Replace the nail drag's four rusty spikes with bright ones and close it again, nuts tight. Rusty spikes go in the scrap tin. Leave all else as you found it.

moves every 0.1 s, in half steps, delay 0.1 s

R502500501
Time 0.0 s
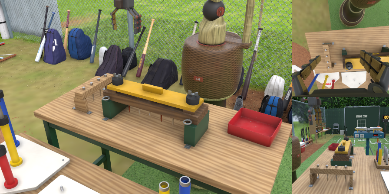C528 R471604621501600500582499443132e557496665

B503499500
B510497500
B520494500
B528492499
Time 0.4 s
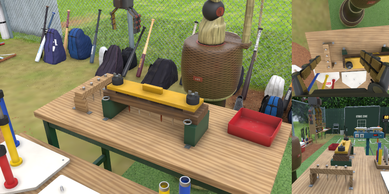C528 R470604620501600500582499443132e556497664

B533490499
B534490499
R505500506 B531491500
B525493499
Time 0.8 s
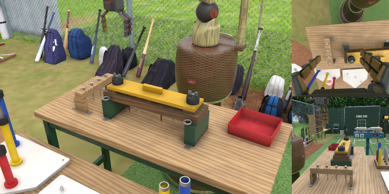C528 R458605611501600500582499443132e545497656

B516495500
hold
hold
hold
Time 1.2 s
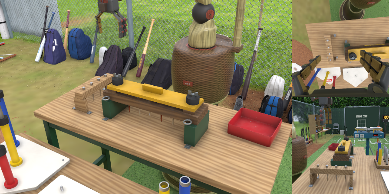C528 R454605607501600500582499443132e540496651

hold
hold
hold
hold
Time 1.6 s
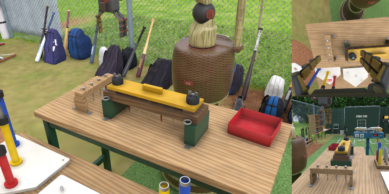C528 R454604607501600500582499443132e540497651

hold
R505506491500516500460
R504512480500530500460
R504516472500540500460
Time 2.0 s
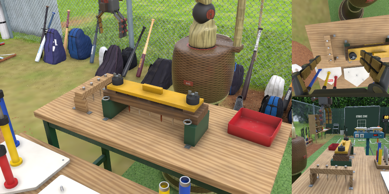C528 R454605606501600500578499438132e540497651

R504516474500540500500
R507516475499540502500
R507516475498538501460
R507516475498538501460
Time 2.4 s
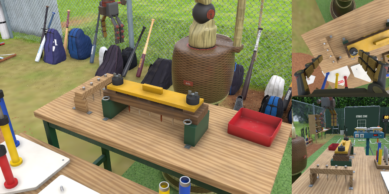C528 R455608601501600500558500419119e538498648

R505516474498538499460
R505516474500538500460
R504516474500540500460
R504516474499540502460
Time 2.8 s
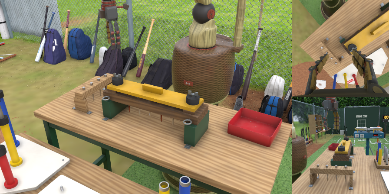C528 R456611595501600500534500406083e537499645

R505516474499538502460
R507516475498538499460
R505516476498540499460
R505518476500540500460
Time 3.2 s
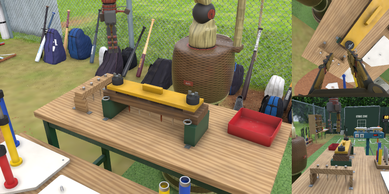C528 R456614590501600500507500400046e536501642

R505518474500538500460
R506518473500538500467
R505516474498540501500
R505516476498540501500
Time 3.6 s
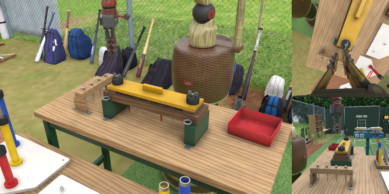C528 R457618585501600500480501402010e534503639

R505516476499540502500
R505518474500538500500
R505520476500536500500
R504514487498524499500
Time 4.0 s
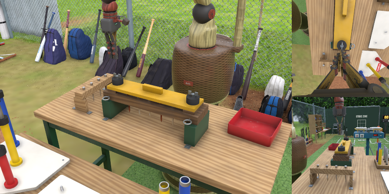C528 R458621579500600500454500411000e533505636

R504504495
hold
hold
hold
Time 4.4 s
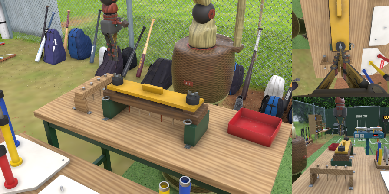C528 R458622578500600500447500415000e532505635

hold
hold
R501502502
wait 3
R500520487
R497540474502502501500
R495568467
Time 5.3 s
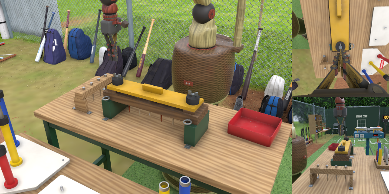C528 R458623577500600499447500415000e532506634

R494580469
R498582485
R506570495
R528542498
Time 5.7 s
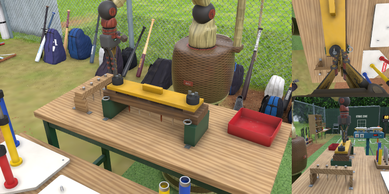C528 R457638571501600501447501415000e526514627

R553516497498500501500
R562498510
R557500532
R527500550
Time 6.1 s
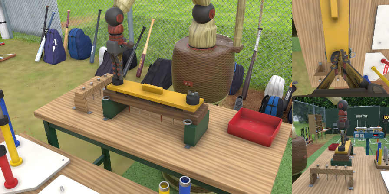C528 R465643571500600500447500415000e529512627

R496500555
R465502554
R447502545
R436500527
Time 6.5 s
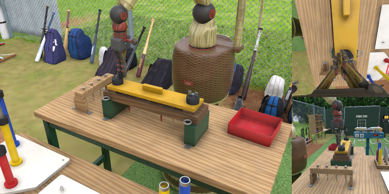C528 R466643581500600500447500415000e530510632

R440500507
R457502477
R475500451
R502500436
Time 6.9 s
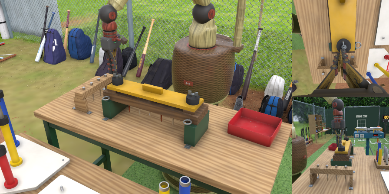C528 R454643583501600500447500415000e524513632

R529500438
R555500456
R566498480
R567498507
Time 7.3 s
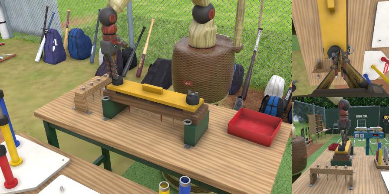C528 R457643571500600500447500415000e525515626

R558500530
R530502546
R500502556
R469502556
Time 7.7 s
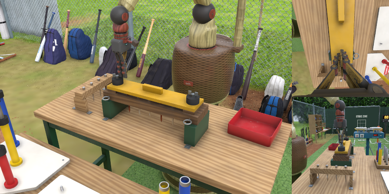C528 R468642575499600500447499415000e532510630

R447500545
R435500529
R436500510
R456502481
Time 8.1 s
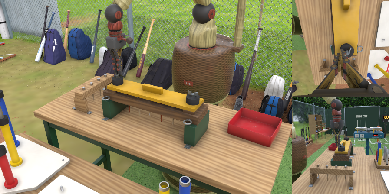C528 R460642584500600499447500415000e527511633

R472500452
R500500437
R526500435
R551500453
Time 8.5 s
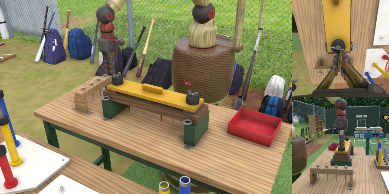C528 R453642577500600500447500415000e523515629

R565498477
R569498506
R560500528
R535502546
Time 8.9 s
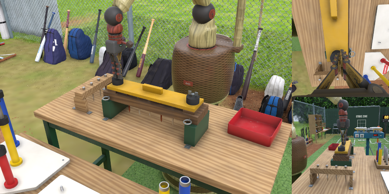C528 R464642571499600500447500415000e529512627

R502502557
R473502557
R449500545
R437500529
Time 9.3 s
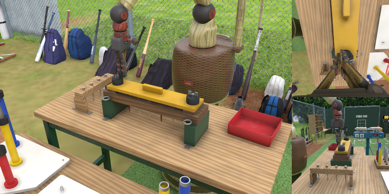C528 R466642581500600500447500415000e531509632

R436500512
R453502484
R472500454
R498504437
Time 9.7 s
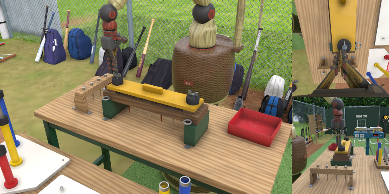C528 R455641583501600500447500415000e524513632

R524502434
R550500452
R564498475
R568498503
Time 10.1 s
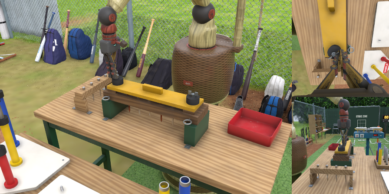C528 R457642571500600501447500415000e525515626

R563500527
R539502545
R508502557
R473502557
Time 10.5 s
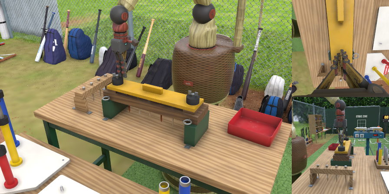C528 R468642575499600500447499415000e532510630

R449500547
R436500533
R437500515
R453502484
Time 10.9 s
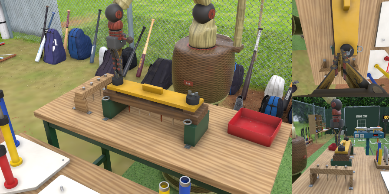C528 R460642584500600500447500415000e528510633

R469500456
R495500438
R519500435
R548502451
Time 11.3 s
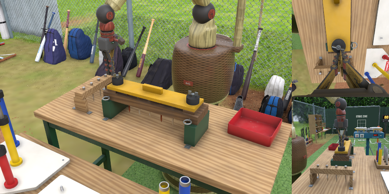C528 R453642578500600500447500415000e523515629

R565500471
R569498499
R564500523
R539500545
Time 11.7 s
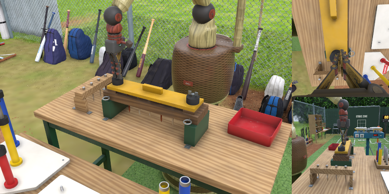C528 R463642571500600500447500415000e529513627

R511502555
R476502553
R453502545
R438500532
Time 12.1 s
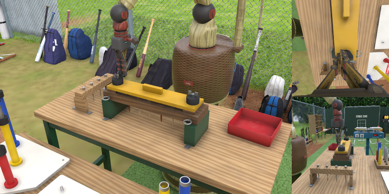C528 R467642580500600500447500415000e531509632

R441502524
R461500513
hold
hold
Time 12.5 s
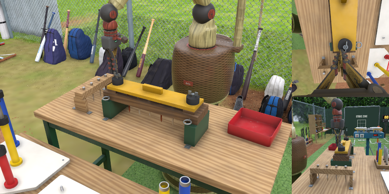C528 R455642585500600500447500415000e525512633

hold
hold
R502480501
R502458499500500500534
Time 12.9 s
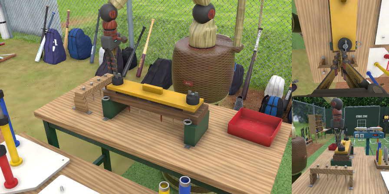C528 R455641585500600500447500415000e525512633

R506454493
R513472485
R522492469
R526502460
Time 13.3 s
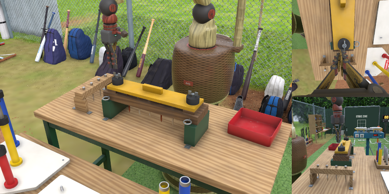C528 R456634584500600500447500415001e528509635

R522514467
R513526483
R506538495
R504542501
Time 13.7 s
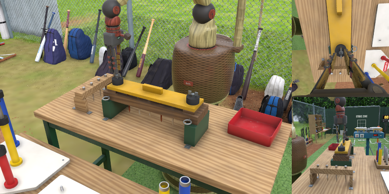C528 R460636577500600500447500415034e529510631

R503528503
R501512502
hold
R501500502500500500466
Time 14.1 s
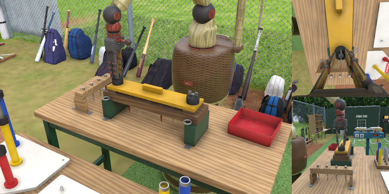C528 R460642577500600500447500415034e527512630

hold
hold
hold
hold
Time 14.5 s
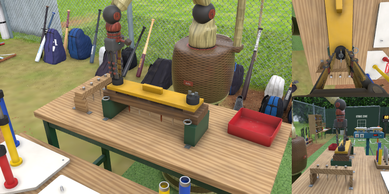C528 R460642577500600500447500415031e527512630

hold
hold
hold
hold
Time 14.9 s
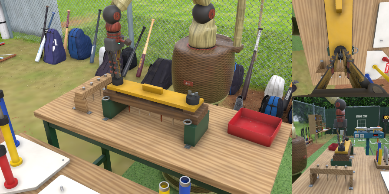C528 R460642577500600500447500415016e527512630

hold
hold
hold
R503476503
R504452501
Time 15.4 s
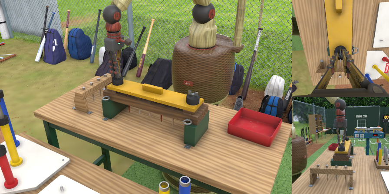C528 R460642577500600500447500415015e527512630

R505450489
R505474474
R505506447
R508528423
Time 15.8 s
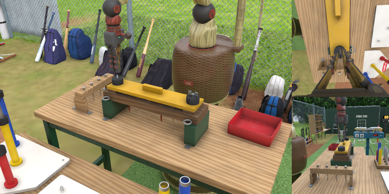C528 R461634574500600500447500415015e530510631

R513546408
R512554401
R514562404
R513570408
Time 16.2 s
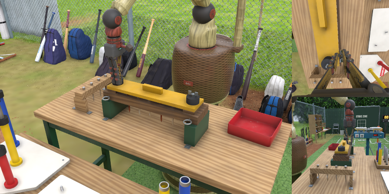C528 R463643555501600501447501415015e526518619

R511576412
R510582415
R511588422
R511594428
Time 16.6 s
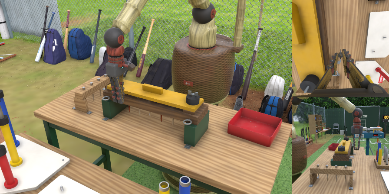C528 R465658537501600501447502415015e523531605

R508598438
R506602450
R504604466
R504598478
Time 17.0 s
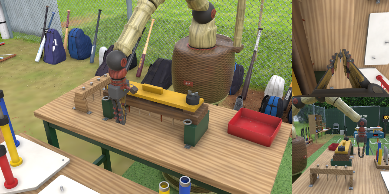C528 R467678525501600501447501415015e520548594

R500578492
R501556498
R499528502
hold
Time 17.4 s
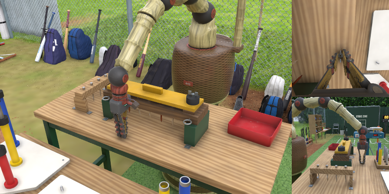C528 R467692523500600501447501415015e518560589

hold
R501504504500500500515
hold
hold
hold
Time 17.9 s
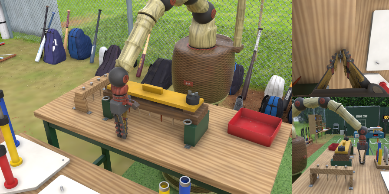C528 R467692523500600500447500415016e518560589

hold
hold
hold
hold
R500484500
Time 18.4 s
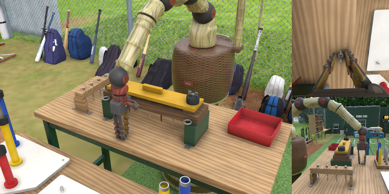C528 R467693523500600500447500415030e518560589

R500454500
R499420502500500500540
R500396506500500500540
R499388516500500500540
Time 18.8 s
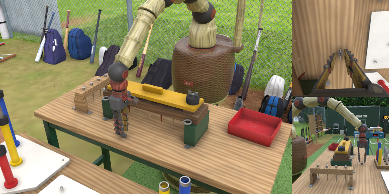C528 R467685523500600500447500415030e519555591

R498386527500500500540
R498392543501500498540
R494398557501502498540
R493410575502502499539
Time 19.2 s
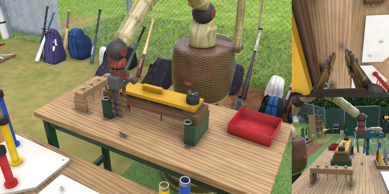C528 R466662527500600499447499415037e522539598

R491422589502500501500
R489438601
R489452609
R489468616
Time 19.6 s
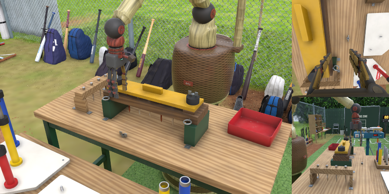C528 R464646544499600499446499416071e526524611

R488480619
R488490613
R489500601
R493512575
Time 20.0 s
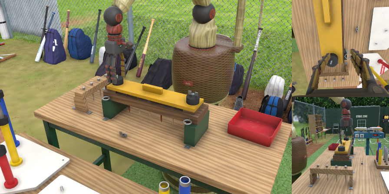C528 R462641566499600499446499416076e528514625

R497526547
R500540521
R502550509
R501542502
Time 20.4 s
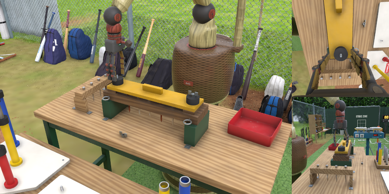C528 R460645577500600500446500416076e526514629

R501522502
hold
hold
R501500502500500500460
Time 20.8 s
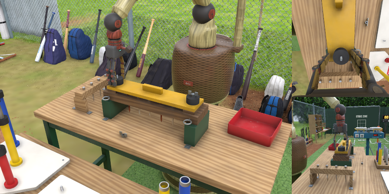C528 R460650577500600500446500416076e525516628

R502502501500500500460
R502502501500500500460
hold
R501500502500500500460
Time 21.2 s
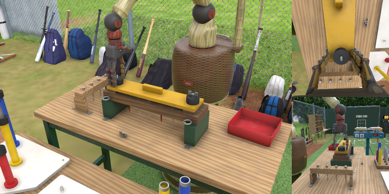C528 R460650577500600500446500416074e525516628

R501500502500500500460
R501500502500500500460
R503502503500500500460
R503502503500500500490
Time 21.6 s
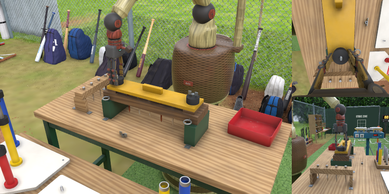C528 R460650577500600500446500416054e525516628

R503502503500500500490
R503502503500500500490
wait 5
R503474503
R503448503
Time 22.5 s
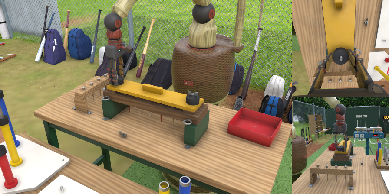C528 R460650577500600500446500416054e525516628

R503422503
R503420503
R501430496
R498452485
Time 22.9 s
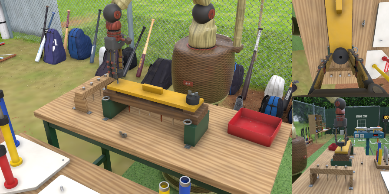C528 R460639577499600500446500416054e529511631

R490482457
R486512435
R483536416
R483550409
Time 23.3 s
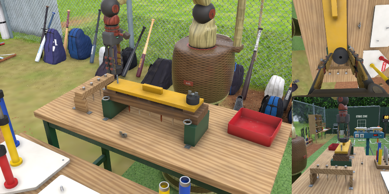C528 R459634570500600501446501416054e528512628

R484564412
R485572416
R485580423
R485584429
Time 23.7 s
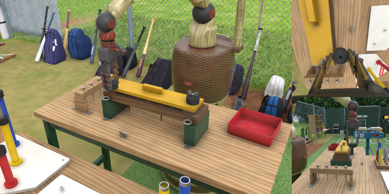C528 R455646552500600501446501416054e521525614

R487592438
R489598445
R492604456
R494604465
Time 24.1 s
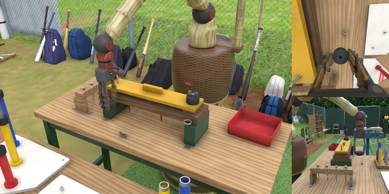C528 R453665539500600501446501416054e515541603

R496602478
R498592487
R499574496
R500550500
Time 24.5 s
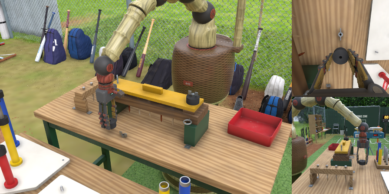C528 R452686533500600501446501416054e511557596

R499524502
hold
hold
R502498501
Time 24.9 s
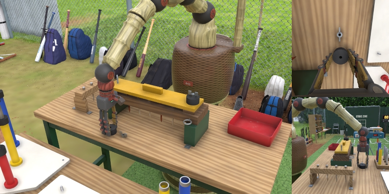C528 R451692533500600501446500416054e510562595

hold
hold
hold
hold
hold
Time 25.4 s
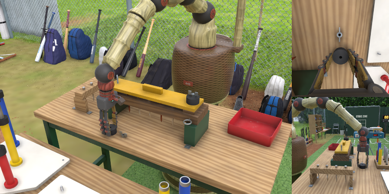C528 R451692532500600500446500416054e510562595

hold
hold
R501498502500500500518
R501500502
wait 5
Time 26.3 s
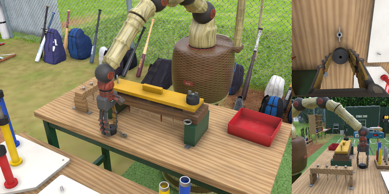C528 R451692532500600501446500416061e510562595

hold
hold
R501484502
R501458502498500499460
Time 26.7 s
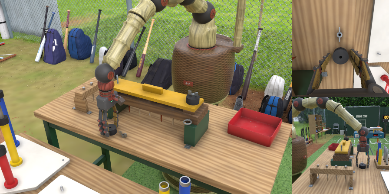C528 R451692533500600501446500416072e510562595

R506424502498500499460
R514402502500500500460
R529392500
R547396497
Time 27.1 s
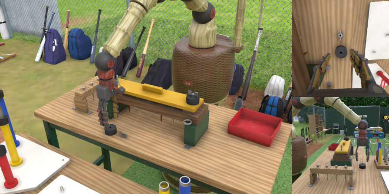C528 R453676533499600500446499416072e512552598

R566406496501500498460
R579414494501500498460
R589424495501500498460
R596430493500500500460
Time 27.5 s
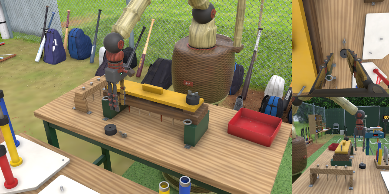C528 R466657532500600500446499416043e522536602

R600438494501500498462
R604444493
R607450492
R609452492
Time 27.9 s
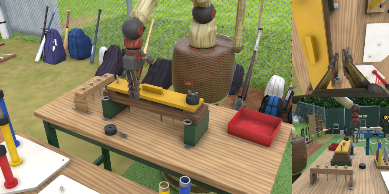C528 R486645531500600499446499416007e535523605

R610456493
R612460493
R613464492
R613468492
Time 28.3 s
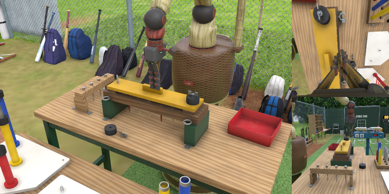C528 R508636529499600500446499416000e547514609

R612472493
R610476495
R595480495
R576490495
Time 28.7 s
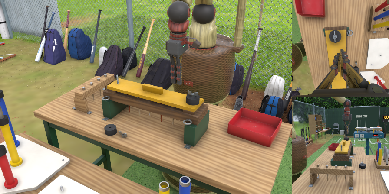C528 R530631528499600500446500416000e558509613

R547494497
hold
R501500502
hold
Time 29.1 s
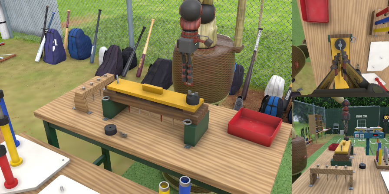C528 R538629527500600500446500416000e563507614

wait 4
R499500504
hold
hold
R500502500
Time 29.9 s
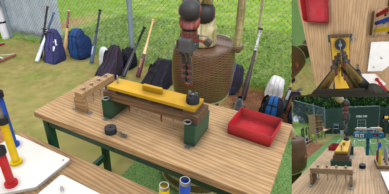C528 R538629527500600500446500416000e563507614

R506506481
R511512462
R513530456
R508546465
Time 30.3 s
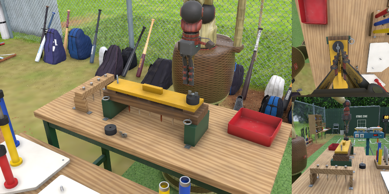C528 R540631522500600500446500416000e563509611

R505560483
R506560495
R527542500
R549516498
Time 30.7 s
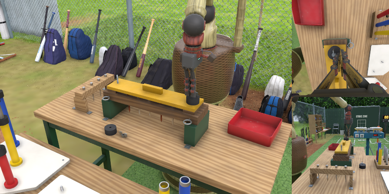C528 R541642518500600501446501416000e562515603

R561500512
R555500533
R527500552
R493500558
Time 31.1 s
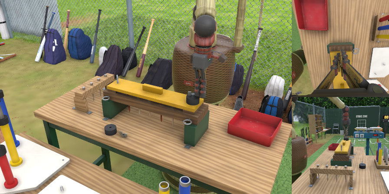C528 R552643521500600500447500415000e567514605

R463500556
R444504548
R435500529
R439500509
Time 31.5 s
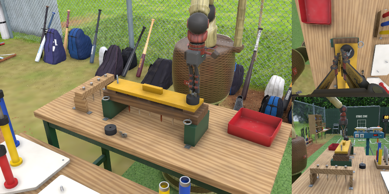C528 R545643531500600500446500416000e565510611

R455500476
R475502451
R500500437
R524500438
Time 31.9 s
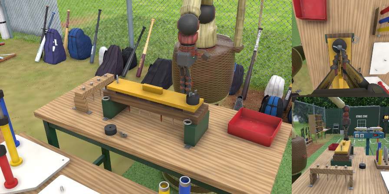C528 R537643525501600501447501415000e561513608

R550498458
R563498483
R564498508
R558500530
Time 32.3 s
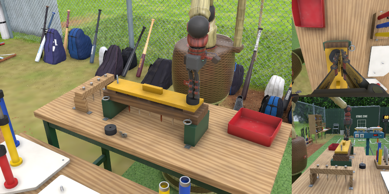C528 R546642517500600500446500416000e564516603

R530500548
R499502560
R466500559
R444502548
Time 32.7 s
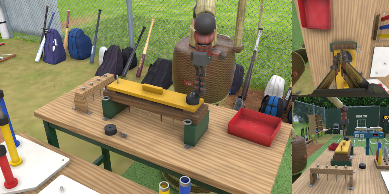C528 R551642526500600500447500415000e567512608

R435500531
R436502510
R454500480
R470502454
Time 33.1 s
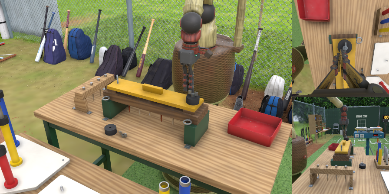C528 R540642531501600500447500415000e563510611

R495504438
R522502438
R548498456
R562498481
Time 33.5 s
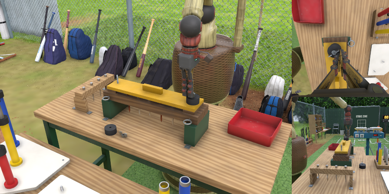C528 R540643519501600501446501416000e561515604

R565496507
R558500530
R531502549
R501502559
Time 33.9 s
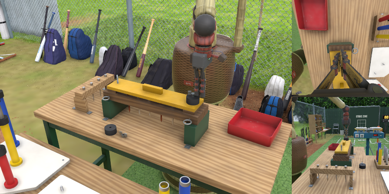C528 R552642520500600500447500415000e567514605

R468500557
R445502551
R434502535
R435502514
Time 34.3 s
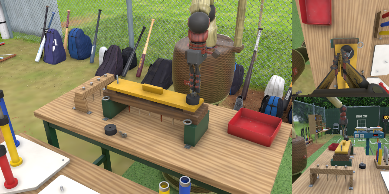C528 R545642530500600500447500415000e565510611

R453502484
R471500456
R495500438
R519500437
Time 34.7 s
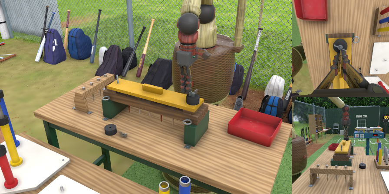C528 R537642526501600501447501415000e561512608

R545500453
R561498476
R566496503
R561498526
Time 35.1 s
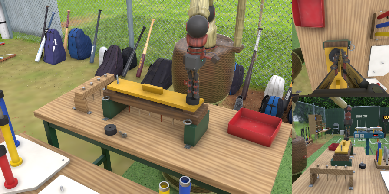C528 R545642517500600501446500416000e564516603

R536500548
R505502560
R472500559
R447502551
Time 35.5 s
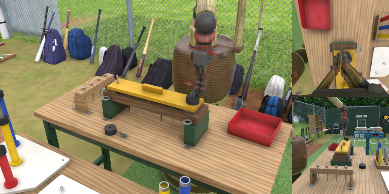C528 R551642526500600499447499415000e568511608

R435502535
R435502516
R450500485
R469500457
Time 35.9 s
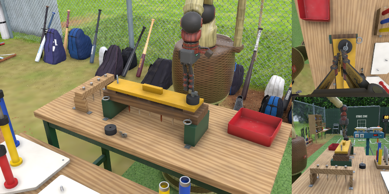C528 R539642531501600500446500416000e563510611

R493500439
R516500438
R544500450
R562498474
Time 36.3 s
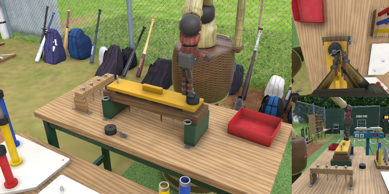C528 R539642520500600501446501416000e561515604

R566498501
R562498524
R536500546
R508502557
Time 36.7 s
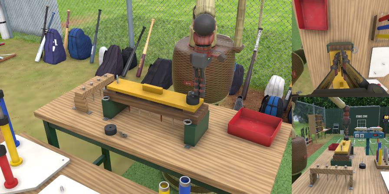C528 R551642520500600500446500416000e567514604

R473502555
R450504548
R438500534
R439500524
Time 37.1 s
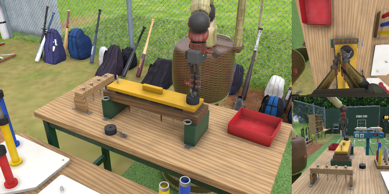C528 R546642530500600500446500416000e566510611

R461500513
hold
hold
hold
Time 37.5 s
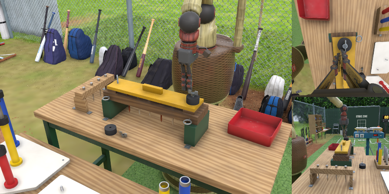C528 R539642532501600500446500416000e562510612

hold
R499476504
R499456502500500500534
R504454493
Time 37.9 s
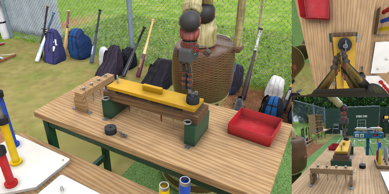C528 R539639532500600500446500416000e562509613

R512476487
R519492470
R521500463
R519512470
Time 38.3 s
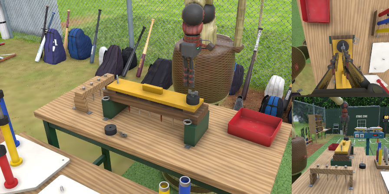C528 R542634527500600500446500416016e564508613

R511526484
R505538497
R502542501
R501528502
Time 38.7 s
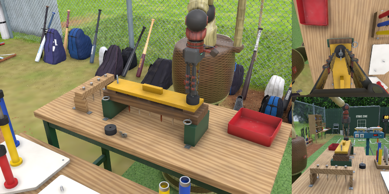C528 R544640524500600501446501416034e564511608

R499510502498500501500
hold
R501500504500500500466
R499500502500500500500
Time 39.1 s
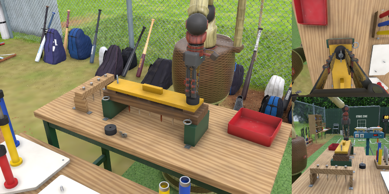C528 R544642524500600500446500416034e564513607

hold
hold
hold
hold
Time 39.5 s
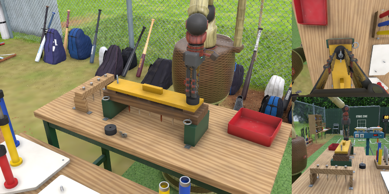C528 R544642524500600500446500416028e564513607

hold
hold
hold
hold
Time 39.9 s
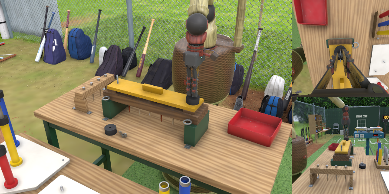C528 R544642524500600500446500416016e564513607

hold
hold
R499474504
R499452504
R489450501
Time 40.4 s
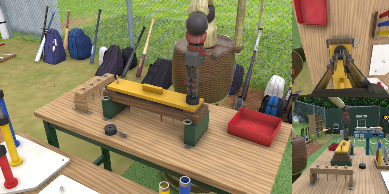C528 R544641524500600500446500416015e564512608

R474474496
R448506487
R425528478
R412546474
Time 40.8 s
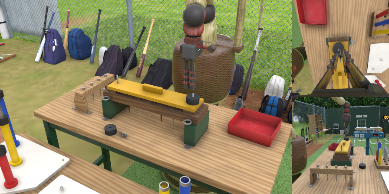C528 R539634522500600500446500416015e562511608

R406554472
R407562475
R409568475
R413576476
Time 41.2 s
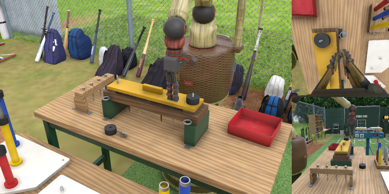C528 R521645516501600501446501416015e552521599

R418580476
R423586477
R431590480
R440600484
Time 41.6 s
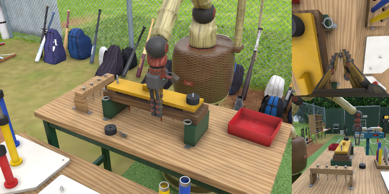C528 R505660510501600501446501416015e542535590

R450604487
R463604491
R476596495
R490578497
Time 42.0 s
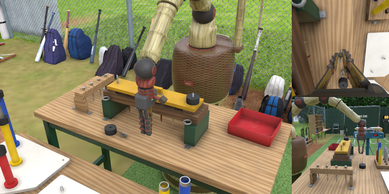C528 R494680507501600501446501416015e534552583

R498556499
R501528502
hold
hold
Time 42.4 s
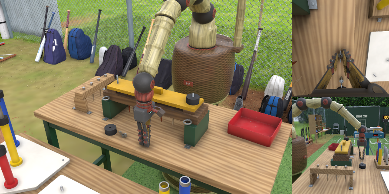C528 R492692506500600500446500416015e532560581

R501502502
hold
hold
R501502502500500500515
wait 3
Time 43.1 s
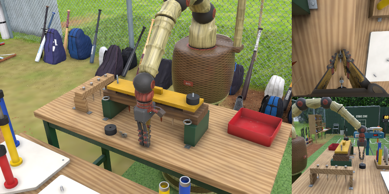C528 R492692507500600500446500416015e532560581

hold
hold
hold
hold
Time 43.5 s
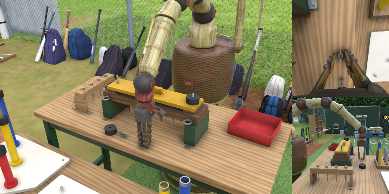C528 R493693507500600500446500416030e532560581

R499494502
R499468502
R499438502500500500540
R503406503498500499540
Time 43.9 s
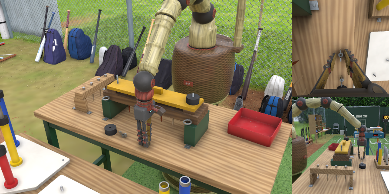C528 R493689507500600500446500416030e532559581

R508392507500500500540
R518384509500500500540
R530388511500500500540
R545394515501500498536
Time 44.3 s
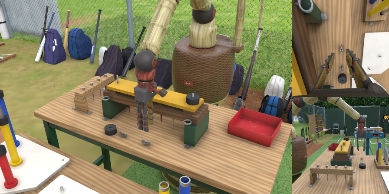C528 R495668508499600499446499416045e536545586

R560402522
R576416526
R589430530
R601446534
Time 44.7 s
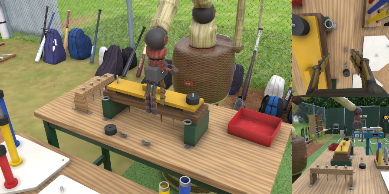C528 R508649512500600499446499416077e544529594

R606458535
R610472537
R610484537
R601496534
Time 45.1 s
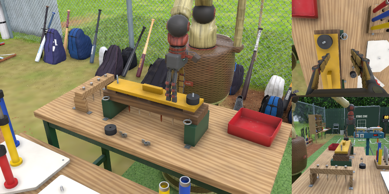C528 R529641519499600499446499416077e556517603

R583504529
R555520520
R530532511
R510544507
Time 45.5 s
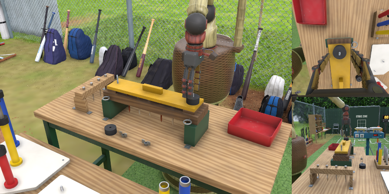C528 R543642523499600499446499416077e564513607

R503548505
R499532502
R499512502
hold
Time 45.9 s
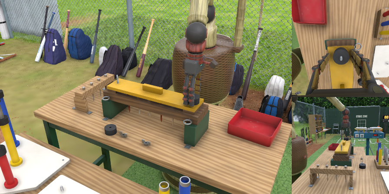C528 R544650524500600500446500416077e563516604

R501500504500500500460
R501500502500500500460
R499500502500500500460
hold
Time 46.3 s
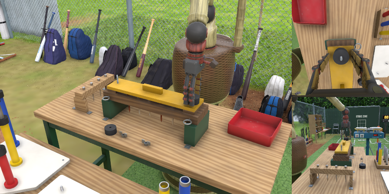C528 R544650524500600500446500416077e563516604

hold
R501502504500500500460
R501502504500500500460
R501502504500500500460
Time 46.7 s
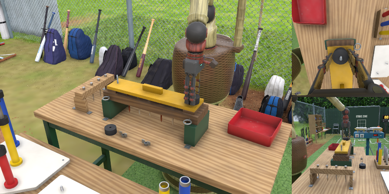C528 R544650524500600500446500416054e563516604

R501502504500500500490
R501502504500500500490
R499502504500500500490
hold
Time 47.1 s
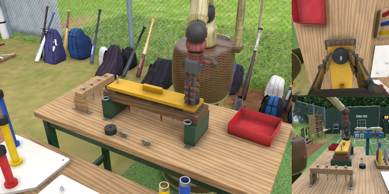C528 R544650524500600500446500416054e563516604

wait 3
R499474502
R501448502
R501422502
R499420504
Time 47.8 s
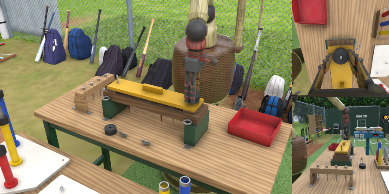C528 R544646524500600500446500416054e564514606

R494434500
R486454492
R467484478
R448510464
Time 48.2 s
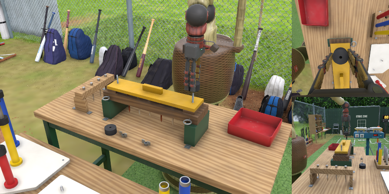C528 R543633523500600500446500416054e565510610

R431536452
R423550448
R425564451
R431570452
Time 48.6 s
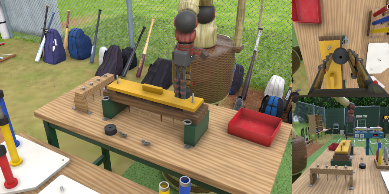C528 R531639514501600501446501416054e558518600

R436580456
R441586460
R448594464
R453596467
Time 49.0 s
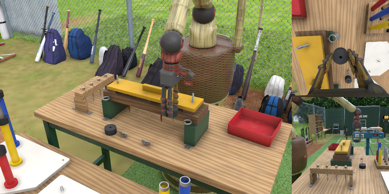C528 R518654504501600501446501416054e549533589

R462602474
R468604480
R479602487
R488592492
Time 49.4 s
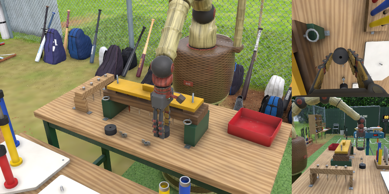C528 R510675498501600501446501416054e543550580

R496572499
R499548502
R501522502
hold
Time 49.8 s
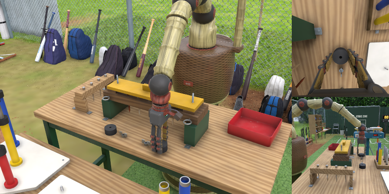C528 R508691497500600501446501416054e541561576

hold
hold
R499498502
R499502502
R499506502
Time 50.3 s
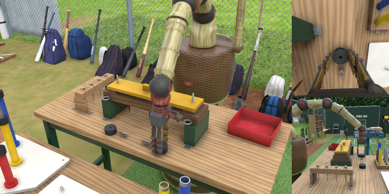C528 R508692496500600500446500416054e541562576

R499510504
R499498504
hold
hold
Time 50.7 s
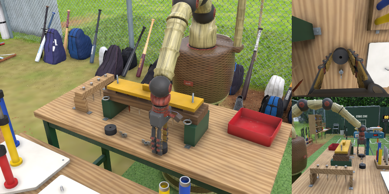C528 R508692496500600500446500416054e541562576

R501498502
hold
hold
R501500504498500499518
hold
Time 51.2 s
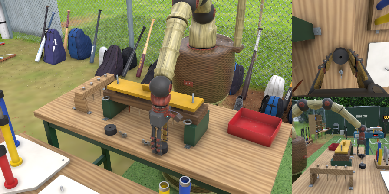C528 R508692496500600500446500416054e541562576

hold
hold
R499500502
hold
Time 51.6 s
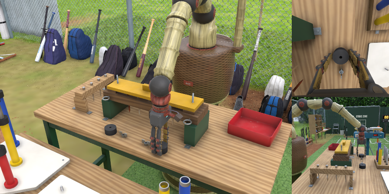C528 R508692497500600500446500416066e541562576

hold
hold
R501486504
R501458504
R499424502500500500474
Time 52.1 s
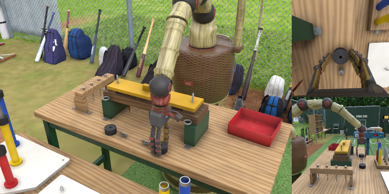C528 R508691497500600500446500416072e541561576

R499402504
R499392510
R498390520
R496394536
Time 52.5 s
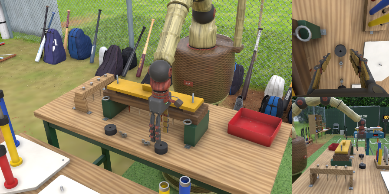C528 R508674497500600499446499416066e542549580

R494402555
R491412572
R492424585
R489434593
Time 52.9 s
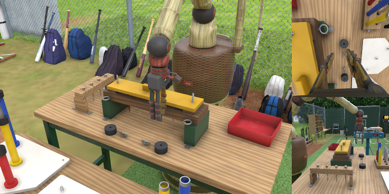C528 R507654506500600499446499416046e544533591

R489446601
R487454607
R488464611
R489474609
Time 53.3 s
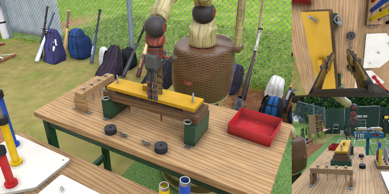C528 R505642525500600499446499416046e546518606

R488484605502500501500
R489496593
R492506569
R496514543
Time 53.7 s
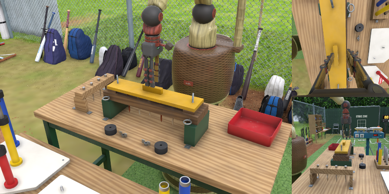C528 R503637545500600498446499416046e548509619

R498510520
hold
R501500502
hold
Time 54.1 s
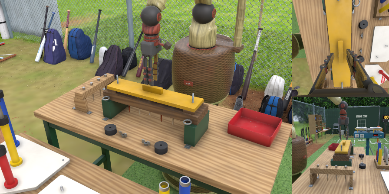C528 R502639551500600499446499416046e548508622

hold
hold
R499528502
R499554502
R501570502
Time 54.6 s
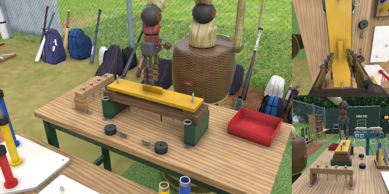C528 R502640550500600499446499416046e547509621

R500556500
R501532502
R501512504
hold
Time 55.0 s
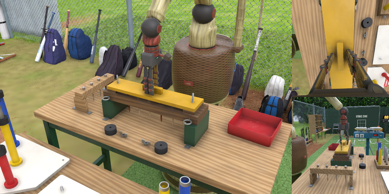C528 R502651550500600500446500416046e545513617

R501504504500500500460
R499504502500500500460
R499504502500500500460
hold
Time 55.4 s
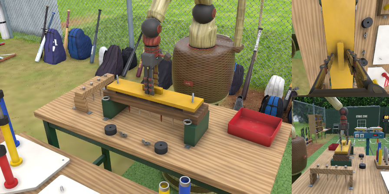C528 R502651550500600500446500416046e544513617

hold
R499504502499500502460
hold
hold
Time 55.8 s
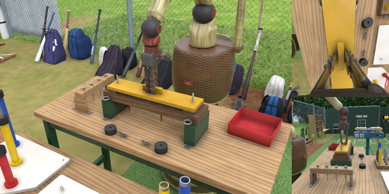C528 R502651550500600500446500416024e544514616

hold
hold
hold
hold
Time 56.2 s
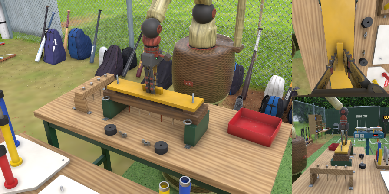C528 R502651550500600500446500416020e544513616

R501476502
R501448502
R499422502
R501416504
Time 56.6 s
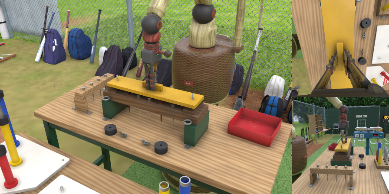C528 R502645550500600500446500416020e546511618

R499422504
R501432504
R508452515
R520472531
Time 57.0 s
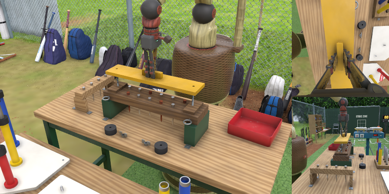C528 R502631551500600500446500416020e549505624

R536494556
R547510574
R556530587501500498500
R556544585
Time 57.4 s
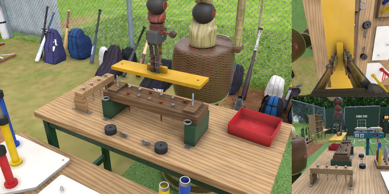C528 R509631562499600500446499416020e555501633

R552562580
R547574572
R542586562
R536592554
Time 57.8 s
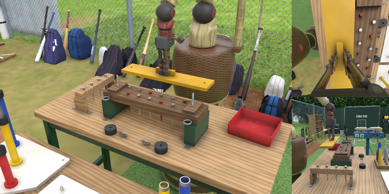C528 R519644578500600500446500416020e558500639

R528600546
R522604538
R519608528
R513608520
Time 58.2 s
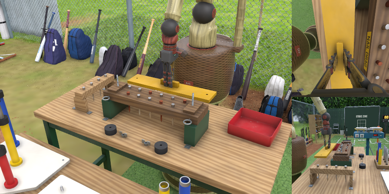C528 R525664586500600500446500416020e555506633

R509604513
R506594508
R503574503
R501550502
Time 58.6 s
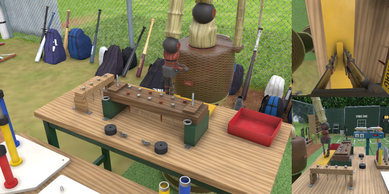C528 R526685588500600501446501416020e548518621

R499524502
hold
hold
R499498502
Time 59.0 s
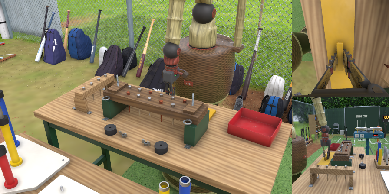C528 R526689588500600500446500416020e545522617

hold
hold
hold
R500502500500500500522
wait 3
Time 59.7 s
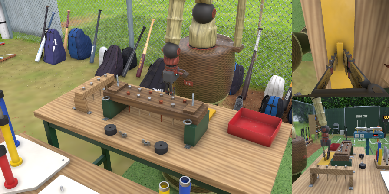C528 R526689588500600500446500416020e545523617

hold
R501502502
hold
hold
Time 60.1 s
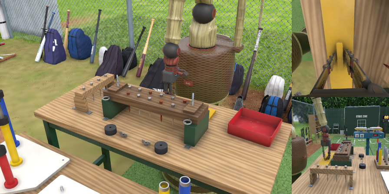C528 R526689588500600500446500416037e545522617

R501500504500500500516
R501482504
R499454502
R497424495
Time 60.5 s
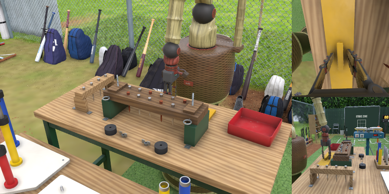C528 R526688588500600500446501416052e545522618

R497406489
R492398477
R487400465500500500500
R483406451
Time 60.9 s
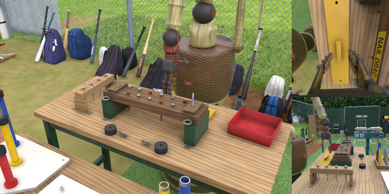C528 R525671586500600500446500416058e552510628

R482412441
R479420431
R476428426
R472436419
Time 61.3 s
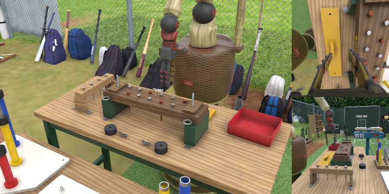C528 R522652574500600500446500416058e556504632

R472444412
R472454410
R472464412
R474474426
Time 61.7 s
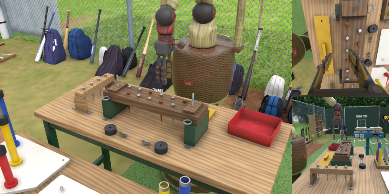C528 R517641556500600500446500416058e555505626

R482486442
R491494468
hold
hold
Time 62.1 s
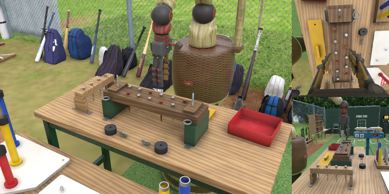C528 R513637544500600501446501416058e552508619

hold
hold
R518504495498500499470
R541510489
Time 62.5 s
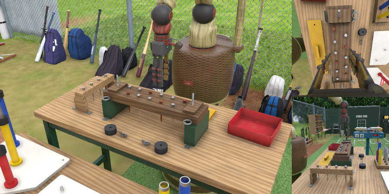C528 R513637544500600500446500416058e552508619

R568518482
R581528478
R589542474
R582554476
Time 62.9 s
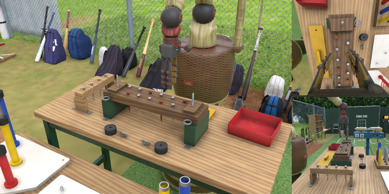C528 R524640540500600499446499416053e557508617

R559564484
R536568492
R515564498
R504552501
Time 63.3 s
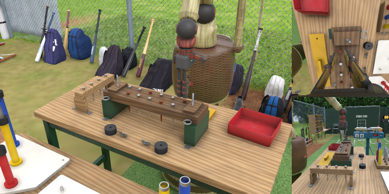C528 R537652536500600500446500416028e560513610

R499528502
R499510504
hold
R499502504500500500472
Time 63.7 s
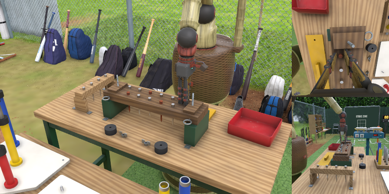C528 R537658536500600500446500416028e560516607

R499502502
hold
hold
hold
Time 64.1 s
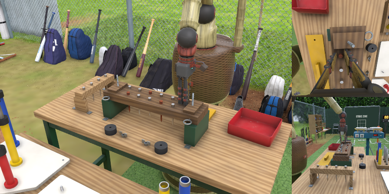C528 R537658536500600500446500416028e560516607

hold
hold
hold
hold
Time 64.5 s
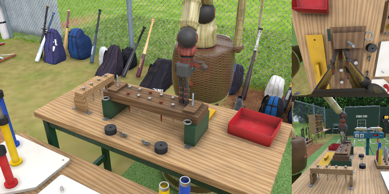C528 R537658536500600500446500416013e560516607

hold
hold
hold
R499470502
R499438502
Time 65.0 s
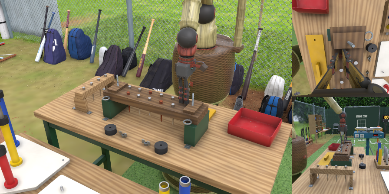C528 R537659536500600500446500416013e560516607

R499406504
R501394504
R499388504
R501394502
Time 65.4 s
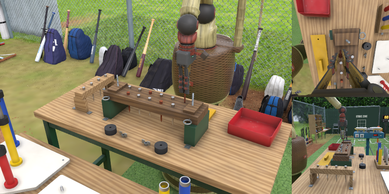C528 R537643536500600499446499416013e562509615

R507412504499500498500
R520432502496500493500
R547464503492500485500
R572490504486500477500
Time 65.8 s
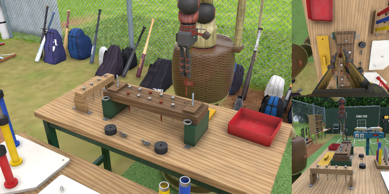C528 R539624536502600498446499416013e565502624

R592518506481500472500
R601534505479500467500
R603550505479498465500
R601558503477500464500
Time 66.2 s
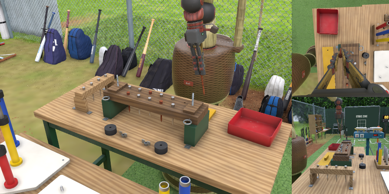C528 R556626537519597487446499416012e567500629

R599564504479500467500
R596566505478500469500
R594568507478500469500
R592574506480500469500
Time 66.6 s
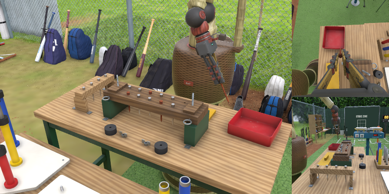C528 R576637537540588474447500415012e568504627

R588578507480500469500
R586580506481500472500
R582584505481500472500
R577588506483500474500
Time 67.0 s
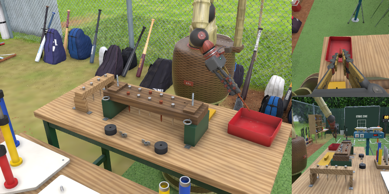C528 R594652538557574464447500415012e568516621

R567590505484500477500
R555588506487502481500
R534576506491502487500
R519562508
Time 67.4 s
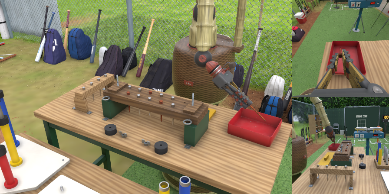C528 R608669538568560457447500415012e569533611

R507536504
R503514505498500499500
hold
hold
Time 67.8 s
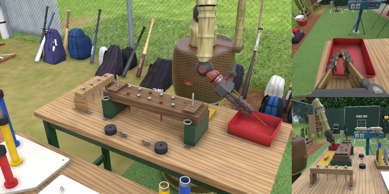C528 R610677538569557456446500416012e569541607

R499502502
hold
hold
R500502500
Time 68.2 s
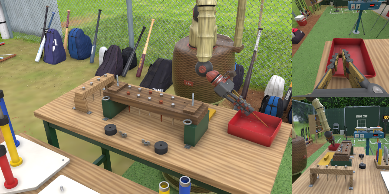C528 R610677538569557456446499416012e569541607

hold
hold
hold
R499500504500500500515
hold
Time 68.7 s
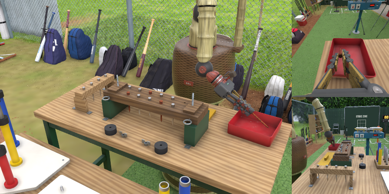C528 R610677538569557456446499416012e569541607

hold
hold
hold
hold
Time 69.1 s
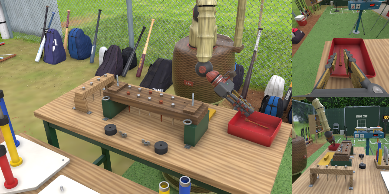C528 R610677538569557456446500416028e569541607

R497498503e500496506
R482478503503500505500e496480520
R464456502506500508500
R438436498508500515500
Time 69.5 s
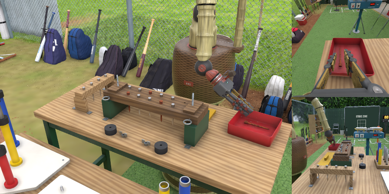C528 R608674538568559456446500416028e569540609

R420436502513500519500
R406434500514500523500
R401436502516500523500
R398440501516500523500
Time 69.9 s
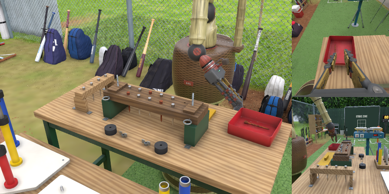C528 R593662538560570462446499416028e565526616

R396442501516500523500
R394446500515500525500
R393448502517500526500
R393450502517500526500
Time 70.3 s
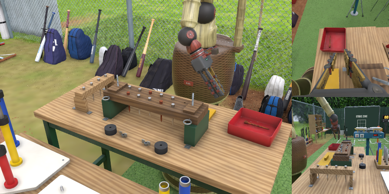C528 R572650537547582469446499416028e562514621

R391454501517500528500
R389458501517500528500
R387464502519500528500
R385470502519500528500
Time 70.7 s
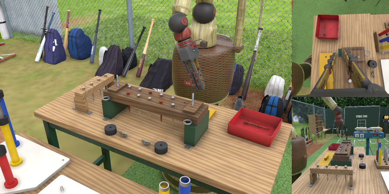C528 R551641537532592479446500416028e559508623

R382476503519500528500
R380488502519500528500
R383502501519500528500
R395528502515500525500
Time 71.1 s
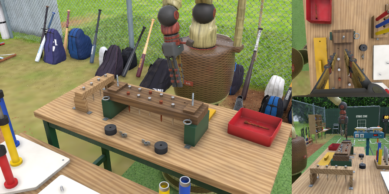C528 R528637537514599491447500415028e555507620

R412552501514500523500
R441578503509500517500
R464588502505500512500
R484582504
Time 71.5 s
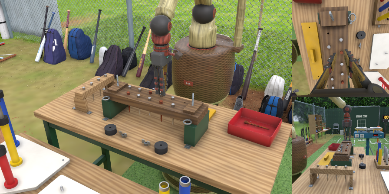C528 R512648536502600500447501415028e549514612

R495564503
R501536502
hold
hold
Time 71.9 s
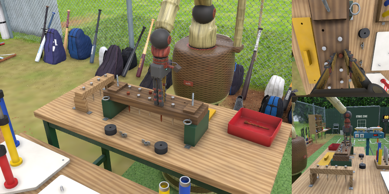C528 R511658536500600500447500416028e547520606

R499500504500500500472
R499502504
hold
hold
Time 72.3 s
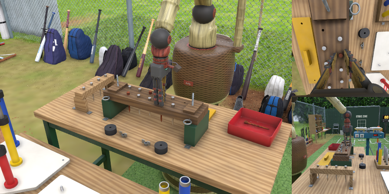C528 R511658536500600500447500416025e546520606

hold
hold
hold
hold
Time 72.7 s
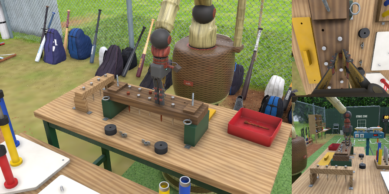C528 R511658536500600500447500416013e546520606

hold
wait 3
R501498502
hold
hold
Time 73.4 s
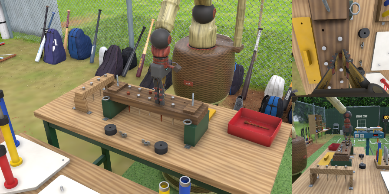C528 R511658536500600500447500416012e547520606

hold
R499470504
R499438504
R499404504
R501392504
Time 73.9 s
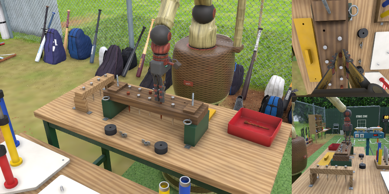C528 R511653536500600500447500415012e548517609

R499390502
R502398501
R511418499499500496500
R526436497496500493500
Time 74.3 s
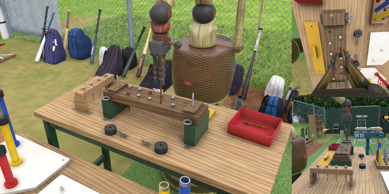C528 R511632537500600499447499415012e552508617

R556464495492500485500
R586482492486500477500
R607502492481500472500
R615516490480500469500
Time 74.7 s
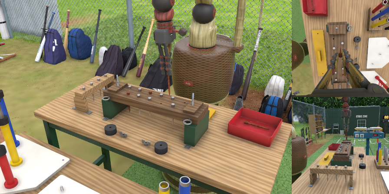C528 R521622535509599494447500415012e555504622

R616530488480500467500
R614536488480500467500
R612542487480500469500
R612546489480500469500
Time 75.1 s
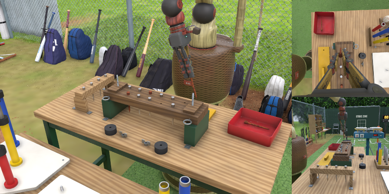C528 R544627533529594482446500416012e559503625

R609552490480500469500
R605556491480500469500
R602564493481500472500
R598568491481500472500
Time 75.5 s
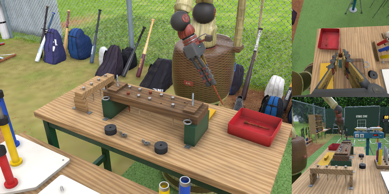C528 R566636530547583470447500415012e560508622

R596574493483500474500
R590578493483500474500
R583586495484500477500
R572594496487502480500
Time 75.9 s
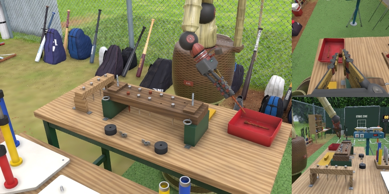C528 R585650528561570462447500415012e561518614

R559600499490502485500
R544598500491500487500
R527584502494500492500
R513566504
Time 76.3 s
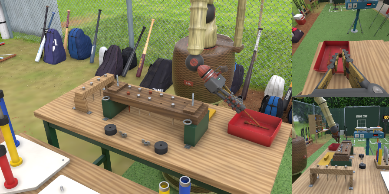C528 R597668527568559457447500415012e562535603

R503536505
R500516506
hold
hold
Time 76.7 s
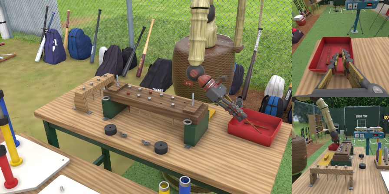C528 R598677527569558456446500416012e561542599

hold
R499500502498500499516
hold
hold
hold
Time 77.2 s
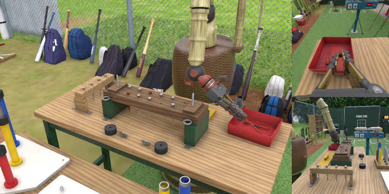C528 R599677527569557456446500416012e561542599

hold
hold
hold
hold
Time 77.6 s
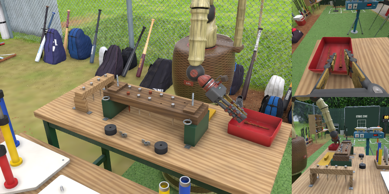C528 R599677527569557456446500416028e561542599

R497486503502500501500e503488511
R490458507501500502500e502466530
R469432512504500507500
R448420522507500512500
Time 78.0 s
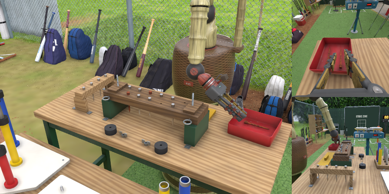C528 R598673527569558456446500416028e562540602

R425424528512500516500
R411432532515500521500
R402442534516500523500
R399452537516498523500
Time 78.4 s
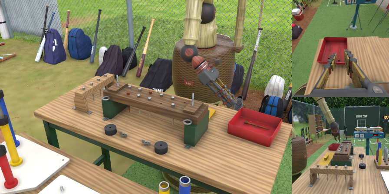C528 R584658532562568460446500416028e560524612

R394460540518498524500
R392466541517500526500
R391470539517500526500
R390474541517500526500
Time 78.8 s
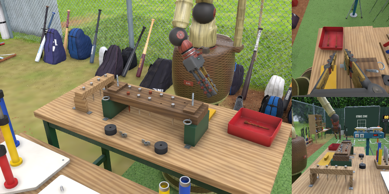C528 R564649538550581468446500416028e557513621

R388478540519500527500
R388482542519500528500
R388488542519498528500
R385492543519498528500
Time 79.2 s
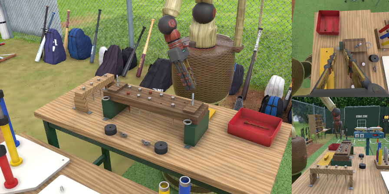C528 R542644546534591478446500416028e554507625

R385498543519500528500
R385504543519500528500
R388514542519500528500
R393524539517500526500
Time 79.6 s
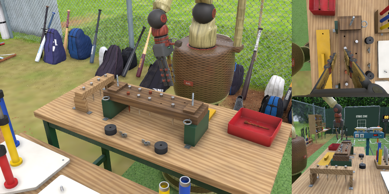C528 R519643554517598489446500416028e550506627

R409540534516500523500
R434554524511500518500
R464562515507500512500
R487560509
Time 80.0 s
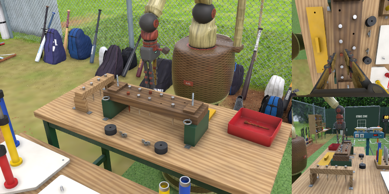C528 R501650560503600499446500416028e544510623

R497546503
R501526502
hold
hold
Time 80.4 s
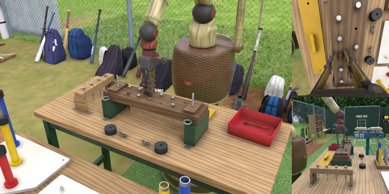C528 R499658560500600500446500416028e542514619

R501502504500500500472
hold
hold
hold
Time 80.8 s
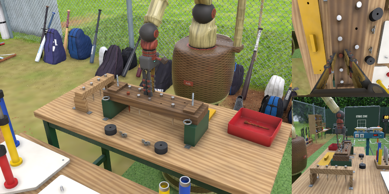C528 R499659560500600500446500416028e542514619

hold
hold
R501500502
hold
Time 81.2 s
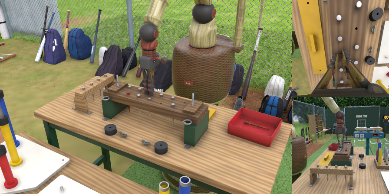C528 R499659560500600500446500416013e542514619

hold
hold
hold
hold
R501470502
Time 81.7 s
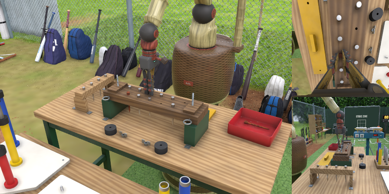C528 R499659560500600500446500416012e542514619

R499438502
R499404502
R501392502
R500384500
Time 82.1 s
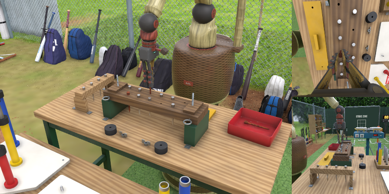C528 R499645560500600499446499416012e545509624

R502388501
R511402499499500496500
R526424495498500493500
R554456487493500488500
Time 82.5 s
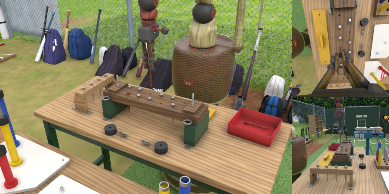C528 R501624560501600499446500416012e551501632

R581484480489500482500
R599510475486500477500
R608528473485500475500
R610544474485500475500
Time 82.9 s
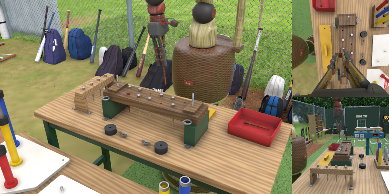C528 R517622556513599492446500416012e556498636

R608550473483500474500
R605556475483500474500
R604556474482500476500
R602560478484500477500
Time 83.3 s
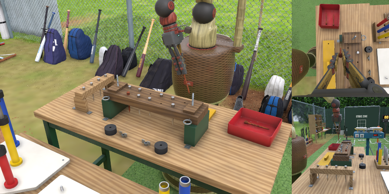C528 R538631550529594482446500416012e558500634

R602562478484500477500
R600564477484500477500
R599566477484500477500
R599566477486500477500
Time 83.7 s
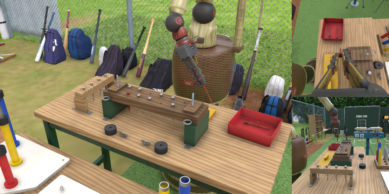C528 R558643545543586473447500415012e558505628

R598568479486500477500
R598568479484500477500
R595568480483500478500
R594570480485502479500
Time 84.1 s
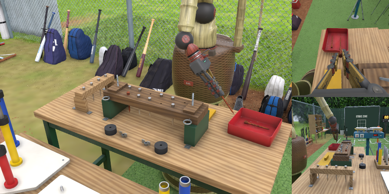C528 R578656541556576466447500415012e559515619

R594570480485502479500
R591570481485500479500
R584566483487500480500
R566556488490502485500
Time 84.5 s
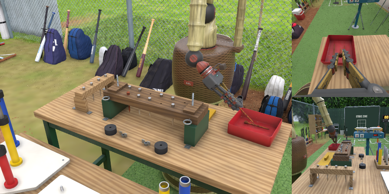C528 R596669536565564459447500415012e562529609

R546544493491502489500
R523526499
hold
R501502502
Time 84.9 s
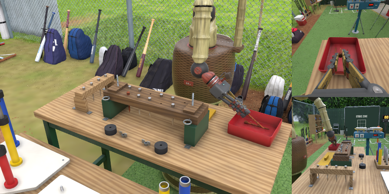C528 R604676534569557456446500416012e565540602

Re501506504
hold
hold
R499502504501500498500
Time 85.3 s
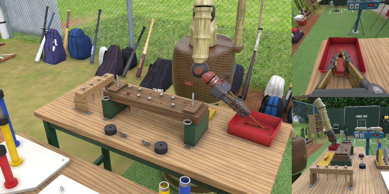C528 R605676534569557456446500416012e565541603

hold
R499500502
R499500502
R499500502500500500516
hold
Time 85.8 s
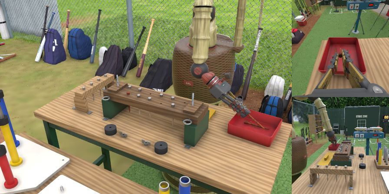C528 R605677534569557456446500416012e565541602

hold
hold
hold
hold
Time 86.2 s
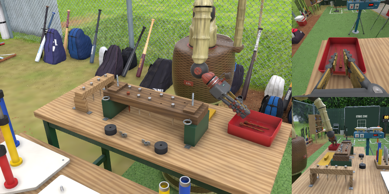C528 R604676534569557456446500416025e565541602

hold
hold
R494486505499500502500
R484462506501500502500
R464440510504500507500
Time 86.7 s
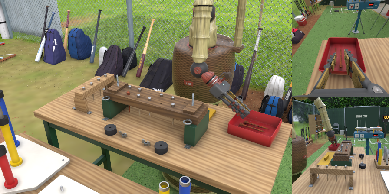C528 R604675534569558456446500416028e565540603

R439432515507500510500
R420434518508500515500
R406440520510500515500
R402448521511498518500
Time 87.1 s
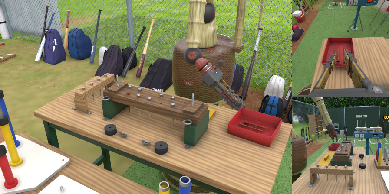C528 R591662537564565458446500416028e562527611

R398456522513498519500
R395460523513500519500
R393464525513500519500
R393466525513500520500
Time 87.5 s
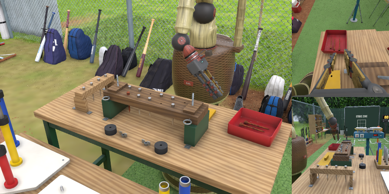C528 R571653541556575464446500416028e557517619

R393470525513498520500
R391474524513500520500
R388476525513500520500
R388478525513500520500
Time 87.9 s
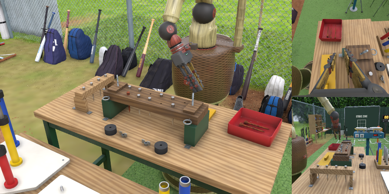C528 R550647545545584471446500416028e553511624

R390480526515498521500
R390484526515500521500
R388486525515500521500
R386488525513500520500
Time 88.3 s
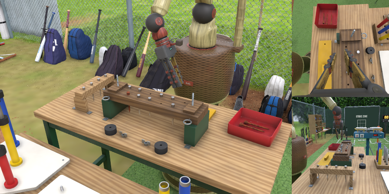C528 R528643549534592478446500416028e549508626

R386490525515500521500
R386494525514500523500
R386498525514500523500
R388504525512500522500
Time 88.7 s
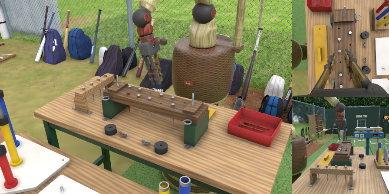C528 R505641554521597487446500416028e543508626

R388508525512500522500
R392520527513500520500
R395530523513500520500
R415546521511500518500
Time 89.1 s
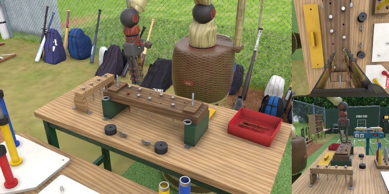C528 R484643558508600495446500416028e536511624

R442558514509500513500
R470566510504500507500
R488560505
R498544501
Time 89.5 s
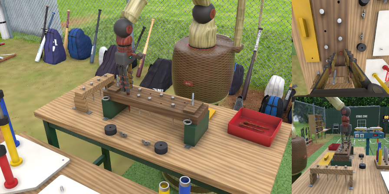C528 R473654561501600500446501416028e529518619

R502522501
hold
hold
R501500502500500500472
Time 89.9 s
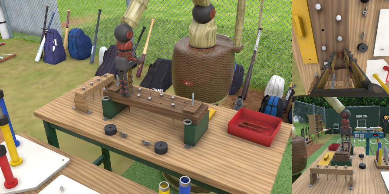C528 R473658560500600500446500416028e528521618

hold
hold
hold
hold
hold
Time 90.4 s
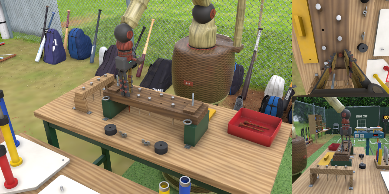C528 R473658560500600500446500416024e528521618

hold
hold
hold
hold
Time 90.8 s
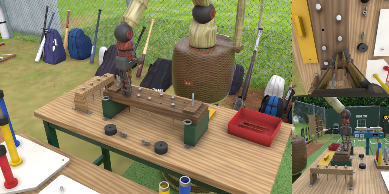C528 R473658560500600500446500416013e528521618

hold
hold
R502472501
R501440502
R499406502
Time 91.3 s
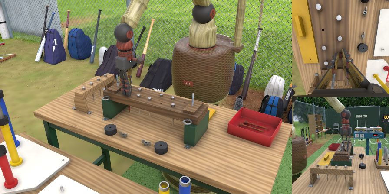C528 R473657560500600500446500416013e528520618

R501396502
R500388500
R504388501
R513394500501500498500
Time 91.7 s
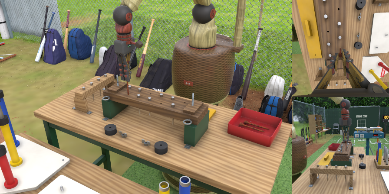C528 R473637560500600499446499416012e534511624

R526404495497500495500
R556426487495500490500
R581446480490500485500
R601470476489500480500
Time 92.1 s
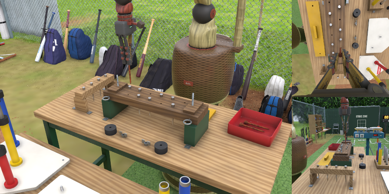C528 R478617559503600498446499416012e541504630

R610486474487500480500
R614504473488498478500
R614512473486500477500
R612520475486500477500
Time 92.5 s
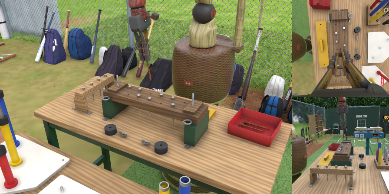C528 R499613554515598490447500415012e548500634

R612526475485500479500
R612532475485500479500
R610536474485500479500
R607540475486500477500
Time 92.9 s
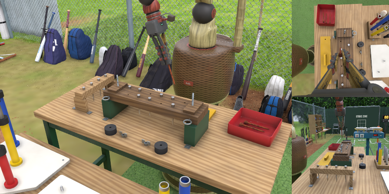C528 R521617549529594481447500415012e553499635

R607542475488500478500
R605546477487500480500
R605548477487500480500
R604552479487500480500
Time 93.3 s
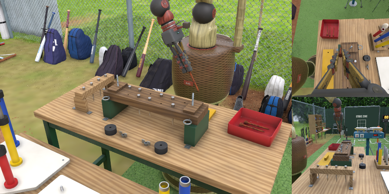C528 R542625543542587474447500415012e556501632

R602554478487500481500
R599558477487500481500
R598560479487500481500
R595564480487500481500
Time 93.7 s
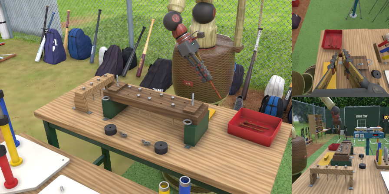C528 R563635538552579467447500415012e558506626

R593568482487502481500
R589574482489502482500
R584578483489502482500
R580584484490500485500
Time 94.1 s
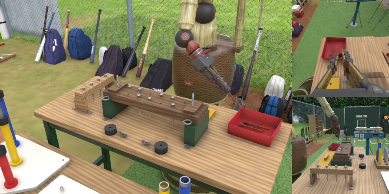C528 R582648534561569461447500415012e560515617

R573588486489500486500
R562592489491500489500
R548592493494502492500
R530582498495502494500
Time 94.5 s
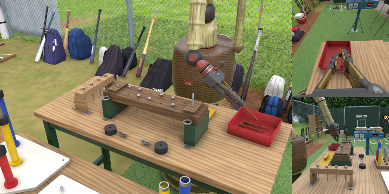C528 R596664530568560458447500415012e562530605

R514564502
R503536505
R500516506500500500500
hold
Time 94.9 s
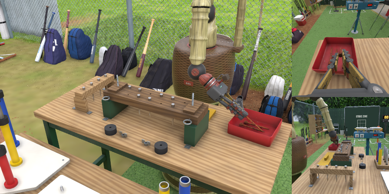C528 R601677529569557456447500415012e562541599

hold
hold
R499500502500500500515
R499500502
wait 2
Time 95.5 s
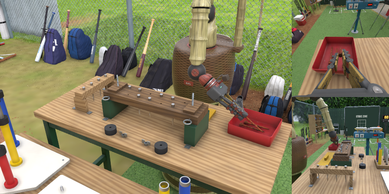C528 R600677530569558456447500416012e562541598

hold
hold
hold
hold
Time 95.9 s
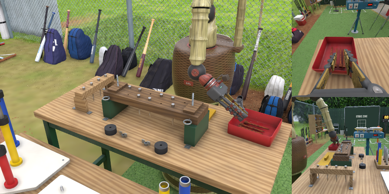C528 R601677530569558456447500415028e562541598

R492490506
R475470514501500502500
R450454527504500507500e485452545
R427450541507500510500e477444558
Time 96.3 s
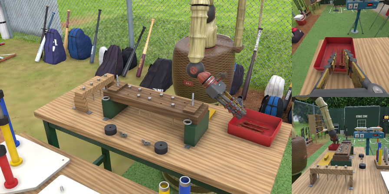C528 R597673531568558456446500416028e561539600

R412456551509500511500
R403460553509500513500
R398470556511498514500
R398472556510498515500
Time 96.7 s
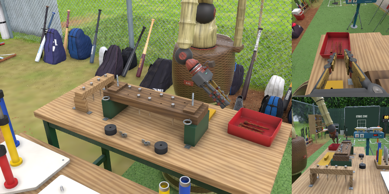C528 R580664540563566459446500416028e556528611

R398474557510500515500
R398474557510500515500
R398478557511500514500
R396480557511498514500
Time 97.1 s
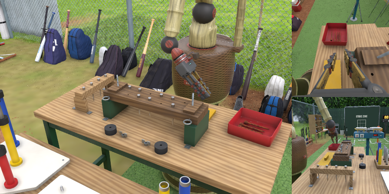C528 R560659551556574464446500416028e550519620

R396482557511498514500
R396480557510500515500
R395482559510500515500
R395484559510500515500
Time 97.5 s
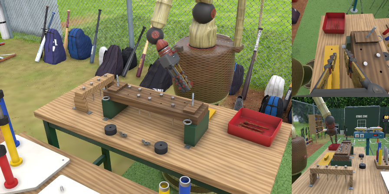C528 R539654561549581468446500416028e544514628

R395486559512500516500
R396488557512500516500
R396488557512500516500
R395488559510498515500
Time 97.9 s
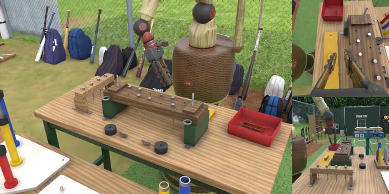C528 R518651572541587474446500416028e540511634

R395488559510498515500
R395490559510500515500
R395492559512500516500
R395490559512500516500
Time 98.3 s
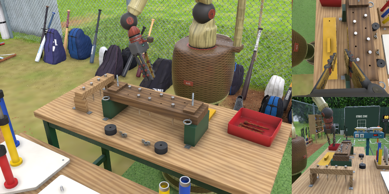C528 R497649583532592479446499416028e535510638

R396492557512500516500
R396494557510500515500
R396496557510500515500
R397498559510500515500
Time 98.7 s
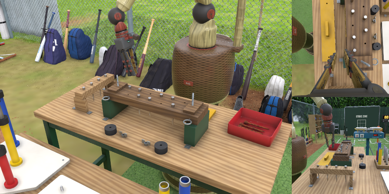C528 R476647593523596485446500416028e529510641

R395498559512500516500
R395500559512500516500
R396502557510500515500
R396506557509500517500
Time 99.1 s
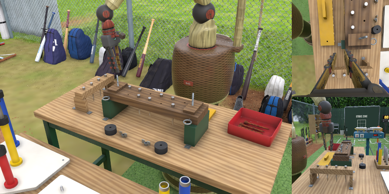C528 R455646604514599492446500416028e521513644

R398512557510500515500
R403518555510500515500
R417526547509500513500
R442534533507500510500
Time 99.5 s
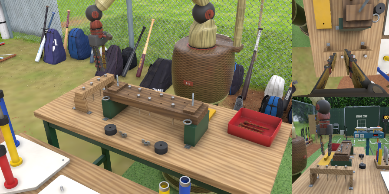C528 R435649615504600497446500416028e513518646

R469532520504500507500
R487518509
hold
hold
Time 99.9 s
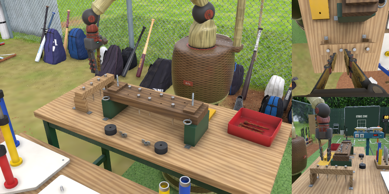C528 R428653618501600500446500416028e508523646

hold
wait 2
R505502497
hold
hold
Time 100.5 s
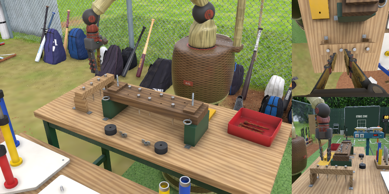C528 R428653618500600500446500416028e508523646

hold
R506514495
R507528492
R507544492
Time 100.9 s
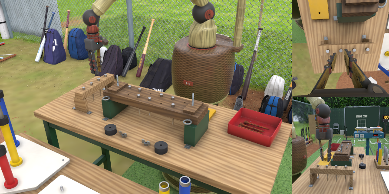C528 R429655617500600500446500416028e508523646

R502548494
R502544499
R504534501
R503518503
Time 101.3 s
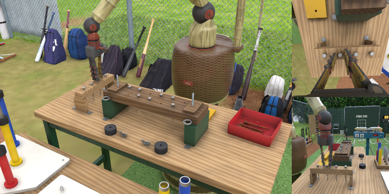C528 R429664616501600500446500416028e504528644

hold
R502500501
R502500499500500500472
hold
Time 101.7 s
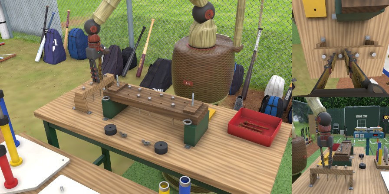C528 R429665616500600500446500416028e504529643

hold
hold
hold
hold
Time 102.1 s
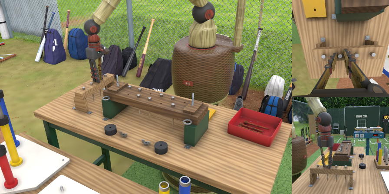C528 R429665616500600500446500416022e504529643

hold
R502500501
hold
hold
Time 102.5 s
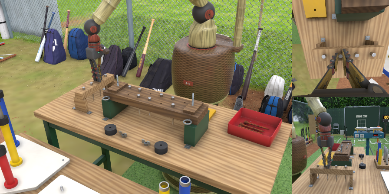C528 R429665616500600500446500416013e504529643

hold
hold
R502470501
R502438499
R502404499
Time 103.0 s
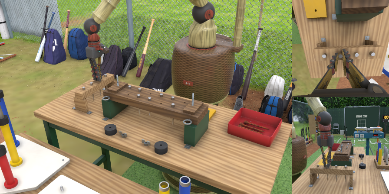C528 R429662616500600500446500416012e504528644

R504394499
R504386501
R504386499
R512392489
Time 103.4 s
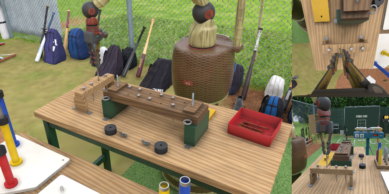C528 R429641616500600500446500416012e512518646

R522402473
R539416453
R552426436
R562438424
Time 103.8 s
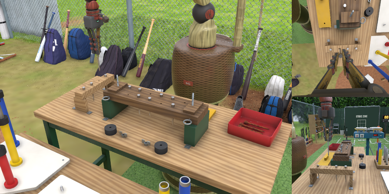C528 R434622610500600500446500416012e520510647

R565448419
R569460416
R570468412
R572478411
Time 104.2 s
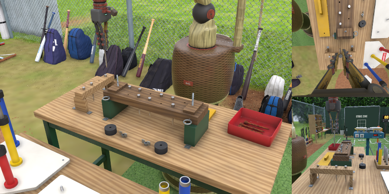C528 R447612594500600500446500416012e530505643

R572488411
R572498411
R572512411
R569532416
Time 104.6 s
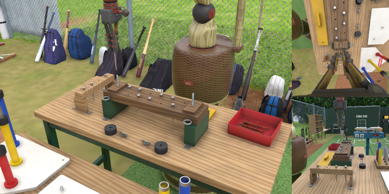C528 R461610575500600501446500416012e537503637

R562550424
R545570445
R530582463
R515580486
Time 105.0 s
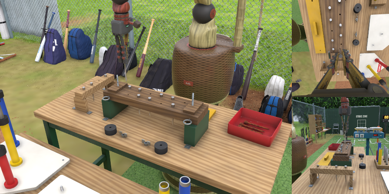C528 R472621562500600501446501416012e539506630

R506560495498500501500
R501534502
hold
hold
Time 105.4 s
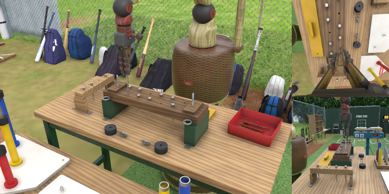C528 R473631560500600500446500416012e536510626

hold
hold
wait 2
R499502504
hold
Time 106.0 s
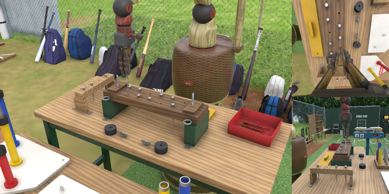C528 R473631560500600500446500416012e536510626

hold
R501500502
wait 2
R502502501
R501506498
R499510498
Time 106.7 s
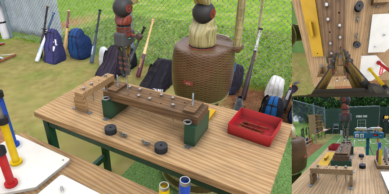C528 R473631560500600500446500416012e536510626

R501514498
R500514500
R501512502
R501512502
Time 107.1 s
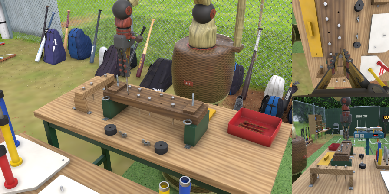C528 R473634560500600500446500416012e535511625

R501512502
R502512501
hold
hold
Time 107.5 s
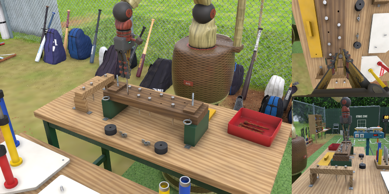C528 R473636560500600500446500416012e535512624

R501500502
hold
R501504502
R501526502
R501558504
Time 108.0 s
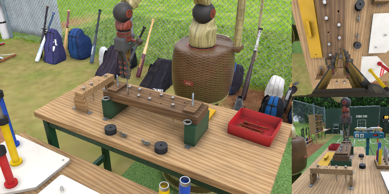C528 R473636560500600500446500416012e535512624

R503586505
R503594505
R503582505
R503560505
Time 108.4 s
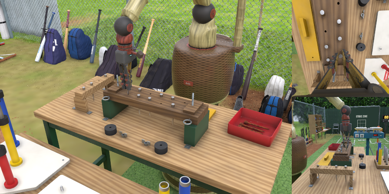C528 R473653560500600501446500416012e531518620

R503532503
R501512502
R501502502
hold
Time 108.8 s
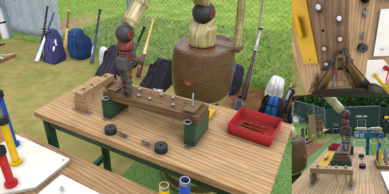C528 R473659560500600500446500416012e529522618

hold
R501502502500500500516
hold
hold
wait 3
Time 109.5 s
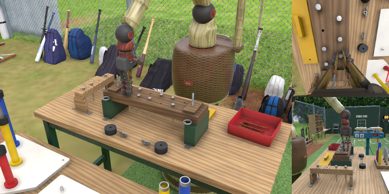C528 R473659560500600500446500416018e528522618

hold
hold
R501492502
R501464502
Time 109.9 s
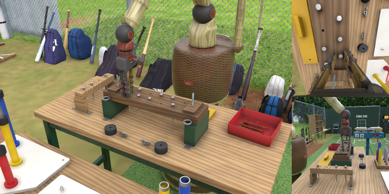C528 R473659560500600500446500416028e528522618

R496436505
R486414513
R473418529
R450428544
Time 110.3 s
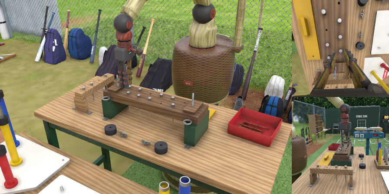C528 R472646562499600500446499416028e531516622

R432450559
R421470569
R418488572
R418502574
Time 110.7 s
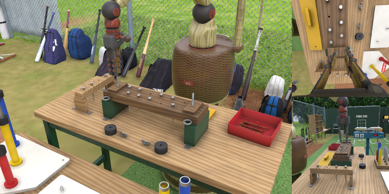C528 R458636573500600499446499416028e529513629

R418514574
R418524574502500501500
R420532572
R423540569
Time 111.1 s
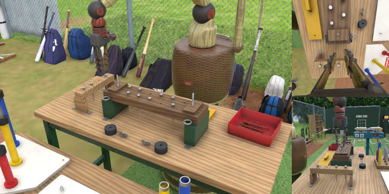C528 R441639587501600500446500416028e519516633

R426548566
R432560561
R441570553
R457580539
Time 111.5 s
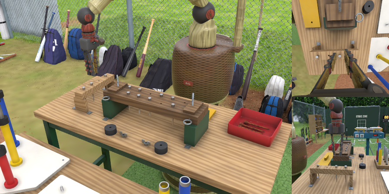C528 R426649600501600500446500416028e508524637

R476580524
R493570510
R500548500
R502524499
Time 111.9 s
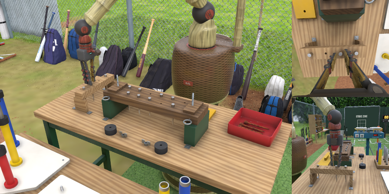C528 R421664604501600500446501416028e500534637

hold
hold
R504500499500500500472
R504500499
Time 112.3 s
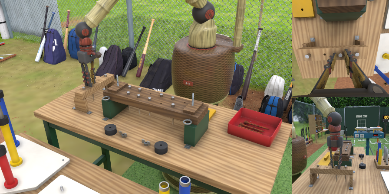C528 R421665604500600500446500416028e499535637

hold
hold
hold
hold
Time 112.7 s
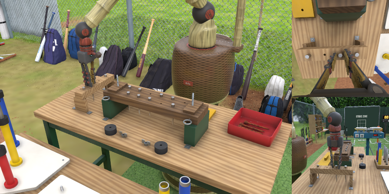C528 R421665604500600500446500416024e499535637

hold
hold
hold
hold
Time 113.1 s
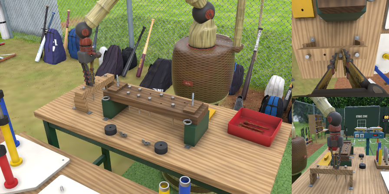C528 R421665604500600500446500416013e499535637

hold
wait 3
R504500499
hold
hold
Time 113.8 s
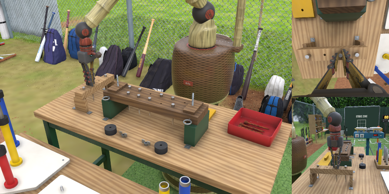C528 R421665604500600500446500416013e499535637

hold
R502468501
R502436501
R502400501
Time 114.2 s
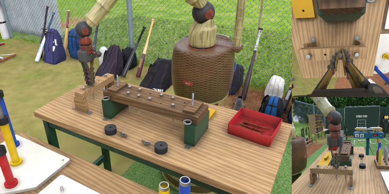C528 R421662604500600500446500416013e499535637

R504390501
R502380501
R506384500
R517390491
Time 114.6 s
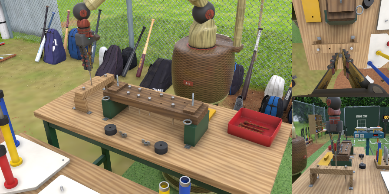C528 R421640604500600500446500416012e506524640

R537402480
R562416466
R579428457
R592444450
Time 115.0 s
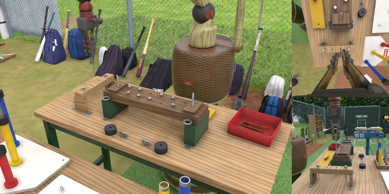C528 R429621599500600500446500416012e515514641

R597456447
R602468445
R602474443
R605482441
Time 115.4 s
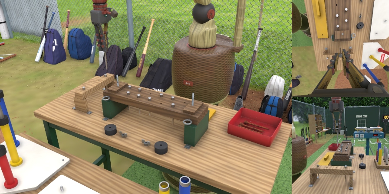C528 R448613589500600500446500416012e529506640

R605488441
R605494441498500499500
R604500443
R606510444
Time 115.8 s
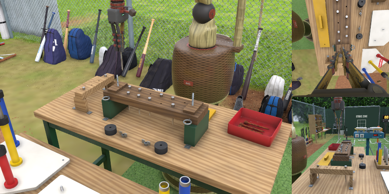C528 R469610577499600500447500416012e541501640

R604520443
R600532444
R592544448
R577562458
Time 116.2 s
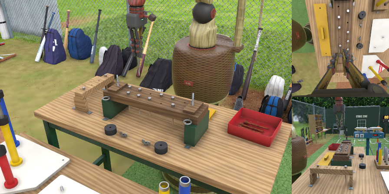C528 R490614566499600501446500416012e550499638

R557574469
R532574484
R512560495
R499536502
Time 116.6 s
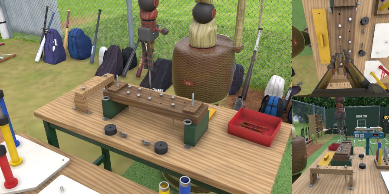C528 R500628560500600501446500416012e551502632

hold
hold
hold
R501500502
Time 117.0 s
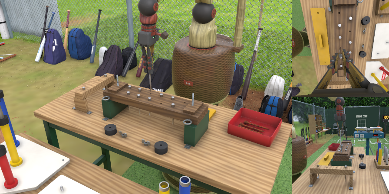C528 R500631560500600500446500416012e550503631

hold
R499502504
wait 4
R500504500
R499510498
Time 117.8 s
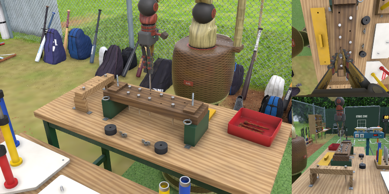C528 R499631560500600500446500416012e550503631

R499514498
R500512500
R501512502
R501512502
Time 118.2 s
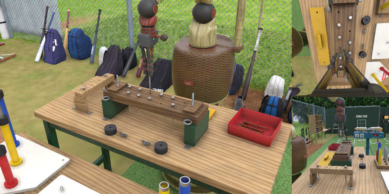C528 R499633560500600500446500416012e549504629

R501514502
R501512502
R501510504
hold
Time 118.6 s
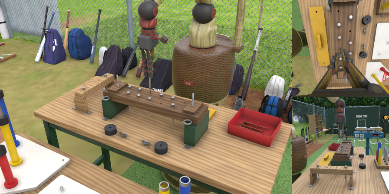C528 R499635560500600500446500416012e549505628

hold
hold
R501522502
R501546502
R501570502
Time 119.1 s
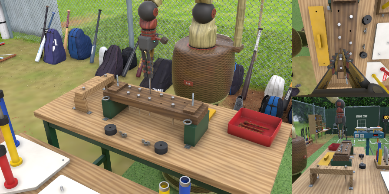C528 R499637560500600500446500416012e548506628

R500576500
R501574502
R503564503
R503546505
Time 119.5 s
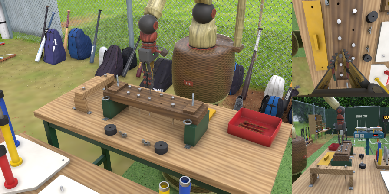C528 R499651560500600501446501416012e544512622

R503534503
R501518502
hold
hold
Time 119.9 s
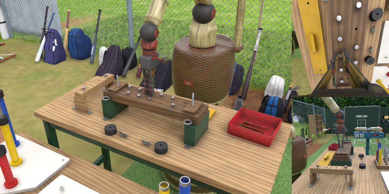C528 R499658560500600500446500416012e542515619

R501502502500500500516
hold
hold
hold
hold
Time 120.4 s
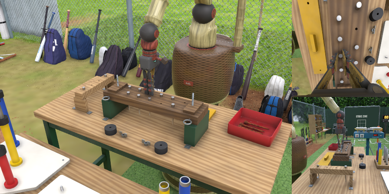C528 R500659560500600500446500416017e542515619

hold
hold
hold
R499490502
R499468502
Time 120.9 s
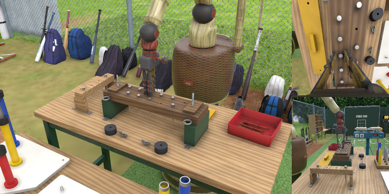C528 R500659560500600500446500416028e542515619

R494458507
R486466519
R470482537
R453488555
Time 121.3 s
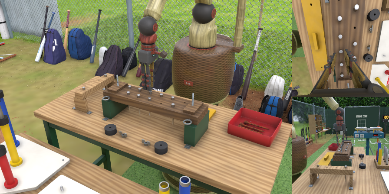C528 R498652562500600500446500416028e544512623

R439490572
R432490582
R429492585
R427494585
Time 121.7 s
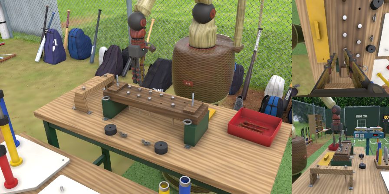C528 R485649576500600500446500416028e540510630

R425496584
R425498584
R427500585
R429502585
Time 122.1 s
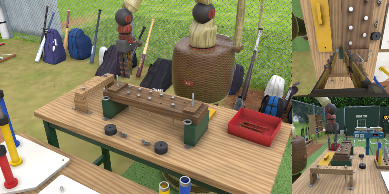C528 R470648592500600499446500416028e534509637

R427504585
R427506585
R427508585
R429514585
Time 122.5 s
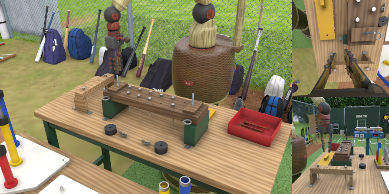C528 R455649609500600499446500416028e526511643

R430522582
R433530578
R445540565
R462552545
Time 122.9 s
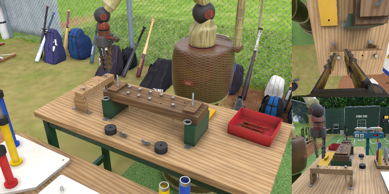C528 R441653625501600499446500416028e517515649

R482558524
R493556508
R502540501
R504522499
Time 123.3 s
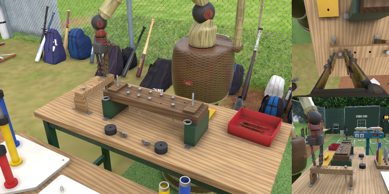C528 R437664629501600500446500416028e509522650

hold
R504500501500500500500
R502500501500500500472
hold
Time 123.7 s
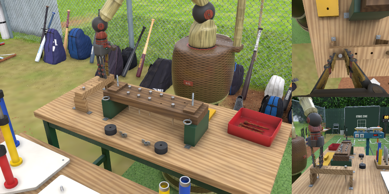C528 R437666629500600500446500416028e508523650

hold
hold
hold
hold
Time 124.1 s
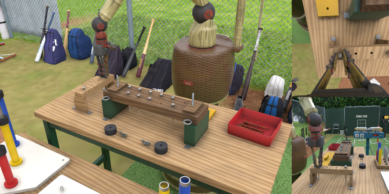C528 R437666629500600500446500416015e508523650

hold
hold
hold
hold
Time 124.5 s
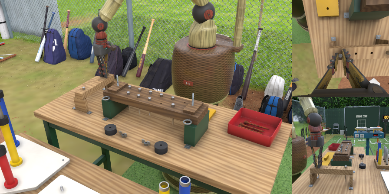C528 R437666629500600500446500416013e508523650

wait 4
R502500499
hold
hold
R502470499
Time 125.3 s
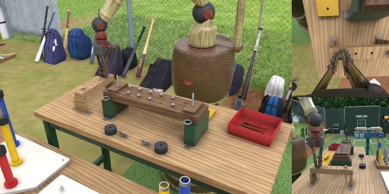C528 R437666629500600500446500416013e508523650

R502440499
R502406501
R502396501
R501390502
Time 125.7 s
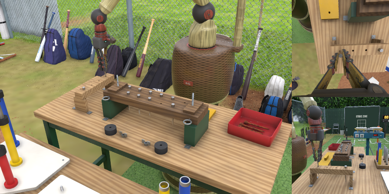C528 R437653629500600500446500416013e512518651

R504392501
R510406493
R518420480
R535438458
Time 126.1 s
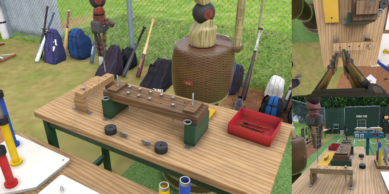C528 R438633628500600500446500416013e522509654

R552448436
R565464419
R571474415
R572484413
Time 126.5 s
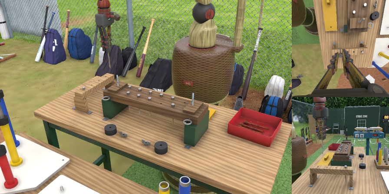C528 R448623615500600500446500416013e531504651

R572488413
R572494411
R572496411
R572498411
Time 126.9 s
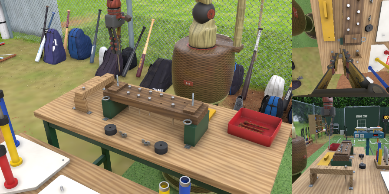C528 R462621598500600501446500416013e539501646

R572502413
R572504413
R572504413
R572506411
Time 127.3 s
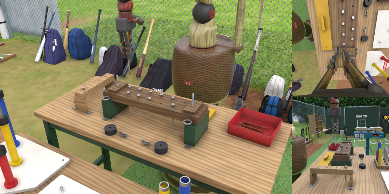C528 R476621580500600501446501416013e544501641

R572508411
R570510412
R570510412
R570510412
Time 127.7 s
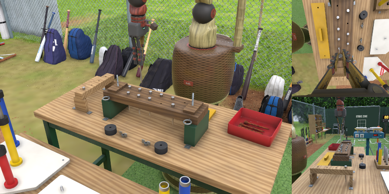C528 R490622562500600501446501416013e548502633

R570512412
R567514415496500499500
R562516422
R552514436
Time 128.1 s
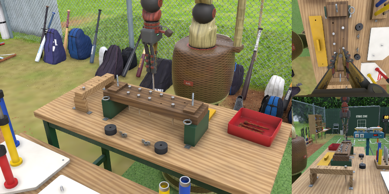C528 R504625545500600501446500416013e551505624

R539516453
R520524475
R508532494
R499524504
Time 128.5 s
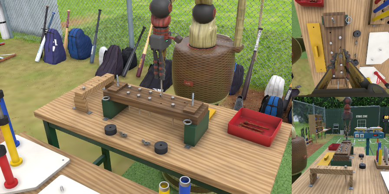C528 R511629536500600500446500416013e553508618

hold
R499502504
hold
hold
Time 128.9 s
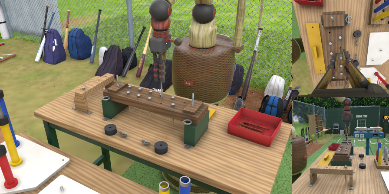C528 R511631536500600500446500416013e552509617

R499500502
hold
R497500503
R496500505
hold
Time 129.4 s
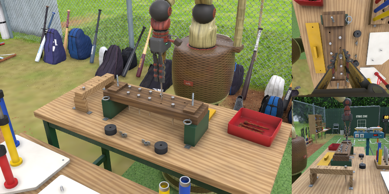C528 R511631536500600500446500416013e552509617

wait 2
R499504502
R498508499
R498510499
R498512499
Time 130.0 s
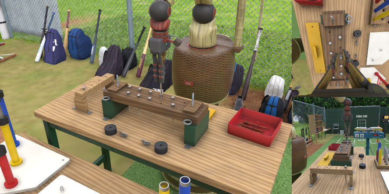C528 R511631536500600500446500416013e552509617

R499512502
R499514502
R501512502
R501514502
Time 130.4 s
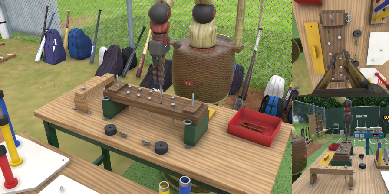C528 R510634536500600500446500416013e551510616

R501510502
R499508504
hold
hold
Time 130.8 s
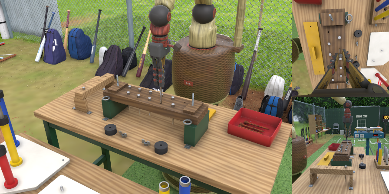C528 R510636536500600500446500416013e551511615

hold
R501522502
R501546502
R503570505
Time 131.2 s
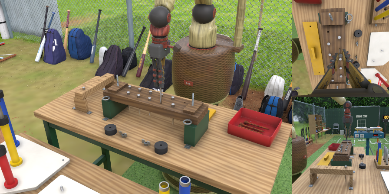C528 R510638536500600500446500416013e550511614

R501574504
R502572507
R503564505
R501548504
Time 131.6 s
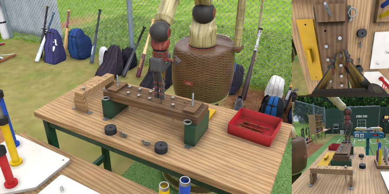C528 R511653536500600500446500416012e548517609

R501534504
R501518504
hold
hold
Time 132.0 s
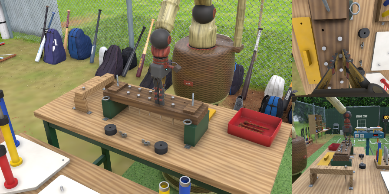C528 R511659537500600499446500416012e547520607

R501500502500500500516
hold
hold
hold
hold
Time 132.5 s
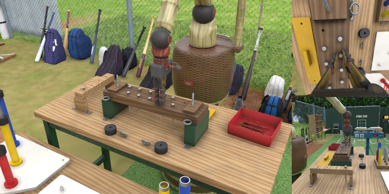C528 R511659537500600500446500416020e547520607

hold
R499496502
R499470504
R496440505
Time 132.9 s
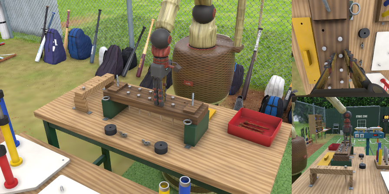C528 R511658537500600500446500416029e547520607

R481416513
R464414525
R437426538
R417444549
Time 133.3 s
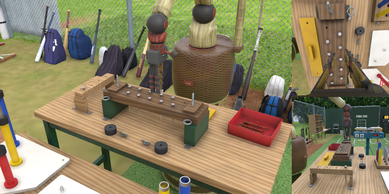C528 R506642539500600499446499416029e548513613

R404464557
R400474558502500501500
R398484562
R398492562
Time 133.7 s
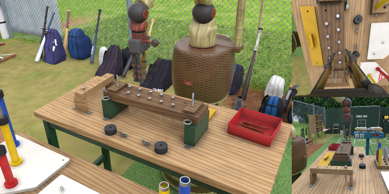C528 R487634550500600499446500416029e542511620

R398500562
R398506562
R396512561
R398514562
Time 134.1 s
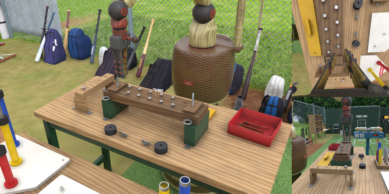C528 R466634561501600499446500416029e533512624

R401520560
R401522560
R401528559
R401530559
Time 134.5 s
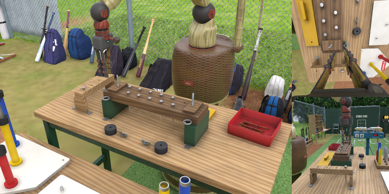C528 R446638573501600500446500416029e521518627

R404536557
R406542556
R409552554501500502500
R416560550
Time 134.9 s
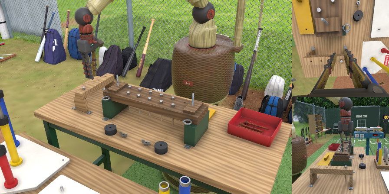C528 R426645584501600500446500416029e508527629

R434570541
R455576526
R480572513
R495558503
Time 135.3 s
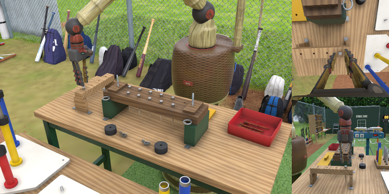C528 R413659591501600500446500416029e497539631

R504534499
hold
hold
R502498501500500500472
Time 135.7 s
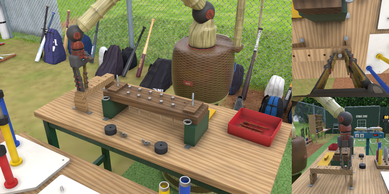C528 R413665591500600500446500416029e494543630

R502500501
hold
hold
hold
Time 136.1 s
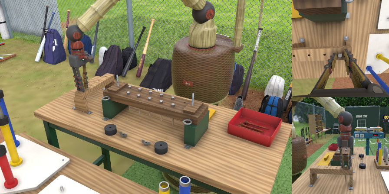C528 R413665591500600500446500416024e494543630

hold
hold
hold
hold
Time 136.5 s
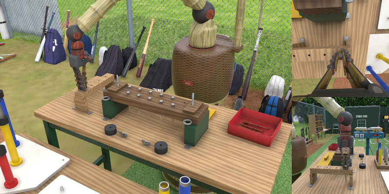C528 R413665591500600500446500416013e494543630

hold
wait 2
R502470499
R502438499
R502404501
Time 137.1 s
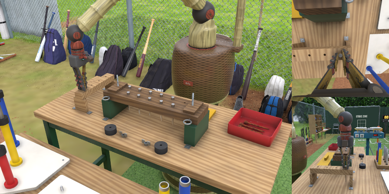C528 R413664591501600500446501416013e495543630

R502394501
R501386502
R506388500
R518402495
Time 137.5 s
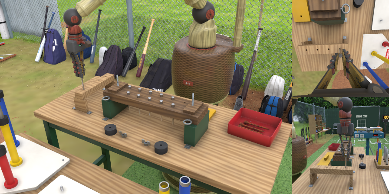C528 R413644591500600500447500416012e499533633

R533418487
R562438474
R584448462
R601462455
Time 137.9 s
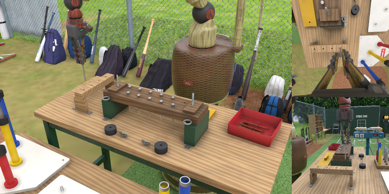C528 R418627589500600500446500416012e507523634

R605474454
R605484454
R607488454
R608492453
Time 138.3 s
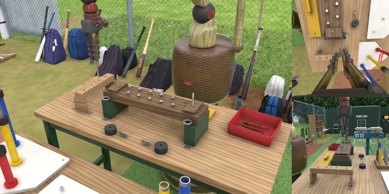C528 R438620580499600500446500416012e521513633

R608494452
R610498453
R608500453
R608502453
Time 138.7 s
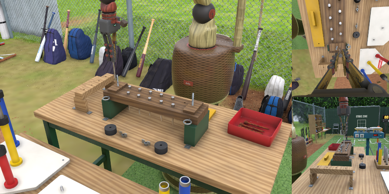C528 R460619570499600501446500416012e533507632

R607506454
R607506454
R605506454498500499500
R606508452
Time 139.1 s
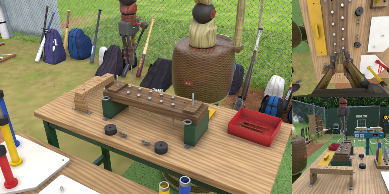C528 R481620561499600501446500416012e544504631

R605510454
R607510454
R607512454
R605512454
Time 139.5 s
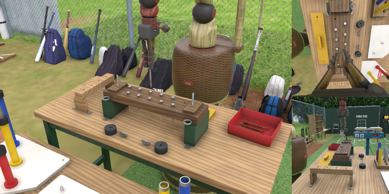C528 R503622552499600501446500416012e552502629

R605514454
R603516455e531512478
R598518458
R583518466
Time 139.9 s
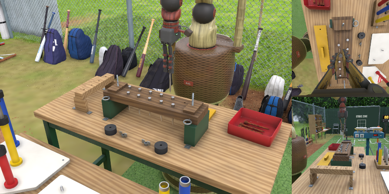C528 R524624542499600501446500416012e560503625

R562514472
R536524485499500498500
R514532496
R501524502
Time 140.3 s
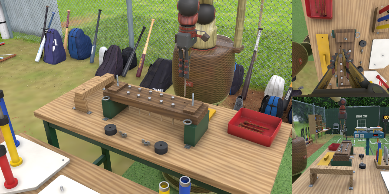C528 R537628536499600501447500416012e564505621

R499510504
hold
R499500504
hold
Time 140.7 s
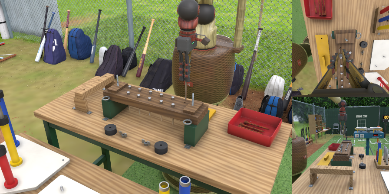C528 R538631536500600500447500416012e564506620

hold
hold
R498504501
R494508498
R494510498
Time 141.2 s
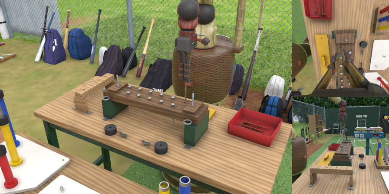C528 R537631536500600500447500415012e564506620

R496512501
R499512504
R499512504
R499512504
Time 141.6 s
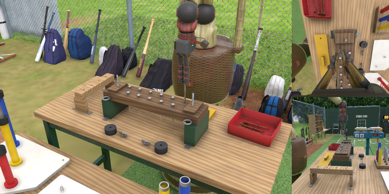C528 R537634536500600500447500416012e563507619

R499514504
R501512504
hold
hold
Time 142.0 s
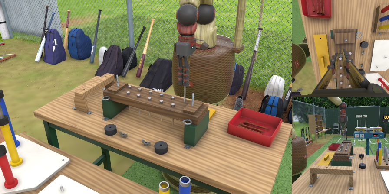C528 R537636536500600500447500416012e563508618

hold
R499532504
R501566504
R501594504
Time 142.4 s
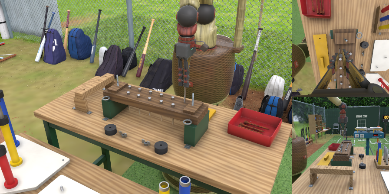C528 R537639536500600500447500416012e562508617

R501592504
R502578507
R502554507
R501528504
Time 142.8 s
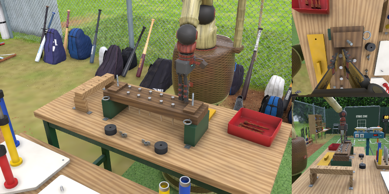C528 R537656536500600500446500416012e560515609

hold
hold
R499502504500500500516
hold
hold
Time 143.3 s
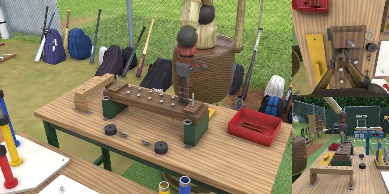C528 R537658536500600500446500416012e560517608

hold
hold
hold
R501496502500500500518
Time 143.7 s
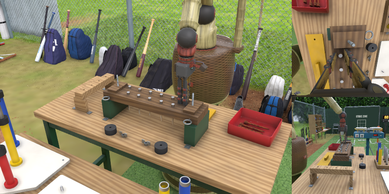C528 R537659536500600500446500416028e560517608

R501476502
R499454504
R495448517
R493462540
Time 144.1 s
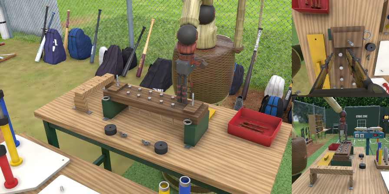C528 R537654536499600500446500416046e560515610

R486480569
R481496592
R479512608
R478522610
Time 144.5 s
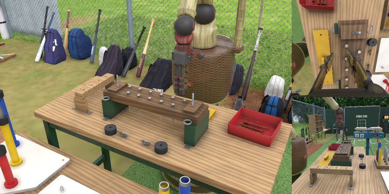C528 R535649548500600500446500416046e561509620

R479534608
R480544605
R481556601
R481564594
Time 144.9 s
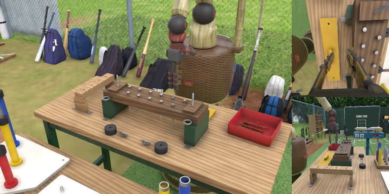C528 R530655569500600500446500416046e559506630

R485574581
R487580565500500500500
R492574541
R496560522
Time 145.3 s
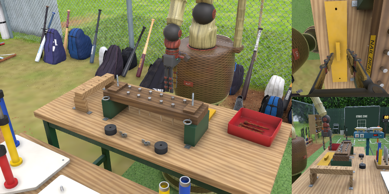C528 R527669585500600500446500416046e554510630

R500534508
hold
hold
hold
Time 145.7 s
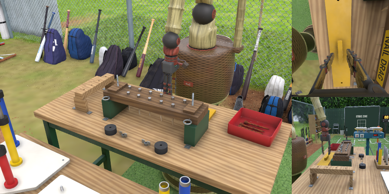C528 R526677588500600500446500416046e550514626

hold
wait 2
R500502500
hold
hold
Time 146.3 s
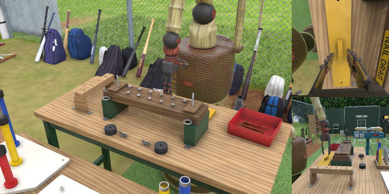C528 R526677588500600500446500416046e550514626

R501502502
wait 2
R499516502
R501532504
R501548504
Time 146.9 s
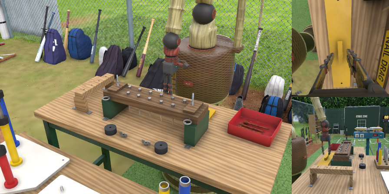C528 R526679588500600500446500416046e550515625

R501552502
R501548502
R501536502
R499520502
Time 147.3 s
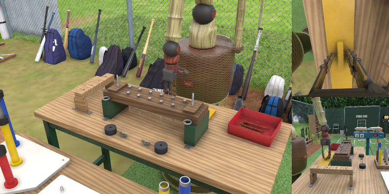C528 R526688588500600500446500416046e546521619

hold
R501506502500500500490
R499506502500500500460
R499506502500500500460
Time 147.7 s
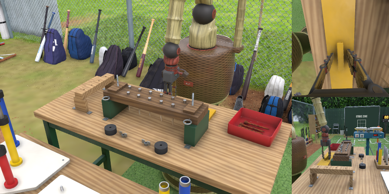C528 R526689588500600500446500416046e546523618

R501506502500500500490
R501506502499500502490
R501506504499500502490
R501506504498500499463
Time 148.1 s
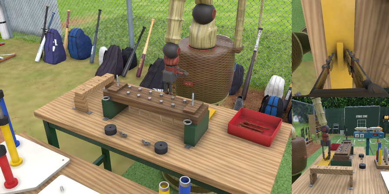C528 R526689588500600500446500416036e546523618

hold
hold
R500506500499500502500
R501504502
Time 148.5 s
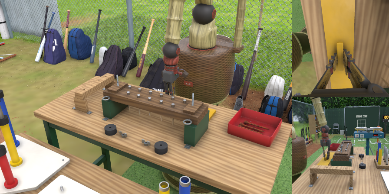C528 R526689588500600500446500416020e545523618

hold
hold
hold
R501474502
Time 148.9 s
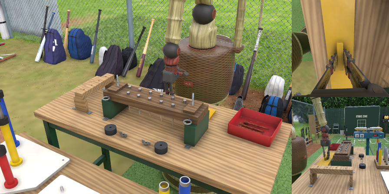C528 R526689588500600500446500416020e546523618

R501442502
R497408497
R495390494
R489384486
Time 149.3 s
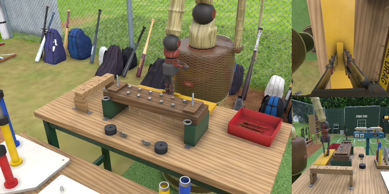C528 R526677588500600500446499416020e549516624

R485384481
R481388473
R475390464
R470396454
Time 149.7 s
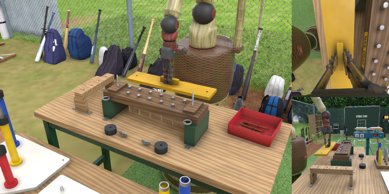C528 R523655584500600500446500416020e557504636

R463404448
R456414437
R452424430
R448440420
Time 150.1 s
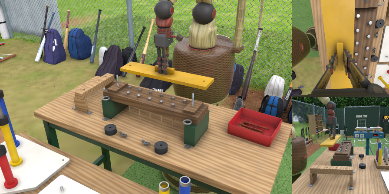C528 R516637572500600500446500416020e559500639

R446456415
R447480420
R452500430
R467520455
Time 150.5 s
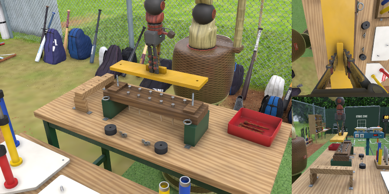C528 R505629555501600501446501416020e553503630

R484528477
R495522494
hold
hold
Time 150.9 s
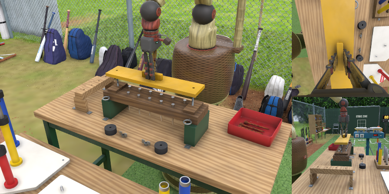C528 R502634550500600500446500416020e549507624

hold
hold
hold
R501498504
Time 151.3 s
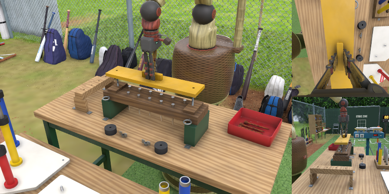C528 R502634550500600500446500416020e549507624

hold
hold
hold
R501500502
R501504502
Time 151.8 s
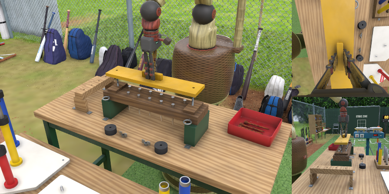C528 R502634550500600500446500416020e549507624

R501508502502500501500
R501510502
R501510502
R499510502
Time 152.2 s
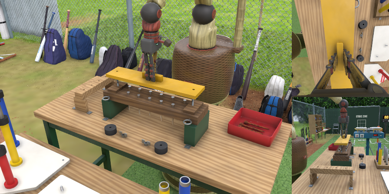C528 R502636550500600501446501416020e549508623

R499510502
R501506502
R501502502
hold
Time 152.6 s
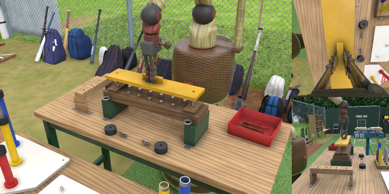C528 R502638550500600501446500416020e548509622

hold
R499520502
R499540502
R499558504
R499554502
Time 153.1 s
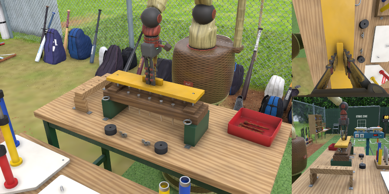C528 R502642550500600501446501416020e547510620

R501544504
R501528502
R501514502
hold
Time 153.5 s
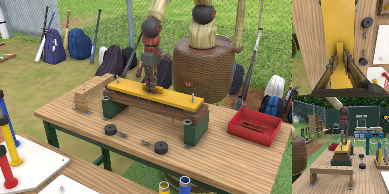C528 R502651550500600501446500416020e545514617

hold
R499498502
hold
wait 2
R501502502500500500522
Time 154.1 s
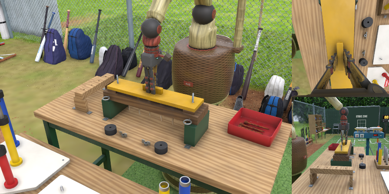C528 R502651550500600500446500416020e545514617

hold
hold
hold
hold
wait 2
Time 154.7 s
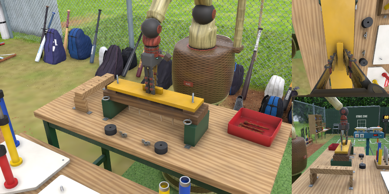C528 R502651550500600500446500416030e545514617

hold
hold
hold
R499494502500500500534
R499470504
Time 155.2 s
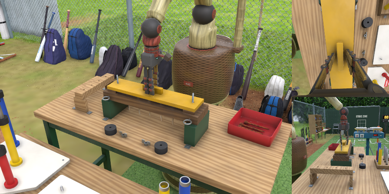C528 R502651550500600500446500416041e545514617

R492446500
R476434495
R453444488
R427466479500500500500
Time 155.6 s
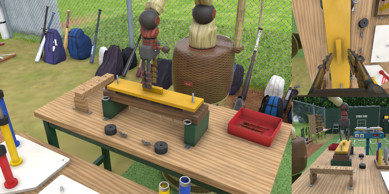C528 R499641549500600500446500416058e546511620

R408494471
R400520471
R400536471
R406550472
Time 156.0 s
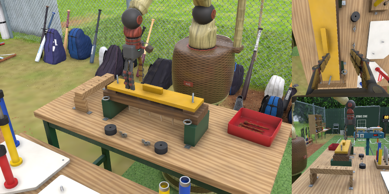C528 R481640543501600501446501416076e537516615

R412560474
R418572476
R423580477
R435590481
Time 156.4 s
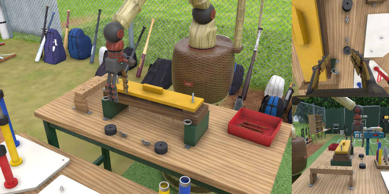C528 R463652537501600501446501416076e524530607

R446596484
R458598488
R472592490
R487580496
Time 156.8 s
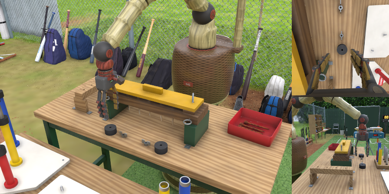C528 R452671533501600501446501416076e514547600

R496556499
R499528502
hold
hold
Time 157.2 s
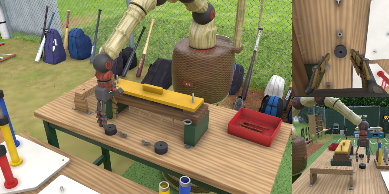C528 R451680533500600500446501416076e511555598

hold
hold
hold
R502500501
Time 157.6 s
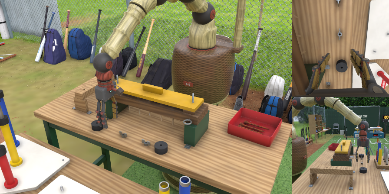C528 R451680533500600500446500416076e512555598

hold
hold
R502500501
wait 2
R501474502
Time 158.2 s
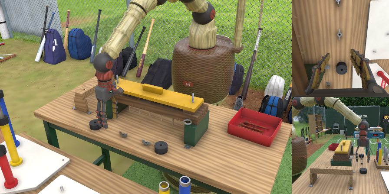C528 R451680533500600500446500416076e512555598

R498446506
R485416510
R472416523500500500500
R452426534
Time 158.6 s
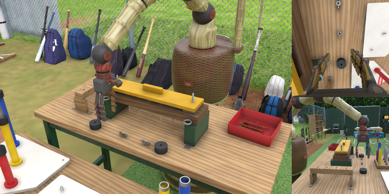C528 R449669534500600500446500416076e513549600

R439448543
R433480545
R438508540
R458536529
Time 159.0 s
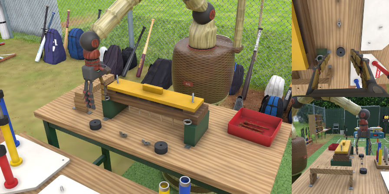C528 R437660541500600500447500416076e509546605

R476550518
R493562508
R499566502
R502566501
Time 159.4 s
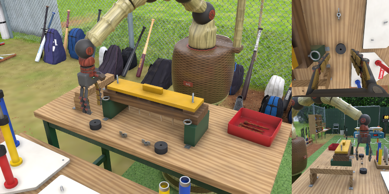C528 R432670544500600500446500416076e504553606

R504568501
R502566501
R504566501
R502560501
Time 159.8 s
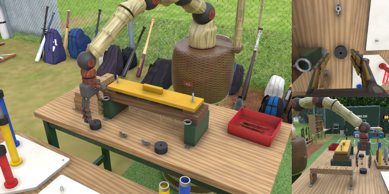C528 R432683544500600500446500416076e502561604

R503550503
R501528502
R501510502
hold
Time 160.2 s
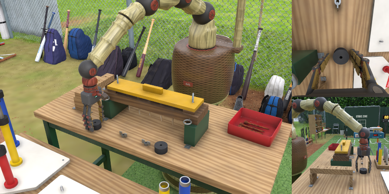C528 R432692544500600500446500416076e500567602

R504500501500500500460
R502500501500500500460
R502500501500500500460
hold
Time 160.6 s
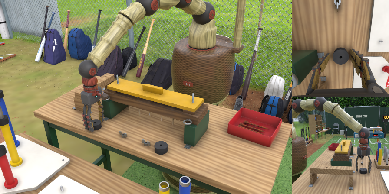C528 R432692544500600500446500416074e500567602

R501500502500500500460
R501500502500500500460
R502500501500500500460
R504500501500500500490
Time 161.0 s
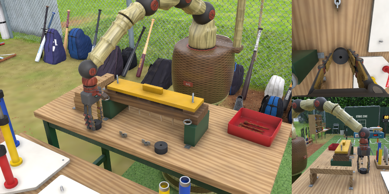C528 R432692544500600500446500416054e500567602

R504500501500500500490
R504500501500500500490
hold
hold
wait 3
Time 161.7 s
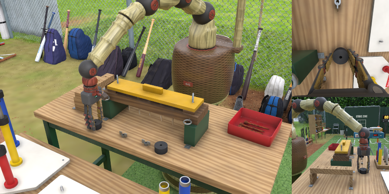C528 R432692544500600500446500416054e500567602

R501474502
R501444502
R498408499
R500390500
R503386503
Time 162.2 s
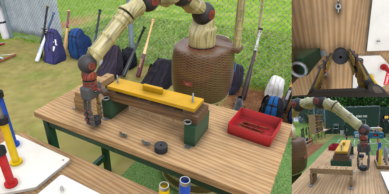C528 R432683544500600500446500416054e502561604

R508388509
R516392517
R522394525
R533400537
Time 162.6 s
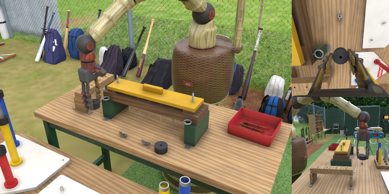C528 R434661546500600500447500416054e506547608

R542410548
R551424559500500500500
R557434567
R562446572
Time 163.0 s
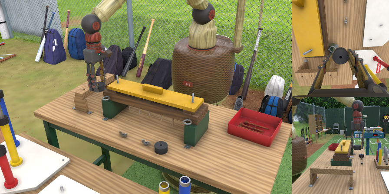C528 R441644555499600499447499416054e514529616

R565460577
R563476575
R559488568
R545502551
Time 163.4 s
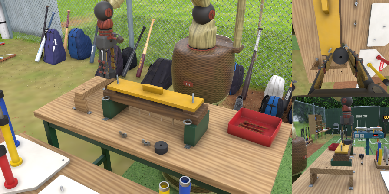C528 R453635569499600499447499416054e525515627

R530510534
R516510517
hold
R501498502
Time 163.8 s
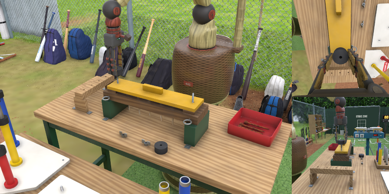C528 R460637577500600500446500416054e530512632

hold
hold
hold
hold
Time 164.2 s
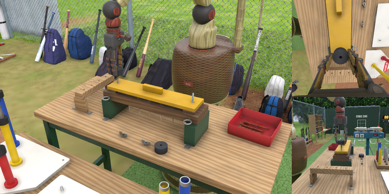C528 R460637577500600500446500416054e530511632

R502502501
R502508501
R502510501
R502510501
R502510501
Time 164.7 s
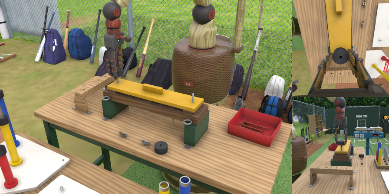C528 R460638577500600500446500416054e529512631

R501512502
R501510502
R501510502
R502510501
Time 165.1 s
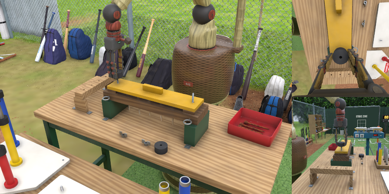C528 R460641577500600500446500416054e528513631

R502512501
R502510501
R501510502
R503508503
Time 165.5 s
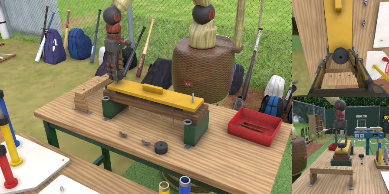C528 R460643577500600500446500416054e527514630

R501510502
R502510501
R502510501
R502510501
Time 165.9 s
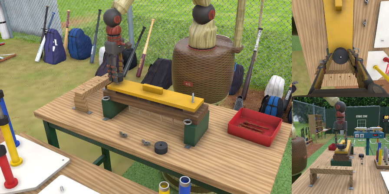C528 R460646577500600500446500416054e527515629

R501510502
R501510502
R502510501
R502510501
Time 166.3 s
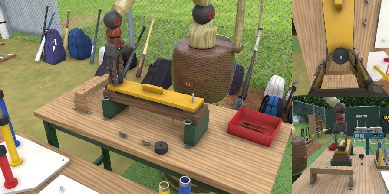C528 R460648577500600500446500416054e526516629

R502508501
hold
hold
R502498501
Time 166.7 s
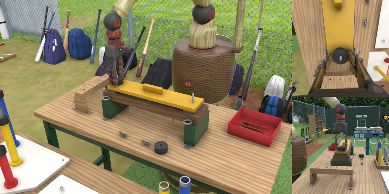C528 R460650577500600500446500416054e525517628

hold
hold
R501498502
R501500502500500500518
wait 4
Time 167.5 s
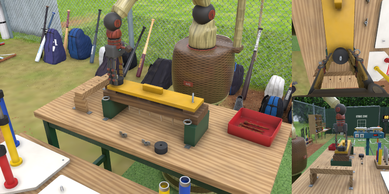C528 R460650577500600500446500416055e525517628

hold
hold
hold
R502492501
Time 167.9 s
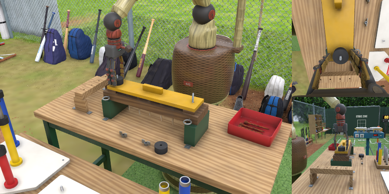C528 R460649577500600500446500416072e525517628

R501466502
R502442499500500500462
R504436487
R508452465
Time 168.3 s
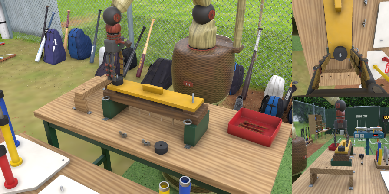C528 R460642576500600500446500416072e527514630

R509476434
R511500407
R515526394
R515540392
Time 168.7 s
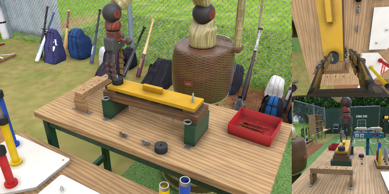C528 R462638562500600501446501416058e528515625

R515554398
R514564404
R512574410
R510582415
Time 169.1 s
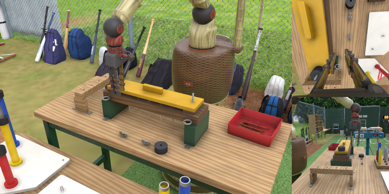C528 R465649542500600501446501416034e525526611

R510592424
R508600436
R506604452
R503600468
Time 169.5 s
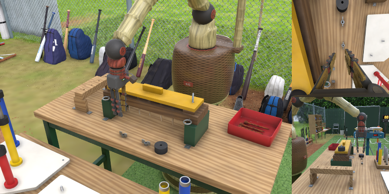C528 R466667526500600501446501416034e522542598

R503584484
R502560494
R500530500
hold
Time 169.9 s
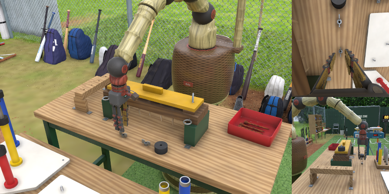C528 R467682523500600501446501416034e520554592

hold
R501502504
hold
hold
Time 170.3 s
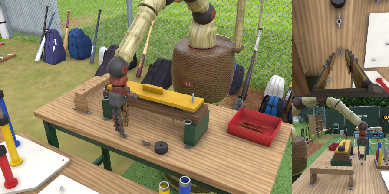C528 R467682523500600500446500416034e520554592

hold
R501500504
hold
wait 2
R501522502
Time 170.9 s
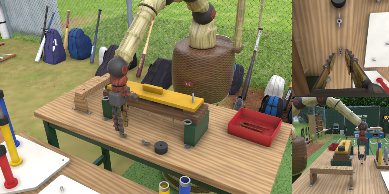C528 R467682523500600500446500416034e520554592

R501544502
R501558502
R500548500498502501500
R501528502
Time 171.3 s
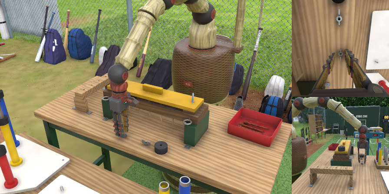C528 R467690523500600501446500416034e518559590

hold
hold
R501500502500500500466
hold
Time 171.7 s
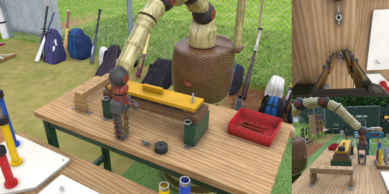C528 R467692523500600499446499416034e518560590

hold
hold
hold
hold
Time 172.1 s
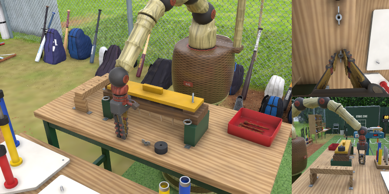C528 R467693523500600500446500416017e518561590

hold
hold
hold
hold
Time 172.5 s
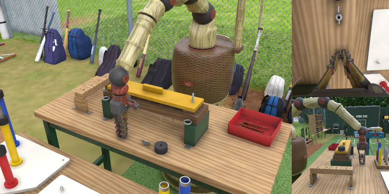C528 R467693523500600500446500416015e518561590

R499470502
R500438506
R498406514
R500400529
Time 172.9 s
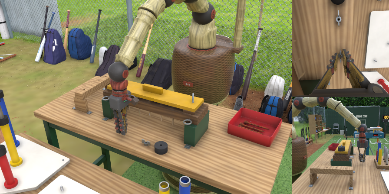C528 R467685524499600499446499416015e519557591

R494396542
R494400555
R493406565
R494410571
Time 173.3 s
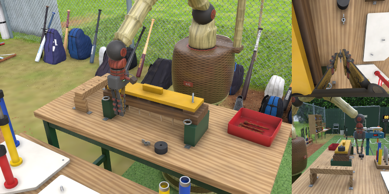C528 R466665532499600499446499416015e522541600

R491418579
R492422585
R490428591502498499500
R489432595
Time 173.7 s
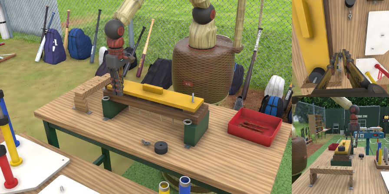C528 R464648547499600499446499416015e525526612

R490442599
R489450601
R491464595
R490480583
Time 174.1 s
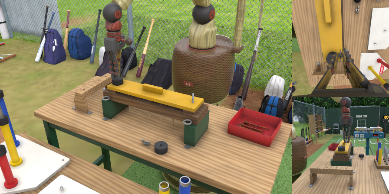C528 R461636566499600499446499416015e529515625

R493504558
R496520536
R500520515
hold
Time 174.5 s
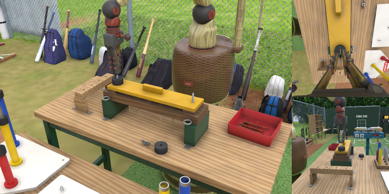C528 R460637577500600500446500416015e529512632

hold
R503500503
hold
hold
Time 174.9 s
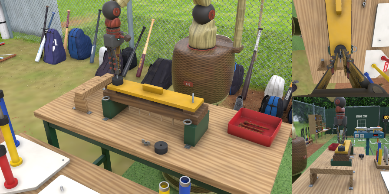C528 R460637577500600500446500416015e529512632

hold
R502506501
R502510501
R502514501
R501514502
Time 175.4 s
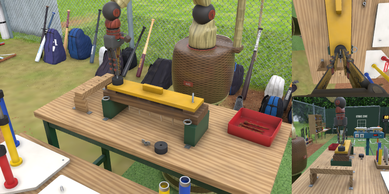C528 R460639577500600500446500416015e529512631

R501514502
R503512503
R502512501
R502512501
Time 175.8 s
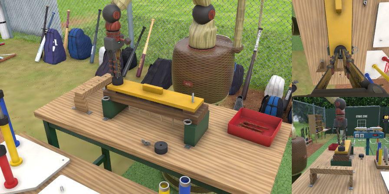C528 R460641577500600500446500416015e528513631

R502510501
hold
hold
R501502502500500500515
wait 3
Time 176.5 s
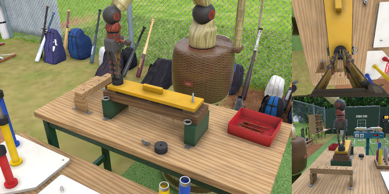C528 R460642577500600500446500416015e527514630

hold
hold
hold
hold
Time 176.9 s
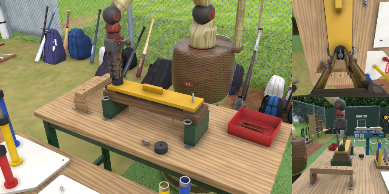C528 R460643577500600500446500416031e527514630

R502492501
R502476501
R503462503500500500470
R507462510
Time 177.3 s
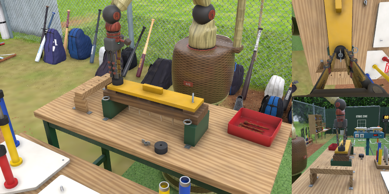C528 R460641577500600500446500416031e528513631

R512472516
R515484521
R515494521
R513502519
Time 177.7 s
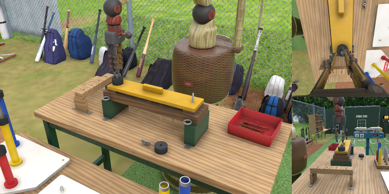C528 R461634579500600500446500416029e531510634

R511508514
R508518509
R505528506
R501536502
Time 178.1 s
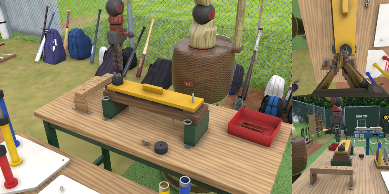C528 R463636582500600500446500416000e532509635

R510534495
R531520478
R539506459
R516498446
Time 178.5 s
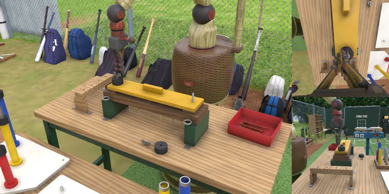C528 R465642581500600500446500416000e531511633

R480500448
R449502462
R434502485
R432502518
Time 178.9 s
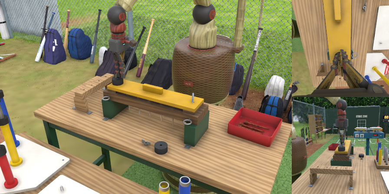C528 R464642571500600500446501416000e529514627

R447500545
R470500566
R496500570
R526502560
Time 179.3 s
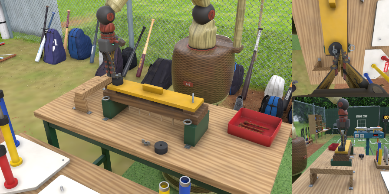C528 R453642577500600500446500416000e524516630

R551502534
R565502500
R565502471
R560502453
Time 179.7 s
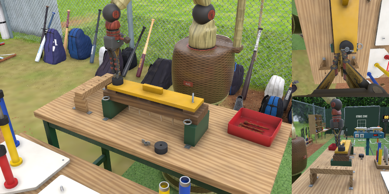C528 R460642584500600499446499416000e529512634

R541502447
R504500445
R468502453
R442502470
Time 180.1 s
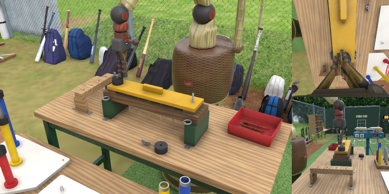C528 R468642575500600500446500416000e532512630

R432502497
R437500529
R455500553
R478498567
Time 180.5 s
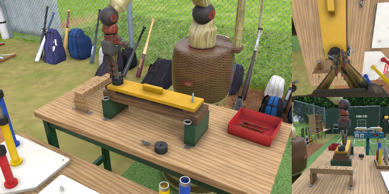C528 R456642572501600500446501416000e525517627

R505500566
R536502548
R557502519
R567502491
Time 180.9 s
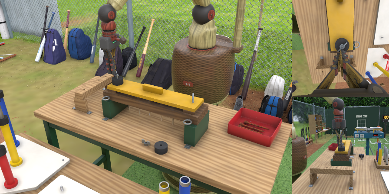C528 R455642583500600499446499416000e526513633

R565502465
R553502449
R528504446
R490502449
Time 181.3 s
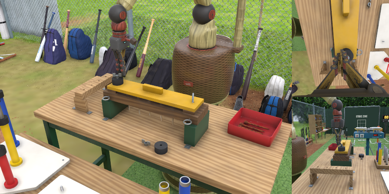C528 R467642579500600500446500416000e532511632

R460506459
R438506478
R429502508
R441500539
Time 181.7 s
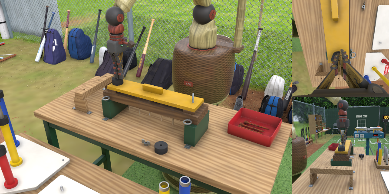C528 R462642570500600501446501416000e528516627

R464498560
R490498570
R517500561
R544502536
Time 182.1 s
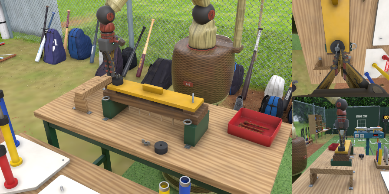C528 R453642579500600500446500416000e524515631

R561504505
R568504480
R563502462
R542500448
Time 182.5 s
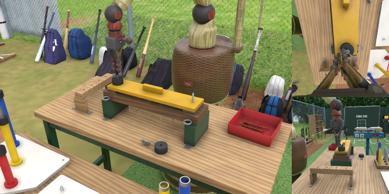C528 R463643583500600500446500416000e530511634

R513502443
R477502450
R449506462498500499500
R431504488
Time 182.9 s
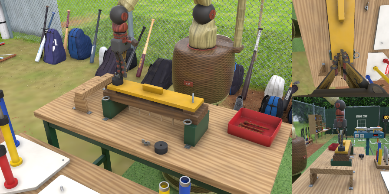C528 R467642573500600501446501416000e531513628

R433502522
R450500550
R473498563
R498500570
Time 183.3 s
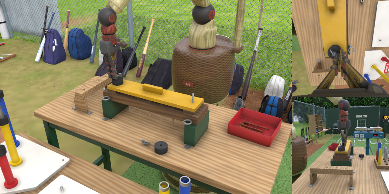C528 R455643574501600500446500416000e524517628

R525502557
R551502525
R565502492
R570502468
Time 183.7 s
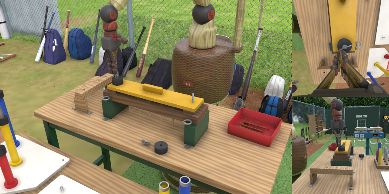C528 R457643585500600499446499416000e527513634

R560502466
R535502479
hold
hold
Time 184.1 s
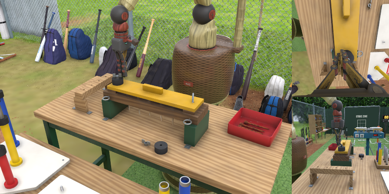C528 R468643579499600500446500416000e533511632

hold
hold
R505500497
R508500494
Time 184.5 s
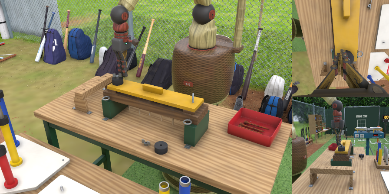C528 R468643579500600500446500416000e532511632

R509500492
R507500492
R503500488
R501502488
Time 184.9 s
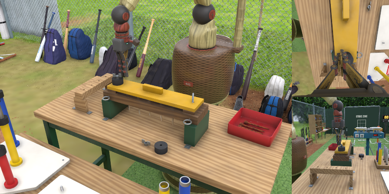C528 R469643578500600500446500416000e533511632

R500502487
R499502489
R497500489
R496500486
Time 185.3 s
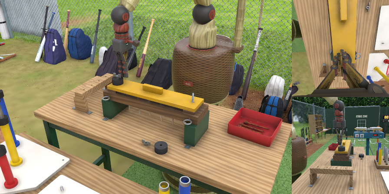C528 R469643576500600500446500416000e532512630

R492500483
R491500483
R489500480
R488500478
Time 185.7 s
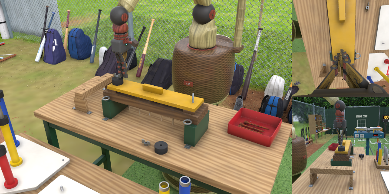C528 R468643575501600501445501416000e531513629

R484500477
R500502500500500500500
hold
hold
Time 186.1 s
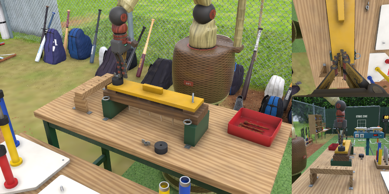C528 R468643574501600502444502417000e530514628

hold
hold
hold
R502496501497496503500
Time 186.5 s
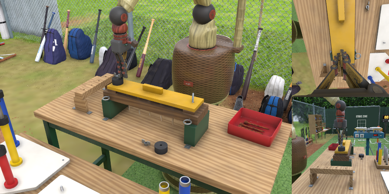C528 R468643575501600502445503417000e531513629

R503488503495494503500
R503468503
R502450501498498501540
R510454488500500500540
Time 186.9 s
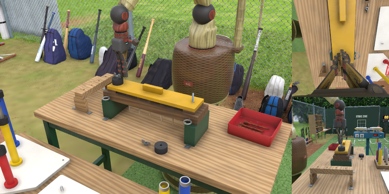C528 R469640575500600500447500415000e533511631

R517470472500500500540
R531488444500500500540
R539498424500500500540
R548508408500500500540
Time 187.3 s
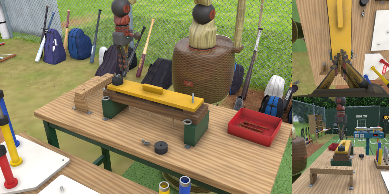C528 R472633569500600500447500416000e536509630

R549514404500500500540
R549520404498500499540
R549524404498500499540
R549530406498500499540
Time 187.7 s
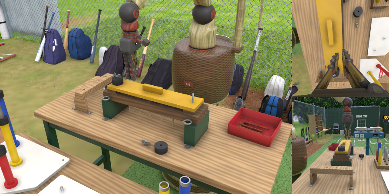C528 R481635550500600501446500416016e538513620

R549534406498500499540
R546538407498500499540
R545542409498500499533
R545548411
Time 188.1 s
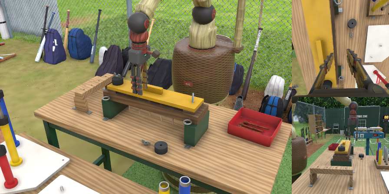C528 R491642531500600501446501416052e539521607

R544554413
R541560416
R540566422
R535574429
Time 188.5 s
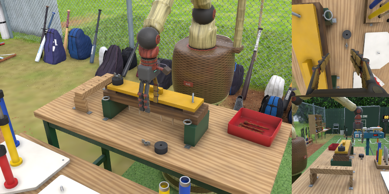C528 R500652513500600501446501416076e541532594

R533582437
R523590449
R518592461
R508580479
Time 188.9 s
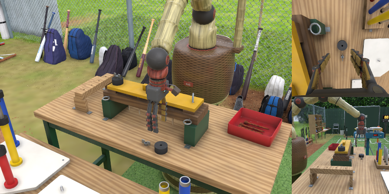C528 R507668499500600501446501416076e542547583

R504560493
R500532500
R501514504
hold
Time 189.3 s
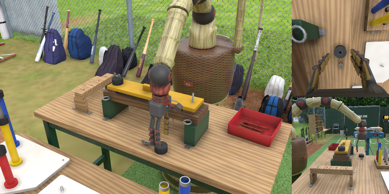C528 R508680496500600501446501416076e542556578

hold
hold
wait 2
R497498503
hold
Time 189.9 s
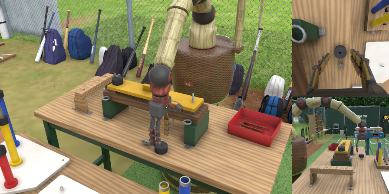C528 R508681496500600500446500416076e542555578

hold
hold
R501524502
R503548505
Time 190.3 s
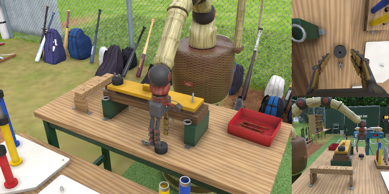C528 R508680496500600500446500416076e542555578

R502564507
R499554502498500501500
R499532502
hold
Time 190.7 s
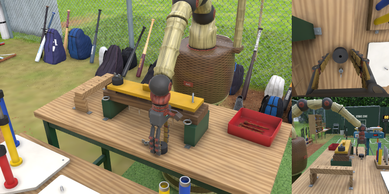C528 R508691496500600500446500416076e541562576

hold
R499500504500500500460
R499502504500500500460
R499500502500500500460
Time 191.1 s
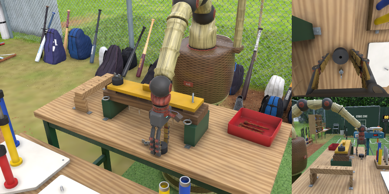C528 R508692497500600500446500416076e541562576

hold
hold
R501500504500500500460
R499502504500500500460
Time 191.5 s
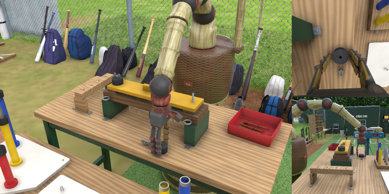C528 R508692496500600500446500416063e541562576

R499502502500500500460
R499500502500500500490
R499500502500500500490
R499500502500500500490
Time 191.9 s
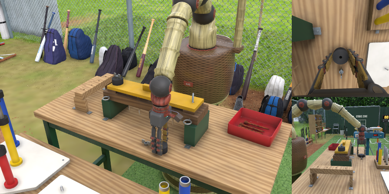C528 R508692497500600500446500416054e541563576

hold
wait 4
R499474504
R501446504
R503410503
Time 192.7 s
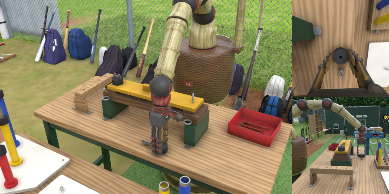C528 R508691497500600500446500416054e541562576

R508394509
R513388512
R516390515
R523394519
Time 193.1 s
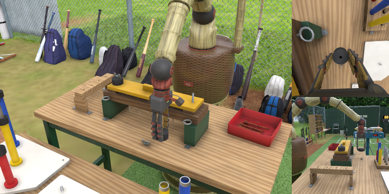C528 R510672498499600500446499416054e544548581

R530396526
R540402533
R549408539
R557418546
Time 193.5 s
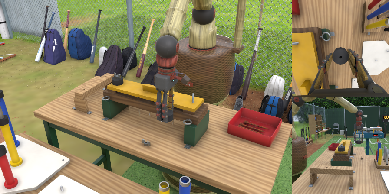C528 R515653502499600500446499416054e549533589

R564428550
R571442556501500498500
R577454558
R576470560
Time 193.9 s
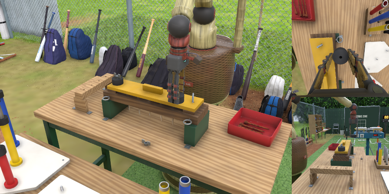C528 R528639512499600499446499416054e557520600

R572484554
R554500543
R537512530
R516510517
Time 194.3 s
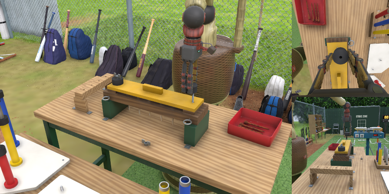C528 R542635522499600499446499416054e564512609

hold
R499496502
hold
hold
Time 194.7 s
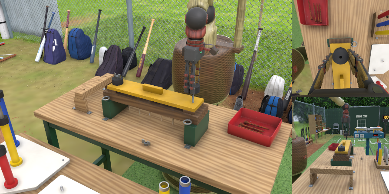C528 R544637524500600500446500416054e565511610

hold
R501498504
R501502502
R501508502
R500510500
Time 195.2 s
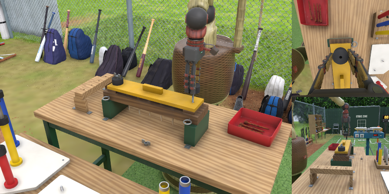C528 R544637524500600500446500416054e565511610

R499510502
R499510502
R501512504
R501510504
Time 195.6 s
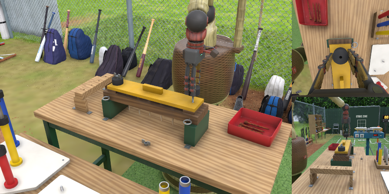C528 R544639524500600500446500416054e564512609

R501510504
R499510504
R499510504
R499510502
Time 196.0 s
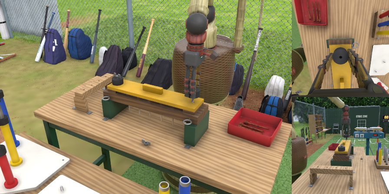C528 R544642524500600500446500416054e564513608

R499510502
R499510502
R499508502
R499508504
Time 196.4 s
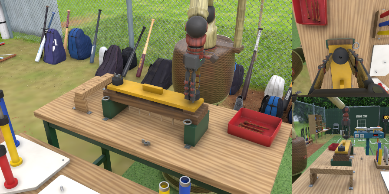C528 R544645524500600500446500416054e564515607

R501510504
R499510504
R499510502
R499510502
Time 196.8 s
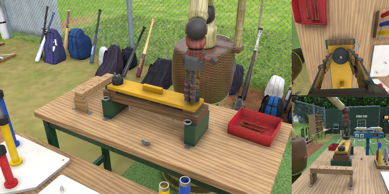C528 R544647524500600500446500416054e564516606

R501510504
R501510504
R499508504
hold
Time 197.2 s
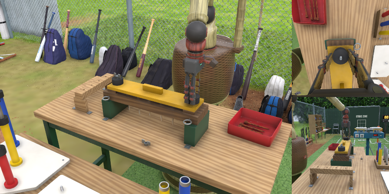C528 R544649524500600500446500416054e564517605

R499500502
hold
hold
R499502502500500500518
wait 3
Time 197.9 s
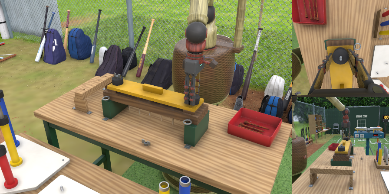C528 R544650524500600500446500416054e563517604

hold
hold
R501500504
hold
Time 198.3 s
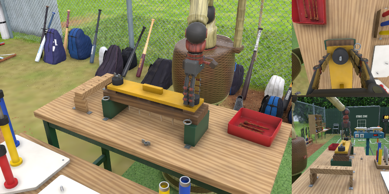C528 R544650523500600500446500416072e563517604

R501490504
R499468504
R495452503498500499462
R489456501
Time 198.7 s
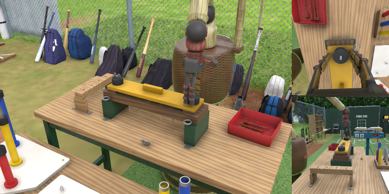C528 R544648524500600500446500416072e564516605

R474472495500500500500
R450486485
R427496479
R407504475
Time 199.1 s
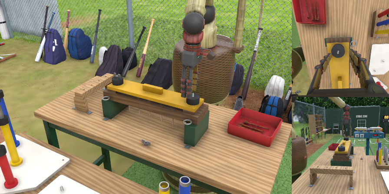C528 R539641522500600500446500416062e562514607

R400510473
R400520473
R404530472
R408542473
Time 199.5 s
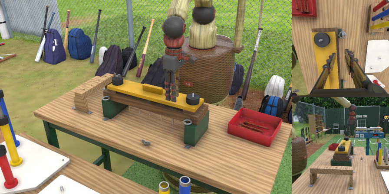C528 R520643516501600500446500416034e552521600

R413556476
R421568479
R432578482
R444590486
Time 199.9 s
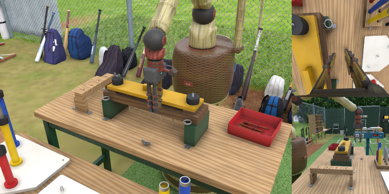C528 R503653510501600500446501416034e542533593

R460596488
R473598492
R485588495
R492574500
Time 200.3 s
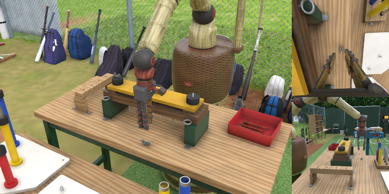C528 R493671507501600500446501416034e535547586

R498550501
R501524502
R501506502
hold
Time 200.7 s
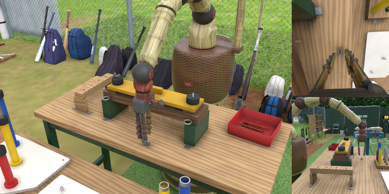C528 R492682506500600500446500416034e533554583

hold
R501522502
R501544502
R503556505
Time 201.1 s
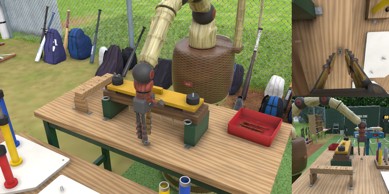C528 R492683506500600499446500416034e533554583

R501548502
R501528502
hold
R499498502
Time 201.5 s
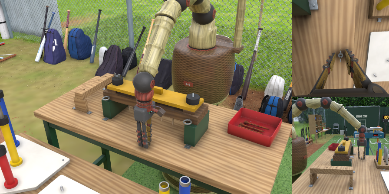C528 R493692507500600500446500416034e532561581

R499498504499500502466
hold
hold
hold
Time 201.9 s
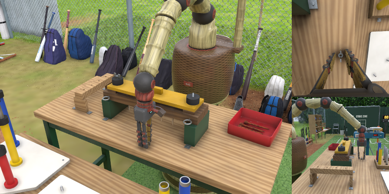C528 R493692507499600500446499416034e532560581

hold
hold
hold
hold
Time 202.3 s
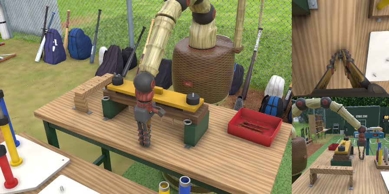C528 R493692507499600500446499416016e532560581

hold
hold
hold
hold
R501472502
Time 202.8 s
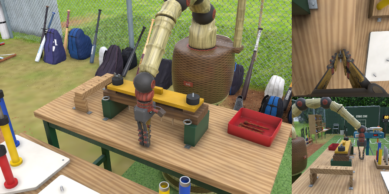C528 R493692507499600500446499416015e532560581

R505442504
R513410504
R526402512
R538396513
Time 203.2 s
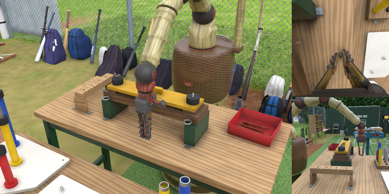C528 R494680507499600499446499416015e534553584

R549400519
R558406521
R564412523
R572418525
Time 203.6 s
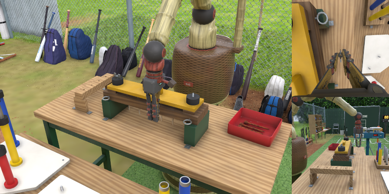C528 R504660510499600499446498416015e542537591

R577424529
R583428531
R585432529
R589440530
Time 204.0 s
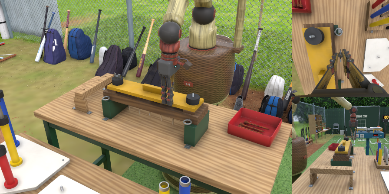C528 R520645516499600499446498416015e551523599

R593448532503498497500
R588462532
R579476528
R558500521
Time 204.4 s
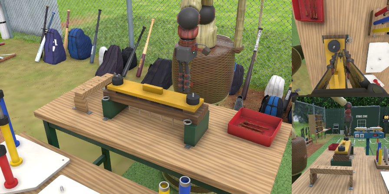C528 R537635522499600500447499415015e561513608

R536514513
R514518508
hold
hold
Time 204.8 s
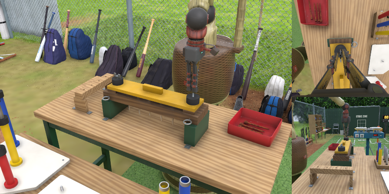C528 R544637524500600501447500415015e565512609

hold
hold
hold
hold
R499506502498502499500
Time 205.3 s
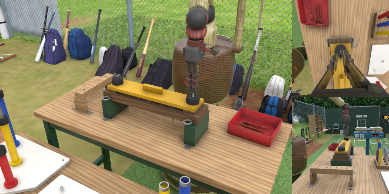C528 R544637524500600500447500415015e565512610

R499510502
R499512502
R499512502
R501514502
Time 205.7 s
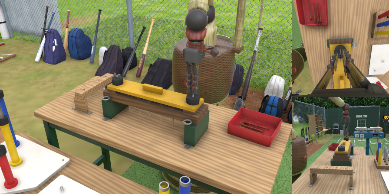C528 R544639524500600500446500416015e564512609

R501514504
R501512504
R499512504
R499510502
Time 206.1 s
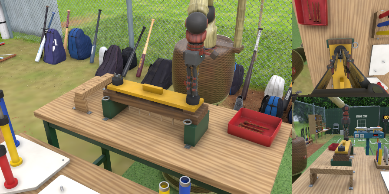C528 R544641524500600500446500416015e564513608

hold
hold
R501502502500502500515
hold
hold
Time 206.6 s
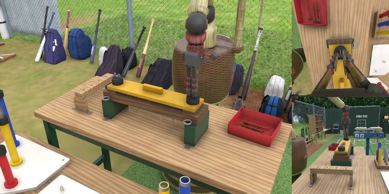C528 R544642524500600500446500416015e564514608

hold
hold
hold
hold
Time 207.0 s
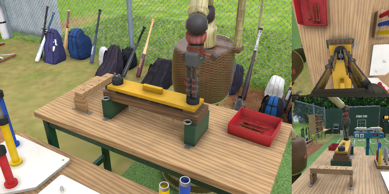C528 R544642524500600500446500416027e564514607

hold
R499496504
R499482504
R499466504500500500470
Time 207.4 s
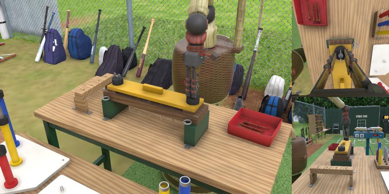C528 R544642524500600500446500416030e564514608

R503462509
R508472517
R512484522
R512492522
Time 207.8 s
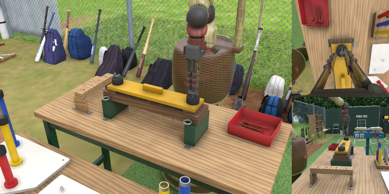C528 R545635525500600500446500416030e565511611

R513500520
R509506517
R505516512
R500524506
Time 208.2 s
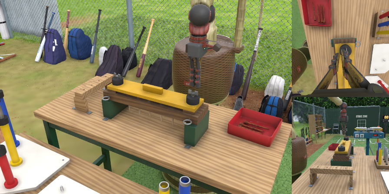C528 R547635529500600500446500416002e567509614

R499534504
R504534499
R525524485
R537508465
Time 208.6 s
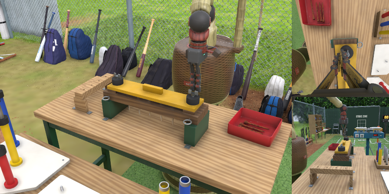C528 R548641528500600500446500416000e566511612

R521500450
R486500448
R451500461498500499500
R433500480
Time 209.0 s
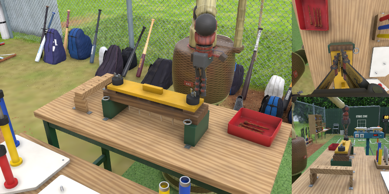C528 R550642519500600501446500416000e567515605

R428500512
R440500541
R465500561
R490500570
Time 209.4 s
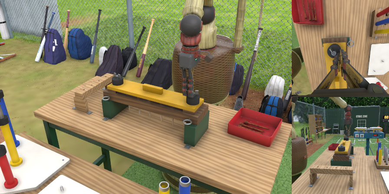C528 R538642521501600500446500416000e562516605

R521502563
R546502543
R560502509
R566504480
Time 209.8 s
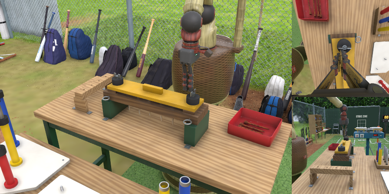C528 R542641531500600499445499416000e563511613

R561504455
R546502449
R509500448
R472500454
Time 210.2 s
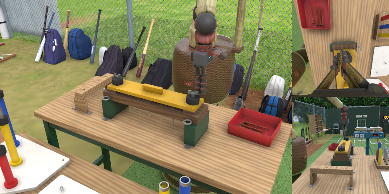C528 R553642523500600500446500416000e568513608

R443500468
R430500490
R433500522
R448500549
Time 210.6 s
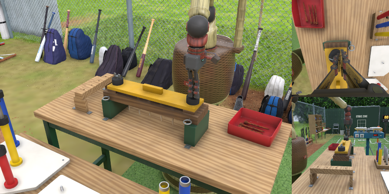C528 R542642517500600500446500416000e564517603

R474500565
R501500569
R528502554
R552502530
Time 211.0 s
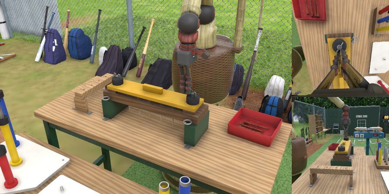C528 R538642529500600499445499416000e562513610

R563502498
R571508473
R554504451
R532502447
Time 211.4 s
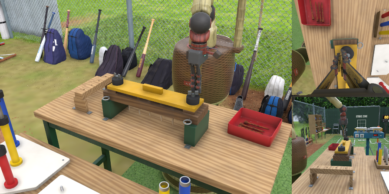C528 R550642527500600500446499416000e566511611

R494500450
R461500457
R437500479
R430500504
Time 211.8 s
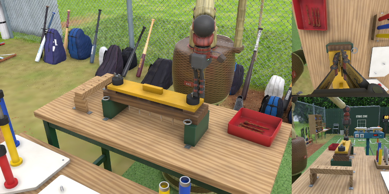C528 R548642518500600500446500416000e566516604

R440500534
R457500554
R484500568
R509500567
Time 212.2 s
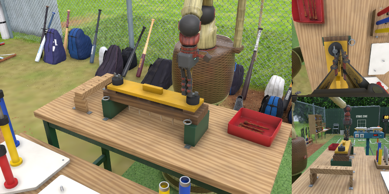C528 R537642524500600499446500416000e561515606

R537500544
R556502514
R567502486
R566506465
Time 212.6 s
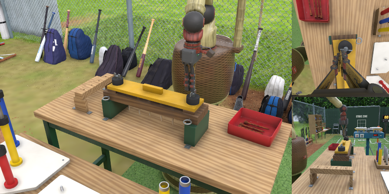C528 R544642531499600499445499416000e564511613

R546502451
R518502447
R481502453
R452506459
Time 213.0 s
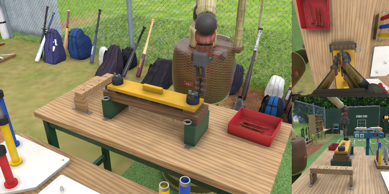C528 R552642521499600500445500416000e568514607

R432506484
R428502516
R443498546
R467496561
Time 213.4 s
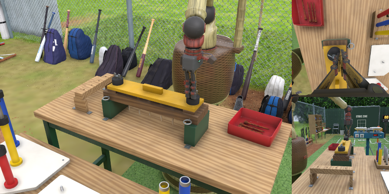C528 R540643519501600500446500416000e562517603

R496500570
R519502562
R544502534
R560502501
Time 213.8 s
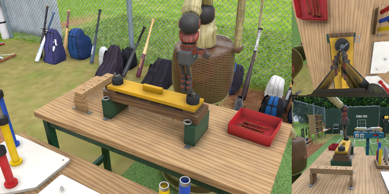C528 R539643531500600499446499416000e562512611

R567502476
R562502466
R538500476
hold
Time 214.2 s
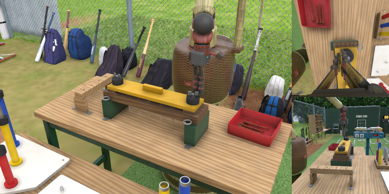C528 R552643526499600500446500416000e567512610

hold
hold
hold
hold
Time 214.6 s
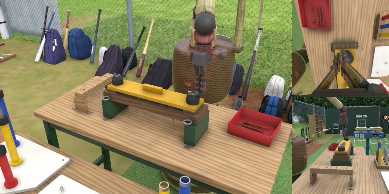C528 R552643526500600500446500416000e568512609

R504502499
R506500495500498500500
R507500492
R505500491
R503500490
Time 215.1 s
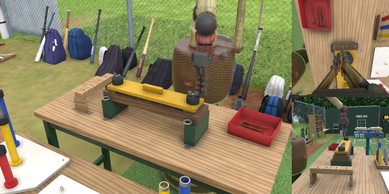C528 R553643525500600500446500416000e568513608

R499500489
R497500489
R495500490
R495500490
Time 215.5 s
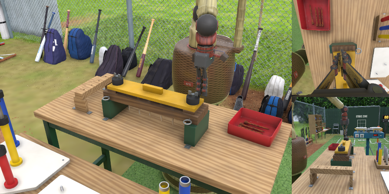C528 R553643522500600500446500416000e568514607

R493500488
R491500487
R490500485
R489500482
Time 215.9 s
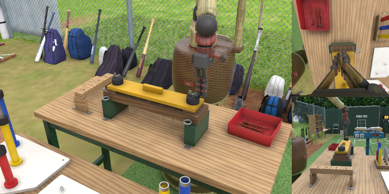C528 R552643521500600501446501416000e568515605

R485500481
R483500480
R479500479
R498502501500500500500
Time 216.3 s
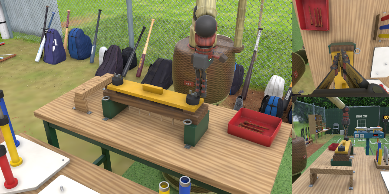C528 R552643521500600502445502416000e567516603

R499502502
hold
hold
hold
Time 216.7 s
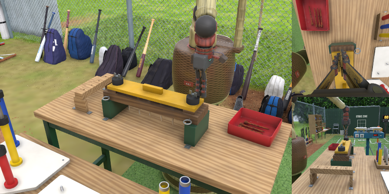C528 R552643521501600503445503417000e567516604

hold
R499496504496496501500
R500486508493496502540
R496460513496496501540
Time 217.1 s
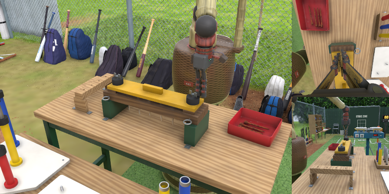C528 R552643521500600502445502416000e567515604

R489434517498498501540
R484414520500500500540
R483404524500500500540
R481398523500500500540
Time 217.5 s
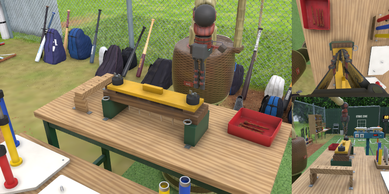C528 R550632523500600499447499415012e568509612

R481402523500500500540
R484418520502500501540
R487440515502500501540
R493468508502500501540
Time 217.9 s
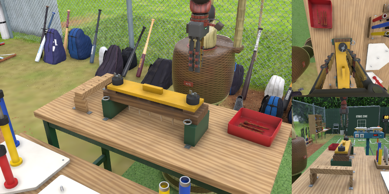C528 R547612527500600499447499415047e568502622

R496490505501500498540
R499502504501500498540
R501502504500500500540
R501500504500500500540
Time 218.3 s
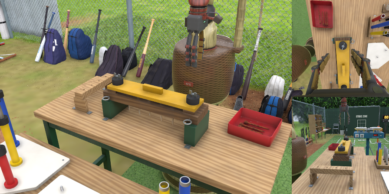C528 R546608528500600500447500415083e568501623

R501500504500500500540
hold
hold
hold
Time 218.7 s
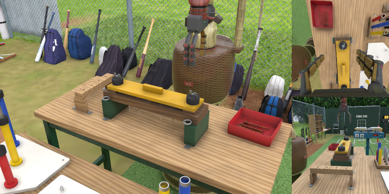C528 R546608528500600500447500415118e568501623

hold
hold
hold
hold
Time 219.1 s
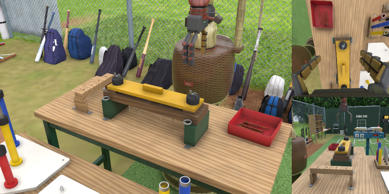C528 R546608528500600500447500415132e568501623

hold
hold
hold
hold
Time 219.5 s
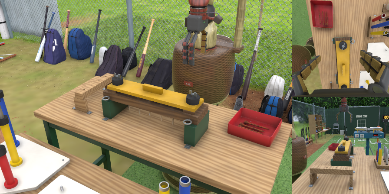C528 R546608528500600500447500415132e568501623

hold
hold
hold
hold
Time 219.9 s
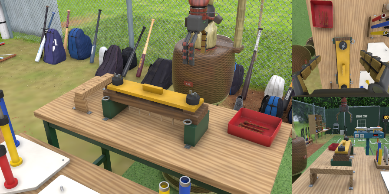C528 R546608528500600500447500415132e568501623

done
